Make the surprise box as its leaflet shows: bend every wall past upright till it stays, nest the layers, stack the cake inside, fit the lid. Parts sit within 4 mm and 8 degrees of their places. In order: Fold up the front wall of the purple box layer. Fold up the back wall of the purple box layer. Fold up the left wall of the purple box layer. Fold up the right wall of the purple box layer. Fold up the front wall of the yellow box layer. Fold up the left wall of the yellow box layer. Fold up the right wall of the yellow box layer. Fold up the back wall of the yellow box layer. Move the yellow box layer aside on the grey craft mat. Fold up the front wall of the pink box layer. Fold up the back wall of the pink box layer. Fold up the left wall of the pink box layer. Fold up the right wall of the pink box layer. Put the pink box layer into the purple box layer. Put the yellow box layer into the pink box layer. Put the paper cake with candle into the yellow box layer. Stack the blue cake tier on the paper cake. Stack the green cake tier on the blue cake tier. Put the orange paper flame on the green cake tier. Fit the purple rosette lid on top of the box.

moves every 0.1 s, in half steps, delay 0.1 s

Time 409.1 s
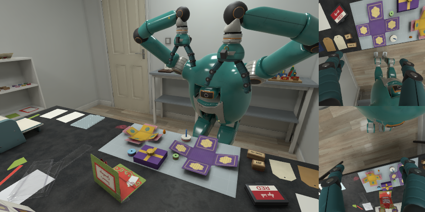C521 R531531484501600500576500435126t500425646i512574647m488574647e474494527 L563539401499600500423499564126t500575645i512426647m488426647e635501400

hold
B504498503
B515494509
B530488518
B543483526
B551480531
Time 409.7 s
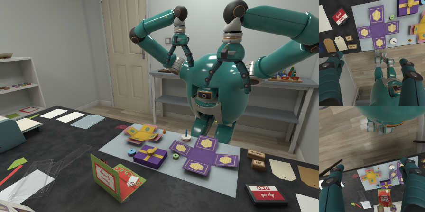C521 R525530478500600500579500438126t500425646i512574647m488574647e468494521 L560539396499600500421499561126t500575645i512426647m488426647e633501398

B552480531
B547481529
B538485523
B526490516
hold
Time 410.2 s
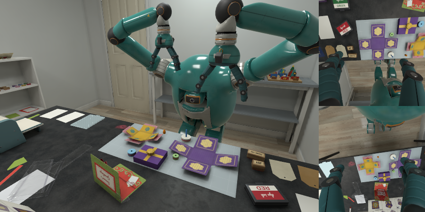C521 R506531457501600500585499447126t500425646i512574647m488574647e445494493 L549540379500600500415500553126t500575645i512426647m488426647e622501389

hold
hold
hold
hold
hold
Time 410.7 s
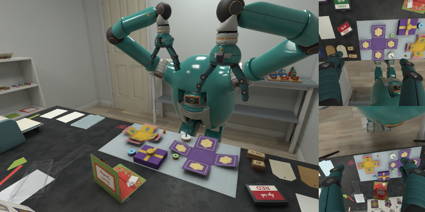C521 R506531456501600500585500447126t500425646i512574647m488574647e443494491 L550539379499600500415499552126t500575645i512426647m488426647e621501388

hold
hold
R512510488499488503500 L502510504505490498500
R525524473496476506500 L504520505511478495500
R541538455494462511500 L510534507517464494500
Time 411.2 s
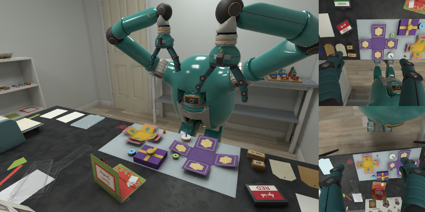C521 R507532454499600500588500452126t500425646i512574647m488574647e444494489 L550541379501600502412499548126t500575645i512426647m488426647e621501388

R551546444491450515500 L513542509523454492500
R558550439491444515500e552506421 L514546511526450490500
R558552439491444515500e555508427 L512546512526450490500
R557552441490444516500 L512546512525448491500
R557550441489444514500 L515546513525450491500
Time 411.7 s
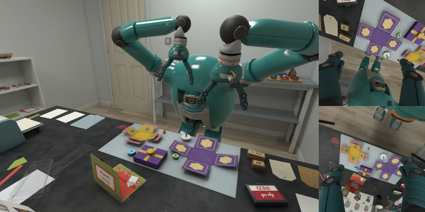C521 R521545439488599490599512497126t500425646i512574647m488574647e456496469 L553552383503597525400501507126t500575645i512426647m488426647e623505386

R558552439491444513500 L515548513526450490500e522518499
R556552439491444515500 L512548512526450490500
R556552439490444516500e553524452 L514546511525450491500
R556550439489444514500e552522459 L515546513524450489500
R556552439489444514500 L516546515525450488500
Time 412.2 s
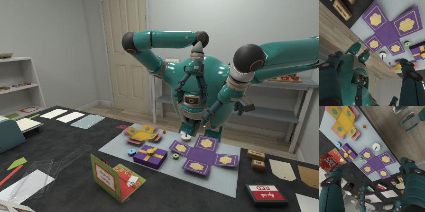C521 R536559422484595474585527545126t500425646i512574647m488574647e471503453 L557565386494588547408514462126t500575645i512426647m488426647e629511385

R554554440491444515500 L515548513526450490500
R555554442491446515500 L515548513525450491500
R550554446491450513500 L515550513521454493500
R535558460493464508500 L511556510515468495500
R518560477495478504500 L507558506510482498500
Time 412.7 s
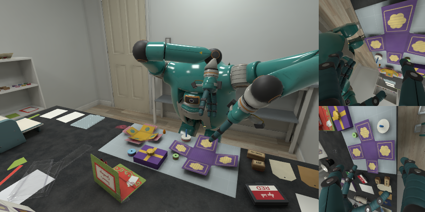C521 R551573407488591460550540576126t500425646i512574647m488574647e483512443 L560578390478578559434533432126t500575645i512426647m488426647e638518386

R506552489e507522490 L501552502505492498500
R501538497 L500538500
R500520500 L500520500
hold
hold
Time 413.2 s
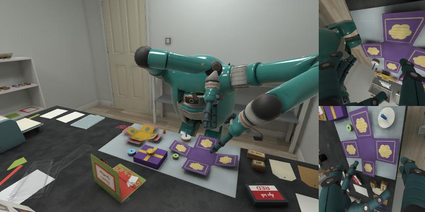C521 R552584404489590458545542579126t500425646i512574647m488574647e485518440 L560588391475576560439536430126t500575645i512426647m488426647e639522385

hold
R497528499 L500528496500498500500
R497556497500498500500 L499554492e486510489
R497564497 L499558492e483510488
R498552495 L499544494498500501500e487508491
R497530493 L501528497
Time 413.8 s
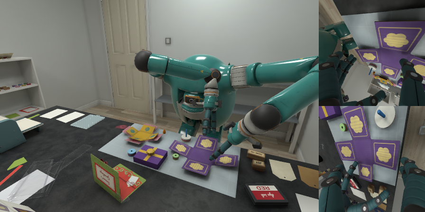C521 R551593404490590458544542579126t500425646i512574647m488574647e485523439 L560596389475576560439536429126t500575645i512426647m488426647e637523384

R492506488 L500514500
R491484484
R492466482 L501512502t500502499
R486454469 Lt500503499
R477448453
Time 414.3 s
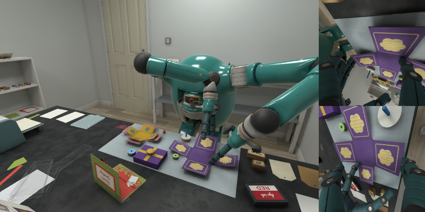C521 R550593401490590458544542579126t500425646i512575646m488575646e484523439 L560599389473577558438532428126t500573646i512426647m488426647e637524384

R471454441 Lt500504499
R468464435m500498501 Lt500504498
R470480434 Lt500505498
R469494433
R469512437500500500500e498514496 L500510500506500495500t500505498
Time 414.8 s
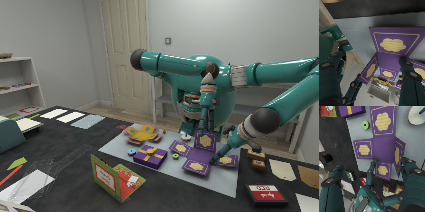C521 R543583387490590458544542579126t500425646i512575646m488574647e480521440 L560599389473577558438532428126t500573646i512426647m488426647e637524384

R471524441e502516495 Lt500505498
R476534447 L500506500t500506497
R479540454m500500499 L502502499
R487536471 L511496495
R493528485m500501500 L519490489t500505498
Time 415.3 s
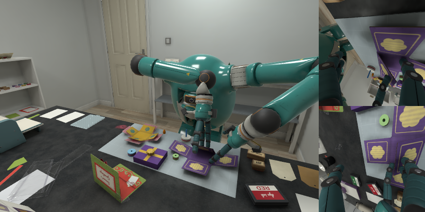C521 R535589372490590458544542579126t500425646i512575646m488573647e481527439 L560599389473577559439533428126t500575645i512426647m488426647e637524384

R497524493m500501500 L518490492t500502499
R498526496 L511492495t500497501
R499518498i500499500 Lt500496502
R499508498
Lt500498501
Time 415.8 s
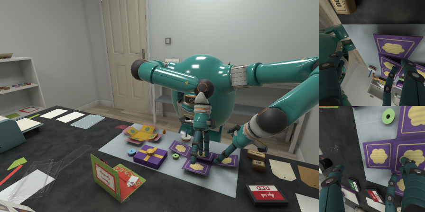C521 R534596370490590458544542579126t500425646i512574647m488574647e481531438 L563597387474576560439535429126t500577644i512426647m488426647e639524385

hold
hold
hold
Ri500500501
hold
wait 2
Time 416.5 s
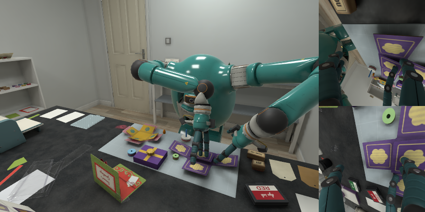C521 R534596369490590458544542579126t500425646i512574647m488574647e481531438 L563597387474576560439535429126t500575645i512426647m488426647e639524384

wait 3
R501498502i500499499
R502486505 L496502502
R505474511i500500499 L491506504
R507472515i500501500 L486506508
R507474516 L484506509
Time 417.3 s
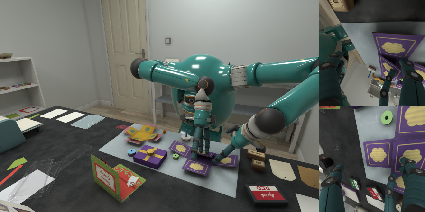C521 R535592371490590458544542579126t500425646i512573646m488574647e480529438 L562598388475576560439536429126t500575645i512426647m488426647e638524384

R508478518 L487508506
R510482522 L493510503
R515478528
R519472537e501470508 L500508500t500501500
R521472546503500497500 L499504498e492498497
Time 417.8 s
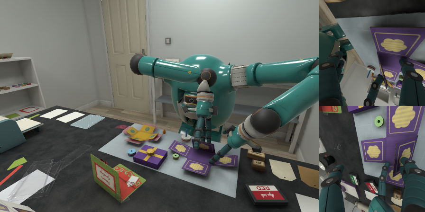C521 R538586377490590458544542579126t500425646i512574647m488574647e480525439 L560598389474576559439534428126t500574646i512426647m488426647e637524383

R518478549507498492500 L497500497t500502499
R509484544515492480500 L489486490502500495500t500503499
R499498542525486467500 L480474480499500492500
R489510549531484457500 L461468472493500485500t500501500
R487522559532482455500 L444470468488500479500t500499500
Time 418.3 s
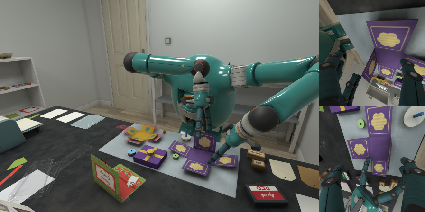C521 R542582390509595470545523587126t500425646i512574647m488574647e472523443 L557595386477578558441536428126t500576645i512426647m488426647e634523382

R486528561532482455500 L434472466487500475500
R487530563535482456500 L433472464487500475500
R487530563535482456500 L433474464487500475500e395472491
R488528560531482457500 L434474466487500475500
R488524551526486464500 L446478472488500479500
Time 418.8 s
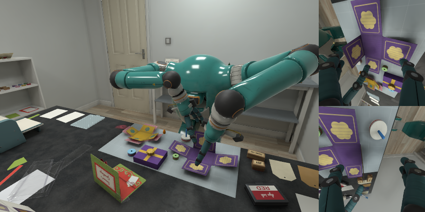C521 R539589408550586503530479593126t500425646i512574647m488574647e452544451 L540587376495587548449540424126t500575645i512426647m488426647e610516378

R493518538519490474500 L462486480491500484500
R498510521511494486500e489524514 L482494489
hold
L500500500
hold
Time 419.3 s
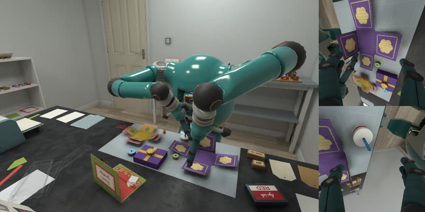C521 R538592415563576516520465591126t500425646i512574647m488574647e447555456 L533585373504590544453540421126t500575645i512426647m488426647e596514379

hold
hold
R499524503 L500526500499500498500
R498544505 L498550501
R498546505502500499500 L498556501
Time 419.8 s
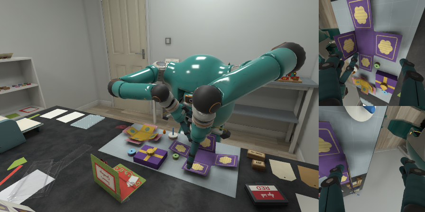C521 R538595415563576516520465591126t500425646i512574647m488574647e447556457 L533588373504590543453540421126t500575645i512426647m488426647e595515378

R499530503 L499542503
R501520502 L503524507
R501514502 L506504513
L508484514
R500512500 L509468516
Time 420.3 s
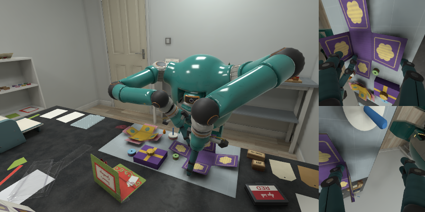C521 R538600416563576514520466592126t500426646i512574647m488574647e446560458 L533595375504590543453540421126t500576645i512426647m488426647e595519377

L514454531t500499501
Rt500498499 L521448546
L527452556t500498501e545462517
R501512502506500499500 L531464558t500497501e543466518
L530480561
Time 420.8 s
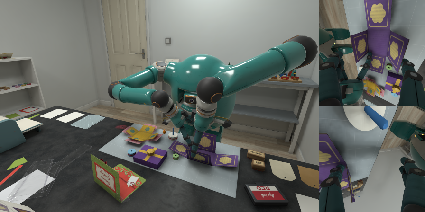C521 R538600416563576514520467592126t500426646i512574647m488574647e446560458 L539583386504590543453539421126t500576645i512426647m488426647e604511380

Rt500498499 L531494563
L529510559
R500510500 L529522555
R498506501t500498500 L527534549
R496502502e503494497 L522540543
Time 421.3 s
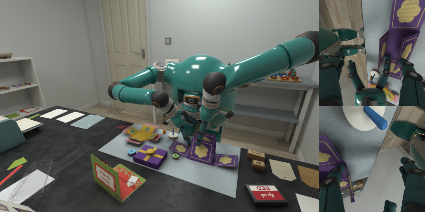C521 R538600416563576514520467592126t500425645i512574647m488574647e446560458 L547585402504590543453540421126t500574646i512426647m488426647e614508382

R489496505t500498500 L514536526
R480492509 L506526513t500501500
R480490509 L502518504
R489492505t500501500 L500512500
R496496502t500502500
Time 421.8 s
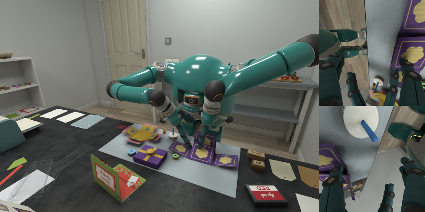C521 R534599418563576516520464591126t500423645i512574647m488574647e444559460 L549592407504590543453540421126t500575646i512426647m488426647e615510381

L500502500
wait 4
Lt500499500
hold
hold
hold
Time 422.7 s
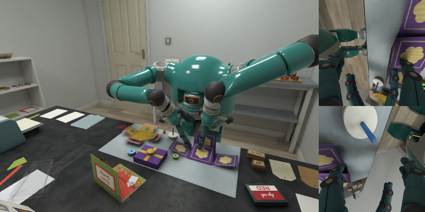C521 R534598418563576516520464591126t500425645i512574647m488574647e444559460 L549593407504590543453540421126t500575646i512426647m488426647e615510381

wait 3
Lt500500499
hold
Lt500501500
hold
hold
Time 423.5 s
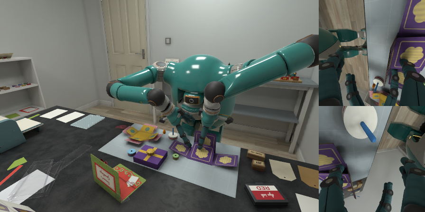C521 R534598418563576516520464591126t500425645i512574647m488574647e444559460 L549593407504590543453540421126t500575645i512426647m488426647e615510381

hold
Lt500499500
hold
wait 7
R504502498 L498496496
R509506496 L497488493
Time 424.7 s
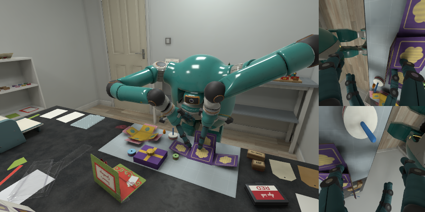C521 R534599418563576516520464591126t500425645i512574647m488574647e444559460 L549593407504590543453540421126t500575645i512426647m488426647e615510381

R515506493 L494482487
R517506490 L493480484e495490504
R512508492 L490480483
R505510498 L489480481
R503510501 L485478472
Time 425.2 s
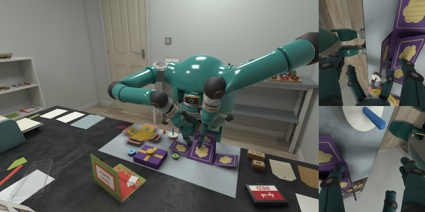C521 R538600416563576516520464591126t500425645i512574647m488574647e446560458 L547588403504590543453540421126t500575645i512426647m488426647e614508382

L483474462
Rt500499500 L485474456
R500506500 L489478452501500502500
R499504498 L517482446504500505500
R500500496 L551486442506500508500e550512504
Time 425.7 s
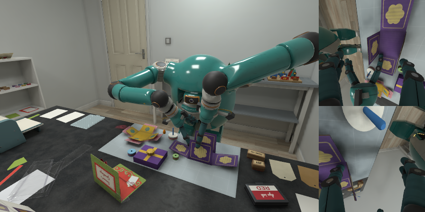C521 R538600416563576515520466592126t500426646i512574647m488574647e446560458 L544581392503590544453540422126t500575645i512426647m488426647e611508382

R500496496t500498499 L572488441507500510500e570514510
R498490495t500497499 L583492447508500512500e576520512
R496484491503498501500t500499500 L589502468508502512500
R493480485503498503500 L593512493507502510500
R494476483504500505500t500501500 L596520513507500510500
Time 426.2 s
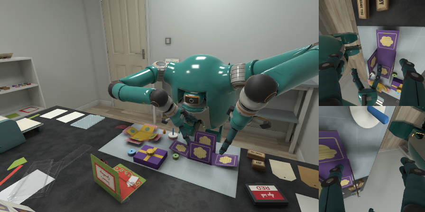C521 R537598414563576517520464591126t500424645i512574647m488574647e447558457 L565580380494586550448540425126t500575645i512426647m488426647e630513384

R492474482504500505500 L594524523507500510500
R493478485 L576522523506502508500
R495486489503498503500 L553514515504502505500
R497492493 L527506507503500501500
R499498498 L508502503
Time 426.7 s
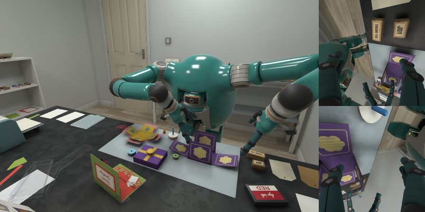C521 R535592410560577520520461590126t500425645i512574647m488574647e450555454 L584585385488583554445540427126t500575645i512426647m488426647e651521393

hold
hold
R500522500498502501500e495506504 L502526499501502502500
R503542501e494516507 L503552497
R503544501e498520505 L501556497
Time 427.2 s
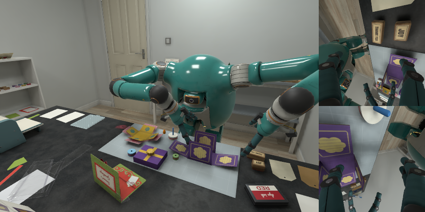C521 R535595410560578519521462590126t500425645i512574647m488574647e450555454 L585588385488583555444540428126t500575645i512426647m488426647e651522394

R502532499 L497542499500500500500
R500520500 L493522503
R498516501 L487504506
L484484507
L480468509
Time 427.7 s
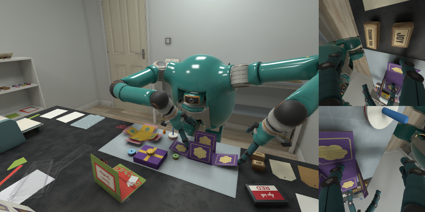C521 R535600410560578517521464591126t500426646i512574647m488574647e450558454 L583595386488583555444541428126t500575645i512426647m488426647e649523391

R501512502 L467456515
R501512502506500499500t500497499 L454450521
L446452527t500501500
L442464531
Rt500497499 L440480532
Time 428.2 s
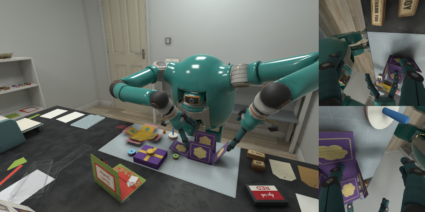C521 R536600410560578516521465591126t500426646i512574647m488574647e449558455 L572583391488583555444540428126t500575645i512426647m488426647e645520390

Rt500496499 L439494530
L441510529t500499500
L444524527
R500508500 L450536525e452494480
R500506500t500496498 L457542522
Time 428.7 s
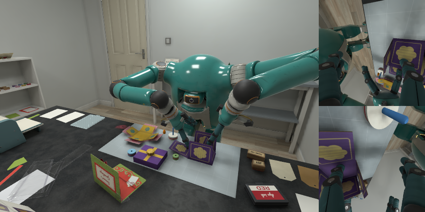C521 R536600410560578516521465591126t500426646i512574647m488574647e449558455 L557585400489583555444541428126t500575645i512426647m488426647e634517384

R500504500 L471544513
Rt500496498 L484544507
Rt500496498 L495528502
hold
hold
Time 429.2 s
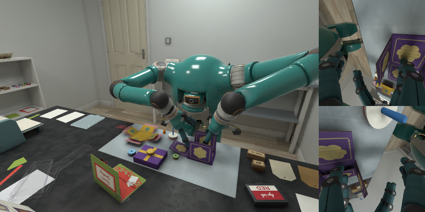C521 R536600410560578517521464591126t500425646i512574647m488574647e449558454 L551594403489583555444541428126t500575645i512426647m488426647e626518381

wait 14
Rt500497499
hold
hold
hold
L501498497
L508478494
L521456488
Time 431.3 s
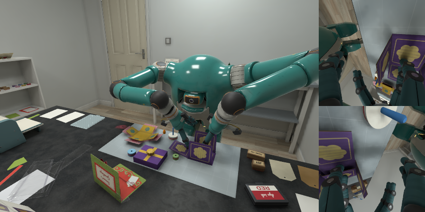C521 R536600410560578518521463591126t500425646i512574647m488574647e450558454 L551594402488583555444540428126t500575645i512426647m488426647e626518381

Rt500497498 L539452480
L555458471
R497504499 L557464470
R491498504 L548466474500500496500
R467476515 L526460486493500485500
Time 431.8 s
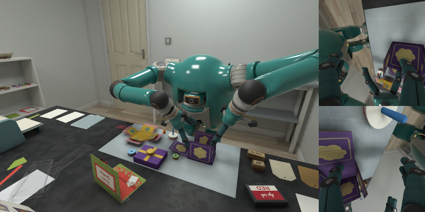C521 R536600410560578518521463591126t500425645i512574647m488574647e449558454 L562583397488583555444540427126t500575645i512426647m488426647e638518386

R444454527503500503500t500499500e461468531 L502454499488500474500e475468498
R425448538507500510500t500502501e455454540 L474466514484502470500e437456487
R420454541508500514500e459456541 L455486522486502469500
R430466534508500514500t500502501e467466535 L457498522488500473500
R450478525505500511500e478476525 L469500514491500480500
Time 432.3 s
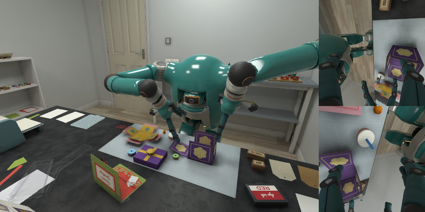C521 R520590418555581521524461589126t500424645i512574647m488574647e440550463 L561574397506588546453543423126t500575645i512426647m488426647e629510385

R475488513 L484502507
L495500502
hold
R500502500
L500504500
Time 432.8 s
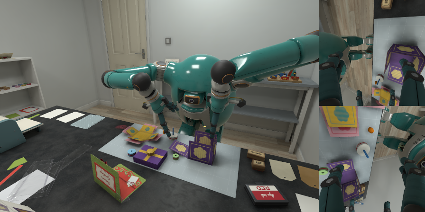C521 R514587421552583522526460588126t500425645i512574647m488574647e437547466 L557575399514589543457544422126t500575645i512426647m488426647e621507384

R500510500 L500526500
R499522498503498501500 L500554500
R499534498 L500582500499500498500
R499540498 L503594501
R499540498 L510578498e492522488
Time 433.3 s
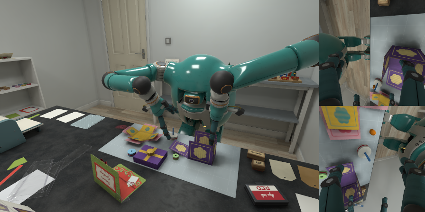C521 R514591421551583524525459588126t500425645i512574647m488574647e438549466 L557585399514589543457544421126t500575645i512426647m488426647e619511382

R502532499 L513550494
R507516497500500500500 L509526496
R513502494 L504512498498500501500
R516484491
R521468488e512478483 L502508499
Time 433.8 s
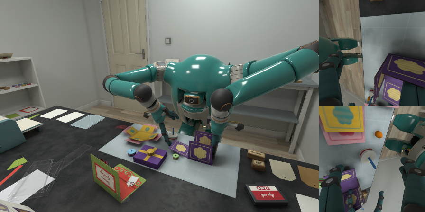C521 R515597421551583524525459588126t500425645i512574647m488574647e439553465 L558597398514590541456543421126t500574645i512426647m488426647e618514380

R534454482e521470473 Lt500502500
R548446476e535470460 L504506500504498500500
R554454473e540476458 L508508499509500511500
R554466473e540480462 L511508495515500519500t500503499
R554482473e543488463 L511508495516500521500
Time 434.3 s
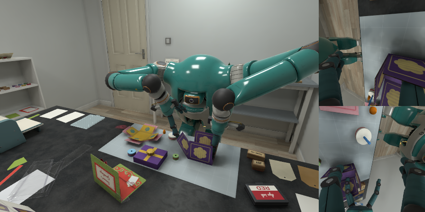C521 R525586416551583524525459588126t500425645i512574647m488574647e446546457 L559597398510590542455542421126t500573646i512426647m488426647e621515381

R557494470e548494461 L509510496514500516500t500504498
R558510469e551502462 L505508498510500508500
R559522471e549510467
R556534473e548516470 L500504500t500504498
R548544476e540522477 L500500500t500505498
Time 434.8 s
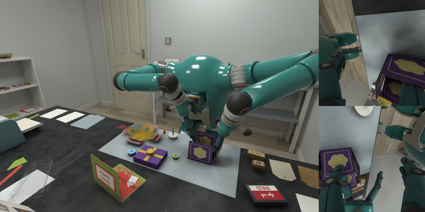C521 R540586408551583524525459588126t500425645i512574647m488574647e458545447 L560597397498588548449540424126t500574646i512426647m488426647e629518382

R530542484e526522486
R514532492e511516495
R503520497 Lt500501500
hold
Lt500499500
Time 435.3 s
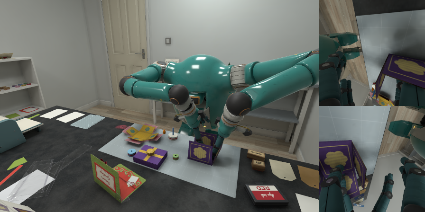C521 R547595404551583524525459588126t500425645i512574647m488574647e465550443 L561597398498587549449542424126t500577645i512426647m488426647e629518382

hold
Lt500499500
hold
Lt500499501
Lt500498501
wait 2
Lt500498501
hold
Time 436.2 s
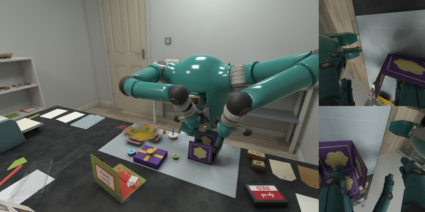C521 R547595404551583524525459588126t500425645i512574647m488574647e465550443 L560597397498587549449542424126t500575645i512426647m488426647e629518382

Lt500497501
hold
hold
hold
hold
Lt500498501
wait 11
Lt500499500
hold
R498498501
R493482503 Lt500499501
R482466508
R468462517
R453466523
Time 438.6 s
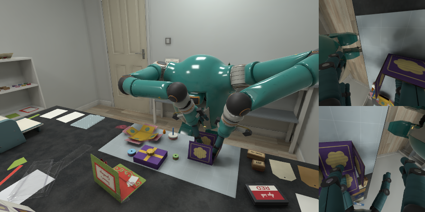C521 R545591405551583524525459588126t500425645i512574647m488574647e463548444 L560597397498587549449542424126t500575646i512426647m488426647e629518382

R450470525e459482525
R453474523e461482526
R455480522 L501500502
R454486521 Lt500499500
R471494513 L500498500
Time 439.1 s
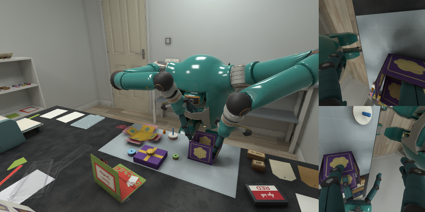C521 R533584411551583524525459588126t500425645i512574647m488574647e452545451 L560597397498587549449542424126t500575646i512426647m488426647e629518382

hold
L500500500
Lt500501500
R500498500 L500496500
R500494500 L504480498
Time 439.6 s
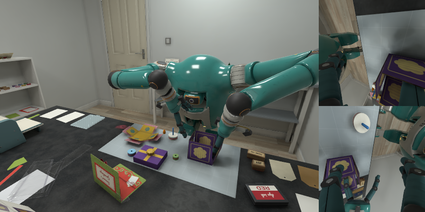C521 R529583413551583524525459588126t500425645i512574647m488574647e449545453 L560597398499587550450542425126t500574646i512426647m488426647e629518382

R499488498 L506458495
R496478502 L510430493
R487472506 L510410493
R466472518 L498412501496498502500
R446478527499500498500e458488539 L476430511490498502500e499470512
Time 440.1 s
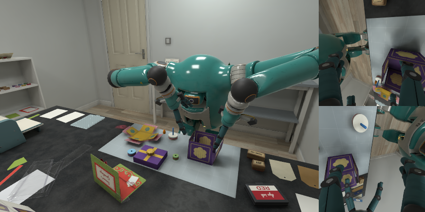C521 R528578414551583524525459588126t500425645i512574647m488574647e449543454 L562583396499587550449542425126t500575646i512426647m488426647e634515385

R438490533498500496500e451496551 L442460526482496504500e468464501
R435500536498500495500e449506556 L412486542475496507500e442460493
R435506536498500495500e452510559 L399498548471496509500e427466489
R435506536498500495500e454510563 L397498549469494510500e416470490
R435506536498500495500e457508566 L397500549469494510500
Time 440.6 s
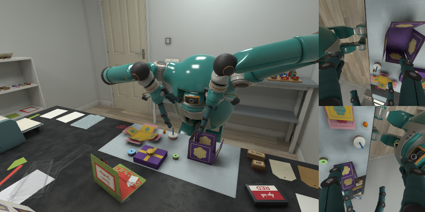C521 R512576422554581522524460589126t500425645i512574647m488574647e436543468 L546573404493594533450525417126t500575646i512426647m488426647e624506385

R435506536498500495500 L397500549470494511500e397470501
R435506536498500495500 L397500549470494511500e391474508
R437506535498500495500 L397500549470494511500e383482513
R438506537498500495500 L397500549469494510500e378486522
R437504535498500495500 L397500549472494511500e377490534
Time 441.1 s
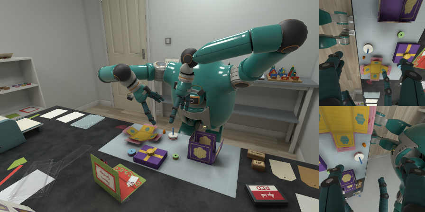C521 R495578432558579519522462590126t500425645i512574647m488574647e427544486 L518573417483598504454496411126t500575646i512426647m488426647e595499387

R437506535498500495500 L397500549470496511500e377494545
R437506535496500495500 L400500550470496511500e378500555
R439508534497500497500 L402504546471494509500e384510559
R444514532498500496500 L410510543473494508500e396518560
R460530523498500496500 L437528531481496506500e424522545
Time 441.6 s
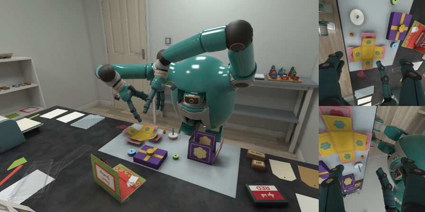C521 R478579442562577516521464591126t500425645i512574647m488574647e422543503 L490573429475594476460468414126t500575646i512426647m488426647e562498399

R477544513 L466542518489498505500
R493544503 L486542504
R497536499 L496534502
R499520498 L500520500
R500506500500500500500 L502508499
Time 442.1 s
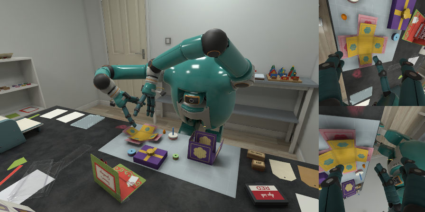C521 R473589445563576516520464591126t500425645i512574647m488574647e421546509 L481582434473590467464459417126t500575646i512426647m488426647e549504407

hold
hold
E498499
E485492
E467482
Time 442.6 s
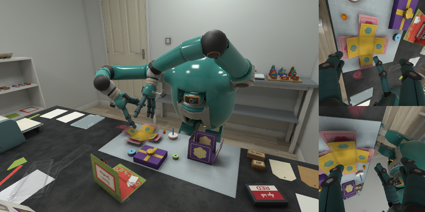C521 R473589445563576516520464591126t500425645i512574647m488574647e421547509 L481583433473590467463459417126t500575646i512426647m488426647e549504406

E455475
E461478
hold
hold
hold
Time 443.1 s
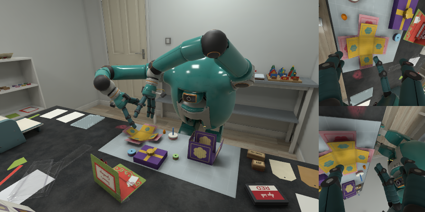C521 R473589445563576516520464591126t500425645i512574647m488574647e421547509 L481583434473590467463459417126t500575646i512426647m488426647e549504406

hold
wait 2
R499528498 L497524500498502501500
R495556496 L495546496
R495558496 L495554493
R496542498 L495546493
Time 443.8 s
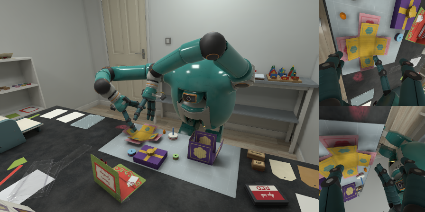C521 R472595445563576516520464591126t500425645i512574647m488574647e421549509 L481588433472590467463458417126t500575646i512426647m488426647e547507406

R500526500 L495526493
R501516502 L495508489
L494498487
R501514502 L492498486
L491490480
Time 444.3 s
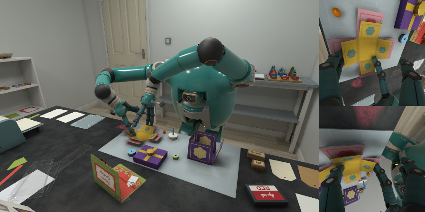C521 R472600445563577514520467592126t500426646i512574647m488574647e421551510 L479593431472590467463458417126t500575646i512425646m488426646e546511405

L488486472
L483486465i500504501m500503501e509492496
Rt500498499 L483490468i500503501m500503501
L484492470i500502501
L485498469
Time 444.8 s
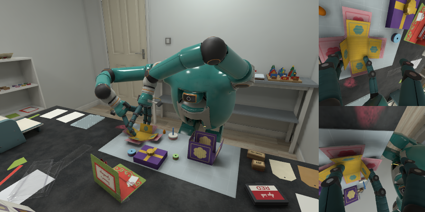C521 R472600444563577513520468592126t500426646i512574647m488574647e421551510 L476590424472590467463458417126t500575646i512426646m488425646e548510403

L484502470
R500510500t500497499 L486508473m500500501
R501508502 L487512475i500502501
R500504503 L488514476
R490498507e500494500 L491514484m500501500
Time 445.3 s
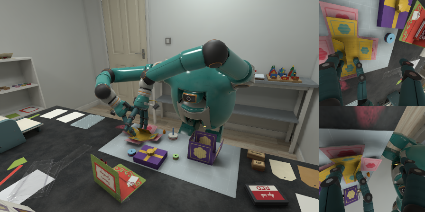C521 R472600445563577513520467592126t500426646i512574647m488574647e421551510 L472591417472590467463458417126t500575646i512425646m488425647e548513401

R480492509e499486506 L495514493
R480490509 L498514497i500502501
R489492505t500501500 L499516498
Rt500501501
R498500501t500501501
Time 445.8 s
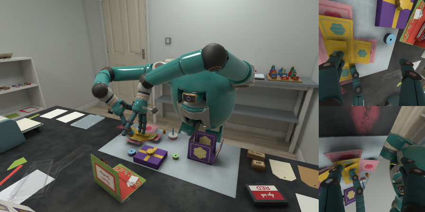C521 R468599446563576516520465591126t500423645i512574647m488574647e421549511 L471595415472590467463458417126t500575646i512427647m488427647e548515400

hold
Rt500501500 Li500500499
Li500499499
hold
hold
Li500499500
Li500498500
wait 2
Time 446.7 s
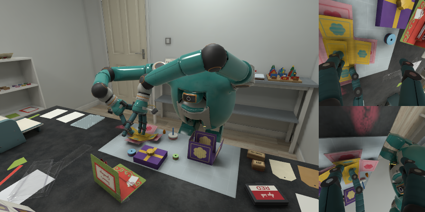C521 R468599447563576516520464591126t500425645i512574647m488574647e421549511 L471595415472590467463458417126t500575646i512426647m488426647e547516400

Li500499499
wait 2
R503502498 L502494503
R509504496 L505488507
R514506492 L504486509
R519506492 L505490511
R513508494 L505492511
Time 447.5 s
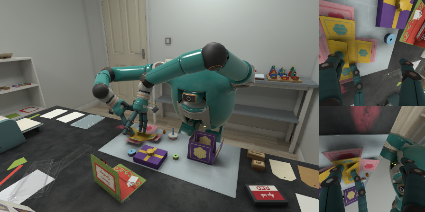C521 R470599446563576516520464591126t500425645i512574647m488574647e421550510 L472593416472590467463458417126t500575646i512425646m488426647e548514401

R505510497 L505492511
R503510500 L506490515i500501501
R503510500 L508488519
R502506499 L512488521503500500500
R500502497 L515490521510502500500
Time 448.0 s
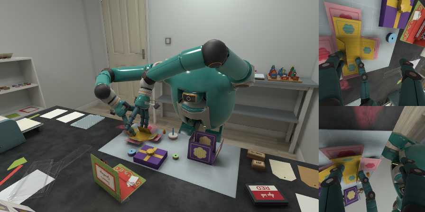C521 R471600445563576514521466592126t500426646i512574647m488574647e421551509 L474591420472590467463458417126t500575646i512426647m488426647e548512402

R499488488506500501500t500498499 L522494521526508499500
R498474477505500504500 L531498520542514500500
R505466465508500511500t500499500 L541500523553516502500
R510468459511500522500 L547502528556516503500e573542434
R514470454511500526500 L549504532556518503500e571554441
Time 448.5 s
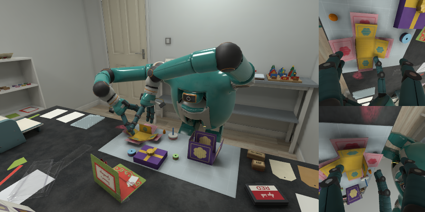C521 R471596440560578517522463590126t500424645i512574647m488574647e422550503 L481589427470595495456481412126t500575646i512426647m488426647e559516391

R514470454512500528500 L550502533556518503500
R515470452512500528500 L550504533556518500500
R515470455511500526500 L547504533554516501500
R512476465509500520500 L540504526546514502500
R509484474506500515500 L528504519533510501500
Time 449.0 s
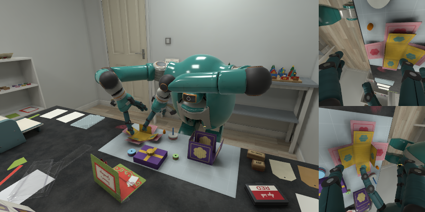C521 R475588428539588527532460586126t500424646i512574647m488574647e428545483 L494590437472584546442524422126t500575646i512426647m488426647e577533377

R505492487 L515502511519506499500
R502498496502500503500
hold
hold
R500526500497504500500e496504505 L504524502500502500500
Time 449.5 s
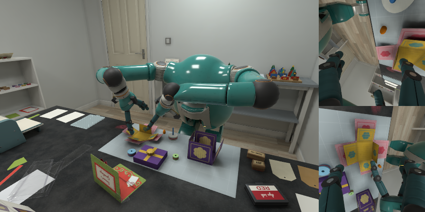C521 R476586425533590530535459584126t500424646i512574647m488574647e431543476 L498590439475576560438535430126t500575646i512426647m488426647e581541375

R500550500e494516509 L508544504499504498500
R500554500499504498500e496522505 L507544503
R501542502 L503530500500502500500
R503524508 L503520500
R505508511 L503516500
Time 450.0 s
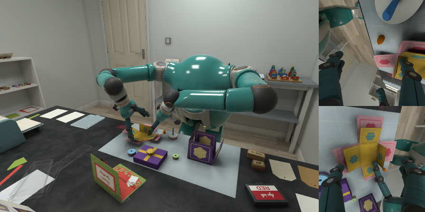C521 R476595424534590528537460584126t500424646i512574647m488574647e430547478 L499598440476576560437535431126t500575646i512426647m488426647e581545375

R506500513t500502501 Lt500501499
R508498514t500504502
R512490524t500507503
R516484533t500510504 Lt500502499
R519486538t500514506
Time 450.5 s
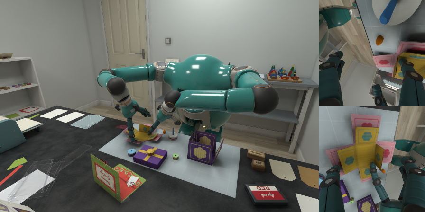C521 R478595428533590527537461584126t500416641i512574647m488574647e429547481 L499598440475576559436533430126t500574646i512426647m488426647e581545375

R522492541t500518507 Lt500503499
R522502541t500523509
R521510544t500528512 Lt500504499
R521520544t500532513 L500508500
R519528541512498496500t500530512 L502504499
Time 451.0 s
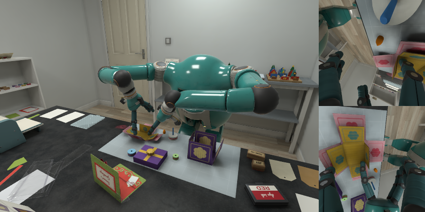C521 R482591435532592523539465586126t500412638i512574647m488574647e426544487 L499598440475576559436533431126t500574646i512426647m488426647e581545375

R508514519t500499500e497500507 L510498493
R505510507t500488497 L519492489
R505514504t500488496 L520490491t500502499
R505520507t500493498 L511492495t500499500
R502514506t500497499 L503498498
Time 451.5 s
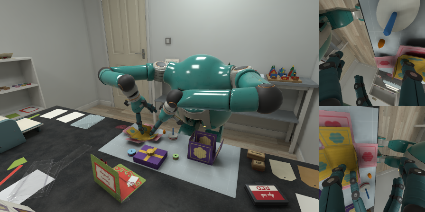C521 R485596441533590527537461584126t500428647i512574647m488574647e426546488 L502597438476576560437535431126t500577645i512426647m488426647e584545374

Lt500498501
hold
hold
hold
hold
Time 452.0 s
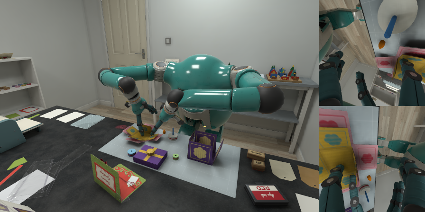C521 R485598442534590528537460584126t500425646i512574647m488574647e426547489 L503597438477576561437535431126t500575646i512426647m488426647e585545374

hold
hold
hold
hold
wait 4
R498494497 L497502502
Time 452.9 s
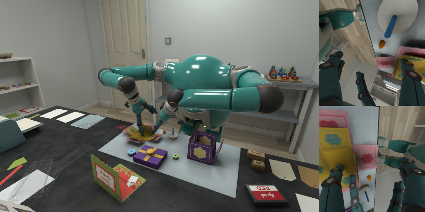C521 R485598442534590528537460584126t500425646i512574647m488574647e426547489 L503597438477576561437535431126t500575646i512426647m488426647e585545374

R497488492 L492504506
R495486489 L486506508
R493490490 L483506507
R493492490 L487508506
R495492489 L493510505
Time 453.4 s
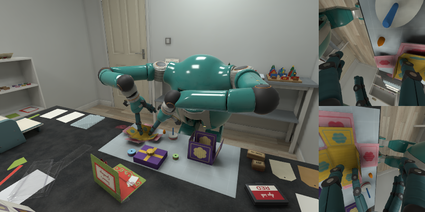C521 R484595440534590528537460584126t500425646i512574647m488574647e426546488 L500598440477576561437535431126t500575646i512426647m488426647e582545375

R494490487 L498510501
R490488482
R488486479
R485484482500500497500 L506500498t500501499
R472472498498500490500 L519474489503500493500
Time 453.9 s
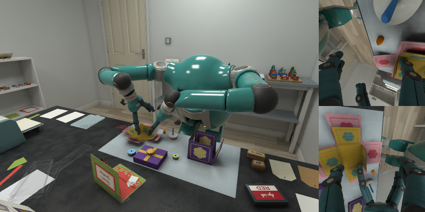C521 R482592435534590528537460584126t500425646i512574647m488574647e427545485 L499598440475576560437534430126t500574646i512426647m488426647e581545375

R462464522492498481500 L528444478500500490500
R465478559490498475500e472488596 L521426471493502480500
R478500579490498472500e476492608 L514428468489502474500
R494522558493500480500e487500575 L524458468492502479500
R508532521498500490500 L538492471
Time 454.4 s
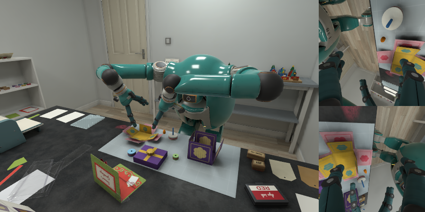C521 R475588447550584522529460587126t500425646i512574647m488574647e422543503 L505583433487582556442539429126t500575645i512426647m488426647e583535375

R512522499 L531506478
L511504492499500498500
hold
hold
R498522501 L498526501
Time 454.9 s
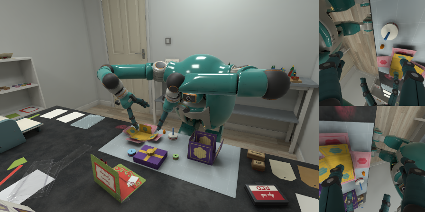C521 R476592448552583521528460587126t500425646i512574647m488574647e422545506 L510584430490583555443540429126t500575645i512426647m488426647e587533375

R498540504 L498550501
R498542504503500500500 L497552502501502502500
R498530501 L497540502
R500518500 L493522505500500500500
R501516502 L490506507
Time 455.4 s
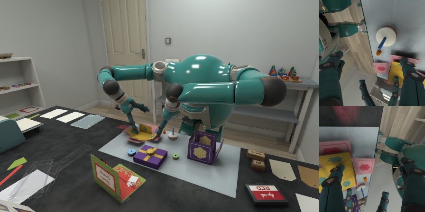C521 R476599448552583521528460587126t500426646i512574647m488574647e422548506 L509594430490583556442540430126t500575645i512426647m488426647e586539374

L485500506
Rt500498499 L482498505
L477492509
Rt500497499 L475484513
L473484514
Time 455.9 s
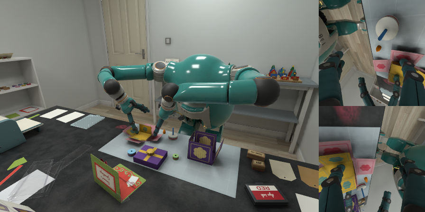C521 R476599448551584519528462588126t500427646i512574647m488574647e422548507 L505593433490583555442541429126t500575645i512426647m488426647e581539375

Rt500496498 L472486512
L472492512t500500501
Rt500496498 L472496512
Rt500496498 L473502514
R500510500 L473506514t500499500
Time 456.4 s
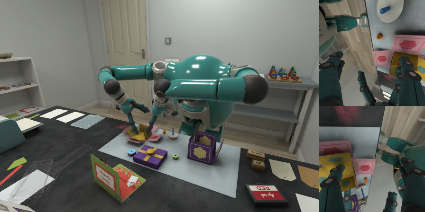C521 R476599448551584519528462588126t500426646i512574647m488574647e421548507 L498590436490583555442541429126t500576646i512426647m488426647e574538378

R500508500t500495498 L474512511
R500504500 L476516512
L484522509e485506506
L492524503e494508502
L497516500e500506500
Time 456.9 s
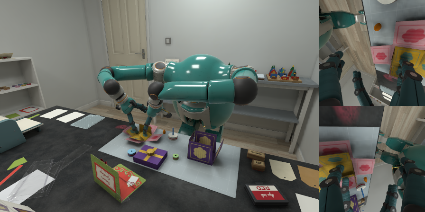C521 R476599448552583520528461588126t500425645i512574647m488574647e422548507 L492594440490583555442541429126t500575646i512426647m488426647e567540380

Rt500496499 Le500502500
L500504500
hold
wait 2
Lt500501500
Lt500501499
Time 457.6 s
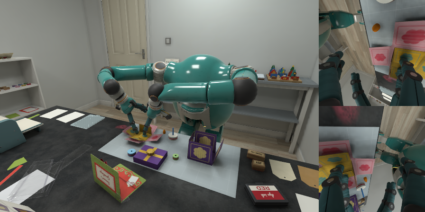C521 R476599449552583521528461588126t500425646i512574647m488574647e422548507 L492596440490583555442540429126t500575646i512426647m488426647e567540380

hold
hold
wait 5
L500500500
L505488497
L511478492
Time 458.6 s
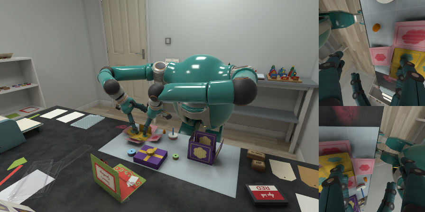C521 R476599448552583521528461588126t500425646i512574647m488574647e422548507 L492596440490583555442540429126t500575645i512426647m488426647e567540380

L520476486t500500501
R498506501 L527482483
R498504501t500497498 L528484485
R493498505 L524482486499500496500
R473478514 L511472492494500487500
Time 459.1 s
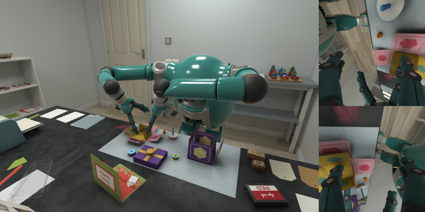C521 R476599449552583521528461588126t500424645i512574647m488574647e422548507 L499590436490583555442541429126t500575646i512426647m488426647e573537378

R454454522t500499500 L494464502487500478500
R446446528t500502501e499458540 L473472517484502470500
R451454527 L454488525483502468500
R462466522t500502501 L456498524486500473500
R473476514 L465502517490500482500
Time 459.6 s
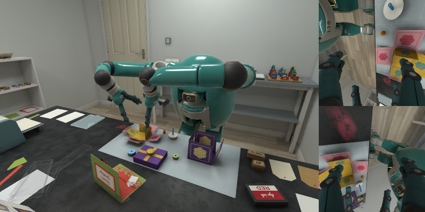C521 R464588455552583522528459587126t500424645i512574647m488574647e421541515 L493584439510589545451544424126t500575646i512426647m488426647e560529386

R486486508 L484502509494500492500
Rt500501500 L495500503
hold
hold
R502514499 L499516498
R503528498 L500534497
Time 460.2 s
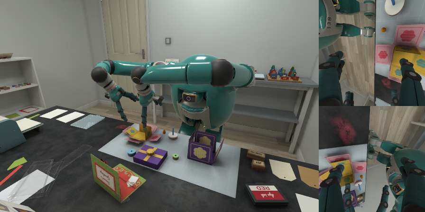C521 R462585456552583522528459587126t500425645i512574647m488574647e422539517 L490584440515590542454544423126t500575646i512426647m488426647e552527392

R502540496 L502550496502500499500
R502544496 L504554495
R503538498 L508544494
R504526499 L511528495
R508510497 L509516496
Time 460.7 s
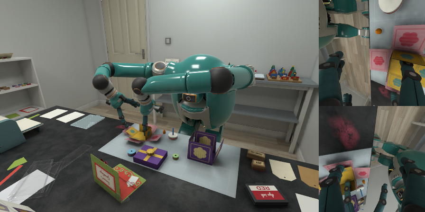C521 R462595456552582522528459587126t500425645i512574647m488574647e421543516 L491595439516589542454545423126t500575646i512426647m488426647e552534391

R511502495 L506514498
R511500492
R515498490 L503512498
R521492488 L503512498504498499500t500500499
R526484484 L506512498507498503500
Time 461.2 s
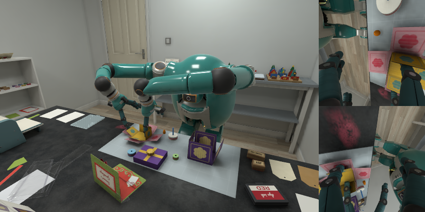C521 R465596454552583522528459587126t500425645i512574647m488574647e421544515 L492596439514590541453542422126t500575646i512426647m488426647e553534390

R524484486 L511512495512500511500
R522488487499500498500 L514512492518500519500t500501499
R524492486t500499500e502496482 L511512495517500517500
R526494484 L509512499511500509500
R527500486 Lt500502500
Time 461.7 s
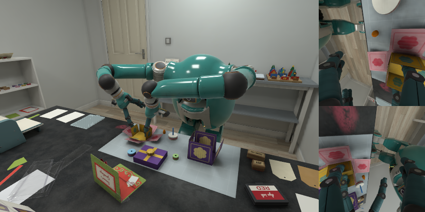C521 R472593451552582522528460587126t500425645i512574647m488574647e421544510 L493597438501588547447541426126t500574645i512426647m488426647e561536384

R527506486 L503510500
R526512484 L502506499
R522516487 L502504499
R516522491 L500504500505500497500
R508526494t500501501
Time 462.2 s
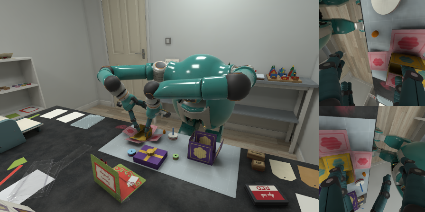C521 R479594447552582522528459587126t500424645i512574647m488574647e422547504 L494597438500587548446541426126t500575646i512426647m488426647e563537383

R503518498
hold
hold
hold
hold
Rt500500499
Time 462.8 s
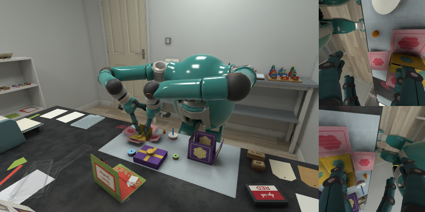C521 R480597446552583521528460587126t500425646i512574647m488574647e422549503 L494597438500587549447541426126t500575645i512426647m488426647e563537383

hold
hold
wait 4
Lt500502500
R498500501
R492490503t500500501
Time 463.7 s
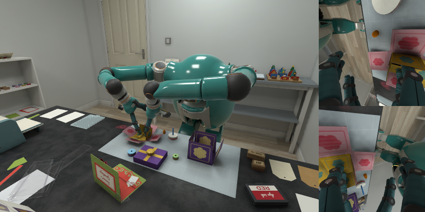C521 R480598446552583521528460587126t500425645i512574647m488574647e422549503 L494596438500587549447541426126t500575646i512426647m488426647e563537383

R487478506 Lt500502499
R476474512
R467478516
R462486519 L502504499t500502499
R465494517 L502502499t500502498
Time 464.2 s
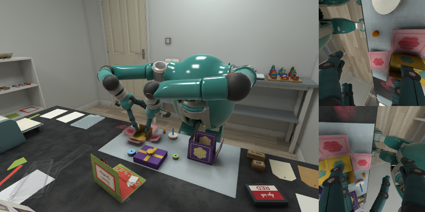C521 R475593449552583521528460587126t500425646i512574647m488574647e422546507 L494596438500587549447541426126t500575646i512426647m488426647e563537383

R478498511
L500502500
R500500500 Lt500501499
hold
R500500500
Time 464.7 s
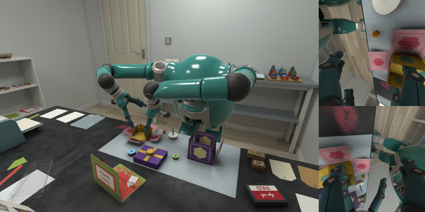C521 R470592451552582522528459587126t500425646i512574647m488574647e421544511 L494596438500587550447542427126t500576645i512426647m488426647e563537383

hold
R498500501 L498500501499500496500t500500501
R489502505e500488507 L493496505496498488500
R478506511e501488512 L487494506492498481500
R472510512501498502500 L487494506488498476500
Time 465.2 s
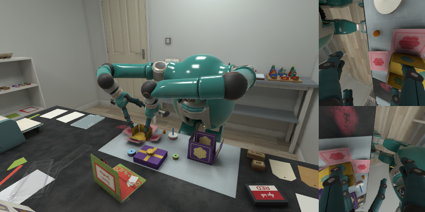C521 R469592452552582522528460587126t500425646i512574647m488574647e421543512 L493596438505588548450544425126t500576645i512426647m488426647e561536384

R475514510 L492498506489498478500
R486518505 L501508502494500487500t500499501
R498516501 L507514495t500499501
R508508497 L507514495t500499500
R513500494 L506516498
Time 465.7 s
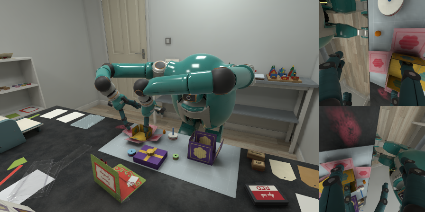C521 R465596454552583523527459587126t500425646i512574647m488574647e421544514 L492596439514590542455544422126t500575646i512426647m488426647e553534390

R513490491
R513484491 L506514498506498501500
R518486490 L511514495514498512500
R521490488 L514514492519500521500
R526494484 L514516492517500517500
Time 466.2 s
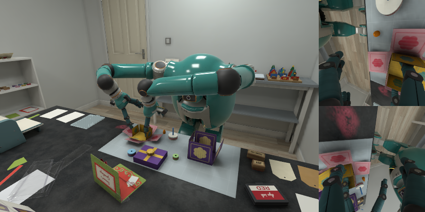C521 R469593452551583523527459587126t500425646i512574647m488574647e421544511 L493597438507589544451542423126t500574646i512426647m488426647e556534387

R527496483 L509514496512498511500
R528502485 Lt500502500
R528508485 Lt500502499
R527514486 L503508500t500502499
R522518487 L503506500
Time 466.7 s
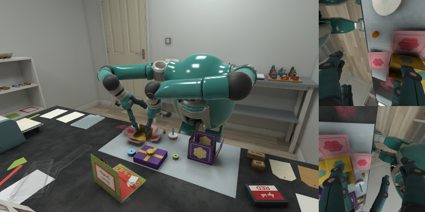C521 R477593448551583523527459587126t500425646i512574647m488574647e422546505 L494597438498588548447540425126t500574646i512426647m488426647e564536383

R513522491e501506487 Lt500502499
R507522495 L502506499505500497500e497508500
R502514499 Le500500500
Rt500500499
R500504500500500500500t500500499
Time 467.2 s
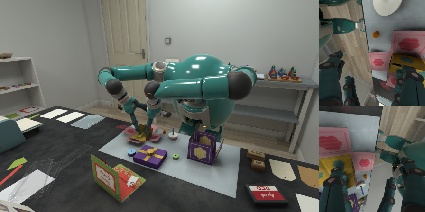C521 R480597446551583522527460587126t500425646i512574647m488574647e422548502 L494597438499587549447541426126t500575645i512426647m488426647e563536383

Lt500501500
hold
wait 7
Rt500500501
R498498501
R492488503
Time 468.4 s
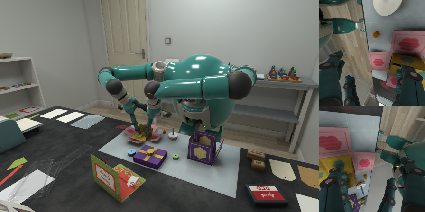C521 R480598446551583522528460587126t500425645i512574647m488574647e422548503 L494596438499587549448542426126t500575645i512426647m488426647e563536383

R485478506
R475476513 Lt500501500
R465480517
R462488519 L502506499
R467494516 L502504499
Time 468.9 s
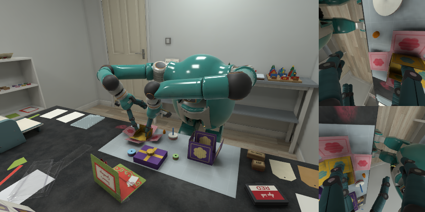C521 R475593449551583522527460587126t500425646i512574647m488574647e422545507 L494596438499587549447542426126t500575646i512426647m488426647e563536383

R481498508
R494498502 Lt500500499
R500500500
hold
hold
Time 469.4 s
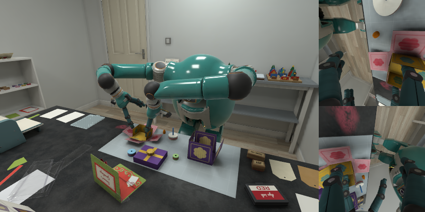C521 R470592451551583522527459587126t500425646i512574647m488574647e421544510 L494596438500587550448542426126t500575645i512426647m488426647e563536383

R492486506 L508476497
R481470511 L513448494502502496500
R465460520499500498500 L508434490500510500500
R455460527 L502442489496520505500t500495501i500504500m500504500
R460464523 L495464486490536510500t500487501i500512500m500512500
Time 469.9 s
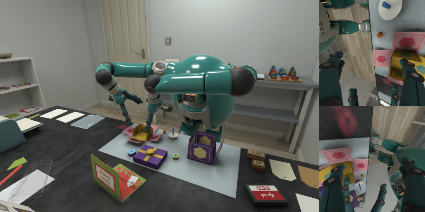C521 R466587453552583522527460587126t500425646i512574647m488574647e421541514 L496588436502587550446543428126t500575645i512426647m488426647e565532382

R473468517 L488486484488550514500t500487500
R479472515 L487498482486556515500t500490499i500510499m500510499
R479472515 L487498482484558516500t500494499i500510499m500510499
R480472517 L488496484484556516500t500495500i500510500m500511500
R480470517 L487498482484556516500t500495500i500511500m500512500
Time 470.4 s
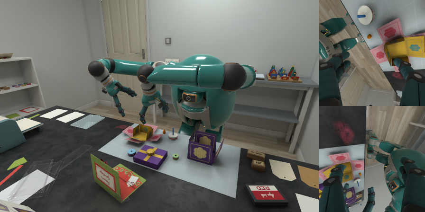C521 R458578459552583522527460587126t500425646i512574647m488574647e422537520 L494583432510592537415527455100t500559645i512443647m488443647e559529387

R479470515 L489498481484556516500t500494500i500512500m500512500
R479472515 L490498482484556516500t500492500i500511500m500512500
R482472515 L490498482484556516500t500491500i500512500m500512500
R482472515 L488498484484558516500t500491500i500512500m500512500
R479472515 L488496484484558516500t500491500i500512500m500512500
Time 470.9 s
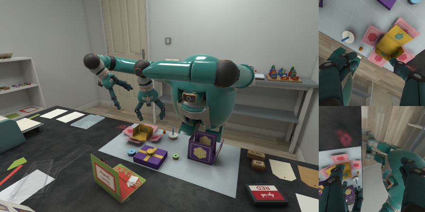C521 R453570463552582522527460587126t500425646i512574647m488574647e423533524 L491582426510598518401510502072t500549645i512459647m488461647e554528390

R479472515 L490498482484554516500t500492500i500512500m500512500
R484476512 L492508486488546514500t500489500i500512500m500512500
R489482508 L495520489490534510500t500488500i500506500m500505500
R492492506 L498530494493518505500t500488500i500506500m500505500
R497498502 L499530498498506501500t500488500
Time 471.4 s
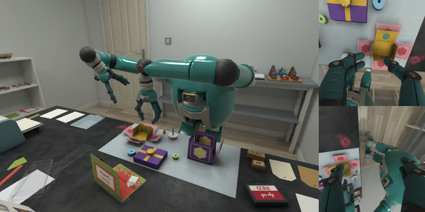C521 R448563466552582522527460587126t500425646i512574647m488574647e423531526 L488584422502600502411501545040t500534646i512476647m488477647e555527390

L500518500t500497499i500504499m500504499
L500506500t500490497i500510497m500510497
Lt500498500i500502500m500501500
Lt500490498i500506499m500505499
Lt500506501i500490501m500490501
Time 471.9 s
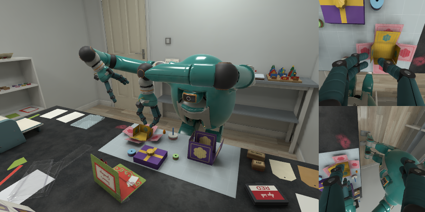C521 R448563467552582522527460587126t500425646i512574647m488574647e423531526 L488588422501600501412501547020t500521644i512484645m488484645e555529389

R504502495 L500500503502494499500t500515501i500482501m500482501
R509506491 L502498506503488498500t500524502i500474501m500474501
R514510485e500498493 L504498509505480497500t500526500i500473500m500473500
R516512481 L505498511507474495500t500526500i500472500m500473500e500492503
R518512480501502502500 L505496511507472493500t500527500i500473500m500477500
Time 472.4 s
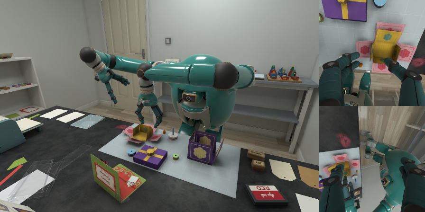C521 R449564465552582522527460587126t500425646i512574647m488574647e423531525 L488588423503600504408501540065t500542646i512460647m488460647e554530389

R518514480 L505496511507472493500t500526500i500479501m500479501
R518514480 L505500511507472493500i500488500m500487500
R518514480 L505498511508472494500t500507499i500491499m500489499
R518514480498500501500 L505498511508472494500i500495499
R518514480 L507498510507472493500
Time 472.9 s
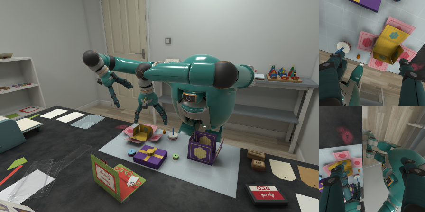C521 R454568459552583522528459587126t500425646i512574647m488574647e422533520 L490587426507599512401505515126t500575646i512429647m488430647e554529390

R518512480 L505498511507472493500
R518512480 L505498511507472493500
R518514480 L505498511508472494500
R518514480 L507496510508472494500
R518514480 L506496513508472494500
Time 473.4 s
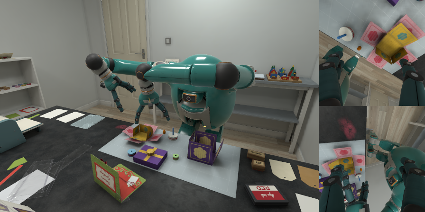C521 R459571454551583522528460587126t500425646i512574647m488574647e422536514 L491586429509598520401511489126t500575645i512426647m488426646e555529389

R519512482500502503500 L506498513507472493500
R519512482 L505498511507472493500
R518514480 L505498511507472493500
R517514478 L506498513508472494500
R518514480 L507498510508472494500
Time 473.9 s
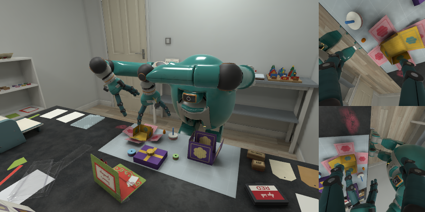C521 R464575449550584521529460587126t500425646i512574647m488574647e422538509 L493585433508595529408519465126t500575645i512426647m488426646e557530387

R519514482 L507498510508472494500
R518516485 L505498511507472493500
R518516487 L506500513507472493500
R518518490 L506502513507472493500
R519518489e502502486 L507502510508472494500
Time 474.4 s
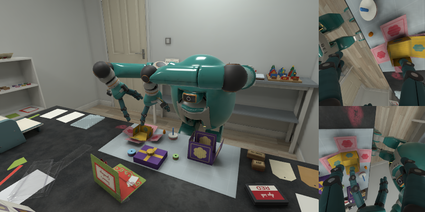C521 R468579444550584521529460587126t500425646i512574647m488574647e422541504 L495585436505593537422527444126t500575645i512426647m488426646e560530385

R518518490 L507502510508472494500
R518518490 L506502513508472494500
R519520492 L506502513505474494500
R514516492 L504500509505478494500
R508510494 L505500507505484497500
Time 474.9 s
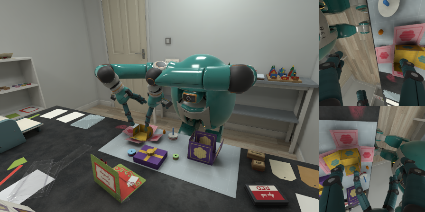C521 R474584441550584521529460587126t500425646i512574647m488574647e423543500 L496585439500590544441535428126t500575645i512426647m488426646e564530383

R505506497
L500500500500498500500
L500500500
hold
L500502500
R504506502 L498510501
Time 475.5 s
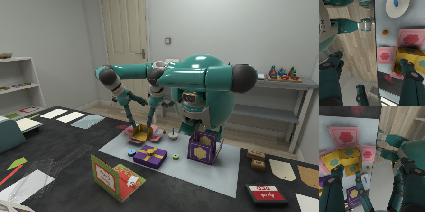C521 R475586441550584521529460587126t500425646i512574647m488574647e423544499 L497585440498589546447538424126t500575645i512426647m488426646e566530382

R505514504 L498522504
R509524506 L499540506
R513530508 L499552508
R509526509 L497548507
R501518509 L498536504
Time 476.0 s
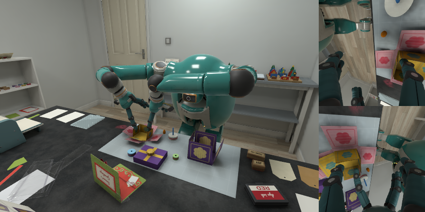C521 R477590442550584521529460587126t500425646i512574647m488574647e423546500 L497593441498589546447538424126t500575645i512426647m488426647e564534382

R494508509 L498520501
R491502504
R493494483
R494490460 L500506500503500498500
R490486444e512498450
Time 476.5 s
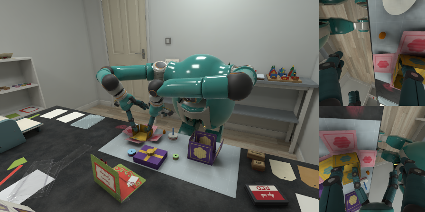C521 R476592442550584521529460587126t500425646i512574647m488574647e423547500 L496598442497589545447536424126t500575645i512426647m488426647e564536382

R481490438
R480502443
R483520458 Lt500501500
R488530476498500501500
R496530491
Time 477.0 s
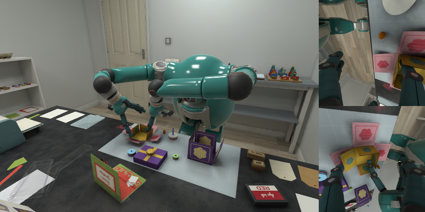C521 R472592428551584521529460587126t500425646i512574647m488574647e426549488 L496598442497589545447537424126t500575646i512426647m488426647e564536382

R499520498
hold
hold
hold
R501500502
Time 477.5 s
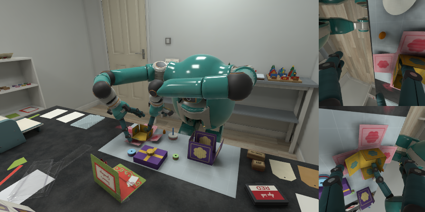C521 R471596427550584521529461587126t500425646i512574647m488574647e426551488 L496597442497589545447536424126t500575646i512426647m488426647e564536382

R502500503 L500508500
R503500505 L500512500505500497500
R503500508 L500516500507500495500
R505500511 Lt500502499
R506500513
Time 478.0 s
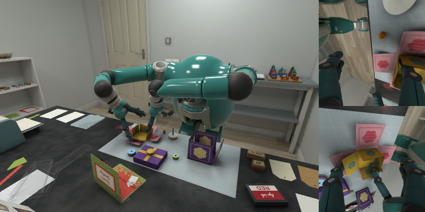C521 R472596429550584521530461587126t500424646i512574647m488574647e426551489 L496597442497589545447537423126t500575646i512426647m488426647e564537382

R507496517t500501500
R509488520
R513486525t500501500e494484516
R514488527
R512492528t500501500
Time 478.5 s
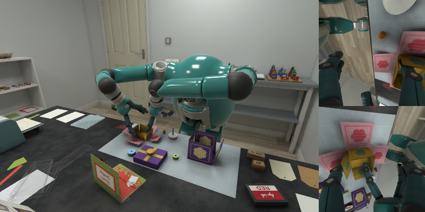C521 R475594434550584521530461587126t500424645i512574647m488574647e424549493 L496598442496589545447536423126t500575646i512426647m488426647e564536382

R514498530 L500514500
R515504528 L500512500
R514508527 L502506499
R509508520t500502500 L503492498t500503499e500498500
R506508513 L505480497
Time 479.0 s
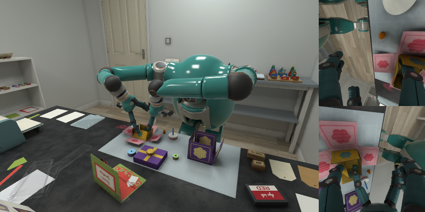C521 R479594442550584521530461587126t500424645i512574647m488574647e423548499 L496597442497589545447537424126t500575646i512426647m488426647e564537382

R504512509 L504472495t500501500
R504514509t500499500 L503476498t500498500
R503518508 L502488499t500498501
R502518503
R501512502
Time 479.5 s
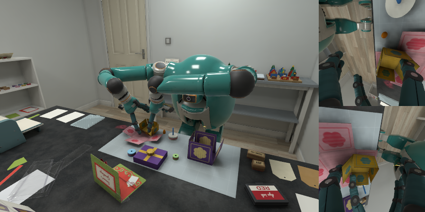C521 R480597444550584521530461587126t500425645i512574647m488574647e422549501 L497593441499588547448539425126t500576645i512426647m488426647e565534382

hold
hold
hold
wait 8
R499492496 L500502500
R496482491 L500506500
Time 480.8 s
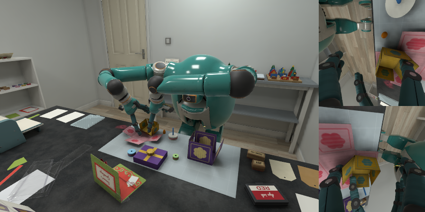C521 R480598444550584521529461587126t500425645i512574647m488574647e422550501 L497593441499588547448540425126t500575646i512426647m488426647e565534382

R492480486 L497518502
R490484482e502490489 L495530503
R492486481e505490482 L496528505
R491488480 L498518504
R491490480
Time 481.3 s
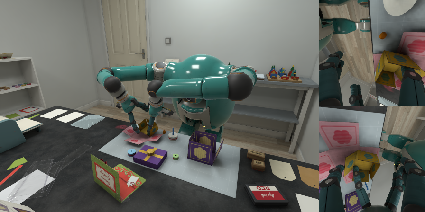C521 R479594440550584521530461587126t500425645i512574647m488574647e423548498 L496597441498588547448539424126t500575646i512426647m488426647e564536382

R486490480 L500508500
R481478477 L500482497
R476468476 L503452493t500500499
R469462487 L503434490
R465464503 L505438489
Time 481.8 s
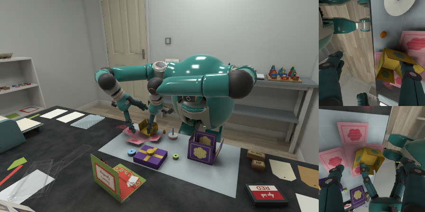C521 R474589435550584521530461587126t500425645i512574647m488574647e424547494 L496593441498588547448539424126t500575646i512426647m488426647e565534382

R476478507 L501462494
hold
R500500500
L500500500t500500501
R500500500 L500498500498500501500
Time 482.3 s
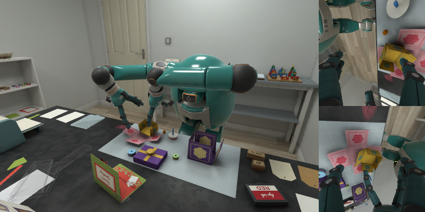C521 R469584435550584521530461587126t500425645i512574647m488574647e424545495 L497584440499588547448540425126t500575645i512426647m488426647e566530382

R497500502 L496498498492502503500
R492500503 L492498496485502506500
R489498505 L487498495475504510500
R486496508 L484498494468504513500
R484496509 L481496494463504516500
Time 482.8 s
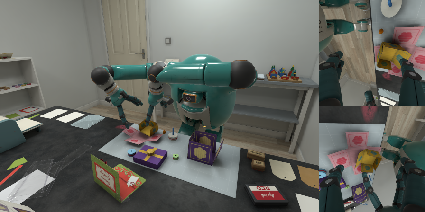C521 R468584436550584521529461587126t500425645i512574647m488574647e423544496 L495584439495592538445529422126t500575646i512426647m488426647e565526384

R484498509 L480496492463504516500
R484498509 L480496492463506516500
R483496507 L481496494464506515500
R483496507e498490511 L481498494464504515500
R484498509 L480498492463504516500
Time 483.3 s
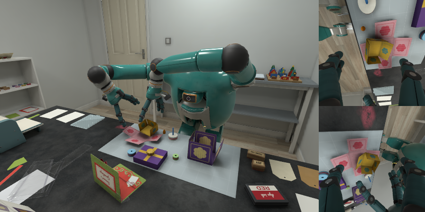C521 R464583438550584521530461587126t500425645i512574647m488574647e423544499 L490583436482598506439493421126t500575646i512426647m488426647e560515390

R484498509 L483498493464506515500
R486496508 L483502493467506516500e480470534
R489498505 L484512492475504513500e481480528
R492498503 L488524494483502507500
L490532490491500504500
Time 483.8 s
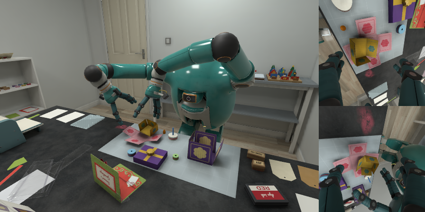C521 R460582440550584521530461587126t500425645i512574647m488574647e422542501 L484584433468592478439462430126t500575646i512426647m488426647e555507399

L490538490
L489528488500498500500
L488518484500494500500
L487510482500488500500
L489510481500484500500
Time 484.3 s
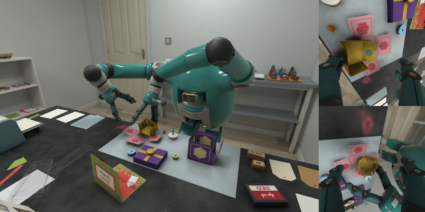C521 R459582440550584521530461587126t500425645i512574647m488574647e422542502 L481591430467590473441458431126t500575646i512426647m488426647e552511399

L489510481500482500500
L489510481500480500500
L490510482500482500500
L490510482500482500500
L490510482500482500500
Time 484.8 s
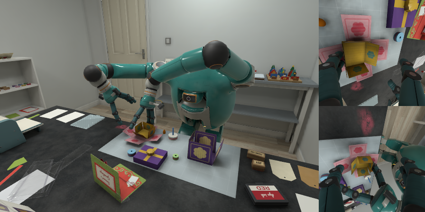C521 R459582440550584521530461587126t500425645i512574647m488574647e422542502 L478594425472591468453458422126t500575646i512426647m488426647e549513400

L491508484500484500500
L493504490
hold
hold
hold
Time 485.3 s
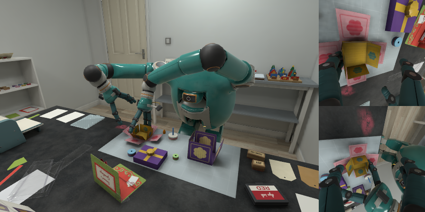C521 R459582440550584521530461587126t500425645i512574647m488574647e422542502 L476595422475591466462458417126t500575646i512426647m488426647e547515401

L502492506
L504484509
L509472516502502499500
L513466522508504497500e514476500
L520466525521504495500
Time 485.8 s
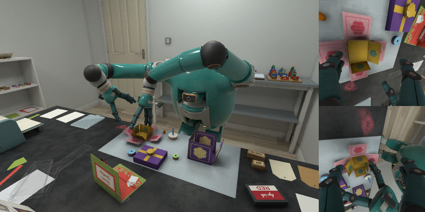C521 R459582440550584521530461587126t500425645i512574647m488574647e422542502 L478591425475591467461459417126t500575646i512426647m488426647e548513402

L526470526531504493500
L527470525536506492500
R502502499 L527472525537506491500
R510504493 L528480526537506491500
R520508483501500502500 L530492528536506489500
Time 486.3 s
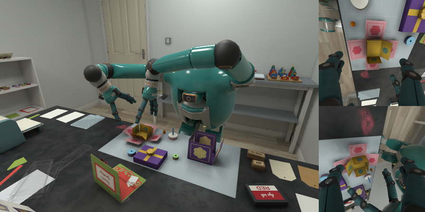C521 R460582440550584521530461587126t500425645i512574647m488574647e422542502 L485583432481598496455488412126t500575646i512426647m488426647e556513394

R534514471502498503500 L531504530536506489500
R544518465 L532514529537506491500
R547520462501498502500e512510455 L531520527534506493500
R544520465501498502500 L527524528530504494500
R532522475 L518534522521504492500
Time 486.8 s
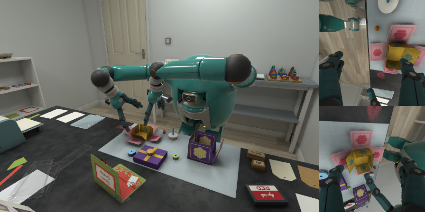C521 R470586432548585523529460587126t500425645i512574647m488574647e424545492 L494586441490595528450520416126t500575646i512426647m488426647e562523386

R519522489501500502500 L508544514512502496500
R507524500 L501550509506500498500
R505524504 L500548507
R502524503 L501540504
R501524504 L501528504498500501500
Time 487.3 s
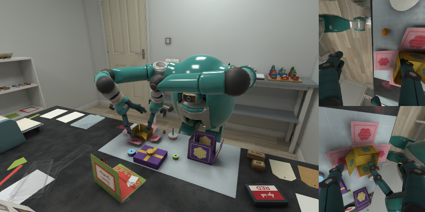C521 R474593430547585524529459587126t500425645i512574647m488574647e426548487 L495597444493593537450529418126t500575646i512426647m488426647e562533384

R504514509 L501520504492498503500
R508504514 L502520506489498505500e493482507
R508494519 L502520506489498505500e491482509
R508490519 L501518504491498504500t500499500e495492503
R511490522 L501514502494498502500e494498502
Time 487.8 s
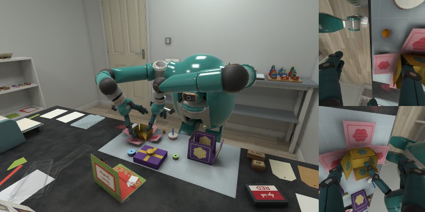C521 R475594433547585524529460587126t500425645i512574647m488574647e425549490 L495601445487595528450518415126t500576646i512426647m488426647e561531385

R512490524 L500510500
R510494525
R513502525 L502508499503500498500t500499500
R512504524t500500501
R511508522e495492518
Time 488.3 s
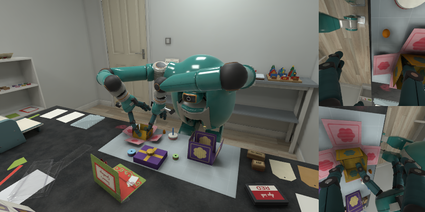C521 R479593440547585523529460587126t500424645i512574647m488574647e424548495 L495602445486596525451515414126t500576645i512426647m488426647e560529386

R509512520t500501501 Lt500498501
R509512516t500502501
R505512511
R502512506t500503501
R501508502
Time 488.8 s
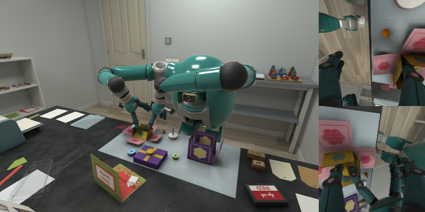C521 R481596444547585524529460587126t500424646i512574647m488574647e423548498 L495602445486596525450515414126t500576645i512426647m488426647e560529386

Rt500502500 Lt500498501
hold
hold
hold
Lt500497501
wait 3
Rt500500501
Rt500499500
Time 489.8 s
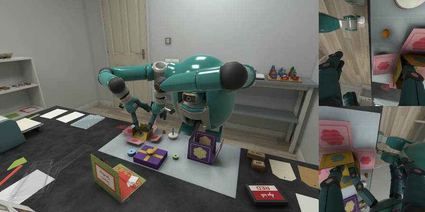C521 R481596444547585524529460587126t500426646i512574647m488574647e423548498 L495602445485596525450514414126t500575645i512426647m488426647e560529386

hold
L500510500505500497500
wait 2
Lt500497502
hold
L503510500
hold
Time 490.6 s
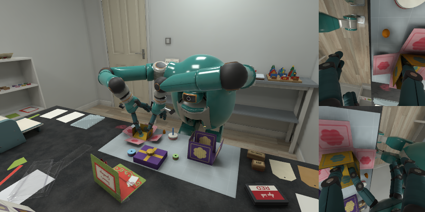C521 R481596444547585524529460587126t500425646i512574647m488574647e423548498 L495602445485596524451514414126t500575646i512426647m488426647e560529386

L502510499t500497501
L502510499507500495500
hold
hold
L502512499t500496501
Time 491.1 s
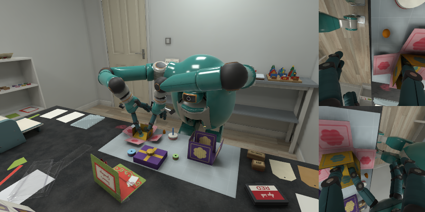C521 R481596444547585524529460587126t500425646i512574647m488574647e423548498 L495602445485596525451515414126t500576645i512426647m488426647e560529386

hold
hold
L502512499505500494500
hold
hold
Lt500496502
hold
L503514500
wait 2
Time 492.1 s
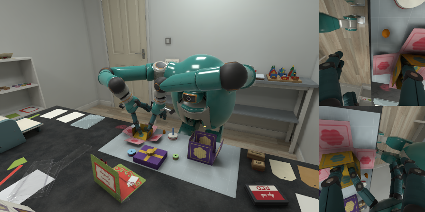C521 R481596444547585524529460587126t500425646i512574647m488574647e423548498 L495602445486596524451515414126t500575645i512426647m488426647e560529386

Rt500501499 L502514499508500494500
Lt500495502
hold
hold
Rt500500501
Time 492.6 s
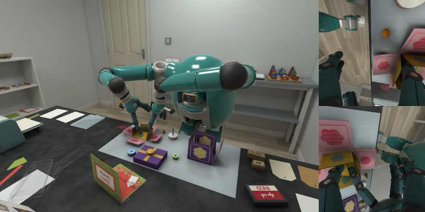C521 R481596444547585524529460587126t500425644i512574647m488574647e423548498 L495602445485596525451515414126t500576645i512426647m488426647e560529386

R497502500498500501500
L504516499
hold
R500500500
R499498498
R497492492
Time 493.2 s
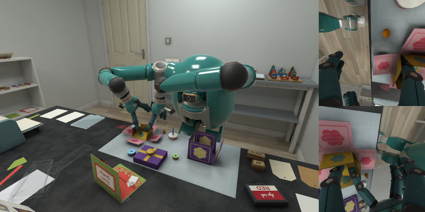C521 R481596444547585523529461587126t500425645i512574647m488574647e423548499 L495602445485596525451514414126t500576645i512426647m488426647e560529386

R492488486 Lt500494502
R488486476 L502514499509500491500
R485486472 L503512498511502492500
R485486472 L504508495519504489500
R486484476 L501502492524504486500
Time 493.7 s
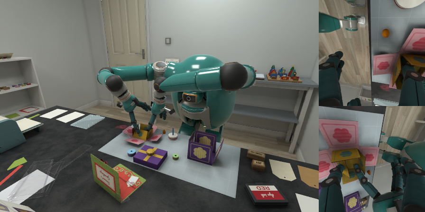C521 R479593440547585523529461587126t500425645i512574647m488574647e423548496 L495602445486596526450516415126t500575645i512426647m488426647e560530385

R486476483 L500500490527504483500
R487468495 L501500492527506483500
R494472509 L504506495521504488500
R499480520 L504512499513502491500t500496502
R502490516 L503514500
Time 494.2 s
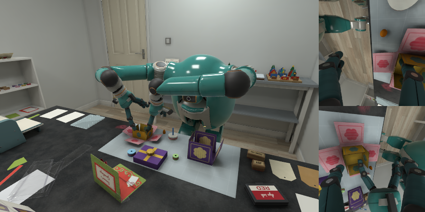C521 R476587437547585523529461587126t500425645i512574647m488574647e424545494 L495598443495591540449532420126t500574646i512426647m488426647e562535383

hold
hold
Lt500497501
R500500503
R505500518 Lt500498501
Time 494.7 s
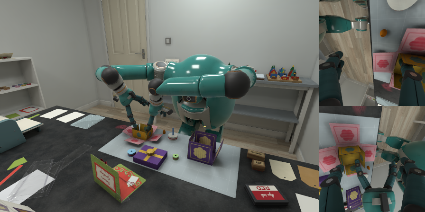C521 R476585439547585523529461587126t500425645i512574647m488574647e423545496 L495598443495591541449533421126t500574646i512426647m488426647e562535383

R515502536e494490529
R524504559502500499500e492482545
R530504574 Lt500498500
R529512570
R522522553 Lt500499500
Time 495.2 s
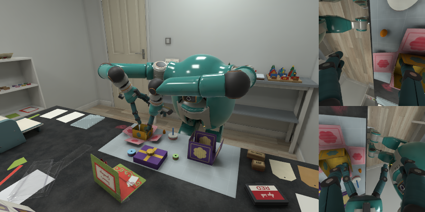C521 R481586451547585523529460587126t500425645i512574647m488574647e422542505 L495598443495591541449533421126t500574646i512426647m488426647e562535383

R512528524
R499528498
R492520486
R491508484
R493492497 L503510500
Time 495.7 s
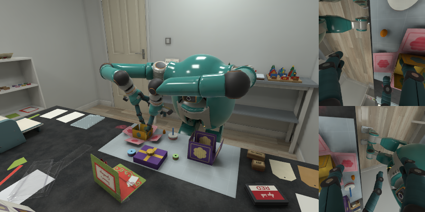C521 R484592457547585523529460587126t500425645i512574647m488574647e421543509 L495598443495591541449533421126t500575645i512426647m488426647e562535383

R492478510 L504500499
R483468514 L504480495t500499501
R474462511 L503458493
R462464505 L499444491t500501500
R456468499 L500446490
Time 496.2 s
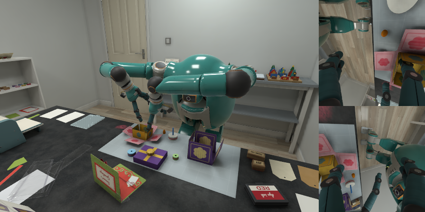C521 R480586458547585523529460587126t500425645i512574647m488574647e421540513 L496594442497590543449536422126t500574646i512426647m488426647e563534383

R463476499 L500460493
R474484498 L501474494
R487492499 L500486497
hold
hold
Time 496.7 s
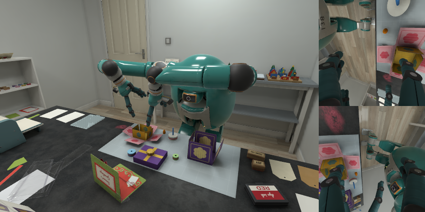C521 R472580458547585523529460587126t500425645i512574647m488574647e422538516 L496584441498590544450537422126t500574646i512426647m488426647e564529383

R494496502 L498500497497510502500
R486492505 L496498491493524505500t500496500i500504500m500505500
R477486506 L491496484491540509500t500489500i500512500m500512500
R471482508 L489496481488550511500t500489500i500511500m500512500
R468478510 L488496476486556512500t500491499i500510499m500511499
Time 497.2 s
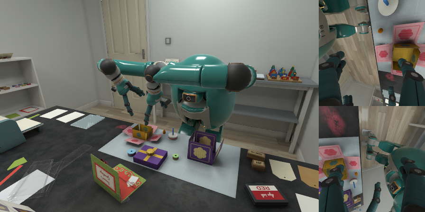C521 R469578459547585523529460587126t500425645i512574647m488574647e422537517 L495584439501592540436532430120t500569646i512432647m488432647e562530385

R469478512e504480519 L488496476485558513500t500493499i500511499m500511499
R468478510 L488496476485558513500t500494500i500511500m500512500
R468478510 L489496478485556513500t500494500i500512500m500513500
R468478510 L489494478485556513500t500493500i500513500m500513500
R468478510 L489496478486558512500t500492500i500512500m500512500
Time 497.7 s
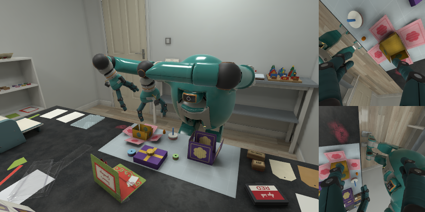C521 R460572462547585523529460587126t500425645i512574647m488574647e423533522 L492583432508597525406515470089t500557646i512450647m488451646e556529388

R468478510499498498500 L491496477486558512500t500492500i500512500m500512500
R468478510 L491496477485556513500t500491500i500512500m500512500
R468480510 L489494478485556513500t500491500i500512500m500512500
R470480509 L491498480486556512500t500491500i500512500m500512500
R474482508 L495508482488548511500t500489500i500512500m500511500
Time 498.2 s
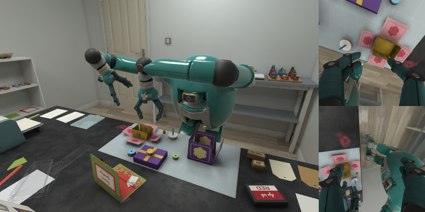C521 R452566465548585523528460587126t500425645i512574647m488574647e423531525 L489581426505600508402503521058t500544646i512468647m488469646e554527390

R482486505 L497520485491534509500t500488500i500505500m500505500
R491494504 L497526492495518503500t500488500i500505500m500504500
L499528498t500487500
L500518500t500497499i500504499m500504499
R500500500 L500508500t500489496i500510497m500510497
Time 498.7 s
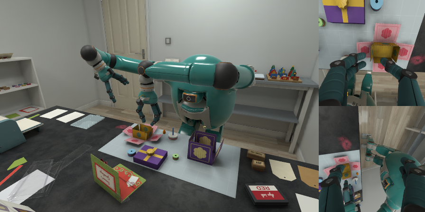C521 R447563466548585523528460587126t500425645i512574647m488574647e423531526 L488586422500600500411500546030t500526646i512479647m488479646e554530389

Lt500496499i500502500m500502500
Lt500489498i500505499m500505499
L500502500t500502502i500495502m500495502
L501520502
L501540504m500495501e500514497
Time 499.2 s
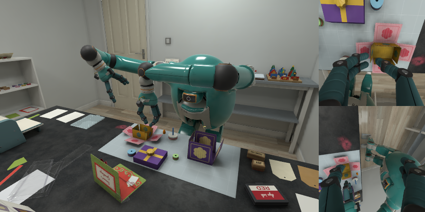C521 R447563466548585523528460587126t500425645i512574647m488574647e423531526 L488587422500600500411500546015t500517644i512485646m488485645e554530389

L500548503i500498500
L500542503
L501526502
L500510500
hold
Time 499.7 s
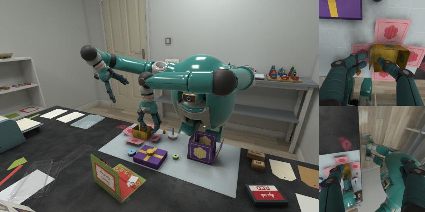C521 R447563466548585523528460587126t500425645i512574647m488574647e423531525 L488597423501600500411500546024t500521646i512480647m488480646e554535389

L500500500t500496500i500504500m500504500
Lt500495500i500505500m500505500
Lt500495500i500505500
Lt500495500i500505500m500505500
Lt500495500i500505500m500505500
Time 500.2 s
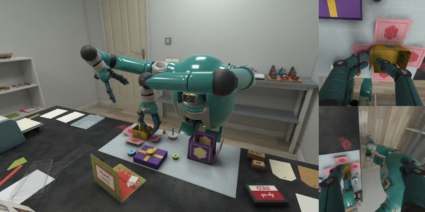C521 R447563466548585523528460587126t500425645i512574647m488574647e423531525 L488597423500600500411500546016t500517646i512484647m488484647e554535389

Lt500495500i500505500m500505500
Lt500495500i500505500m500505500
Lt500495500i500505500m500505500
Lt500495500i500505500m500505500
Lt500499500i500501500m500501500
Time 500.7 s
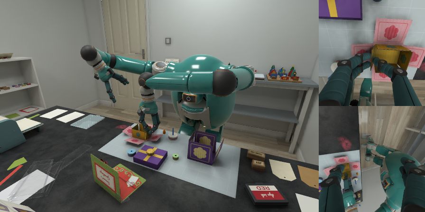C521 R447563466548585523528460587126t500425645i512574647m488574647e423531526 L488597423500600500411500546001t500509646i512491647m488491647e554535389

Lt500494497i500505498m500504498
Lt500488493i500509495m500509495
L500496500t500485491i500512494m500512494
L500468500m500511495
L499436498t500486493
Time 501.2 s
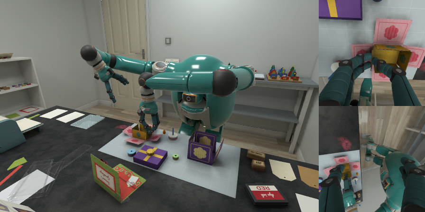C521 R447563466548585523528460587126t500425645i512574647m488574647e423531525 L488597423500600500411500546000t500507645i512493646m488493646e554535389

L499422498
L500422500
L500422500
L500426500
L499440498
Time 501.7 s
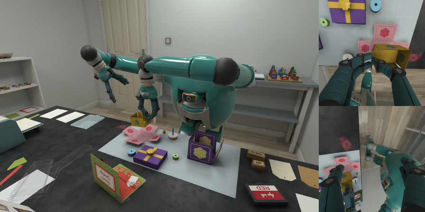C521 R447563466548585523528460587126t500425645i512574647m488574647e423531525 L488578423500600501411500546000t500507644i512494646m488493646e555525390

L500456500
L500476500
hold
hold
hold
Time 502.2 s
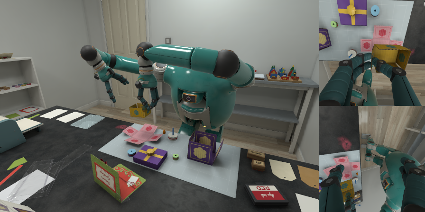C521 R447563466548585523528460587126t500425645i512574647m488574647e423531525 L488568423500600501411500546000t500507644i512494646m488493646e555520392

L513500484
L528500463
L546502441
L560502426
L567500418e582498460
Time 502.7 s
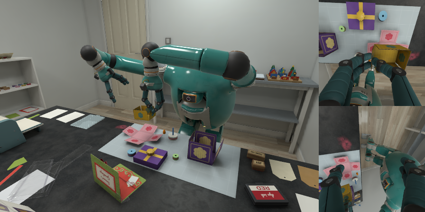C521 R447563466548585523528460587126t500425645i512574647m488574647e423531526 L495568414500600500411500546000t500507644i512494646m488493646e561521387

L566500417500498500500e585500465
L566500417
L566502417
L566500417499500498500
L566502417
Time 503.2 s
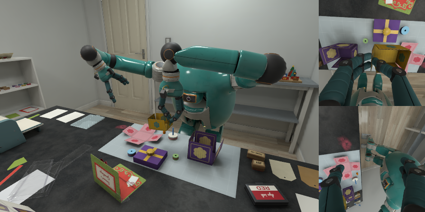C521 R447563466548585523528460587126t500425645i512574647m488574647e423531526 L513568391500600501411499545000t500507644i512494646m488493646e583522378

L566500417
L566502420
L559508427
L550516438
L537528452e539508500
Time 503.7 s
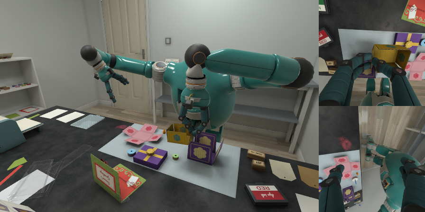C521 R447563466548585523528460587126t500425645i512574647m488574647e423531526 L530569370500600500411500545000t500507644i512494646m488493646e601525375

L527540466
L516552481
L507560493498498501500
L500564497
L500564500
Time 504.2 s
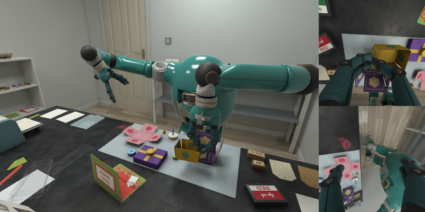C521 R447563466548585523528460587126t500425645i512574647m488574647e423531526 L535582363500600500410500544000t500507644i512494646m488493646e608530374

L500558503
L500548503
L500542500
L500536500
L500520500
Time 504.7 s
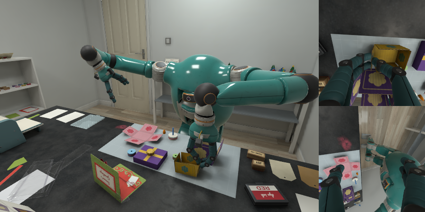C521 R447563466548585523528460587126t500425645i512574647m488574647e423531526 L535596363500600500410500544000t500507644i512494646m488493646e609536373

L500506500
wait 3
Lt500490495i500509496m500509496
Lt500497499i500503499m500503499
Lt500501500i500499500m500499500
Lt500502500i500498500m500498500
Lt500503500i500497500m500497500
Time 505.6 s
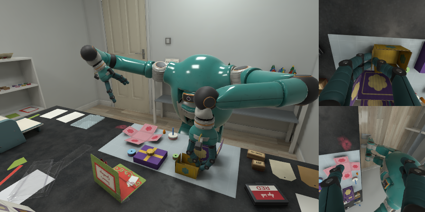C521 R447563466548585523528460587126t500425645i512574647m488574647e423531526 L535598363500600500410500544000t500509645i512492646m488492646e609538373

Lt500504500i500496500m500496500
Lt500506500i500493500m500494500
Lt500505500m500494500
Lt500504500
hold
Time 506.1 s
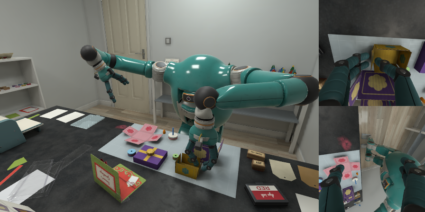C521 R447563466548585523528460587126t500425645i512574647m488574647e423531526 L535598363500600500410500544013t500515645i512485646m488486646e609538373

L500496500
L500468500
L500438500
L500420500e496462505
L498418501e495460506
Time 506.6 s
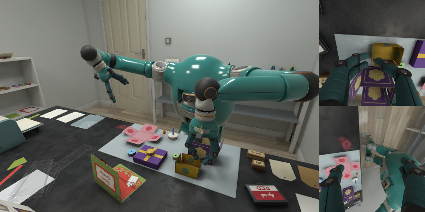C521 R447563466548585523528460587126t500425645i512574647m488574647e423531526 L535589364500600500410500544015t500517645i512484646m488484646e609535373

R504504495 L489428512501492502500
R510508490500500497500 L477444531501482504500t500505500i500495500m500495500
R517512483499500496500 L459462556498466511500t500514500i500486500m500487500
R524518476497500495500 L445486578498452514500t500521500i500479500m500479500
R528520473495500493500 L438498590500446517500t500525500i500475500m500475500
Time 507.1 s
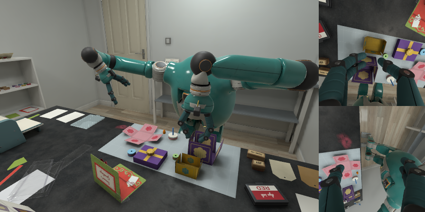C521 R450565464549584523527460587126t500425645i512574647m488574647e423532524 L528574372494600498404495527032t500526645i512476647m488476646e606527374

R528522473495502493500 L435500592500446517500t500526500i500473500m500473500e461484503
R529522472497502492500 L434500593498444518500t500527500i500473500m500473500
R528522473497500492500e497510482 L434500593498442518500t500527500i500475500m500473500
R529522472494500492500 L435500595499442520500t500520500i500483500m500483500
R529522472495500493500 L435500595499444520500i500489500m500489500
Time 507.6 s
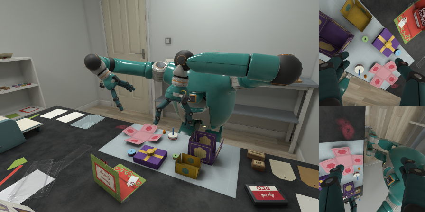C521 R458571456555581520525461589126t500425645i512574647m488574647e422535519 L511573397480597490405478477116t500568646i512436647m488434647e593523376

R529522472497500492500 L435502592500444517500t500504500i500493500m500494500
R528522473497500492500 L434502593500442517500t500502500
R528522473495502493500 L434500593499442520500
R528522473495502493500 L435500592498444518500
R526524474495500493500 L437504588498448518500e399480571
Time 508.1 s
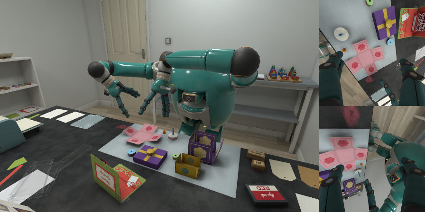C521 R466577449560578517523463590126t500425645i512574647m488574647e421540513 L493574422473593476434464434126t500575646i512426647m488426647e567518385

R523528477495500493500e500514483 L443514579499452516500e410486573
R517540483e500512490 L460532555499466513500
R510548490 L479544529500482507500
R505546497499500498500 L492548510
R502534499 L500538503501498502500
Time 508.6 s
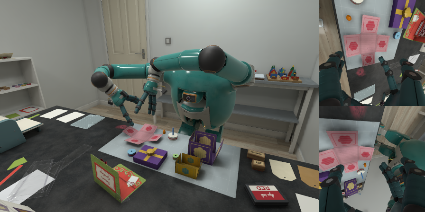C521 R471587444563576515522464591126t500425645i512574647m488574647e421545509 L482581437472590467462458418126t500575646i512426647m488426647e547517400

R500518500 L501520502
hold
hold
R497528500 L500524497
R496552501 L500548497
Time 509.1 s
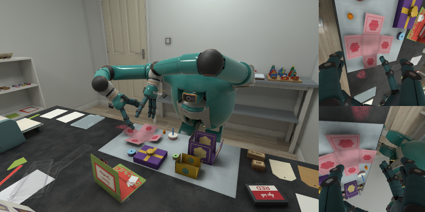C521 R471591444563576515521464591126t500425645i512574647m488574647e421547509 L482585437472590467462458418126t500575646i512426647m488426647e545520400

R496554501 L499554498
R498540501500502500500 L499544498
R500524500 L497526492
R501516502 L495506489
Rt500499500 L492490486
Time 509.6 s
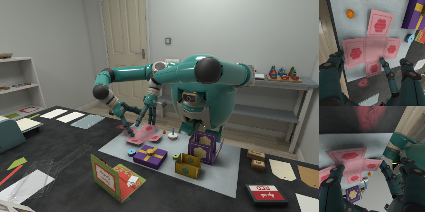C521 R470600444563576513522466591126t500426646i512574647m488574647e421551510 L482596436472590467462458418126t500575646i512426647m488426647e544527399

L491480484
Rt500498499 L487472475m500501500
Rt500497499 L483468465i500501500
L478472459
Rt500497499 L477482457
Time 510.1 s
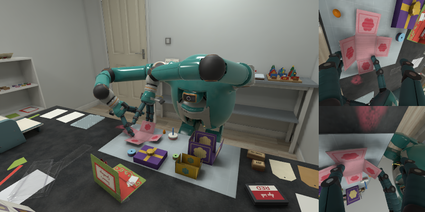C521 R470601444563577512522467592126t500427646i512574647m488574647e421551511 L479589430472590467462458418126t500575646i512426647m488425646e546524398

Rt500496499 L477490457
Rt500496498 L477498457m500501500
L478506459
Rt500495498 L481514462
R500508500t500495498 L483520465i500501500
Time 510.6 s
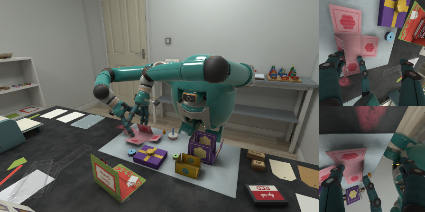C521 R470601444563577512522467592126t500426646i512574647m488574647e421551511 L473588419472590467462458418126t500575646i512425647m488426647e549525395

R498504501 L484524470e499510498
R489498505e499490496 L489522478500500500500
R481492511e500486503 L495516489m500499500
R480490509 L498516497
R489494505t500501501 L498520501
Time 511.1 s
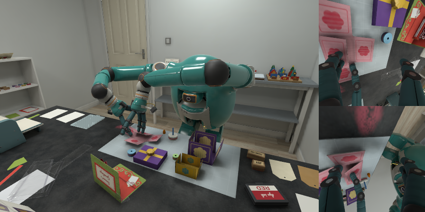C521 R467599446563576514522465591126t500422644i512574647m488574647e421549511 L470593413472590467462458417126t500575646i512426646m488426646e549528394

Rt500503501 L500514500i500501500
R498498501
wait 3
Li500500501
hold
hold
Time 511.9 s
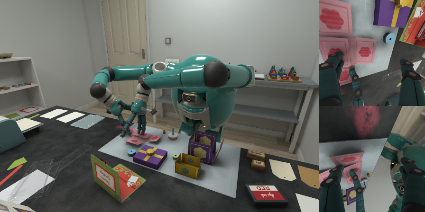C521 R466599446563576515522464591126t500425645i512574647m488574647e421549512 L470595414472590467462458417126t500575646i512427646m488425647e548529394

hold
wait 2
L500500500i500499499
R506504498 L501494504
R509506496 L503484508
R514506492 L505480511
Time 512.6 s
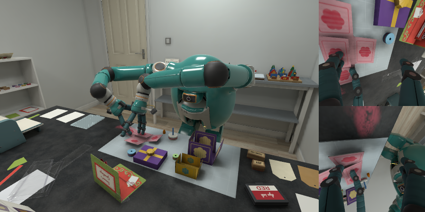C521 R467599446564576515522464591126t500425645i512574647m488574647e421549511 L470594414472590467462458417126t500576646i512426647m488426647e548529394

R516506491 L506484513
R513508494 L506488513
R508510497 L506488513
L510486518
L513482525
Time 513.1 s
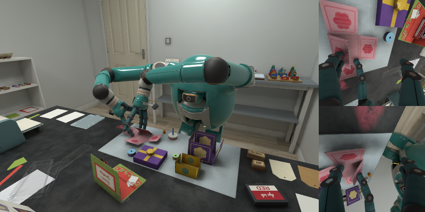C521 R470600444563576513522465591126t500425645i512574647m488574647e421550510 L472590418472590467462458418126t500576646i512426646m488426647e549526395

R500506500 L515482528503502500500
R498502497 L518484529510504500500
R496488488506500501500 L524490524526508499500
R497474475506500505500t500499500 L532498521543512499500
R503468459508500514500 L542504522552514500500
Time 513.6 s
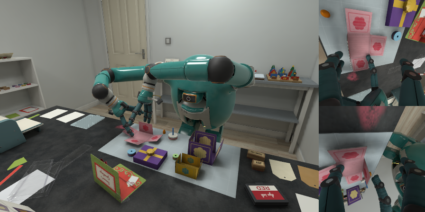C521 R469599442563577514523464591126t500425645i512574647m488574647e421550508 L477587425471594480458469415126t500575646i512426646m488426647e552525393

R510472449511500522500 L550508526554516501500
R514474444513500525500e519484416 L555510530557518501500
R516476442513500525500e526478411 L555512530557518501500
R516476442511500526500 L555512530554516501500
R515476445511500526500 L552512529553516499500
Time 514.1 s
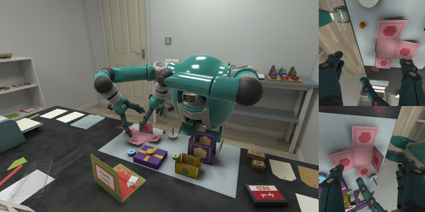C521 R472592429546586523530460587126t500425646i512574647m488574647e425547489 L491589434471590533445512417126t500575646i512426646m488426647e571540379

R512480455511500522500 L544510525544514501500
R509486467507500517500 L533508519534510500500
R505494482 L517506510519506499500
hold
L498500501
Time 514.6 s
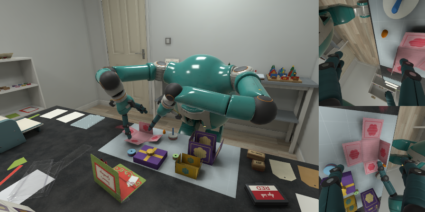C521 R474588420533590529536459584126t500425646i512574647m488574647e433543474 L500591439476576561438536430126t500575646i512426646m488426647e583555375

R498500501500500500500 L498500501500500500500
R500504500 L501504502
R502526499 L505522504
R503548498 L508540504500502500500
R502554499500502500500 L505542504
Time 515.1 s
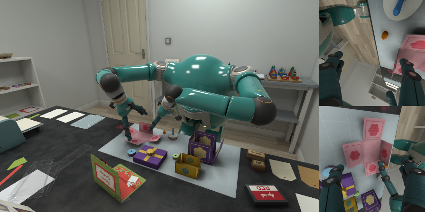C521 R474592420533590529536459584126t500425646i512574647m488574647e433544474 L501594440476576561438536431126t500575646i512426646m488426647e583556375

R503542500 L504530502
R503522508 L501520502
R506504513 L501514502500500500500
R506490513e494488509
R506482513 L500512500
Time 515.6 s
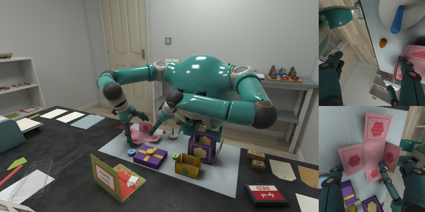C521 R475598421533590529537460584126t500424645i512574647m488574647e432549475 L501599440475576560436534431126t500575646i512426646m488426647e584559375

R509472520 Lt500500499
R515468531
R519470538t500502501
R519478541
R520488539
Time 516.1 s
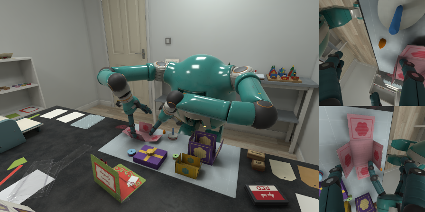C521 R479591429533590528537460584126t500424645i512574647m488574647e429545479 L501599440474576559436533430126t500575645i512426646m488426647e584559375

R520496539t500502500
R519504538e491496521 Lt500501500
R518512536e492494520
R516518533e492500520 L501506502
R514522530e493508517 L503502500
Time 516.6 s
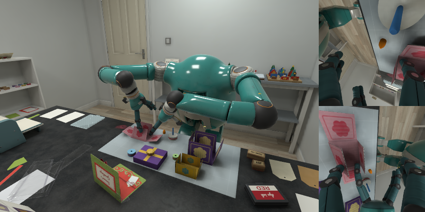C521 R485591439533590528537460584126t500425645i512574647m488574647e427543485 L501599440474576559436533430126t500575645i512426646m488426647e584559375

R509522520 L511496495
R504516509 L522490489
R502518503 L519488489
R502522503t500500501 L511492495
R501516502
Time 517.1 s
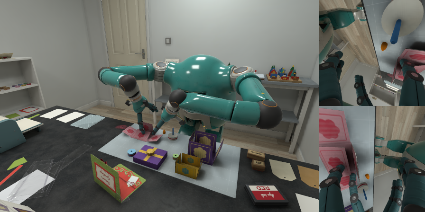C521 R487597443533590529537460584126t500426645i512574647m488574647e426546488 L505597438476576561437535431126t500576645i512426646m488426647e587559374

hold
Rt500499500
hold
Rt500499499
Rt500499499
Rt500499499
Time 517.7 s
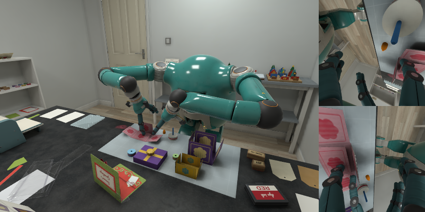C521 R487598443533590528537460584126t500426646i512574647m488574647e426546488 L505597438476576561437536431126t500576645i512426646m488426647e587559374

Rt500499499
hold
Rt500499500
hold
R500500500
R498494497 L496502501
R495484493 L491506504
R495482489 L486506508
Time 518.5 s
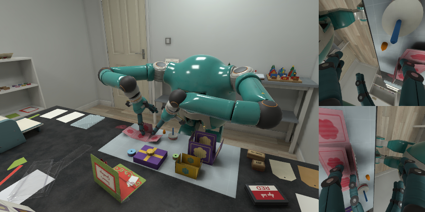C521 R486597442533590528537460584126t500424645i512574647m488574647e426546488 L504597439476576561437536431126t500576645i512426646m488426647e587559374

R494484487 L484506509
R492488486 L487508506
R492488486t500501500 L492510503
R491486480 Lt500499500
R487482475
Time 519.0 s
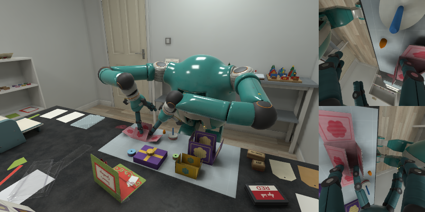C521 R485593439533590529537460584126t500425645i512574647m488574647e426545486 L501598440476576560437535431126t500575645i512426646m488426647e584560375

R482478471 L503502500
R477474477498500497500 L509494496
R466466504494498487500e489484532 L522466482500500493500t500500501e517470493
R458464537492498479500e475484572 L533440467496500488500e520446491
R463482570492500474500e471490601 L533432460492502481500
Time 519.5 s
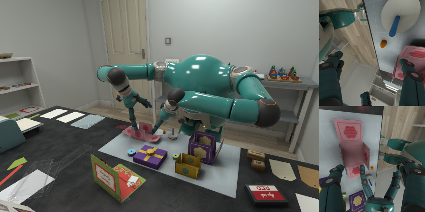C521 R478585435539588526534460585126t500425645i512574647m488574647e426543486 L504594437478577560438536430126t500575645i512426646m488426647e586557375

R474510584492500474500 L528444456490502475500
R491536557495498482500 L533472460492502481500
R507550520 L541500468
R512536499 L529510479500500497500
L510504493
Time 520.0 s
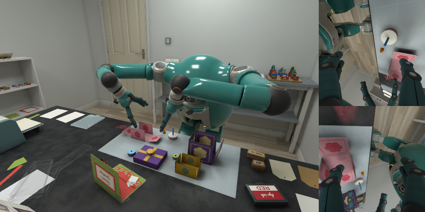C521 R475591449552583522527459587126t500425645i512574647m488574647e422544507 L514586427489583555442540429126t500575646i512426646m488426647e590546373

R498502501
hold
R499504498 L500504500
R498522497500502500500 L500526497
R496540498 L499548498
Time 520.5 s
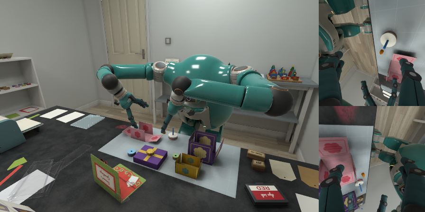C521 R475592448552583522527459587126t500425645i512574647m488574647e422545506 L514586427489583555443540429126t500575646i512426646m488426647e591547373

R497540500 L499552498
R499530498 L497542500499502498500
R502518499 L493524505
R501516502t500499500 L489506508500500500500
R501514502 L485492506
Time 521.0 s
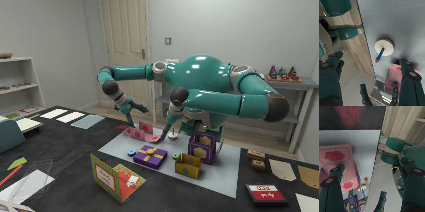C521 R475599448552583520528461588126t500427646i512574647m488574647e422548507 L513597428491583555442541429126t500575646i512426646m488426647e590552373

Rt500497499 L483482504
L475472510
L467468516t500500499
Rt500495498 L462470519
L461476520t500501499
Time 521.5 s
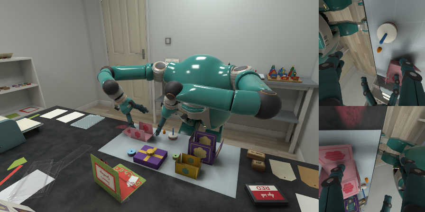C521 R474599448551584519528462588126t500427646i512574647m488574647e421548508 L507590431490583555442541429126t500574646i512426646m488426647e584550374

L459488519
Rt500494498 L459498519
L459506519
L462512519
R500508500t500493497 L467520516
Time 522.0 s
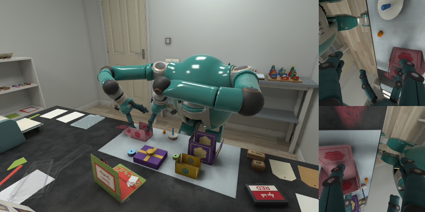C521 R475599448551584519528462588126t500427647i512574647m488574647e421548508 L497589436490583555442541429126t500575645i512426646m488426647e573549378

R500506500 L470526514
R502504499 L480532509
Rt500493497 L489532505t500500501
Rt500494497 L496520501
Rt500495497
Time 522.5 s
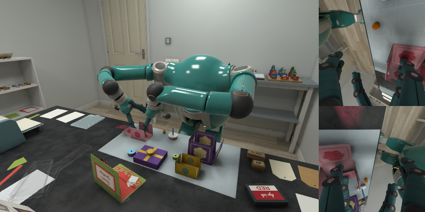C521 R475599448551583521528461588126t500424645i512574647m488574647e421548507 L491596439490583555442541429126t500576645i512426646m488426647e567552381

L500504500
hold
Rt500497498
Rt500497499 Lt500500499
Rt500498499
hold
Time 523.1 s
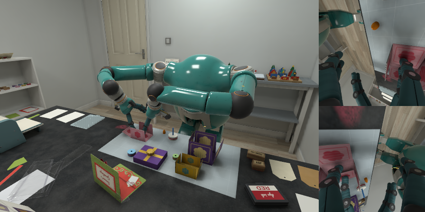C521 R475599448552583521528461588126t500423644i512574647m488574647e422548507 L491596439489583555442540429126t500575646i512426646m488426647e567552381

Rt500498499
Rt500498500
Rt500499500
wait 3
Rt500499500
hold
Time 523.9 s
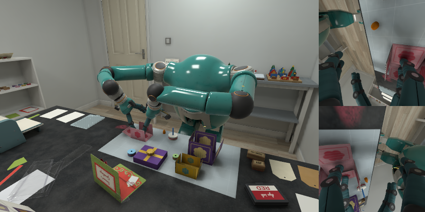C521 R475599448551583521528461588126t500424645i512574647m488574647e421548507 L491596439489583555442540429126t500575645i512426646m488426647e567552381

Lt500500501
Rt500499500 L502500499
Rt500500499 L507486495
L513470491
L526466484
L538472481
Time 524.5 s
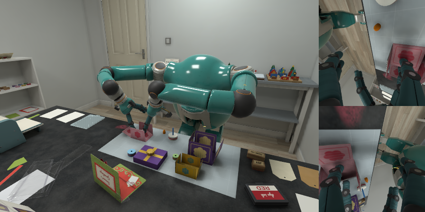C521 R475599448552583521528461588126t500424645i512574647m488574647e421548507 L493592438490583555442540429126t500575646i512426646m488426647e568551380

R497504502 L539478480
R492498506t500500501 L532476483499500496500
R473478517 L516466491492500486500
R452456526t500501501e498462536 L496458501488500476500
R440452533e498458543 L472470515485502472500
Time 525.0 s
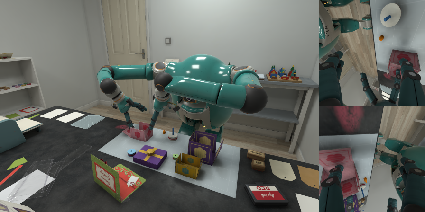C521 R471596450552583522528460587126t500424645i512574647m488574647e421547509 L501584434495585552445541427126t500575646i512426646m488426647e574546377

R438460534 L454490525483502468500e400458553
R448472527 L456500524486500473500
R462478519 L465496517490500482500
R481492511 L484504509493500490500
R495496503500500500500 L495500503
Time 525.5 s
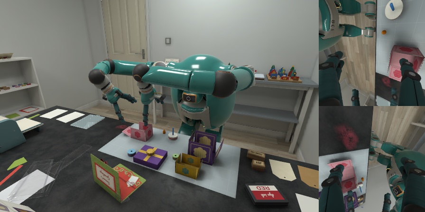C521 R458588458552583522528459587126t500425646i512574647m488574647e422538519 L492581439515589542454544423126t500575646i512426646m488426647e554536389

hold
hold
R499512498 L499518498
R499524498 L499540498
R499538498 L502560499503498500500
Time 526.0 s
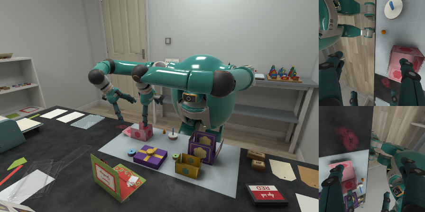C521 R457589458552583522528459587126t500425646i512574647m488574647e422538519 L492584439516590541455544422126t500575646i512426646m488426647e552536390

R499544498500498500500 L504568499
R502540499 L509556496
R503528498 L511536495
R508514497 L508520494
R511502495 L503512498t500500499
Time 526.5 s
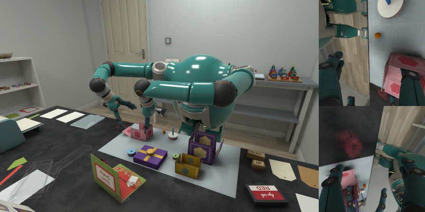C521 R458598457552583523527459587126t500425646i512574647m488574647e421542518 L493596438515589542455544422126t500575646i512426646m488426647e554544388

R514492492
R515482490
R524472486 L504510499503500498500
R532468483 L504508499506500501500
R535472483 L508508497511500512500
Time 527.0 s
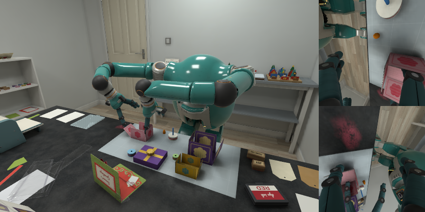C521 R463594455552583522527459587126t500425646i512574647m488574647e421542516 L493597438513590541454542422126t500574645i512426646m488426647e555544387

R535480483 L511510495515498521500t500501500
R535488480 L511510495515498518500
R537496479 L508510497514500512500t500502500
R537506479
R538512481 L502508499
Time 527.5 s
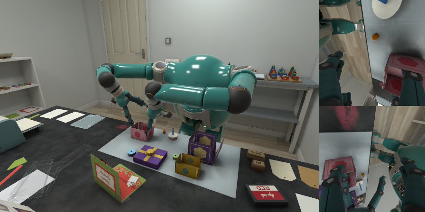C521 R472590449552583522527459587126t500425646i512574647m488574647e421543509 L495597437499587548448541425126t500574646i512426646m488426647e564548382

R535520480 L500506500t500502499
R529526482 L500502500
R521532488
R511532495e501508492 Lt500502499
R504522499t500501499
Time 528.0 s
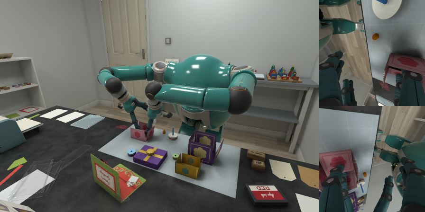C521 R480596445552583523527459587126t500425646i512574647m488574647e422548502 L495597437499587549448542426126t500575646i512426646m488426647e565548381

Lt500502499
R500506500 Lt500502499
hold
Rt500500501
hold
Rt500499501
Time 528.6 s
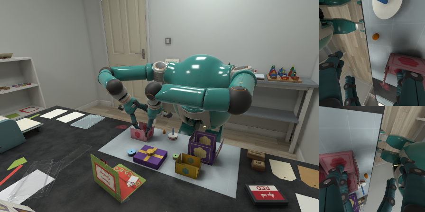C521 R480598445552583521527461588126t500426645i512574647m488574647e422548502 L495597437500587549448542426126t500575645i512426646m488426647e565549381

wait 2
Lt500501500
hold
Rt500498499
hold
R498502501
R492488503t500498499
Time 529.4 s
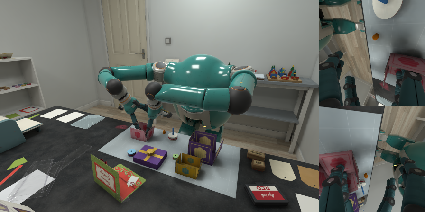C521 R480598445551583521527461588126t500426646i512574647m488574647e422548502 L495597437500587549448542426126t500575646i512426646m488426647e565549381

R486472508t500498499 Lt500501499
R476468512t500500499 L500504500502500499500
R469476515t500501500
R467482516
R470486516
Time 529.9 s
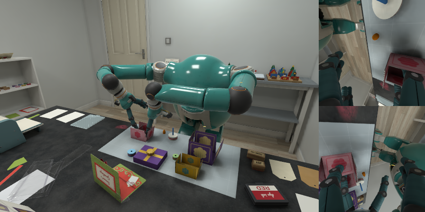C521 R475592448552583522527460587126t500425645i512574647m488574647e422545505 L495597437499587549448542426126t500575645i512426646m488426647e565549381

R468488517 L500502500
R469492515 L500500500
R480496509
L500500500
R498500501
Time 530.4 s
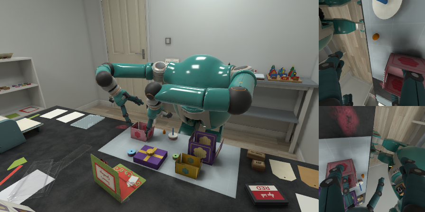C521 R468589452552582522527459587126t500425645i512574647m488574647e421543511 L495597437500587550448542426126t500576645i512426646m488426647e565549381

hold
L500496500
R496490501 L505472497t500500501
R487476506 L510444493
R468464517500504503500 L513424491498504501500
R451460527502514506500t500505500i500496500m500496500 L510420490497512502500t500495500i500505500m500505500
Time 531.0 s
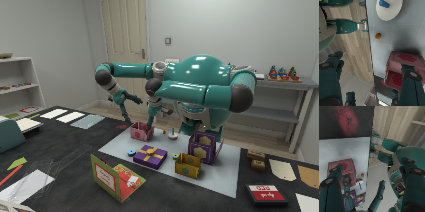C521 R467587452552583522527459587126t500425645i512574647m488574647e421542512 L496591436500587550448543426126t500576645i512426646m488426647e566545381

R451462532506532513500t500513500i500488500m500488500e507456561 L501446487493530507500t500487500i500513500m500512500
R460470530509550520500t500512500i500489500m500488500 L490478482486548512500i500512500m500512500
R465474527511560522500t500510500i500489500m500489500 L487494482484556516500t500491499i500511499m500511499
R465474527509562523500t500507500i500489500m500489500 L487496482484558516500t500493500i500512500m500511500
R466474529510562525500t500505500i500489500m500489500 L487498482483558514500t500494500i500512500m500511500
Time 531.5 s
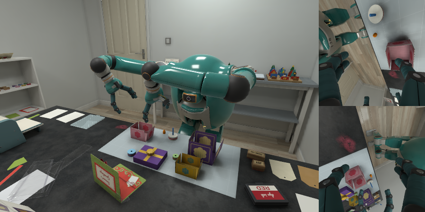C521 R455578459546588511560461570105t500438646i512561647m488560647e424531528 L496579432506591541424531443106t500563646i512440647m488440647e562538383

R468474527510562525500t500505500i500489500m500489500 L487498482483556514500t500494500i500513500m500512500
R468474527512562524500t500506500i500489500m500489500 L487498482484556516500t500493499i500512500m500512500
R467474526512562524500t500507500i500489500m500489500 L488498484483558517500t500492499i500512500m500512500
R467474526511560522500t500508500i500489500m500488500 L490496482483558517500t500492500i500512500m500512500
R467474526509560523500t500509500i500489500m500488500 L490498482484556516500t500491500i500512500m500512500
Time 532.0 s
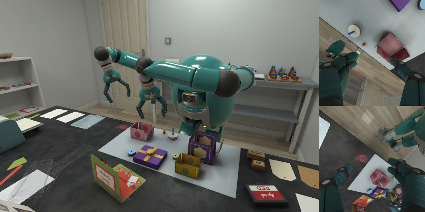C521 R446571467527596498594474520079t500448646i512544647m488544647e430523542 L493579427510597522402513488077t500552645i512459646m488457647e555535388

R470474526510562525500t500509500i500490500m500495500 L489498481484556516500t500491500i500512500m500512500
R468476525512560524500t500509500i500495500m500495500 L490498482483556514500t500491500i500512500m500512500
R472478520509554520500t500510500i500496500m500496500 L491506484485550513500t500488500i500510500m500512500
R477482516507544517500t500502499i500497499m500497499 L492516489488540511500t500488500i500505500m500505500
R487490509505526511500t500510498i500490498m500490498 L497528492495524506500t500488500i500504500m500505500
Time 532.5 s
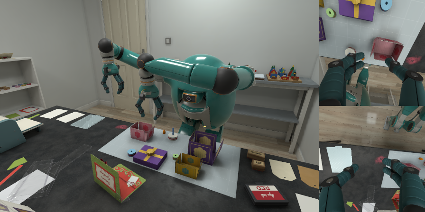C521 R437564473505600498594495466054t500461646i512532647m488532647e433520548 L490578422503600504407501537045t500538646i512476647m488475647e555533388

Rt500505500i500499500m500499500 L499532498t500488500i500502500
Rt500510499i500495499m500494499 L500522500t500498499i500503499m500504499
Rt500501501i500504501m500504501 Lt500494498i500507498m500507498
Lt500498500i500501500m500501500
Rm500504501 L500500500t500492498i500503499m500504499
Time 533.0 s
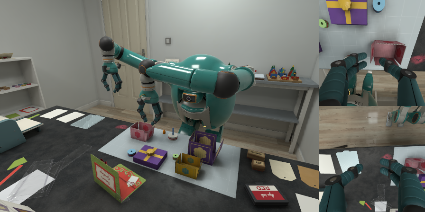C521 R435563474500600500589500455038t500471645i512526646m488527646e433520547 L489584421500600501412500547026t500525645i512482646m488482646e555536388

Ri500502500 Lt500488497i500507498m500507498 E502501
Rt500499500 Lt500485495i500510497m500510497 E516502
Lm500507497 E536504
Lt500493498i500504499 E550504
E545504
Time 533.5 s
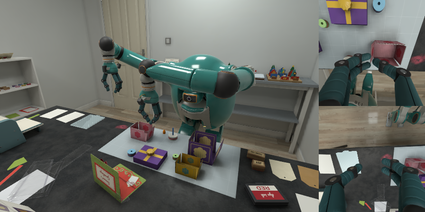C521 R435563475500600501589500455045t500469646i512530647m488530647e433520547 L489584421500600501411500546000t500508640i512491643m488491643e555536388

Lt500499500
hold
hold
hold
hold
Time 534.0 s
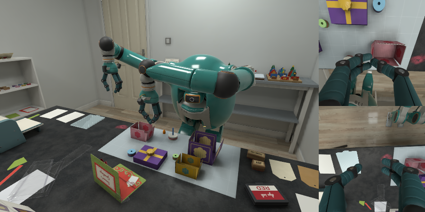C521 R435563475500600501589500455045t500468646i512530647m488530647e433520547 L489584421500600501411500546000t500506640i512493643m488492642e555536388

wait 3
L499522503498500501500t500515506i500488504m500488505
L497544503
L497550503498500501500t500512504i500490503m500490503
L498542501
L501524502
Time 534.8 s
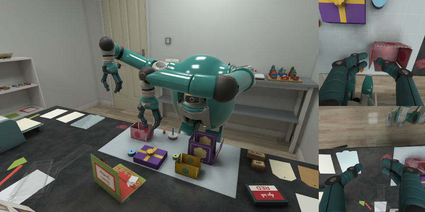C521 R435563474500600501589500455045t500468646i512530647m488530647e433520547 L489592421500600500411500546021t500520645i512481647m488481647e555540387

L500508500
hold
Lt500496500i500505500m500504500
Lt500495500m500505500
Lt500495500i500506500m500505500
Lt500495500i500506500m500505500
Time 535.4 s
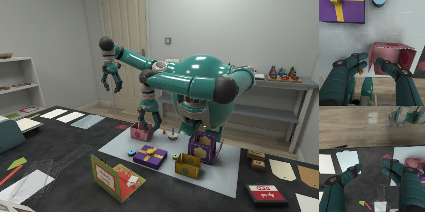C521 R435563475500600501589500455045t500468646i512530647m488530647e433520547 L489594421500600500411500546017t500518645i512484647m488483647e555542387

Lt500495500i500506500m500505500
Lt500495500i500506500m500505500
Lt500495500i500506500m500505500
Lt500495500i500506500m500505500
L500494500t500495500m500505500
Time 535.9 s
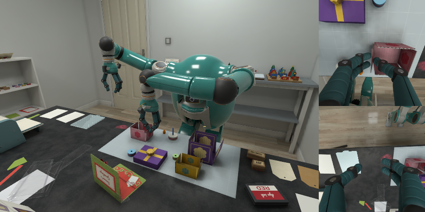C521 R435563475500600501589500455045t500468646i512530647m488530647e433520547 L489594421500600500411500546002t500510645i512492647m488490647e555542387

L500464500t500497499i500503498m500502499
L500428500t500492496i500507496m500506497
L500410500t500486492i500512494m500510494
L502410499t500485492i500512494m500511494
L507416495t500485492i500513494m500512495
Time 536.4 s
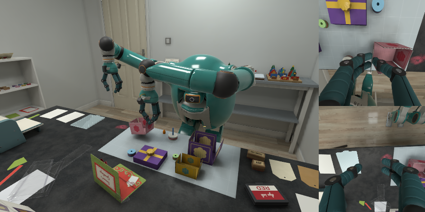C521 R435563475500600501589500455045t500468646i512530647m488530647e433520547 L489582421500600500411500546000t500507645i512494647m488493646e555535388

L514426492m500511495e517438504
L529442481e533440495
R501500502 L545456472e547462482
L562476463
L575488455
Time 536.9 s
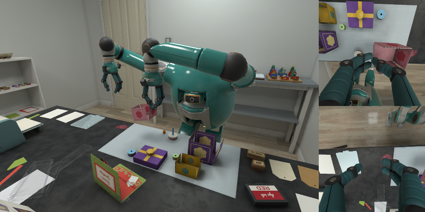C521 R435563475500600501589500455045t500468646i512530647m488530647e433520548 L495564418500600500411500546000t500507645i512495646m488493646e561522387

L583496450
L585498449
L585500449499498498500
L585502449
L585500449
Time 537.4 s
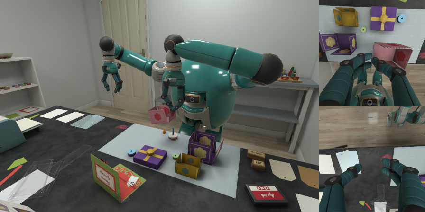C521 R435563475500600500589500455045t500468646i512530647m488530647e433520548 L517562404499600499411500546000t500507645i512495646m488493646e584523378

L585500449e600504490
L585500449502498499500e599504497
L585500449e597504504
L585500449
L583498450
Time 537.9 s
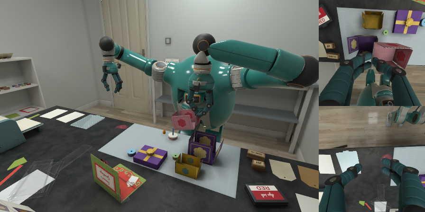C521 R435563475500600500589500455045t500468646i512530647m488530647e433520548 L540562391499600500411499545000t500507645i512495646m488493646e610525375

L568500460
L547500472
L524500485
hold
L500500500
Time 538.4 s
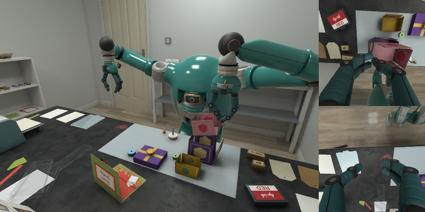C521 R435563475500600500589500455045t500468646i512530647m488530647e433520548 L555562381500600500411500545000t500507645i512495646m488493646e626526379

hold
L500502500500498500500
L500514500500494500500
L498526501500490500500
L498532501
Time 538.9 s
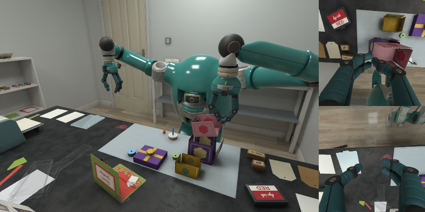C521 R435563475500600500589500455045t500468646i512530647m488530647e433520548 L555564381500600500409500542000t500507645i512495646m488493646e626526379

L500534500500496500500
L503540501
L501544502
L500550500e506512500
L500552500e506514500
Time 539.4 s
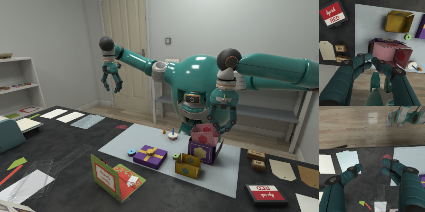C521 R435563475500600500589500455045t500468646i512530647m488530647e433520548 L555575381500600500408500540000t500507645i512495646m488493646e628530378

L500554500e508518499
L500554500e504518498
L498546501
L495538504501500502500
L493530503
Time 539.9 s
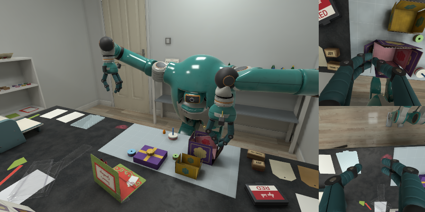C521 R435563475500600501589500455045t500468646i512530647m488530647e433520548 L555588381500600500408500540000t500507645i512495646m488493646e629534378

L493524505501500502500
L491518504
L493516503501500502500
L496510502
hold
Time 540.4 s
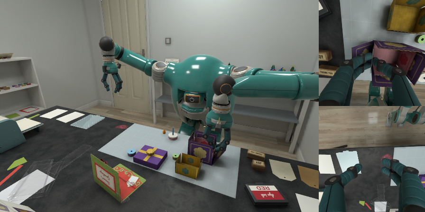C521 R435563475500600500589500455045t500468646i512530647m488530647e433520548 L553594382499600501408498540000t500507645i512495646m488493646e628537377

L498500501
hold
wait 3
L501500502
Lt500489495i500510496m500508497
Lt500496498i500503499m500503499
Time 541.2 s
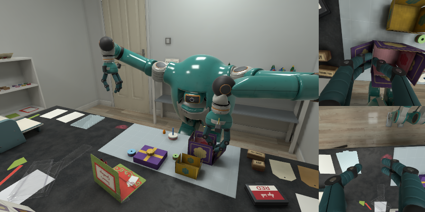C521 R435563475500600501589500455045t500468646i512530647m488530647e433520548 L552594383498600501408498540000t500507645i512495646m488493646e628537377

Lt500501500i500499500m500499500
Lt500502500i500498500m500498500
Lt500502500i500497500m500497500
hold
hold
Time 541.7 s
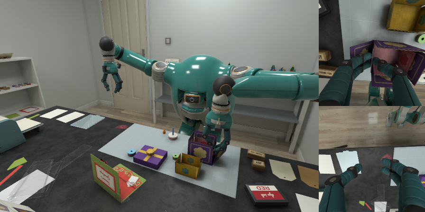C521 R435563475500600501589500455045t500468646i512530647m488530647e433520548 L552594383498600501408498540001t500510645i512492647m488491646e628537377

hold
L500494500500502500500
L498470501499506498500t500501500i500498500
L492450501498510496500
L474464511498508496500t500501500
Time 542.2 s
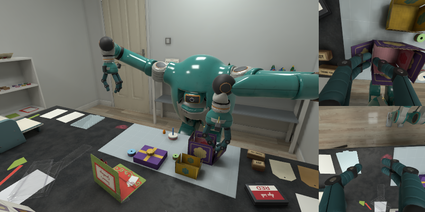C521 R435563475500600501589500455045t500468646i512530647m488530647e433520548 L552591383499600501409499542004t500511645i512490647m488489646e627536377

L458494520t500501500
L466522517
L488540507
L504548500e506516500
L509536496e510504502
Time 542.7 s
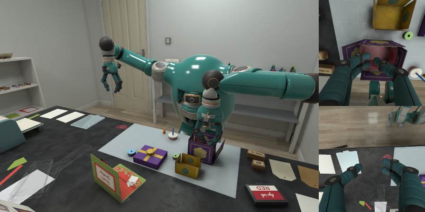C521 R435563475500600501589500455045t500468646i512530647m488530647e433520548 L546591386501600500411501545006t500512645i512489647m488489646e619538374

L506486498e510490502
L499436498e498476501
L492418497e493466503
L490428491t500504500i500496499m500496500
L486460478t500509500i500491499m500491500
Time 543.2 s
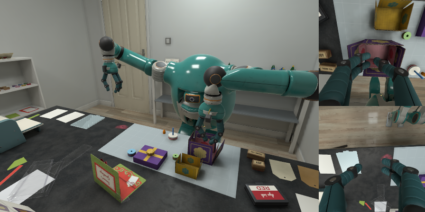C521 R435563475500600500589500455045t500468646i512530647m488530647e433520548 L546585385500600500411500545006t500512645i512489647m488489646e620534375

L481486465i500492500
L480500458
L480504458m500497500
L479504457
L479504455
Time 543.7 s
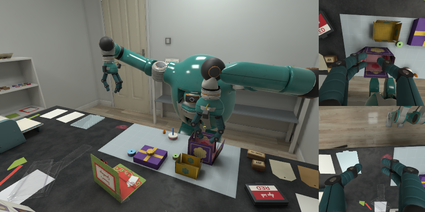C521 R435563475500600501589500455045t500468646i512530647m488530647e433520548 L542580376500600500411500545023t500521645i512481647m488481646e615533374

L479506457
L480508458
L483514464
L486522471498498501500
L491530484
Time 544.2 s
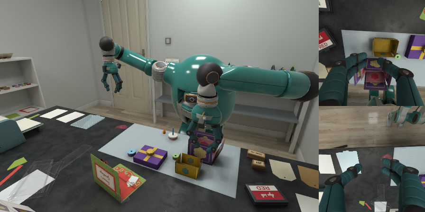C521 R435563475500600501589500455045t500468646i512530647m488530647e433520548 L536581365501600501411500545023t500521645i512481647m488480646e609535373

L498530494
L500520500
hold
hold
hold
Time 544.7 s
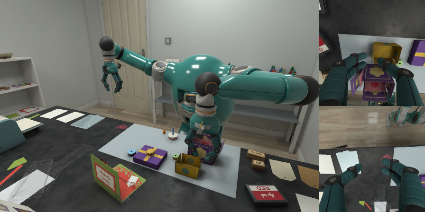C521 R435563475500600501589500455045t500468646i512530647m488530647e433520548 L535587363500600500410500544023t500521645i512481647m488480646e608538373

L498522501
L497542503500502500500
L497550503
L496544502
L498528501
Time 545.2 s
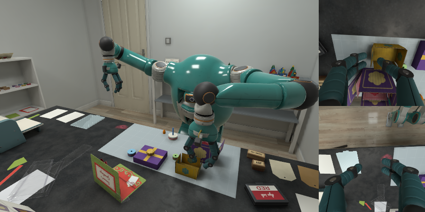C521 R435563475500600501589500455045t500468646i512530647m488530647e433520548 L534595363500600500411500545023t500521645i512481647m488480646e608541373

hold
hold
Lt500496500i500504500m500504500
Lt500495500i500505500
Lt500495500i500505500m500504500
Lt500495500i500505500m500505500
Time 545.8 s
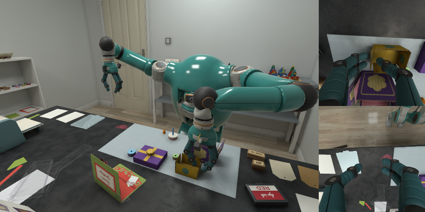C521 R435563475500600501589500455045t500468646i512530647m488530647e433520548 L534598364500600500411500545018t500518645i512483647m488482646e608543372

Lt500495500i500505500
Lt500495500i500505500m500505500
Lt500495500i500505500m500505500
Lt500495500i500505500m500505500
Lt500495500i500505500m500505500
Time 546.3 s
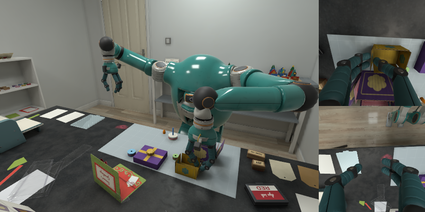C521 R435563475500600501589500455045t500468646i512530647m488530647e433520548 L534598364500600500411500545004t500510645i512490647m488489647e608543372

Li500504500m500505500
Lt500497499i500503499m500502499
Lt500491495i500507496m500506496
Lt500486492i500511494m500510495
Lt500485492i500512494m500512495
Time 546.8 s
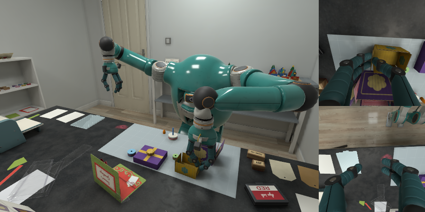C521 R435563475500600501589500455045t500468646i512530647m488530647e433520548 L534598364500600500411500545000t500507646i512493647m488492646e608543372

L500494500i500512494
L500462500e498478501
L499428498e494458502
L500410500e493458503
L501410502e493462503
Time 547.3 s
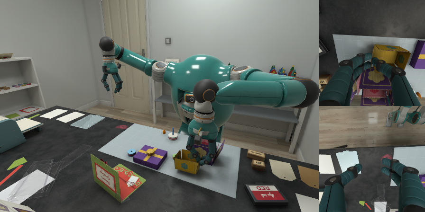C521 R435563475500600501589500455045t500468646i512530647m488530647e433520548 L534590363500600500411500545000t500506645i512494646m488492646e608539373

L508422508
L516432517
L529450533
L544466547
L555482559
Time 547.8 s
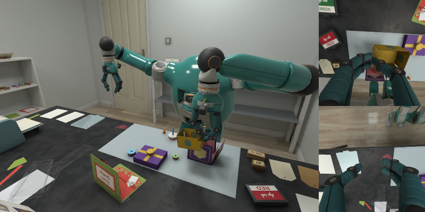C521 R435563475500600501589500455045t500468646i512530647m488530647e433520548 L538570367500600500411500545000t500506645i512494646m488493646e610530374

L560492566
L552500556
L537502541
L520500522
hold
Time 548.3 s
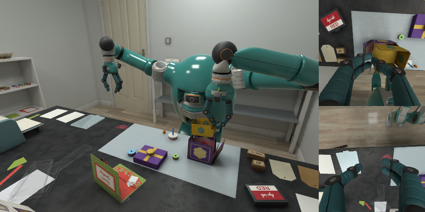C521 R435563475500600500589500455045t500468646i512530647m488530647e433520548 L551568382500600499411500545000t500506645i512494646m488493646e623528377

hold
L497502499502502499500
hold
L500500500
L500502500
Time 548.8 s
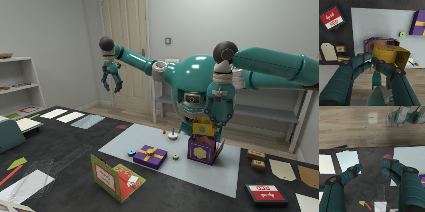C521 R435563475500600501589500455045t500468646i512530647m488530647e433520548 L552568383500600500411500545000t500506645i512494646m488493646e624528377

L500512500500498500500
L500524500500496500500e507502501
L500540500500494500500
L501548502500494500500
L501548502500494500500
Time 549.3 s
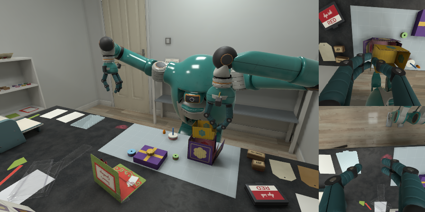C521 R435563475500600501589500455045t500468646i512530647m488530647e433520548 L552573383500600500410500543000t500506645i512494646m488493646e625529377

L500544500
L502544499
L501548502
L501554502
L500556500
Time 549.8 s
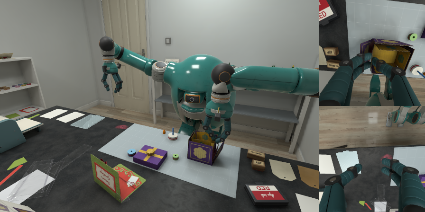C521 R435563475500600500589500455045t500468646i512530647m488530647e433520548 L552586383501600500409501541000t500506645i512494646m488493646e626534377

L500546500499500498500
L499534503
L499518503497500499500
hold
L500500500500500500500
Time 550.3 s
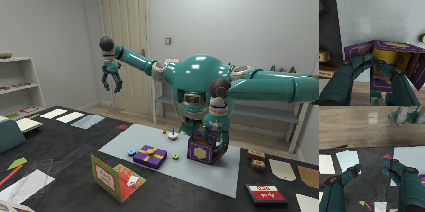C521 R435563475500600501589500455045t500468646i512530647m488530647e433520548 L552597383502600499409502541000t500506645i512494646m488493646e625539376

hold
hold
L499500498
hold
hold
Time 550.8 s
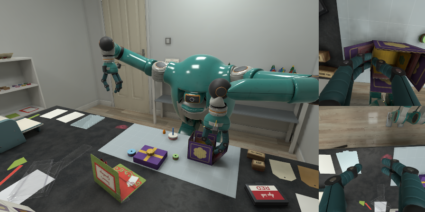C521 R435563475500600501589500455045t500468646i512530647m488530647e433520548 L552597383502600499409502541000t500506645i512494646m488493646e625539376

Lt500489495i500509496m500509496
Lt500496499i500503499m500503499
Lt500501500i500499500m500499500
Lt500502500i500498500m500498500
Lt500503500i500497500m500497500
hold
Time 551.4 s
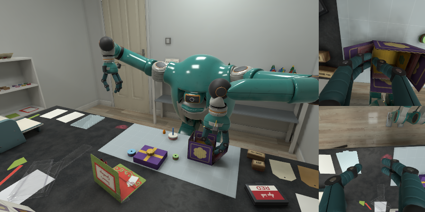C521 R435563475500600501589500455045t500468646i512530647m488530647e433520548 L552597383502600499409502541000t500508646i512492647m488491647e625539376

hold
hold
L499496498
L498476501501504502500e503484501
L495454504502508504500m500501500e504474505
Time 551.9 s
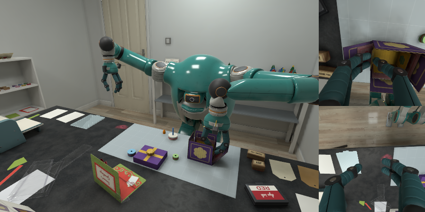C521 R435563475500600501589500455045t500468646i512530647m488530647e433520548 L552596383502600499409502541004t500511646i512490647m488489647e625539376

L486436508t500501500
L475428513500504500500t500504500i500496500m500497500
L460440530t500512500i500488500m500488500
L449460548t500520500i500480500m500480500
L437482568t500521500i500479500m500479500
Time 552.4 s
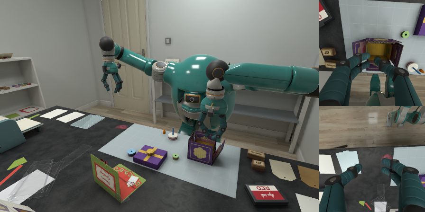C521 R435563475500600501589500455045t500468646i512530647m488530647e433520548 L547581387500600500411500545013t500515646i512486647m488486647e620532375

L431498579m500486500e405496490
L429508584e403494496
L427508585
L428508587
L432508581
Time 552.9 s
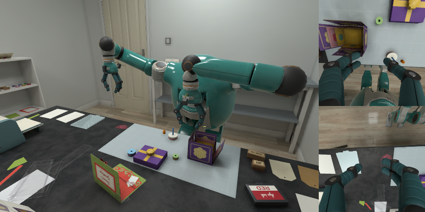C521 R435563475500600501589500455045t500468646i512530647m488530647e433520548 L529580407501600499411501545054t500536646i512465647m488466647e594531374

L448522561
L467538540
L484542520
L494536507
L500520500
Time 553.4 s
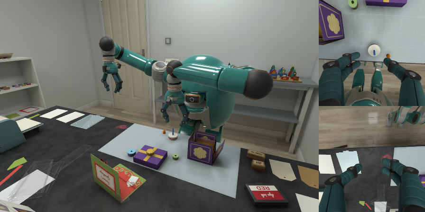C521 R435563475500600501589500455045t500468646i512530647m488530647e433520548 L517587422501600500411501545054t500536646i512465647m488465647e576534377

hold
hold
hold
L496514502
L494530502
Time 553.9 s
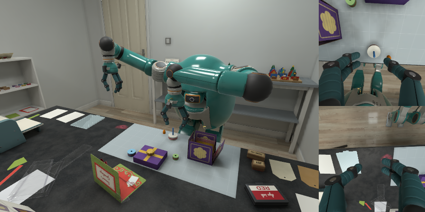C521 R435563475500600500589500455045t500468646i512530647m488530647e433520548 L517589422500600500411501545054t500536646i512465647m488465647e576536377

L492546501503500501500
L490554502e494526500
L494552502
L498542501
L500526500
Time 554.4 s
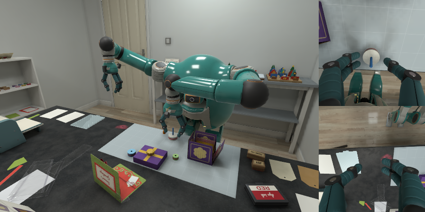C521 R435563475500600501589500455045t500468646i512530647m488530647e433520548 L515601422500600501411500545054t500536646i512465647m488465647e575542377

hold
hold
Lt500495500i500504500m500504500
Lt500488500i500512500m500512500
Lt500496499i500503499m500503499
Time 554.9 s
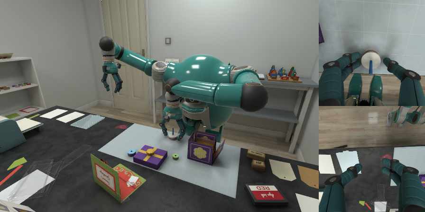C521 R435563475500600500589500455045t500468646i512530647m488530647e433520548 L515604422500600501411500545050t500534646i512467647m488467647e575544377

Lt500497500i500503500m500502500
Lt500498500i500501500m500501500
Lt500494499i500505499m500505499
Lt500491498i500507499m500507499
Lt500490497i500508498m500507498
L500494500m500507499
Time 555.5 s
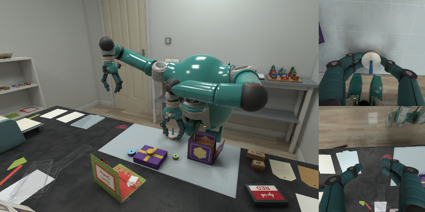C521 R435563475500600501589500455045t500468646i512530647m488530647e433520548 L515604422500600501411500545038t500527645i512472646m488473646e575544377

L500460500
L499424498
L501410497
L506416493
L515428479
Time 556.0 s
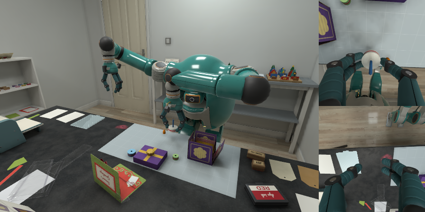C521 R435563475500600500589500455045t500468646i512530647m488530647e433520548 L515591422500600501411499545036t500527645i512473646m488473647e575537377

L526446465
L541468448
L553484434
L559496425e586500487
Re498502501 L562502421e593500493
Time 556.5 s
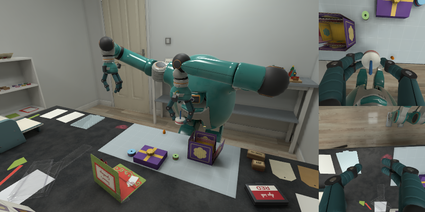C521 R435563475500600500589500455045t500468646i512530647m488530647e433520548 L524578411500600501411499545036t500527645i512473646m488473647e588531375

L564504421e592502498
L563504423e586504503
L550500438
L536502457
L517500478
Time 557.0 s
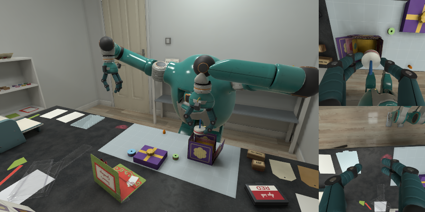C521 R435563475500600500589500455045t500468646i512530647m488530647e433520548 L540579391500600501411499545036t500527645i512473646m488473647e612532374

L505500491
hold
hold
L502516499499500498500
L504534498501500497500
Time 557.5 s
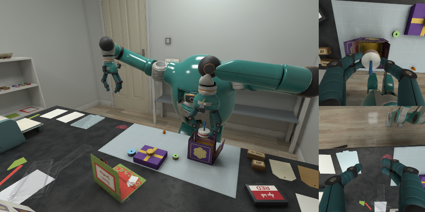C521 R435563475500600501589500455045t500468646i512530647m488530647e433520548 L542579388500600501411500545036t500527645i512473646m488473647e614532374

L503546501501500497500
L501552502
L500556500
L502554499
L503550501
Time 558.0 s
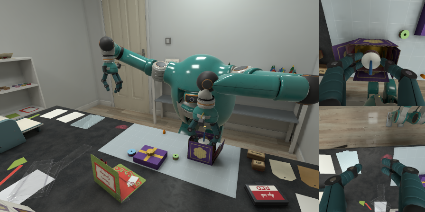C521 R435563475500600501589500455045t500468646i512530647m488530647e433520548 L542593388502600501411501545036t500527645i512473646m488473647e614538374

L501544502
L500536500
L500528500
L500516500
hold
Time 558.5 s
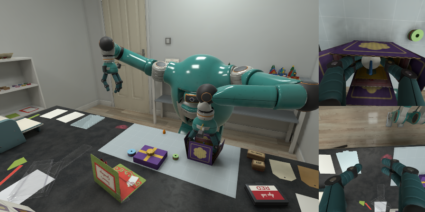C521 R435563475500600501589500455045t500468646i512530647m488530647e433520548 L543602388502600501411501545036t500527645i512473646m488473647e615543373

hold
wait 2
Lt500494499i500505499m500506499
Lt500498500i500502500m500502500
Lt500501500i500499500m500499500
Lt500502500i500498500m500498500
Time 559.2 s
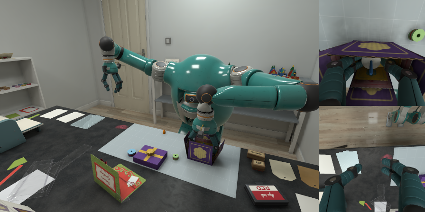C521 R435563475500600501589500455045t500468646i512530647m488530647e433520548 L543603388502600501411501545038t500528646i512472647m488473647e615543373

Lt500503500i500496500m500496500
Li500497500
hold
hold
L500496500
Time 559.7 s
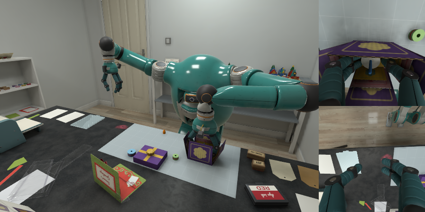C521 R435563475500600501589500455045t500468646i512530647m488530647e433520548 L543603388502600501411501545044t500531646i512469647m488469647e615543373

L500472500e498482501
L499444498t500501500i500501500e501468502
L500420500e497460503
R500502496500498500500 L501408497i500501500e497458503
R508508479500490500500 L511416491i500499500e508460508
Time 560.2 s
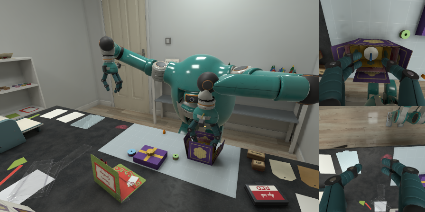C521 R435563475500600500590500455045t500468646i512530647m488530647e433520548 L543589388501600501411501545045t500531646i512469647m488469647e615538374

R518512460500478500500t500501500i500499500m500499500 L523432484i500499500
R530520433500462500500 L542454471i500500499
R540528409498450501500 L555470461i500501500
R545532401498446501500 L561480459
R545532401500446500500 L561482459
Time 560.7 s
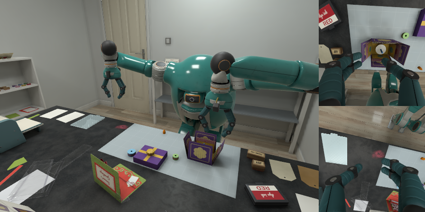C521 R442568458500600500599500485044t500469646i512530647m488530647e426526532 L553575381501600501411500545045t500531646i512470646m488469647e623530377

R543530401500446500500 L561482459
R545532401498444501500e500534387 L563480458
R545532401498444501500e510526391 L563480458498500501500
R545530401500446500500e519526392 L562480461
R545530401500446500500e527512400 L562480461
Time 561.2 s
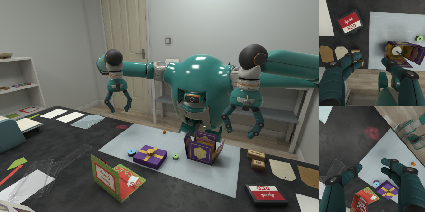C521 R454577431500600500593500536043t500469646i512530647m488529647e423536500 L569570370501600501411500545045t500531646i512470647m488469647e639528383

R545532401498446501500e533508408 L561480459
R546532402498444501500e541512407 L561482459
R546532402497444499500 L563482458
R543530401497446499500 L561480459497500499500
R540534409498450501500 L556482463
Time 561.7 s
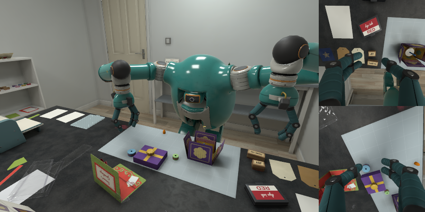C521 R466585405500600500564499577043t500469646i512530647m488529647e433540473 L586565359501600501411500545045t500531646i512470647m488469647e649526390

R528538438498466501500 L539488475
R513538469498484501500 L519494488
R501526491 L505496496
R499510498497498499500 L500498500
hold
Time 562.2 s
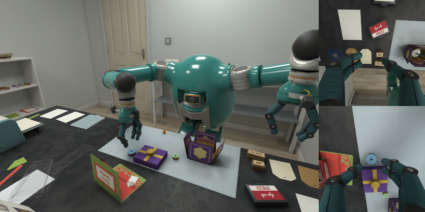C521 R471594393500600500546500589043t500469646i512530647m488529647e442545461 L593562354501600500411501545045t500531646i512470647m488469647e652525393

hold
R499512498500502500500
R497526497
R497540497
R498546496
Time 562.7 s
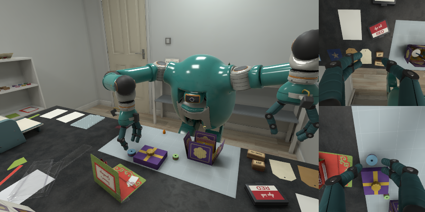C521 R470597393500600500546500589043t500469646i512530647m488529647e441547461 L593562354501600500411501545045t500531646i512470647m488469647e652525393

R499544498
R499536498t500505500i500496500m500495500
R499520498t500512500i500488500m500488500
Rt500504499i500497499m500497499
Rt500502500i500498500m500497500
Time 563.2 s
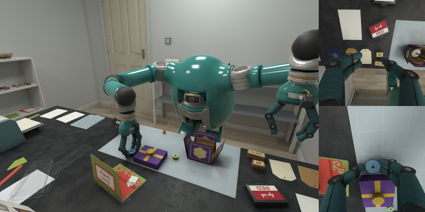C521 R470606392500600500546500589029t500476646i512523647m488523647e442552461 L593562354501600500411501545045t500531646i512470647m488469647e652525393

Rt500501500i500499500
Rt500505499i500496499m500496499
Rt500508498i500494499m500494499
Rm500494498
R500494500
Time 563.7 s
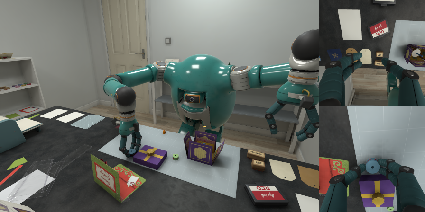C521 R470606392500600500546500589026t500479645i512521646m488522647e442552462 L593562354501600500411501545045t500531646i512470647m488469647e652525393

R500460500i500496499m500494498e499470498
R501424502
R503408501501502502500m500494499
R509412501502506499500
R521428498502514499500
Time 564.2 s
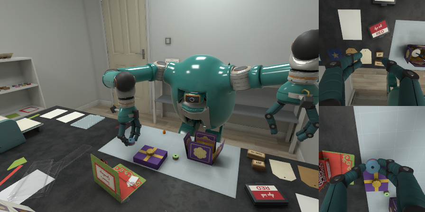C521 R471590393500600500547500588025t500479645i512521646m488521647e442544461 L593562354501600500411501545045t500531646i512470647m488469647e652525393

R536448498500522500500
R553468497500534500500
R566484496500544500500
R576496494500548500500
R579500492500552500500
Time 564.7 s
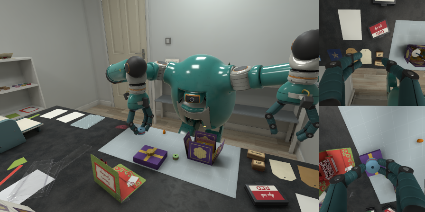C521 R484580391500600500570500571025t500479645i512521646m488521647e447538456 L593562354501600500411501545045t500531646i512470647m488469647e652525393

R580500494502554499500e540492470
R580500494502552499500
R580500494500552500500
R580504494500554500500
R580502494499554498500
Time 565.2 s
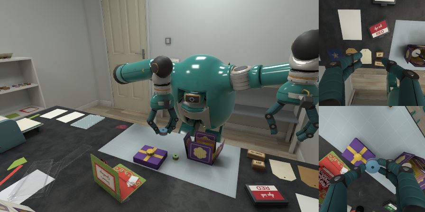C521 R505580390500600501595500530025t500479645i512521646m488521647e458537447 L593562354501600500411501545045t500531646i512470647m488469647e652525393

R580502494499554498500
R579500492500552500500
R580500494500552500500
R580500494498554501500e559488479
R576502494498552501500e559490481
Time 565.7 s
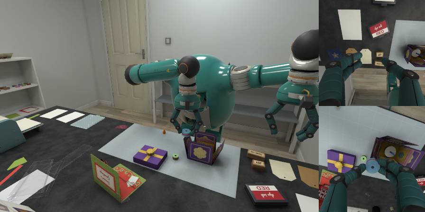C521 R527581388500600500598500481025t500479645i512521646m488521647e473537440 L593562354501600500411501545045t500531646i512470647m488469647e652525393

R561500496500540500500e549490488 L500500500
R544500497499528498500e534494492
R523500499499516498500e519498494
Le501500502
hold
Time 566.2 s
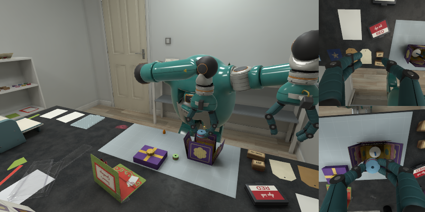C521 R539581387500600500589500454025t500479645i512521646m488521647e484535436 L593563354501600500411501545045t500531646i512470647m488469647e652525393

hold
hold
R504506500
R510514502
R515524505
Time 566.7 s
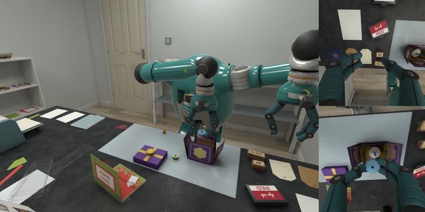C521 R540582387500600500589500454025t500479645i512521646m488521647e484535436 L593562354501600500411501545045t500531646i512470647m488469647e652525393

R516530506
R510532504
R505530502498500501500
R503524501
R502520499
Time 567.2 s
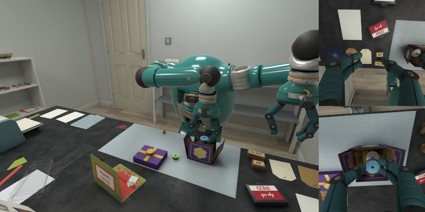C521 R543589388500600499589500454025t500479645i512521646m488521647e485539436 L593562354501600500411501545045t500531646i512470647m488469647e652525393

R500518500
R500514500
R500508500
hold
hold
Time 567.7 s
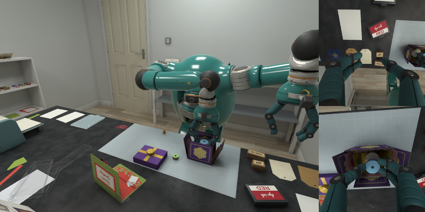C521 R543593388500600499589500454025t500479645i512521646m488521647e485541436 L593562354501600500411501545045t500531646i512470647m488469647e652525393

hold
R500506500
R500516500
R500526500
R500532500
R498530501
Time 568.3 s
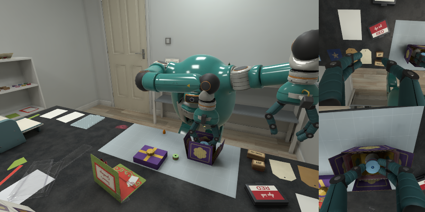C521 R543596388500600499589500454025t500479645i512521646m488521647e485543436 L593562354501600500411501545045t500531646i512470647m488469647e652525393

R496524502
hold
R497504499
hold
hold
hold
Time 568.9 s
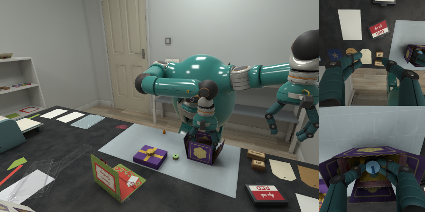C521 R542601388500600499589499455026t500478645i512521646m488522647e484546436 L593562354501600500411501545045t500531646i512470647m488469647e652525393

Rt500504499i500497499m500495499
Rt500501500i500499500m500498500
Rt500499500i500501500m500501500
Rt500498500i500502500m500502500
Rt500497500i500504500m500503500
Rt500497500m500503500
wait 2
R500494500t500499500i500501500
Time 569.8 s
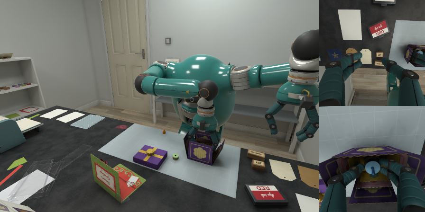C521 R542601388500600499589500454034t500474645i512525646m488525647e484546436 L593562354501600500411501545045t500531646i512470647m488469647e652525393

R500474500
R500450500
R501428502 L498500501
R499418507 L493502503500502500500t500496500i500504500m500505500
R485428521e482456508 L471506512500506500500t500495500i500505500
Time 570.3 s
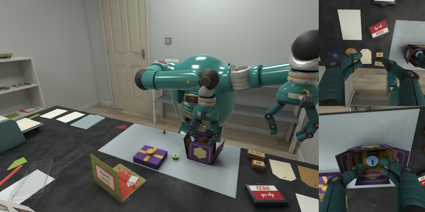C521 R542589388500600499589499454035t500474645i512525646m488526647e485541436 L592562354501600500411501545045t500531646i512470647m488469647e652525393

R471444538 L446512521501510502500t500495500i500505500m500506500
R460462554e441472520 L424518530501516502500t500497499i500502499m500502499
R456474564e435470525 L411522536500518500500t500494498i500505499m500505499
R453478568e433472531 L403522539500518500500t500498500i500501500m500502500
R451480569e435484532 L403522539500518500500t500496500i500503500m500503500
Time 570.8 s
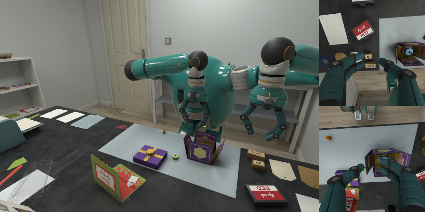C521 R533577401500600499589499454035t500474645i512525646m488526647e473532440 L575567361501600500417501556030t500524644i512477646m488476646e644526387

R451478569e439486535 L405522538501518502500t500502501i500499501m500499501
R451480569503500501500e441476540 L405524538501518502500
R453478570e440462549 L406524540501520502500
R453478570e445470549 L406522540500520500500m500499500
R453478568e447484549 L405522538500518500500
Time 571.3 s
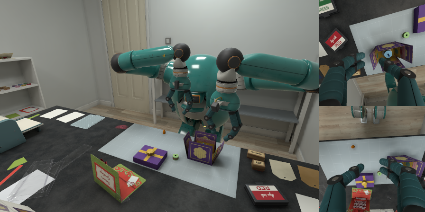C521 R521571420500600499589500454035t500474645i512525646m488526647e456525451 L549573372500600500428500570031t500525645i512476647m488476647e624530377

R450478567e449490550 L403522537501518502500
R452478566e449490554 L405524538501518502500
R455480567e451490558 L408524539501518502500
R459480561 L417528535500516500500
R466484549 L433534526498514501500
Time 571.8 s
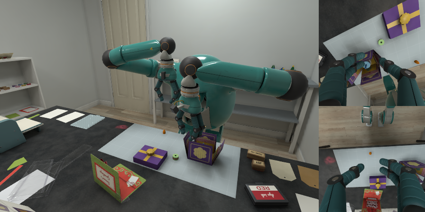C521 R508565438500600499589499454035t500474645i512525646m488526647e442521466 L524579382500600501441500581032t500525645i512476647m488476647e599534373

R478490531 L457546516
R490496513 L480554509501504502500
R497498503 L494548502
L500536500
L500518500
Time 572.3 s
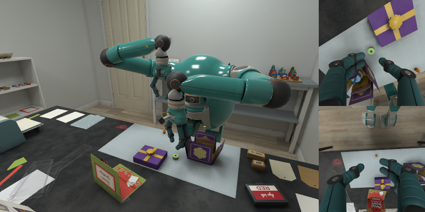C521 R504563444500600500589500454035t500474645i512525646m488526647e437521473 L516591386500600501445500584032t500525645i512476647m488476647e589540373

hold
hold
L500512500
L499526498
L497538499
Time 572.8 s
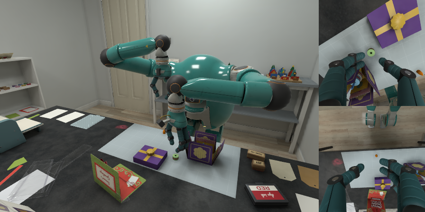C521 R504563444500600500589500454035t500474645i512525646m488526647e437520473 L516594386500600500445500584032t500525645i512476647m488476647e589542373

L497544497
L497542499
L498534501t500496500i500505500m500505500
L501520502t500488500i500511500m500512500
Lt500497499i500503499m500503499
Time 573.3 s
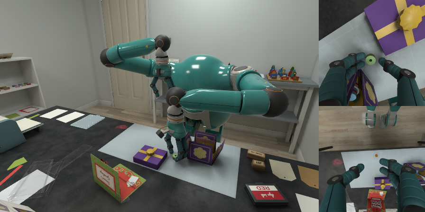C521 R504563444500600500589500454035t500474645i512525646m488526647e437520473 L515604385500600500445500584027t500523645i512479647m488478647e588547373

Lt500498500i500503500m500503500
Lt500499500m500502500
Lt500495499i500505499m500505499
Lt500494498i500505498m500506498
hold
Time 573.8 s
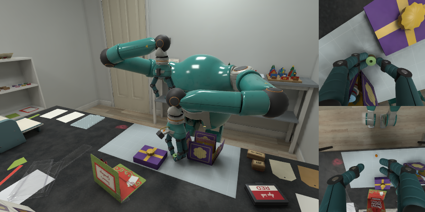C521 R504563444500600500589500454035t500474645i512525646m488526647e437520473 L515604385500600500445500584017t500518645i512484647m488484647e589548373

L499494498i500503499
L499462498m500504499
L500428500
L500412500499498498500
L503414501
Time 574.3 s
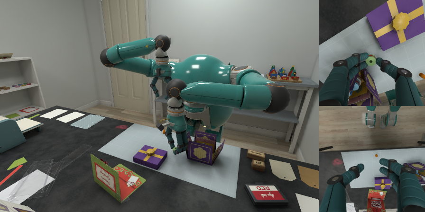C521 R504563444500600500589500454035t500474645i512525646m488526647e437520473 L515594385500600500445500584016t500517645i512485646m488484647e589544373

L516426502500490500500
L536446504500480500500
L562470508500468500500
L583490512500458500500e577482498
L593500515500452500500e591484500
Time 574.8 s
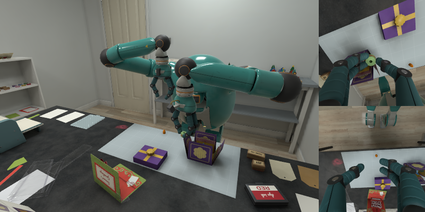C521 R504563444500600500589500454035t500474645i512525646m488526647e437520473 L525580387500600500431500572015t500517645i512485646m488484647e595536373

L591502514502454499500e592488507
L572502511502464499500
L551502507501474497500
L524500505501486497500
L507500501t500497500i500500501
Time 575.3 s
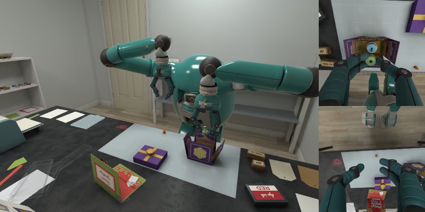C521 R504563444500600500589500454035t500474645i512525646m488526647e437520473 L544580389500600500411500545015t500517645i512486646m488484647e615533374

hold
hold
L494510496t500497499i500502499
L491520493
L490530491
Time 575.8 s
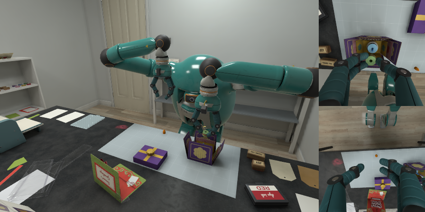C521 R504563444500600500589500454035t500474645i512525646m488526647e437520473 L543581389501600500411500545015t500517645i512484647m488485646e616533374

L490534491498500501500
L493534494
L497528499
L500522500t500496498i500503499
L501518502
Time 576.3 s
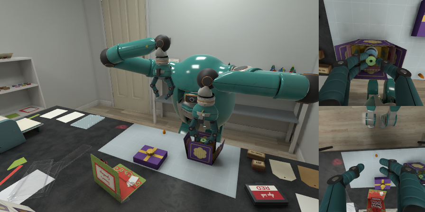C521 R504563444500600500589500454035t500474645i512525646m488526647e437520473 L542589388500600499411501545015t500517645i512484647m488485646e614537374

hold
Lt500496499
hold
hold
L500508500i500504499
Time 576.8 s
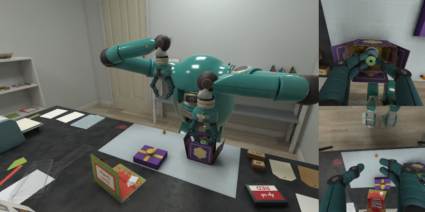C521 R504563444500600500589500454035t500474645i512525646m488526647e437520473 L542591388500600499411501545015t500516645i512484647m488485646e614538374

L502518499
L502520499
L502516499
L503510501t500495498
hold
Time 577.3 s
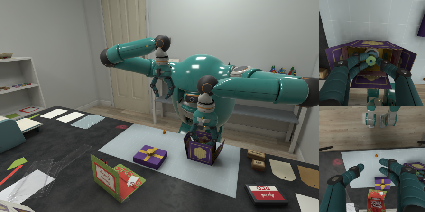C521 R504563444500600500589500454035t500474645i512525646m488526647e437520473 L542595388500600499411501545015t500516645i512485647m488485646e615540373

hold
L500502500
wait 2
Lt500497499i500503499m500503499
Lt500499500i500501500m500501500
Lt500501500i500499500m500499500
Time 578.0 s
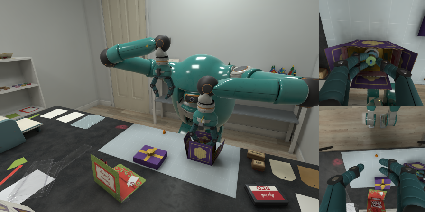C521 R504563444500600500589500454035t500474645i512525646m488526647e437520473 L542595388500600499411501545015t500516645i512485647m488485646e615540373

Lt500502500i500497500m500497500
Lt500503500i500496500m500496500
hold
hold
Lt500501500i500499500m500499500
L500496500t500501500i500499500m500499500
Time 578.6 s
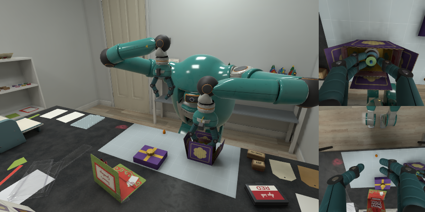C521 R504563444500600500589500454035t500474645i512525646m488526647e437520473 L542595388500600499411501545022t500520645i512481647m488481647e615540373

L499474498
L499448498
R493500503 L493432505
R482500508 L485430517i500501500
R453500518 L466452543t500497499i500503499m500503499e452474499
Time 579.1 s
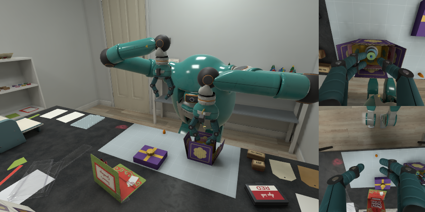C521 R504563444500600500589500454035t500474645i512525646m488526647e437521474 L542586388500600499411500545024t500521645i512480647m488480647e614536374

R427500529 L447480566t500498500i500502500m500502500e427482496
R413500535 L434496580t500497499i500502499m500502499e410492497
R408500535 L431502583t500496499i500504499m500503499e401496503
R408502535 L434504585t500500501i500500501m500500501e399496508
R408500535 L433504583i500499501m500499501
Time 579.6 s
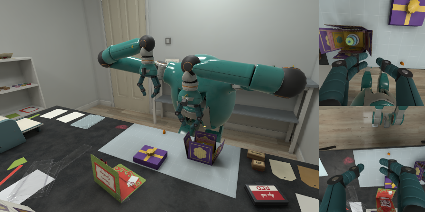C521 R485563451500600499589500454035t500474645i512525646m488526647e427524494 L528580405501600499411501545018t500517644i512483646m488483646e595532374

R408500535 L431502583t500502501
R408500535 L433504583503500501500
R418500532 L441510575
R431500527 L450520562
R455500517 L468536542
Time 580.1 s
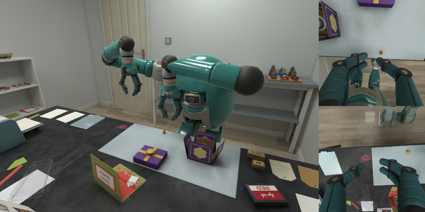C521 R461563461500600499589500454035t500474645i512525646m488526647e424525523 L511581427501600500411501545020t500519646i512482647m488482647e568532381

R477500508 L483550522
L494548507
L500536500
R500500500 L500518500
hold
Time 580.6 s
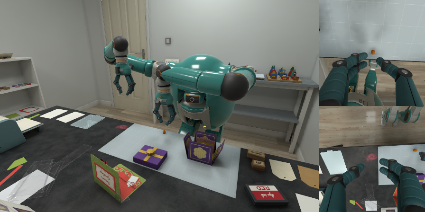C521 R454563463500600500589500454035t500474645i512525646m488526647e425525529 L506592433500600500411500545020t500519646i512482647m488482647e561537383

hold
hold
L498512501
L495526504
L493540505e493516503
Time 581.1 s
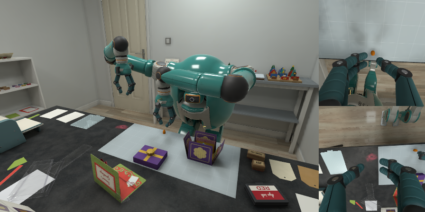C521 R454563463500600500589500454035t500474645i512525646m488526647e425525529 L506594433500600500411500545020t500519646i512482647m488482647e561538383

L493546505
R500500500 L495544504
L498536501
L500520500
hold
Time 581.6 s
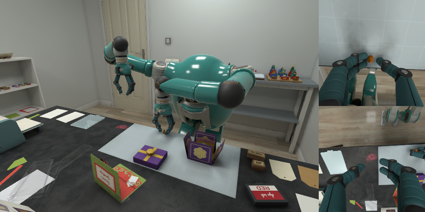C521 R454563463500600500589500454035t500474645i512525646m488526647e425524529 L505605434500600500411500545020t500519646i512482647m488482647e560544384

hold
Lt500496500i500505500m500504500
Lt500495500m500505500
Lt500495500i500506500m500505500
Lt500495500i500507499m500505500
Lt500495500i500506500m500505500
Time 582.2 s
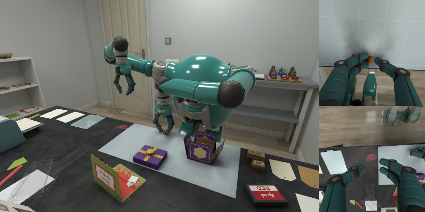C521 R454563463500600500589500454035t500474645i512525646m488526647e426524529 L505605434500600500411500545012t500514646i512485647m488486647e560544384

Lt500495500i500506500m500505500
Lt500499500i500501500m500501500
Lt500496498i500503498m500503498
L500496500
L500460500t500495498i500504499m500504499
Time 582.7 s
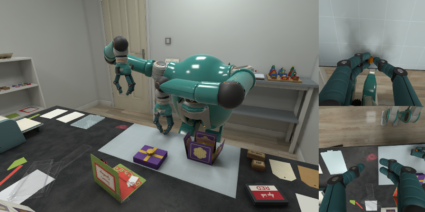C521 R454563463500600500589500454035t500474645i512525646m488526647e426524529 L504605434500600500411500545005t500511646i512489647m488489647e560544384

L499422498
L502408495
L509414490
L518430477
L531448461
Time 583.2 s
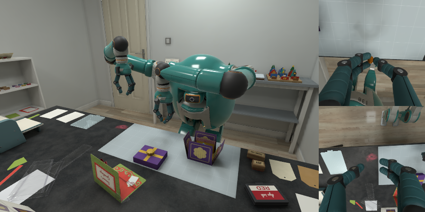C521 R454563463500600500589500454035t500474645i512525646m488526647e426524529 L505587433500600500411500545004t500511646i512490647m488490647e561534384

L548470445
L560486431
L567496422
L569500421e599500473
L570502420
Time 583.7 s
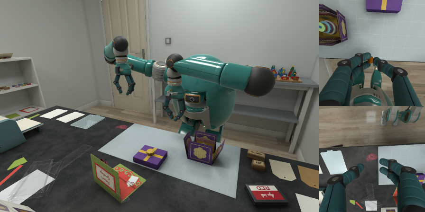C521 R454563463500600499589500454035t500474645i512525646m488526647e426524529 L518579417500600500411500545004t500511646i512490647m488490647e580532376

L570502420
L570502420
L567502422
L553502436
L540502455
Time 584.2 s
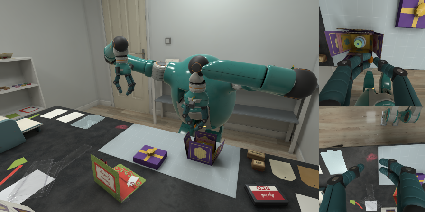C521 R454563463500600499589500454035t500474645i512525646m488526647e426525529 L537580396500600500411500545004t500511646i512490647m488490647e607533373

L520500476
hold
hold
hold
L498510496
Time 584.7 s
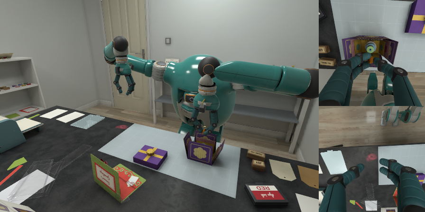C521 R454563463500600500589500454035t500474645i512525646m488526647e425525529 L542580390500600500411500545004t500511646i512490647m488490647e614533374

L499520492499500498500
L498530490
L497532493
L498532496e502506499
L500526500
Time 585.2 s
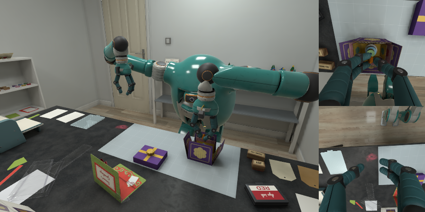C521 R454563463500600500589500454035t500474645i512525646m488526647e425525529 L542585388501600500411501545004t500511646i512490647m488490647e614536374

L500520500498500501500
L500516500
L500510500
hold
hold
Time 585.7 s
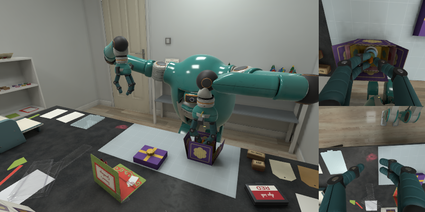C521 R454563463500600500589500454035t500474645i512525646m488526647e425525529 L542591388501600499411501545004t500511646i512490647m488490647e614537374

hold
L500502500
L500506500t500497499m500503499
Lt500499500i500501500m500501500
Lt500501500i500499500m500499500
Lt500502500i500498500m500498500
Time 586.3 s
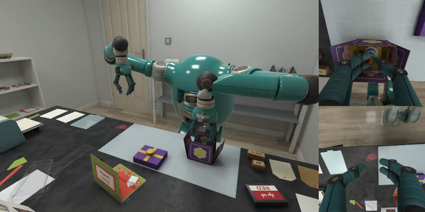C521 R454563463500600500589500454035t500474645i512525646m488526647e425525529 L542591388501600499411501545005t500511646i512490647m488490647e614538374

Lt500503500i500496500m500496500
Lt500503500i500496500m500496500
hold
hold
L500498500i500500499m500500499
L500482500
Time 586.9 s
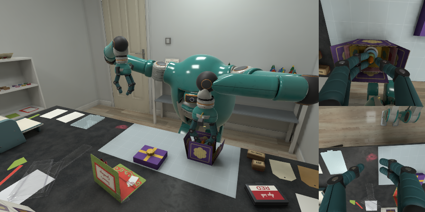C521 R454563463500600500589500454035t500474645i512525646m488526647e425525529 L542591388501600499411501545013t500515646i512485647m488485647e614538374

L499462498
L499444498
L499440498
L502460499
L500486500502500499500
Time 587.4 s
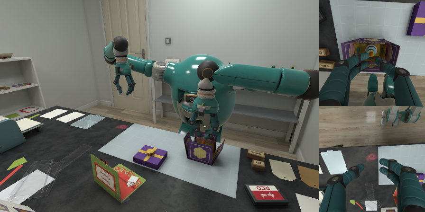C521 R454563463500600500589500454035t500474645i512525646m488526647e425525529 L542581388501600499411501545012t500515646i512486646m488486646e614534374

hold
hold
L500500500t500501500
Lt500513503i500487504m500487504
Lt500545503i500459504m500459504
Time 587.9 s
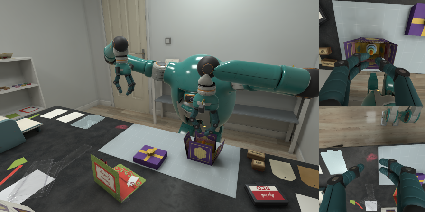C521 R454563463500600500589500454035t500474645i512525646m488526647e425525529 L542579388501600500411501545014t500516646i512485647m488485647e613533374

Lt500569491i500435495m500435495
Lt500565481i500436485m500436485
Lt500544477i500457483m500457483
Lt500522484i500472483m500472483
Li500485489m500485489
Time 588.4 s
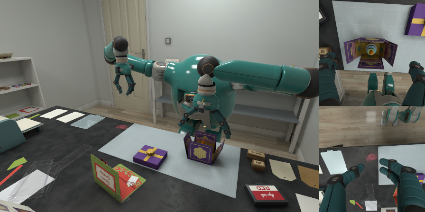C521 R454563463500600500589500454035t500474645i512525646m488526647e425525529 L542579388501600500411501545126t500595632i512409637m488409637e613533374

hold
Lt500505495
L500502500
L500508500
L500516500t500494505i500506504m500507504
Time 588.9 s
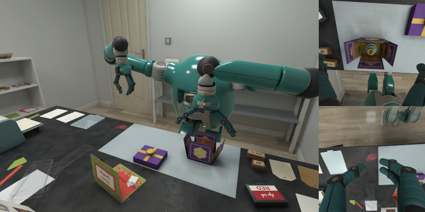C521 R454563463500600500589500454035t500474645i512525646m488526647e425525529 L542579388501600500411501545126t500602626i512398629m488397629e613533374

L502528499t500499500i500501500m500501500
L502536499501500502500t500497502i500502502m500502501
L502540499t500495504i500505503m500504502
L500536500t500489509i500512508m500512508
L500520500t500489509i500512507m500513508
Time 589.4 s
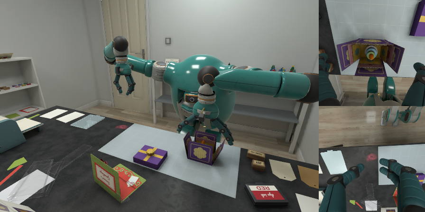C521 R454563463500600500589500454035t500474645i512525646m488526647e425525529 L542588388500600500411500545126t500596630i512404633m488404632e615537374

Lt500490508i500510506m500511507
L500500500t500490507i500511507m500511507
Lt500489507i500511507m500511507
Lt500489506i500511506m500511506
Lt500490504i500512504m500512504
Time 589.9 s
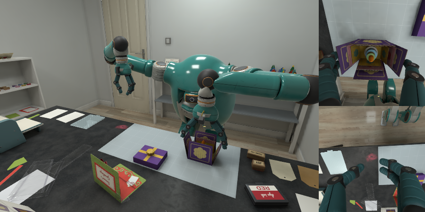C521 R454563463500600500589500454035t500474645i512525646m488526647e425525529 L542589388500600500411500545126t500579643i512421644m488421644e615538374

Lt500492502i500511502m500511502
Li500507501m500506501
Lt500496500m500503500
Lt500502500i500503500m500503500
Lt500505500i500501500m500500499
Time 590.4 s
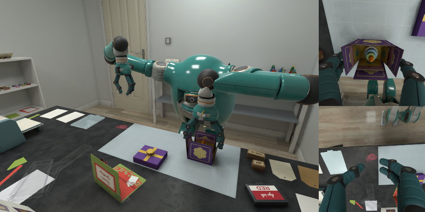C521 R454563463500600500589500454035t500474645i512525646m488526647e425525529 L542589388500600500411500545118t500569646i512433647m488434647e615538374

Lt500500499m500499500
Lt500494501i500502501m500502501
Lt500490501i500505501m500505501
Lt500499500i500499500m500499500
Lt500499500i500501500m500501500
Lt500502499i500497499m500497499
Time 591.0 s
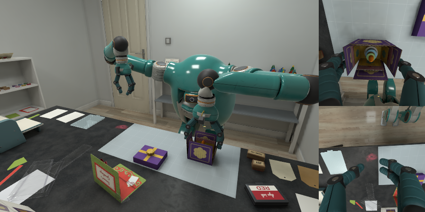C521 R454563463500600500589500454035t500474645i512525646m488526647e425525529 L542589388500600500411500545111t500565647i512437648m488437647e615538374

Lt500496499i500504499m500504499
Lt500489499i500510499m500510499
Lt500488500i500511500m500511500
Lt500491500i500512500m500512500
Lt500495500i500505500m500505500
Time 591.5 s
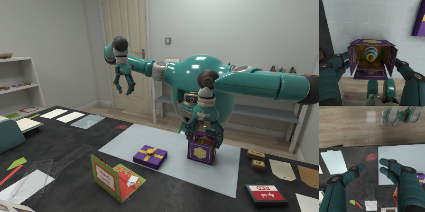C521 R454563463500600500589500454035t500474645i512525646m488526647e425525529 L542589388500600500411500545093t500555646i512446647m488445647e615538374

Lt500496500i500505500m500505500
Lt500494500i500504500m500504500
Lt500502500i500503500
Lt500498500i500507500m500507500
Lt500496500i500507500m500507500
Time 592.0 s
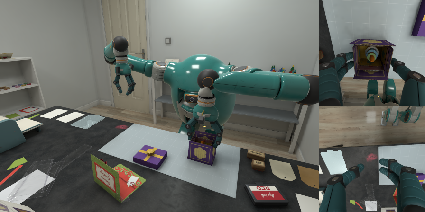C521 R454563463500600500589500454035t500474645i512525646m488526647e425525529 L542589388500600500411500545081t500551646i512453647m488453647e615538374

Lt500496500m500505500
Lt500502501i500496501m500496501
Lt500511500i500486500m500486500
Lt500513500i500482500m500482500
Lt500511499
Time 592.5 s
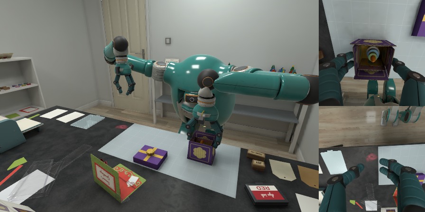C521 R454563463500600500589500454035t500474645i512525646m488526647e425525529 L542589388500600500411500545090t500556646i512448647m488448647e615538374

hold
hold
hold
hold
hold
L500490500t500505500i500494500m500494500
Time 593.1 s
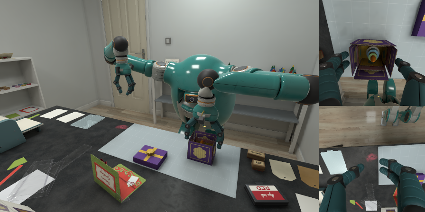C521 R454563463500600500589500454035t500474645i512525646m488526647e425525529 L542589388500600500411500545108t500564646i512439647m488439647e615538374

L500462500500496500500t500507500i500492500m500492500
L500444500500486500500t500505500
L500456500500460500500e498468505
L500478500500436500500
L500492500499420498500
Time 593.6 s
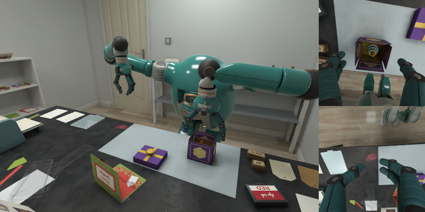C521 R454563463500600500589500454035t500474645i512525646m488526647e425525529 L542581388500600500405500532122t500570646i512431647m488431647e614533374

L500500500499412498500
L500502500500408500500
L500500500500408500500
L500500500500410500500
L500502500500414500500e499490503
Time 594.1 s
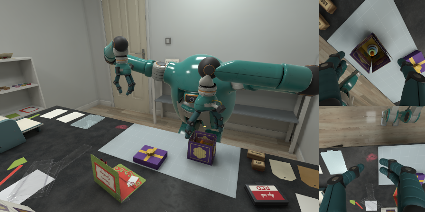C521 R454563463500600500589500454035t500474645i512525646m488526647e425525529 L542580388500600500411500454123t500570646i512430647m488430647e615531375

L500510500500422500500
L500522500500438500500
L500544500499464498500
L500552500500486500500t500493500i500505500m500505500
L500534500t500487500i500511500m500511500
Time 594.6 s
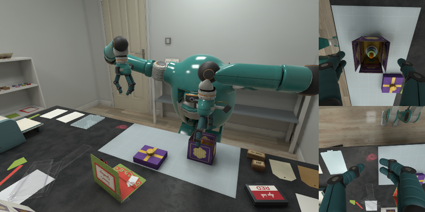C521 R454563463500600500589500454035t500474645i512525646m488526647e425524529 L542585388500600500454500411123t500570646i512430647m488430647e615532375

L500512500500500500500i500511500m500511500
L500500500t500493500i500510500m500511500
Lt500496500i500510500m500511500
Lt500496500i500511500m500511500
Lt500495500i500511500m500511500
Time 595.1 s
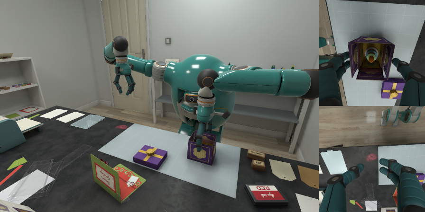C521 R454563463500600500589500454035t500474645i512525646m488526647e426524529 L542589388500600500455500411093t500556646i512446647m488447647e615534374

Lt500493500i500511500m500510500
Lt500492500i500504500m500504500
Lt500491500i500504500m500504500
Lt500496500i500500499m500500499
Lt500501500i500504500m500504500
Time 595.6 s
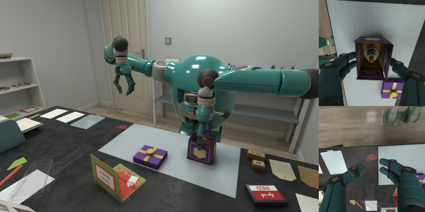C521 R454563463500600500589500454035t500474645i512525646m488526647e426524529 L542589388500600500455500411071t500546646i512458647m488458647e615534374

Lt500499500i500502500m500502500
Li500501500m500501500
Lt500494500i500503500m500503500
Lt500496500i500501500m500501500
Li500503500m500503500
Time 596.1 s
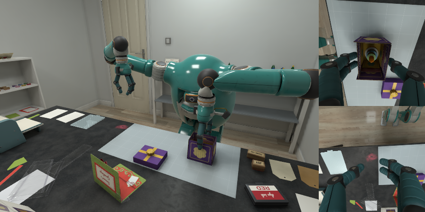C521 R454563463500600500589500454035t500474645i512525646m488526647e426524529 L542589388500600500455500411066t500543646i512460647m488460647e615534374

Lt500495499i500504499m500504499
hold
Lt500502500i500497500m500497500
Lt500511501i500487501m500487501
Lt500515500i500484500m500483500
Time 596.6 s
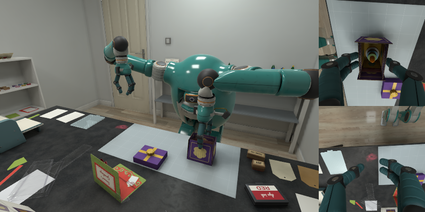C521 R454563463500600500589500454035t500474645i512525646m488526647e425524529 L542589388500600500455500411060t500540645i512463646m488463646e615534374

Li500487500m500487500
Lt500507499
hold
Lt500501500
hold
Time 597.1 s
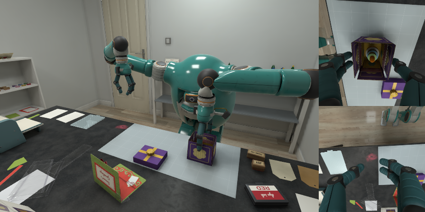C521 R454563463500600500589500454035t500474645i512525646m488526647e425524529 L542589388500600500455500411091t500555645i512446647m488446647e615534374

hold
L500492500
L500466500
L500448500e498472505
L500452500e498472505
L500468500
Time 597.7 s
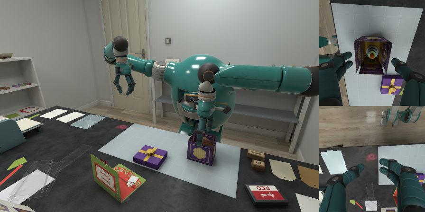C521 R454563463500600500589500454035t500474645i512525646m488526647e425525529 L542583388500600500455500411092t500555645i512446647m488446647e615531375

L500484500
hold
hold
L500500500500508500500t500493500i500505500m500505500
L500500500500518500500t500487500i500511500m500511500
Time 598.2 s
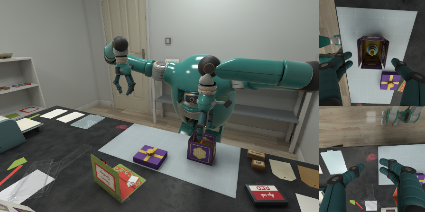C521 R454563463500600500589500454035t500474645i512525646m488526647e425525529 L542579388500600500455500411092t500555645i512446647m488446647e615528375

L499500498500530500500i500511500m500512500
L497500499500536500500t500493500i500511500m500512500
L498500501500540500500t500497500i500512500m500512500
L498500501500540500500t500497500i500512500m500512500
L500500500500540500500t500494500i500512500m500512500
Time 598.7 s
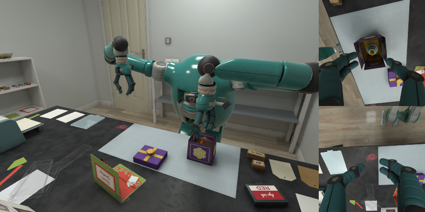C521 R454563463500600500589500454035t500474645i512525646m488526647e425525529 L542579388500600500433500426064t500542646i512461647m488462647e614529375

L500500500500540500500t500489500i500512500m500512500
L500500500500540500500t500488500i500506500m500506500
L498500501500540500500t500488500i500506500m500505500
L498500501500540500500t500498499i500503499m500503499
L497500499500540500500t500496499i500507499m500507499
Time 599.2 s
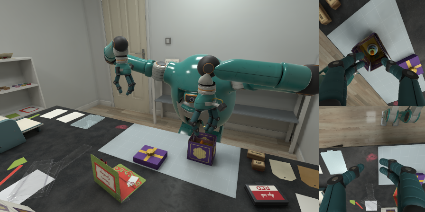C521 R454563463500600500589500454035t500474645i512525646m488526647e425525529 L541579388500600500410500456036t500529646i512475647m488476647e614531375

L499500498500540500500t500499500i500501500m500501500e500500500
L500500500500540500500t500495500i500502500m500502500
L500500500500540500500t500498500i500499500m500498500
L498500501501540502500i500501500m500501500
L498500501501538502500t500499500i500499500m500499500
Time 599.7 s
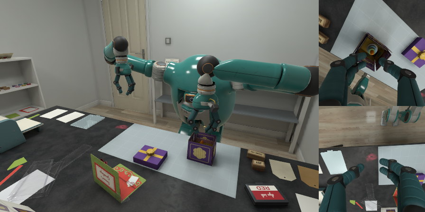C521 R454563463500600500589500454035t500474645i512525646m488526647e425525529 L541579388500600500400500492028t500524645i512479646m488480646e613532374

L500500500500538500500
L500500500500540500500
L499500498500540500500e498496501
L499500498500540500500
L498500501500536500500
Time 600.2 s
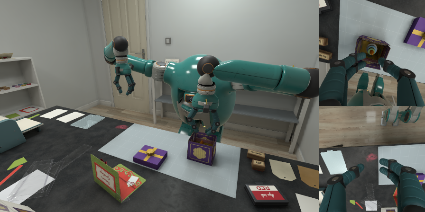C521 R454563463500600500589500454035t500474645i512525646m488526647e425525529 L541579388500600500404500528028t500523645i512478646m488479646e613532374

L500502500500524500500
L500500500
hold
Lt500501500
Lt500497500i500502500m500502500
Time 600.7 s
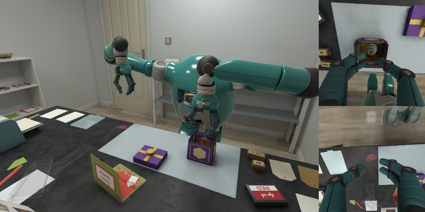C521 R454563463500600500589500454035t500474645i512525646m488526647e426524529 L541579388500600500411500545028t500523645i512478646m488479646e613533374

L500504500t500499500i500501500m500500501
L500526500t500498500i500502500m500502500
L500548500t500500501i500499500m500499500
L501558502
L500554500t500501500m500499500
L500544500
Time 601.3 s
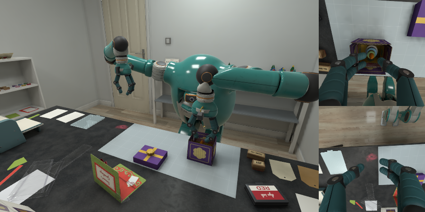C521 R454563463500600500589500454035t500474645i512525646m488526647e426524529 L541587388500600500411500545026t500522646i512479646m488479647e613537374

L500534500
L501520502
hold
hold
Lt500496500i500504500m500504500
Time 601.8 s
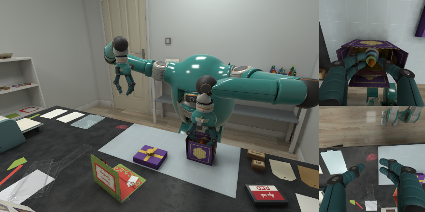C521 R454563463500600500589500454035t500474645i512525646m488526647e426524529 L541595388500600500411500545027t500523645i512479646m488479647e614540373

Li500505500m500505500
Lt500495500m500505500
Lt500496500i500505500m500505500
Lt500496500i500505500m500505500
Lt500499500i500501500m500501500
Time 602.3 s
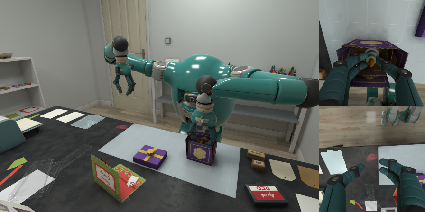C521 R454563463500600500589500454035t500474645i512525646m488526647e426524529 L541595388500600500411500545016t500518646i512484647m488484647e614540373

Lt500496498i500502499m500503498
Lt500495498m500504498
Lt500494498i500504498m500505498
L502500499i500504499
L504500498t500496499i500503499m500504499
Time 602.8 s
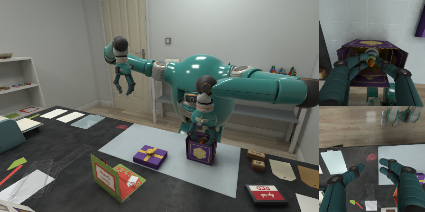C521 R454563463500600500589500454035t500474645i512525646m488526647e426524529 L541595388500600500411500545014t500516645i512485646m488485646e614540373

Lt500499500i500501500m500501500
Lt500501500i500499500m500499500
Lt500502500i500497500m500498500
Lt500503500i500496500m500496500
Lt500503500
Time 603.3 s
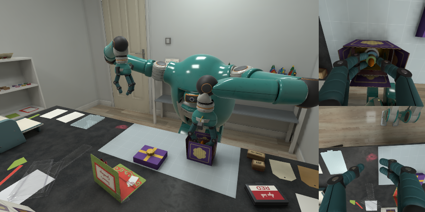C521 R454563463500600500589500454035t500474645i512525646m488526647e426524529 L541595387500600500411500545018t500518645i512483646m488483647e614540373

Li500497500
hold
L500498500
L500480500
L499460498
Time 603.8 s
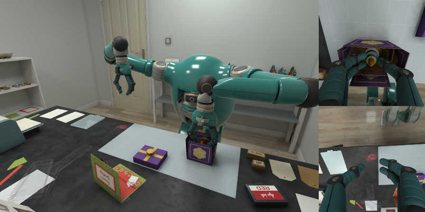C521 R454563463500600500589500454035t500474645i512525646m488526647e426524529 L541594388500600500411500545024t500521646i512480646m488480647e614540373

L499444498
L502438499
L502448499
L502464499e502478504
L501482497
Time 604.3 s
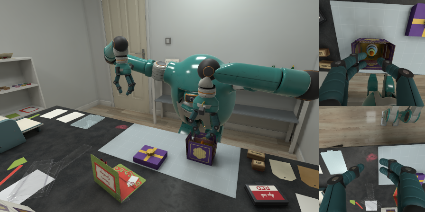C521 R454563463500600500589500454035t500474645i512525646m488526647e426524529 L541580387500600500411500545024t500521646i512480646m488480647e614535374

hold
L500500500
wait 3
Lt500504500i500496500m500496500
Lt500513500i500488500m500487500
Lt500520500i500480500m500480500
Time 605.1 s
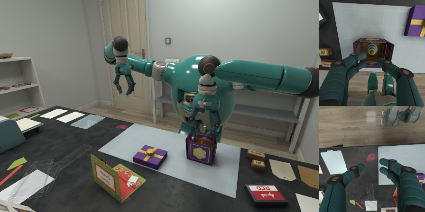C521 R454563463500600500589500454035t500474645i512525646m488526647e425525529 L542579387500600500411500545025t500522646i512479646m488479647e614533374

Lt500525500i500475500m500475500
Lt500526500i500473500m500473500
Lt500527500i500475500m500473500
Lt500527499i500477500m500477500
Lt500518499i500486500m500487500
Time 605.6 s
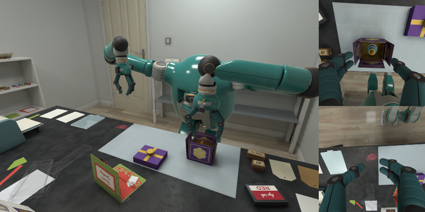C521 R454563463500600500589500454035t500474645i512525646m488526647e425525529 L542579387500600500411500545096t500558646i512444647m488444648e614533374

Lt500507499i500489499m500490498
Lt500502500m500495499
hold
hold
hold
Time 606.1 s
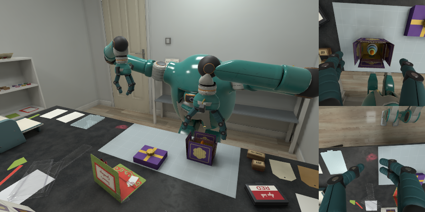C521 R454563463500600500589500454035t500474645i512525646m488526647e425525529 L542579387500600500411500545126t500575646i512426646m488426646e614533374

hold
L500508500
L500516500
L500526500
L501534502
L499540503
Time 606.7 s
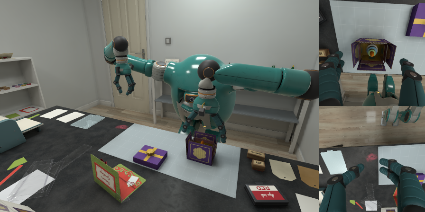C521 R454563463500600500589500454035t500474645i512525646m488526647e425525529 L542583387500600500411500545126t500576646i512426646m488426647e614534374

L499538503
L500524500
L500508500
hold
Lt500495500i500505500m500504500
Lt500488500i500513500m500512500
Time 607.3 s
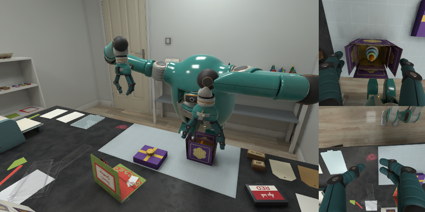C521 R454563463500600500589500454035t500474645i512525646m488526647e425525529 L541589387500600500411500545126t500575646i512426646m488426647e614538374

Lt500489500i500512500m500512500
Lt500491500i500511500m500511500
Lt500493500i500512500m500511500
Lt500494500i500512500m500511500
Lt500494499i500511500m500511500
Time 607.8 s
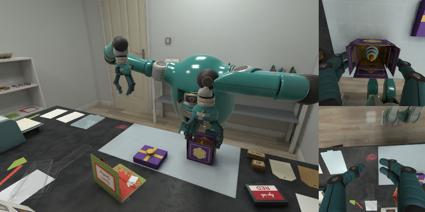C521 R454563463500600500589500454035t500474645i512525646m488526647e425525529 L541589387500600500411500545100t500561646i512443647m488443647e614538374

Lt500493499i500505500m500504500
Lt500492500i500503500m500504500
Lt500499500m500501500
Lt500500501i500505500m500505500
Lt500499500i500501500m500501500
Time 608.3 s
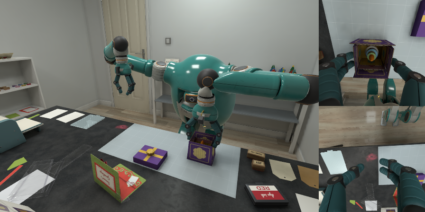C521 R454563463500600500589500454035t500474645i512525646m488526647e425525529 L541589387500600500411500545082t500551646i512453647m488453647e614538374

Li500501500
Lt500493500i500503500m500503500
Lt500498500i500501500m500501500
Lt500496500i500502500m500503500
Lt500496500i500504500m500503500
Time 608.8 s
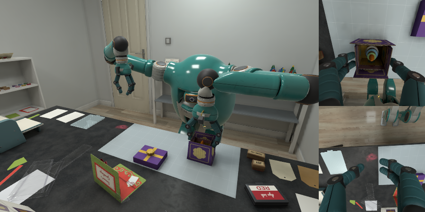C521 R454563463500600500589500454035t500474645i512525646m488526647e425525529 L541589387500600500411500545076t500548646i512456647m488455647e614538374

Lt500499500i500501500m500501500
Lt500501500i500499500m500499500
Lt500503500i500497500m500497500
Lt500504500i500496500m500496500
Lt500505500i500494500m500494500
Lt500514500i500486500m500486500
Lt500512500i500486500m500486500
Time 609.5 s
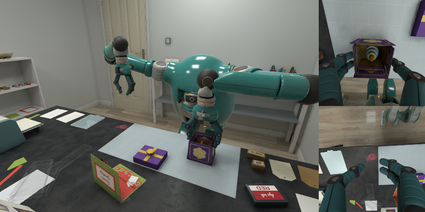C521 R454563463500600500589500454035t500474645i512525646m488526647e425525529 L541589387500600500411500545086t500553646i512450647m488450647e614538374

hold
hold
hold
Lt500500499
L500496500
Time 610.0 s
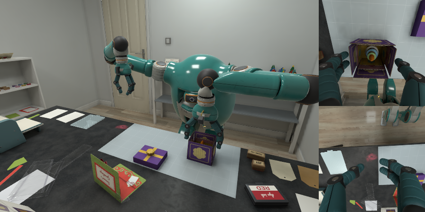C521 R454563463500600500589500454035t500474645i512525646m488526647e425525529 L541589387500600500411500545108t500563646i512438647m488438647e614538374

L500472500
L499448498
L499448498
L500464500501500497500
L500482500
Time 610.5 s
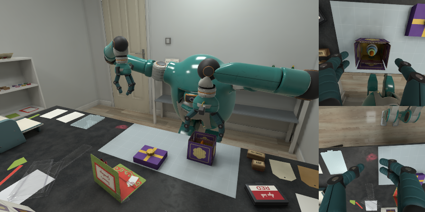C521 R454563463500600500589500454035t500474645i512525646m488526647e425525529 L541580387500600500411500545108t500563645i512438647m488438647e614534374

hold
hold
L478502499
L451504497t500495501i500504500m500503500
L420504495t500487501i500511500m500511500e423500493
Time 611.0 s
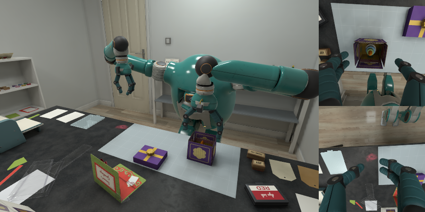C521 R455563463500600500589500454035t500474645i512525646m488526647e425525529 L538579387501600500411500545108t500563645i512438647m488438647e611534374

L399504493t500488500i500511500
L390504492498500501500i500511500m500511500
L391506494t500496500i500511500m500511500
L390506492t500497500i500512500m500511500
L393508493499500503500t500494500i500512500m500511500
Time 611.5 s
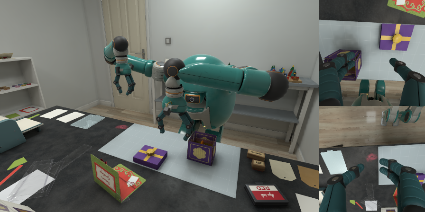C521 R454563463500600500589500454035t500474645i512525646m488526647e425525529 L511580386501600501411501545078t500550646i512455647m488455647e586535375

L404514493t500492500i500512500m500511500
L424524495t500491500i500511500m500512500
L457530496t500492500i500505500m500505500
L484532498t500489500i500505500m500506500
L499522498t500499500i500502500m500502500
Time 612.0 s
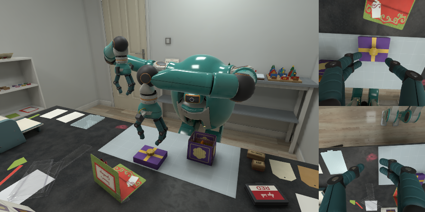C521 R454563463500600500589500454035t500474645i512525646m488526647e425525529 L492585384501600500411500545053t500539646i512469647m488468647e566537381

Lt500497499i500506499m500506499
L500502500t500496500i500501500m500502500
Lt500495500m500501500
Lt500495500
Lt500498499i500501499m500502499
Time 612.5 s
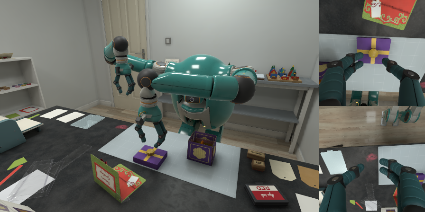C521 R454563463500600500589500454035t500474645i512525646m488526647e425525529 L492587384500600500411500545042t500532646i512473647m488472647e566539381

L500506500t500498500i500499500m500499500
L496516500i500499500m500499500
L492530501
L493540503
L495542504
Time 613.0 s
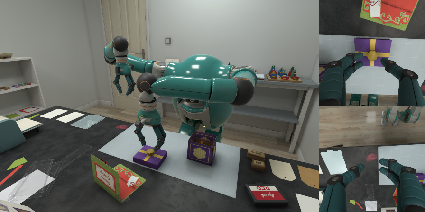C521 R454563463500600500589500454035t500474645i512525646m488526647e425525529 L491592384500600500411500545040t500529646i512472647m488472647e565540381

L496536502
L500524500
L500512500
hold
L500500500
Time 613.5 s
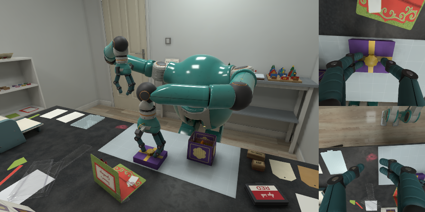C521 R454563463500600500589500454035t500474645i512525646m488526647e425525529 L490599385500600500411500545040t500529646i512472647m488472647e565545381

Lt500492500i500508500m500509500
Lt500498500i500501500m500501500
Lt500495499i500504499m500504499
Lt500492497i500506498m500506498
L500480500t500492498i500507499
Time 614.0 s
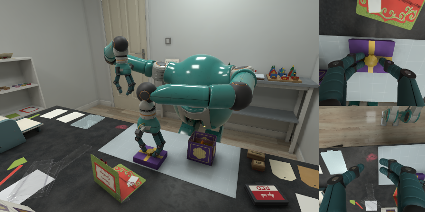C521 R454563463500600500589500454035t500474645i512525646m488526647e425525529 L490599385500600500411500545031t500524645i512476646m488476646e565545381

L499442498m500505499
L499412498
L500404500t500495499i500504499m500505499
L510414502
L523430503t500494499i500505499
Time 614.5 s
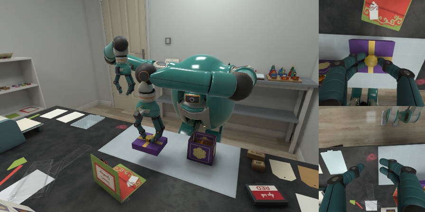C521 R454563463500600500589500454035t500474645i512525646m488526647e425525529 L491581385500600500411500545025t500521645i512479646m488479646e564536382

L546450506
L571472509
L590486512
L599496514e593494474
L602500515
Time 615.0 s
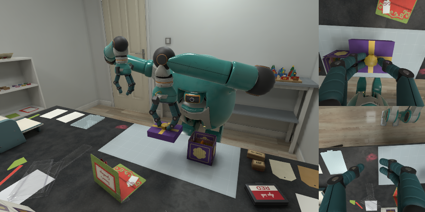C521 R454563463500600500589500454035t500474645i512525646m488526647e425525529 L508571387499600500411500545025t500521645i512479646m488479646e577531377

L602502515
L602502515
L604502515
L592502513
L572500511
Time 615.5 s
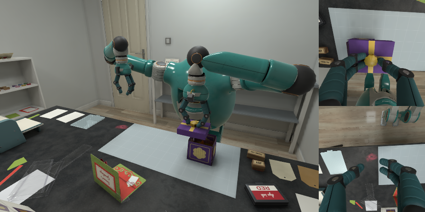C521 R454563463500600499589500454035t500474645i512525646m488526647e425525529 L535571391499600499411500545025t500521645i512479646m488479646e603530374

L544500507
L519502503
hold
hold
hold
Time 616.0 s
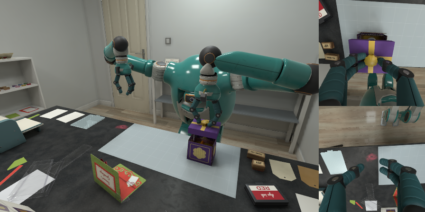C521 R454563463500600500589500454035t500474645i512525646m488526647e425525529 L543572392500600500411500545025t500521645i512479646m488479646e614530375

L489508483502500490500
L479518470506502482500
L479526470506502484500e462498497
L488528481504500490500e477486501
L498516496500500496500
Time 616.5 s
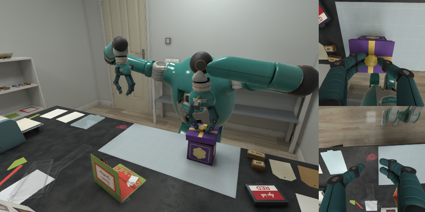C521 R454563463500600500589500454035t500474645i512525646m488526647e425525529 L540576387510599504411507546025t500521645i512479646m488479646e607531374

L506506508498500501500t500493498i500506499m500505500
L509510511493500514500
L510514509490500524500
L510510504493500518500
hold
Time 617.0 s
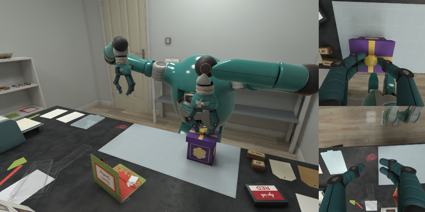C521 R454563463500600500589500454035t500474645i512525646m488526647e425525529 L541579388501600499411501546025t500521645i512479647m488479647e612530374

hold
hold
hold
L500502500
L500504500
L499506498
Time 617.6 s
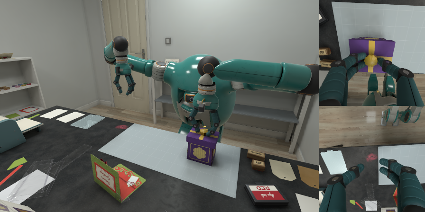C521 R454563463500600500589500454035t500474645i512525646m488526647e425525529 L541579388499600498411500546025t500521645i512479647m488479647e614531375

L499508498
L499510498
L499512498
L499512498
L499510498
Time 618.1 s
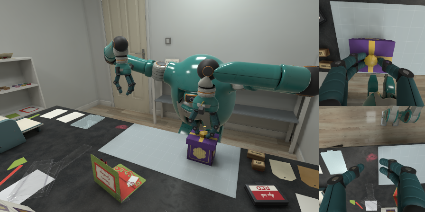C521 R454563463500600500589500454035t500474645i512525646m488526647e425525529 L541582388499600498411500546025t500521645i512479647m488479647e614532374

L499510498
L499510498
hold
L500500500
hold
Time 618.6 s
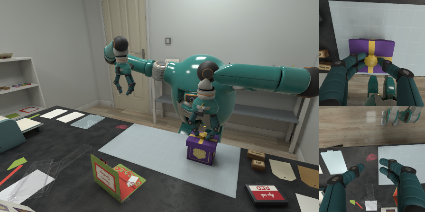C521 R454563463500600499589500454035t500474645i512525646m488526647e426525529 L541583388500600498411500546024t500521645i512479647m488479647e614532374

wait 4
L501502502
Lt500495499i500504499m500504499
Lt500498500i500501500m500501500
Lt500501500i500499500m500499500
Lt500502500i500498500m500498500
Lt500503500i500497500m500496500
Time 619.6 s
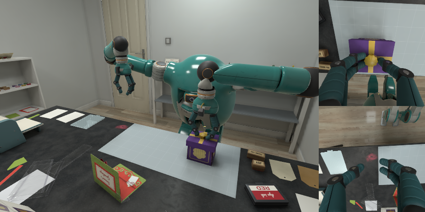C521 R454563463500600500589500454035t500474645i512525646m488526647e425525529 L541583388499600498411500546027t500523646i512478647m488478647e614532374

Lt500504500i500496500m500495500
Lt500509500i500493500m500490500
Lt500510500i500493500m500490500
Lt500509500i500494500m500492500
Li500496500m500495500
L500496500t500499500i500497500
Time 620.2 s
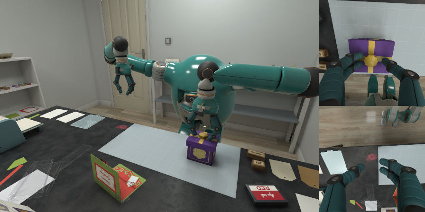C521 R454563463500600500589500454035t500474645i512525646m488526647e425525529 L541583388499600498411500546046t500533645i512471647m488469646e614532374

L500468500t500497500i500501500m500501500
L502438504t500493499i500505499m500506499
L508422514t500492498i500507499m500508499
L514422522t500499500i500501500m500501500
L514434522t500503501i500497501
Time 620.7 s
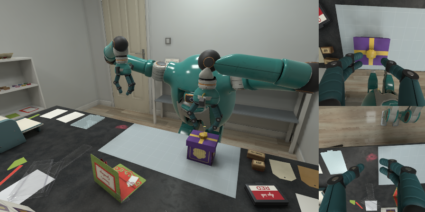C521 R454563463500600500589500454035t500474645i512525646m488526647e425525529 L542572389499600498411500546039t500528645i512473646m488471646e614528375

L512454519
L507476510
Li500499500
hold
hold
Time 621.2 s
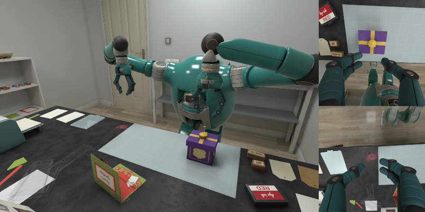C521 R454563463500600500589500454035t500474645i512525646m488526647e425525529 L545562393499600498411500546044t500531645i512470647m488470646e615523376

hold
hold
hold
hold
hold
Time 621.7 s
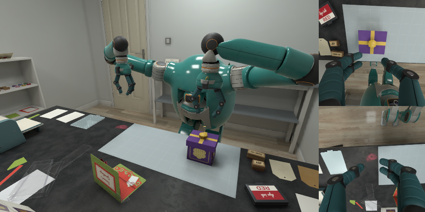C521 R454563463500600500589500454035t500474645i512525646m488526647e425525529 L544562393499600498411500546044t500531645i512470647m488470646e614523376

hold
hold
hold
hold
hold
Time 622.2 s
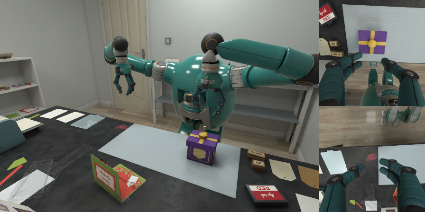C521 R454563463500600500589500454035t500474645i512525646m488526647e425525529 L544562393499600498411500546044t500531645i512470647m488470646e614523376

done
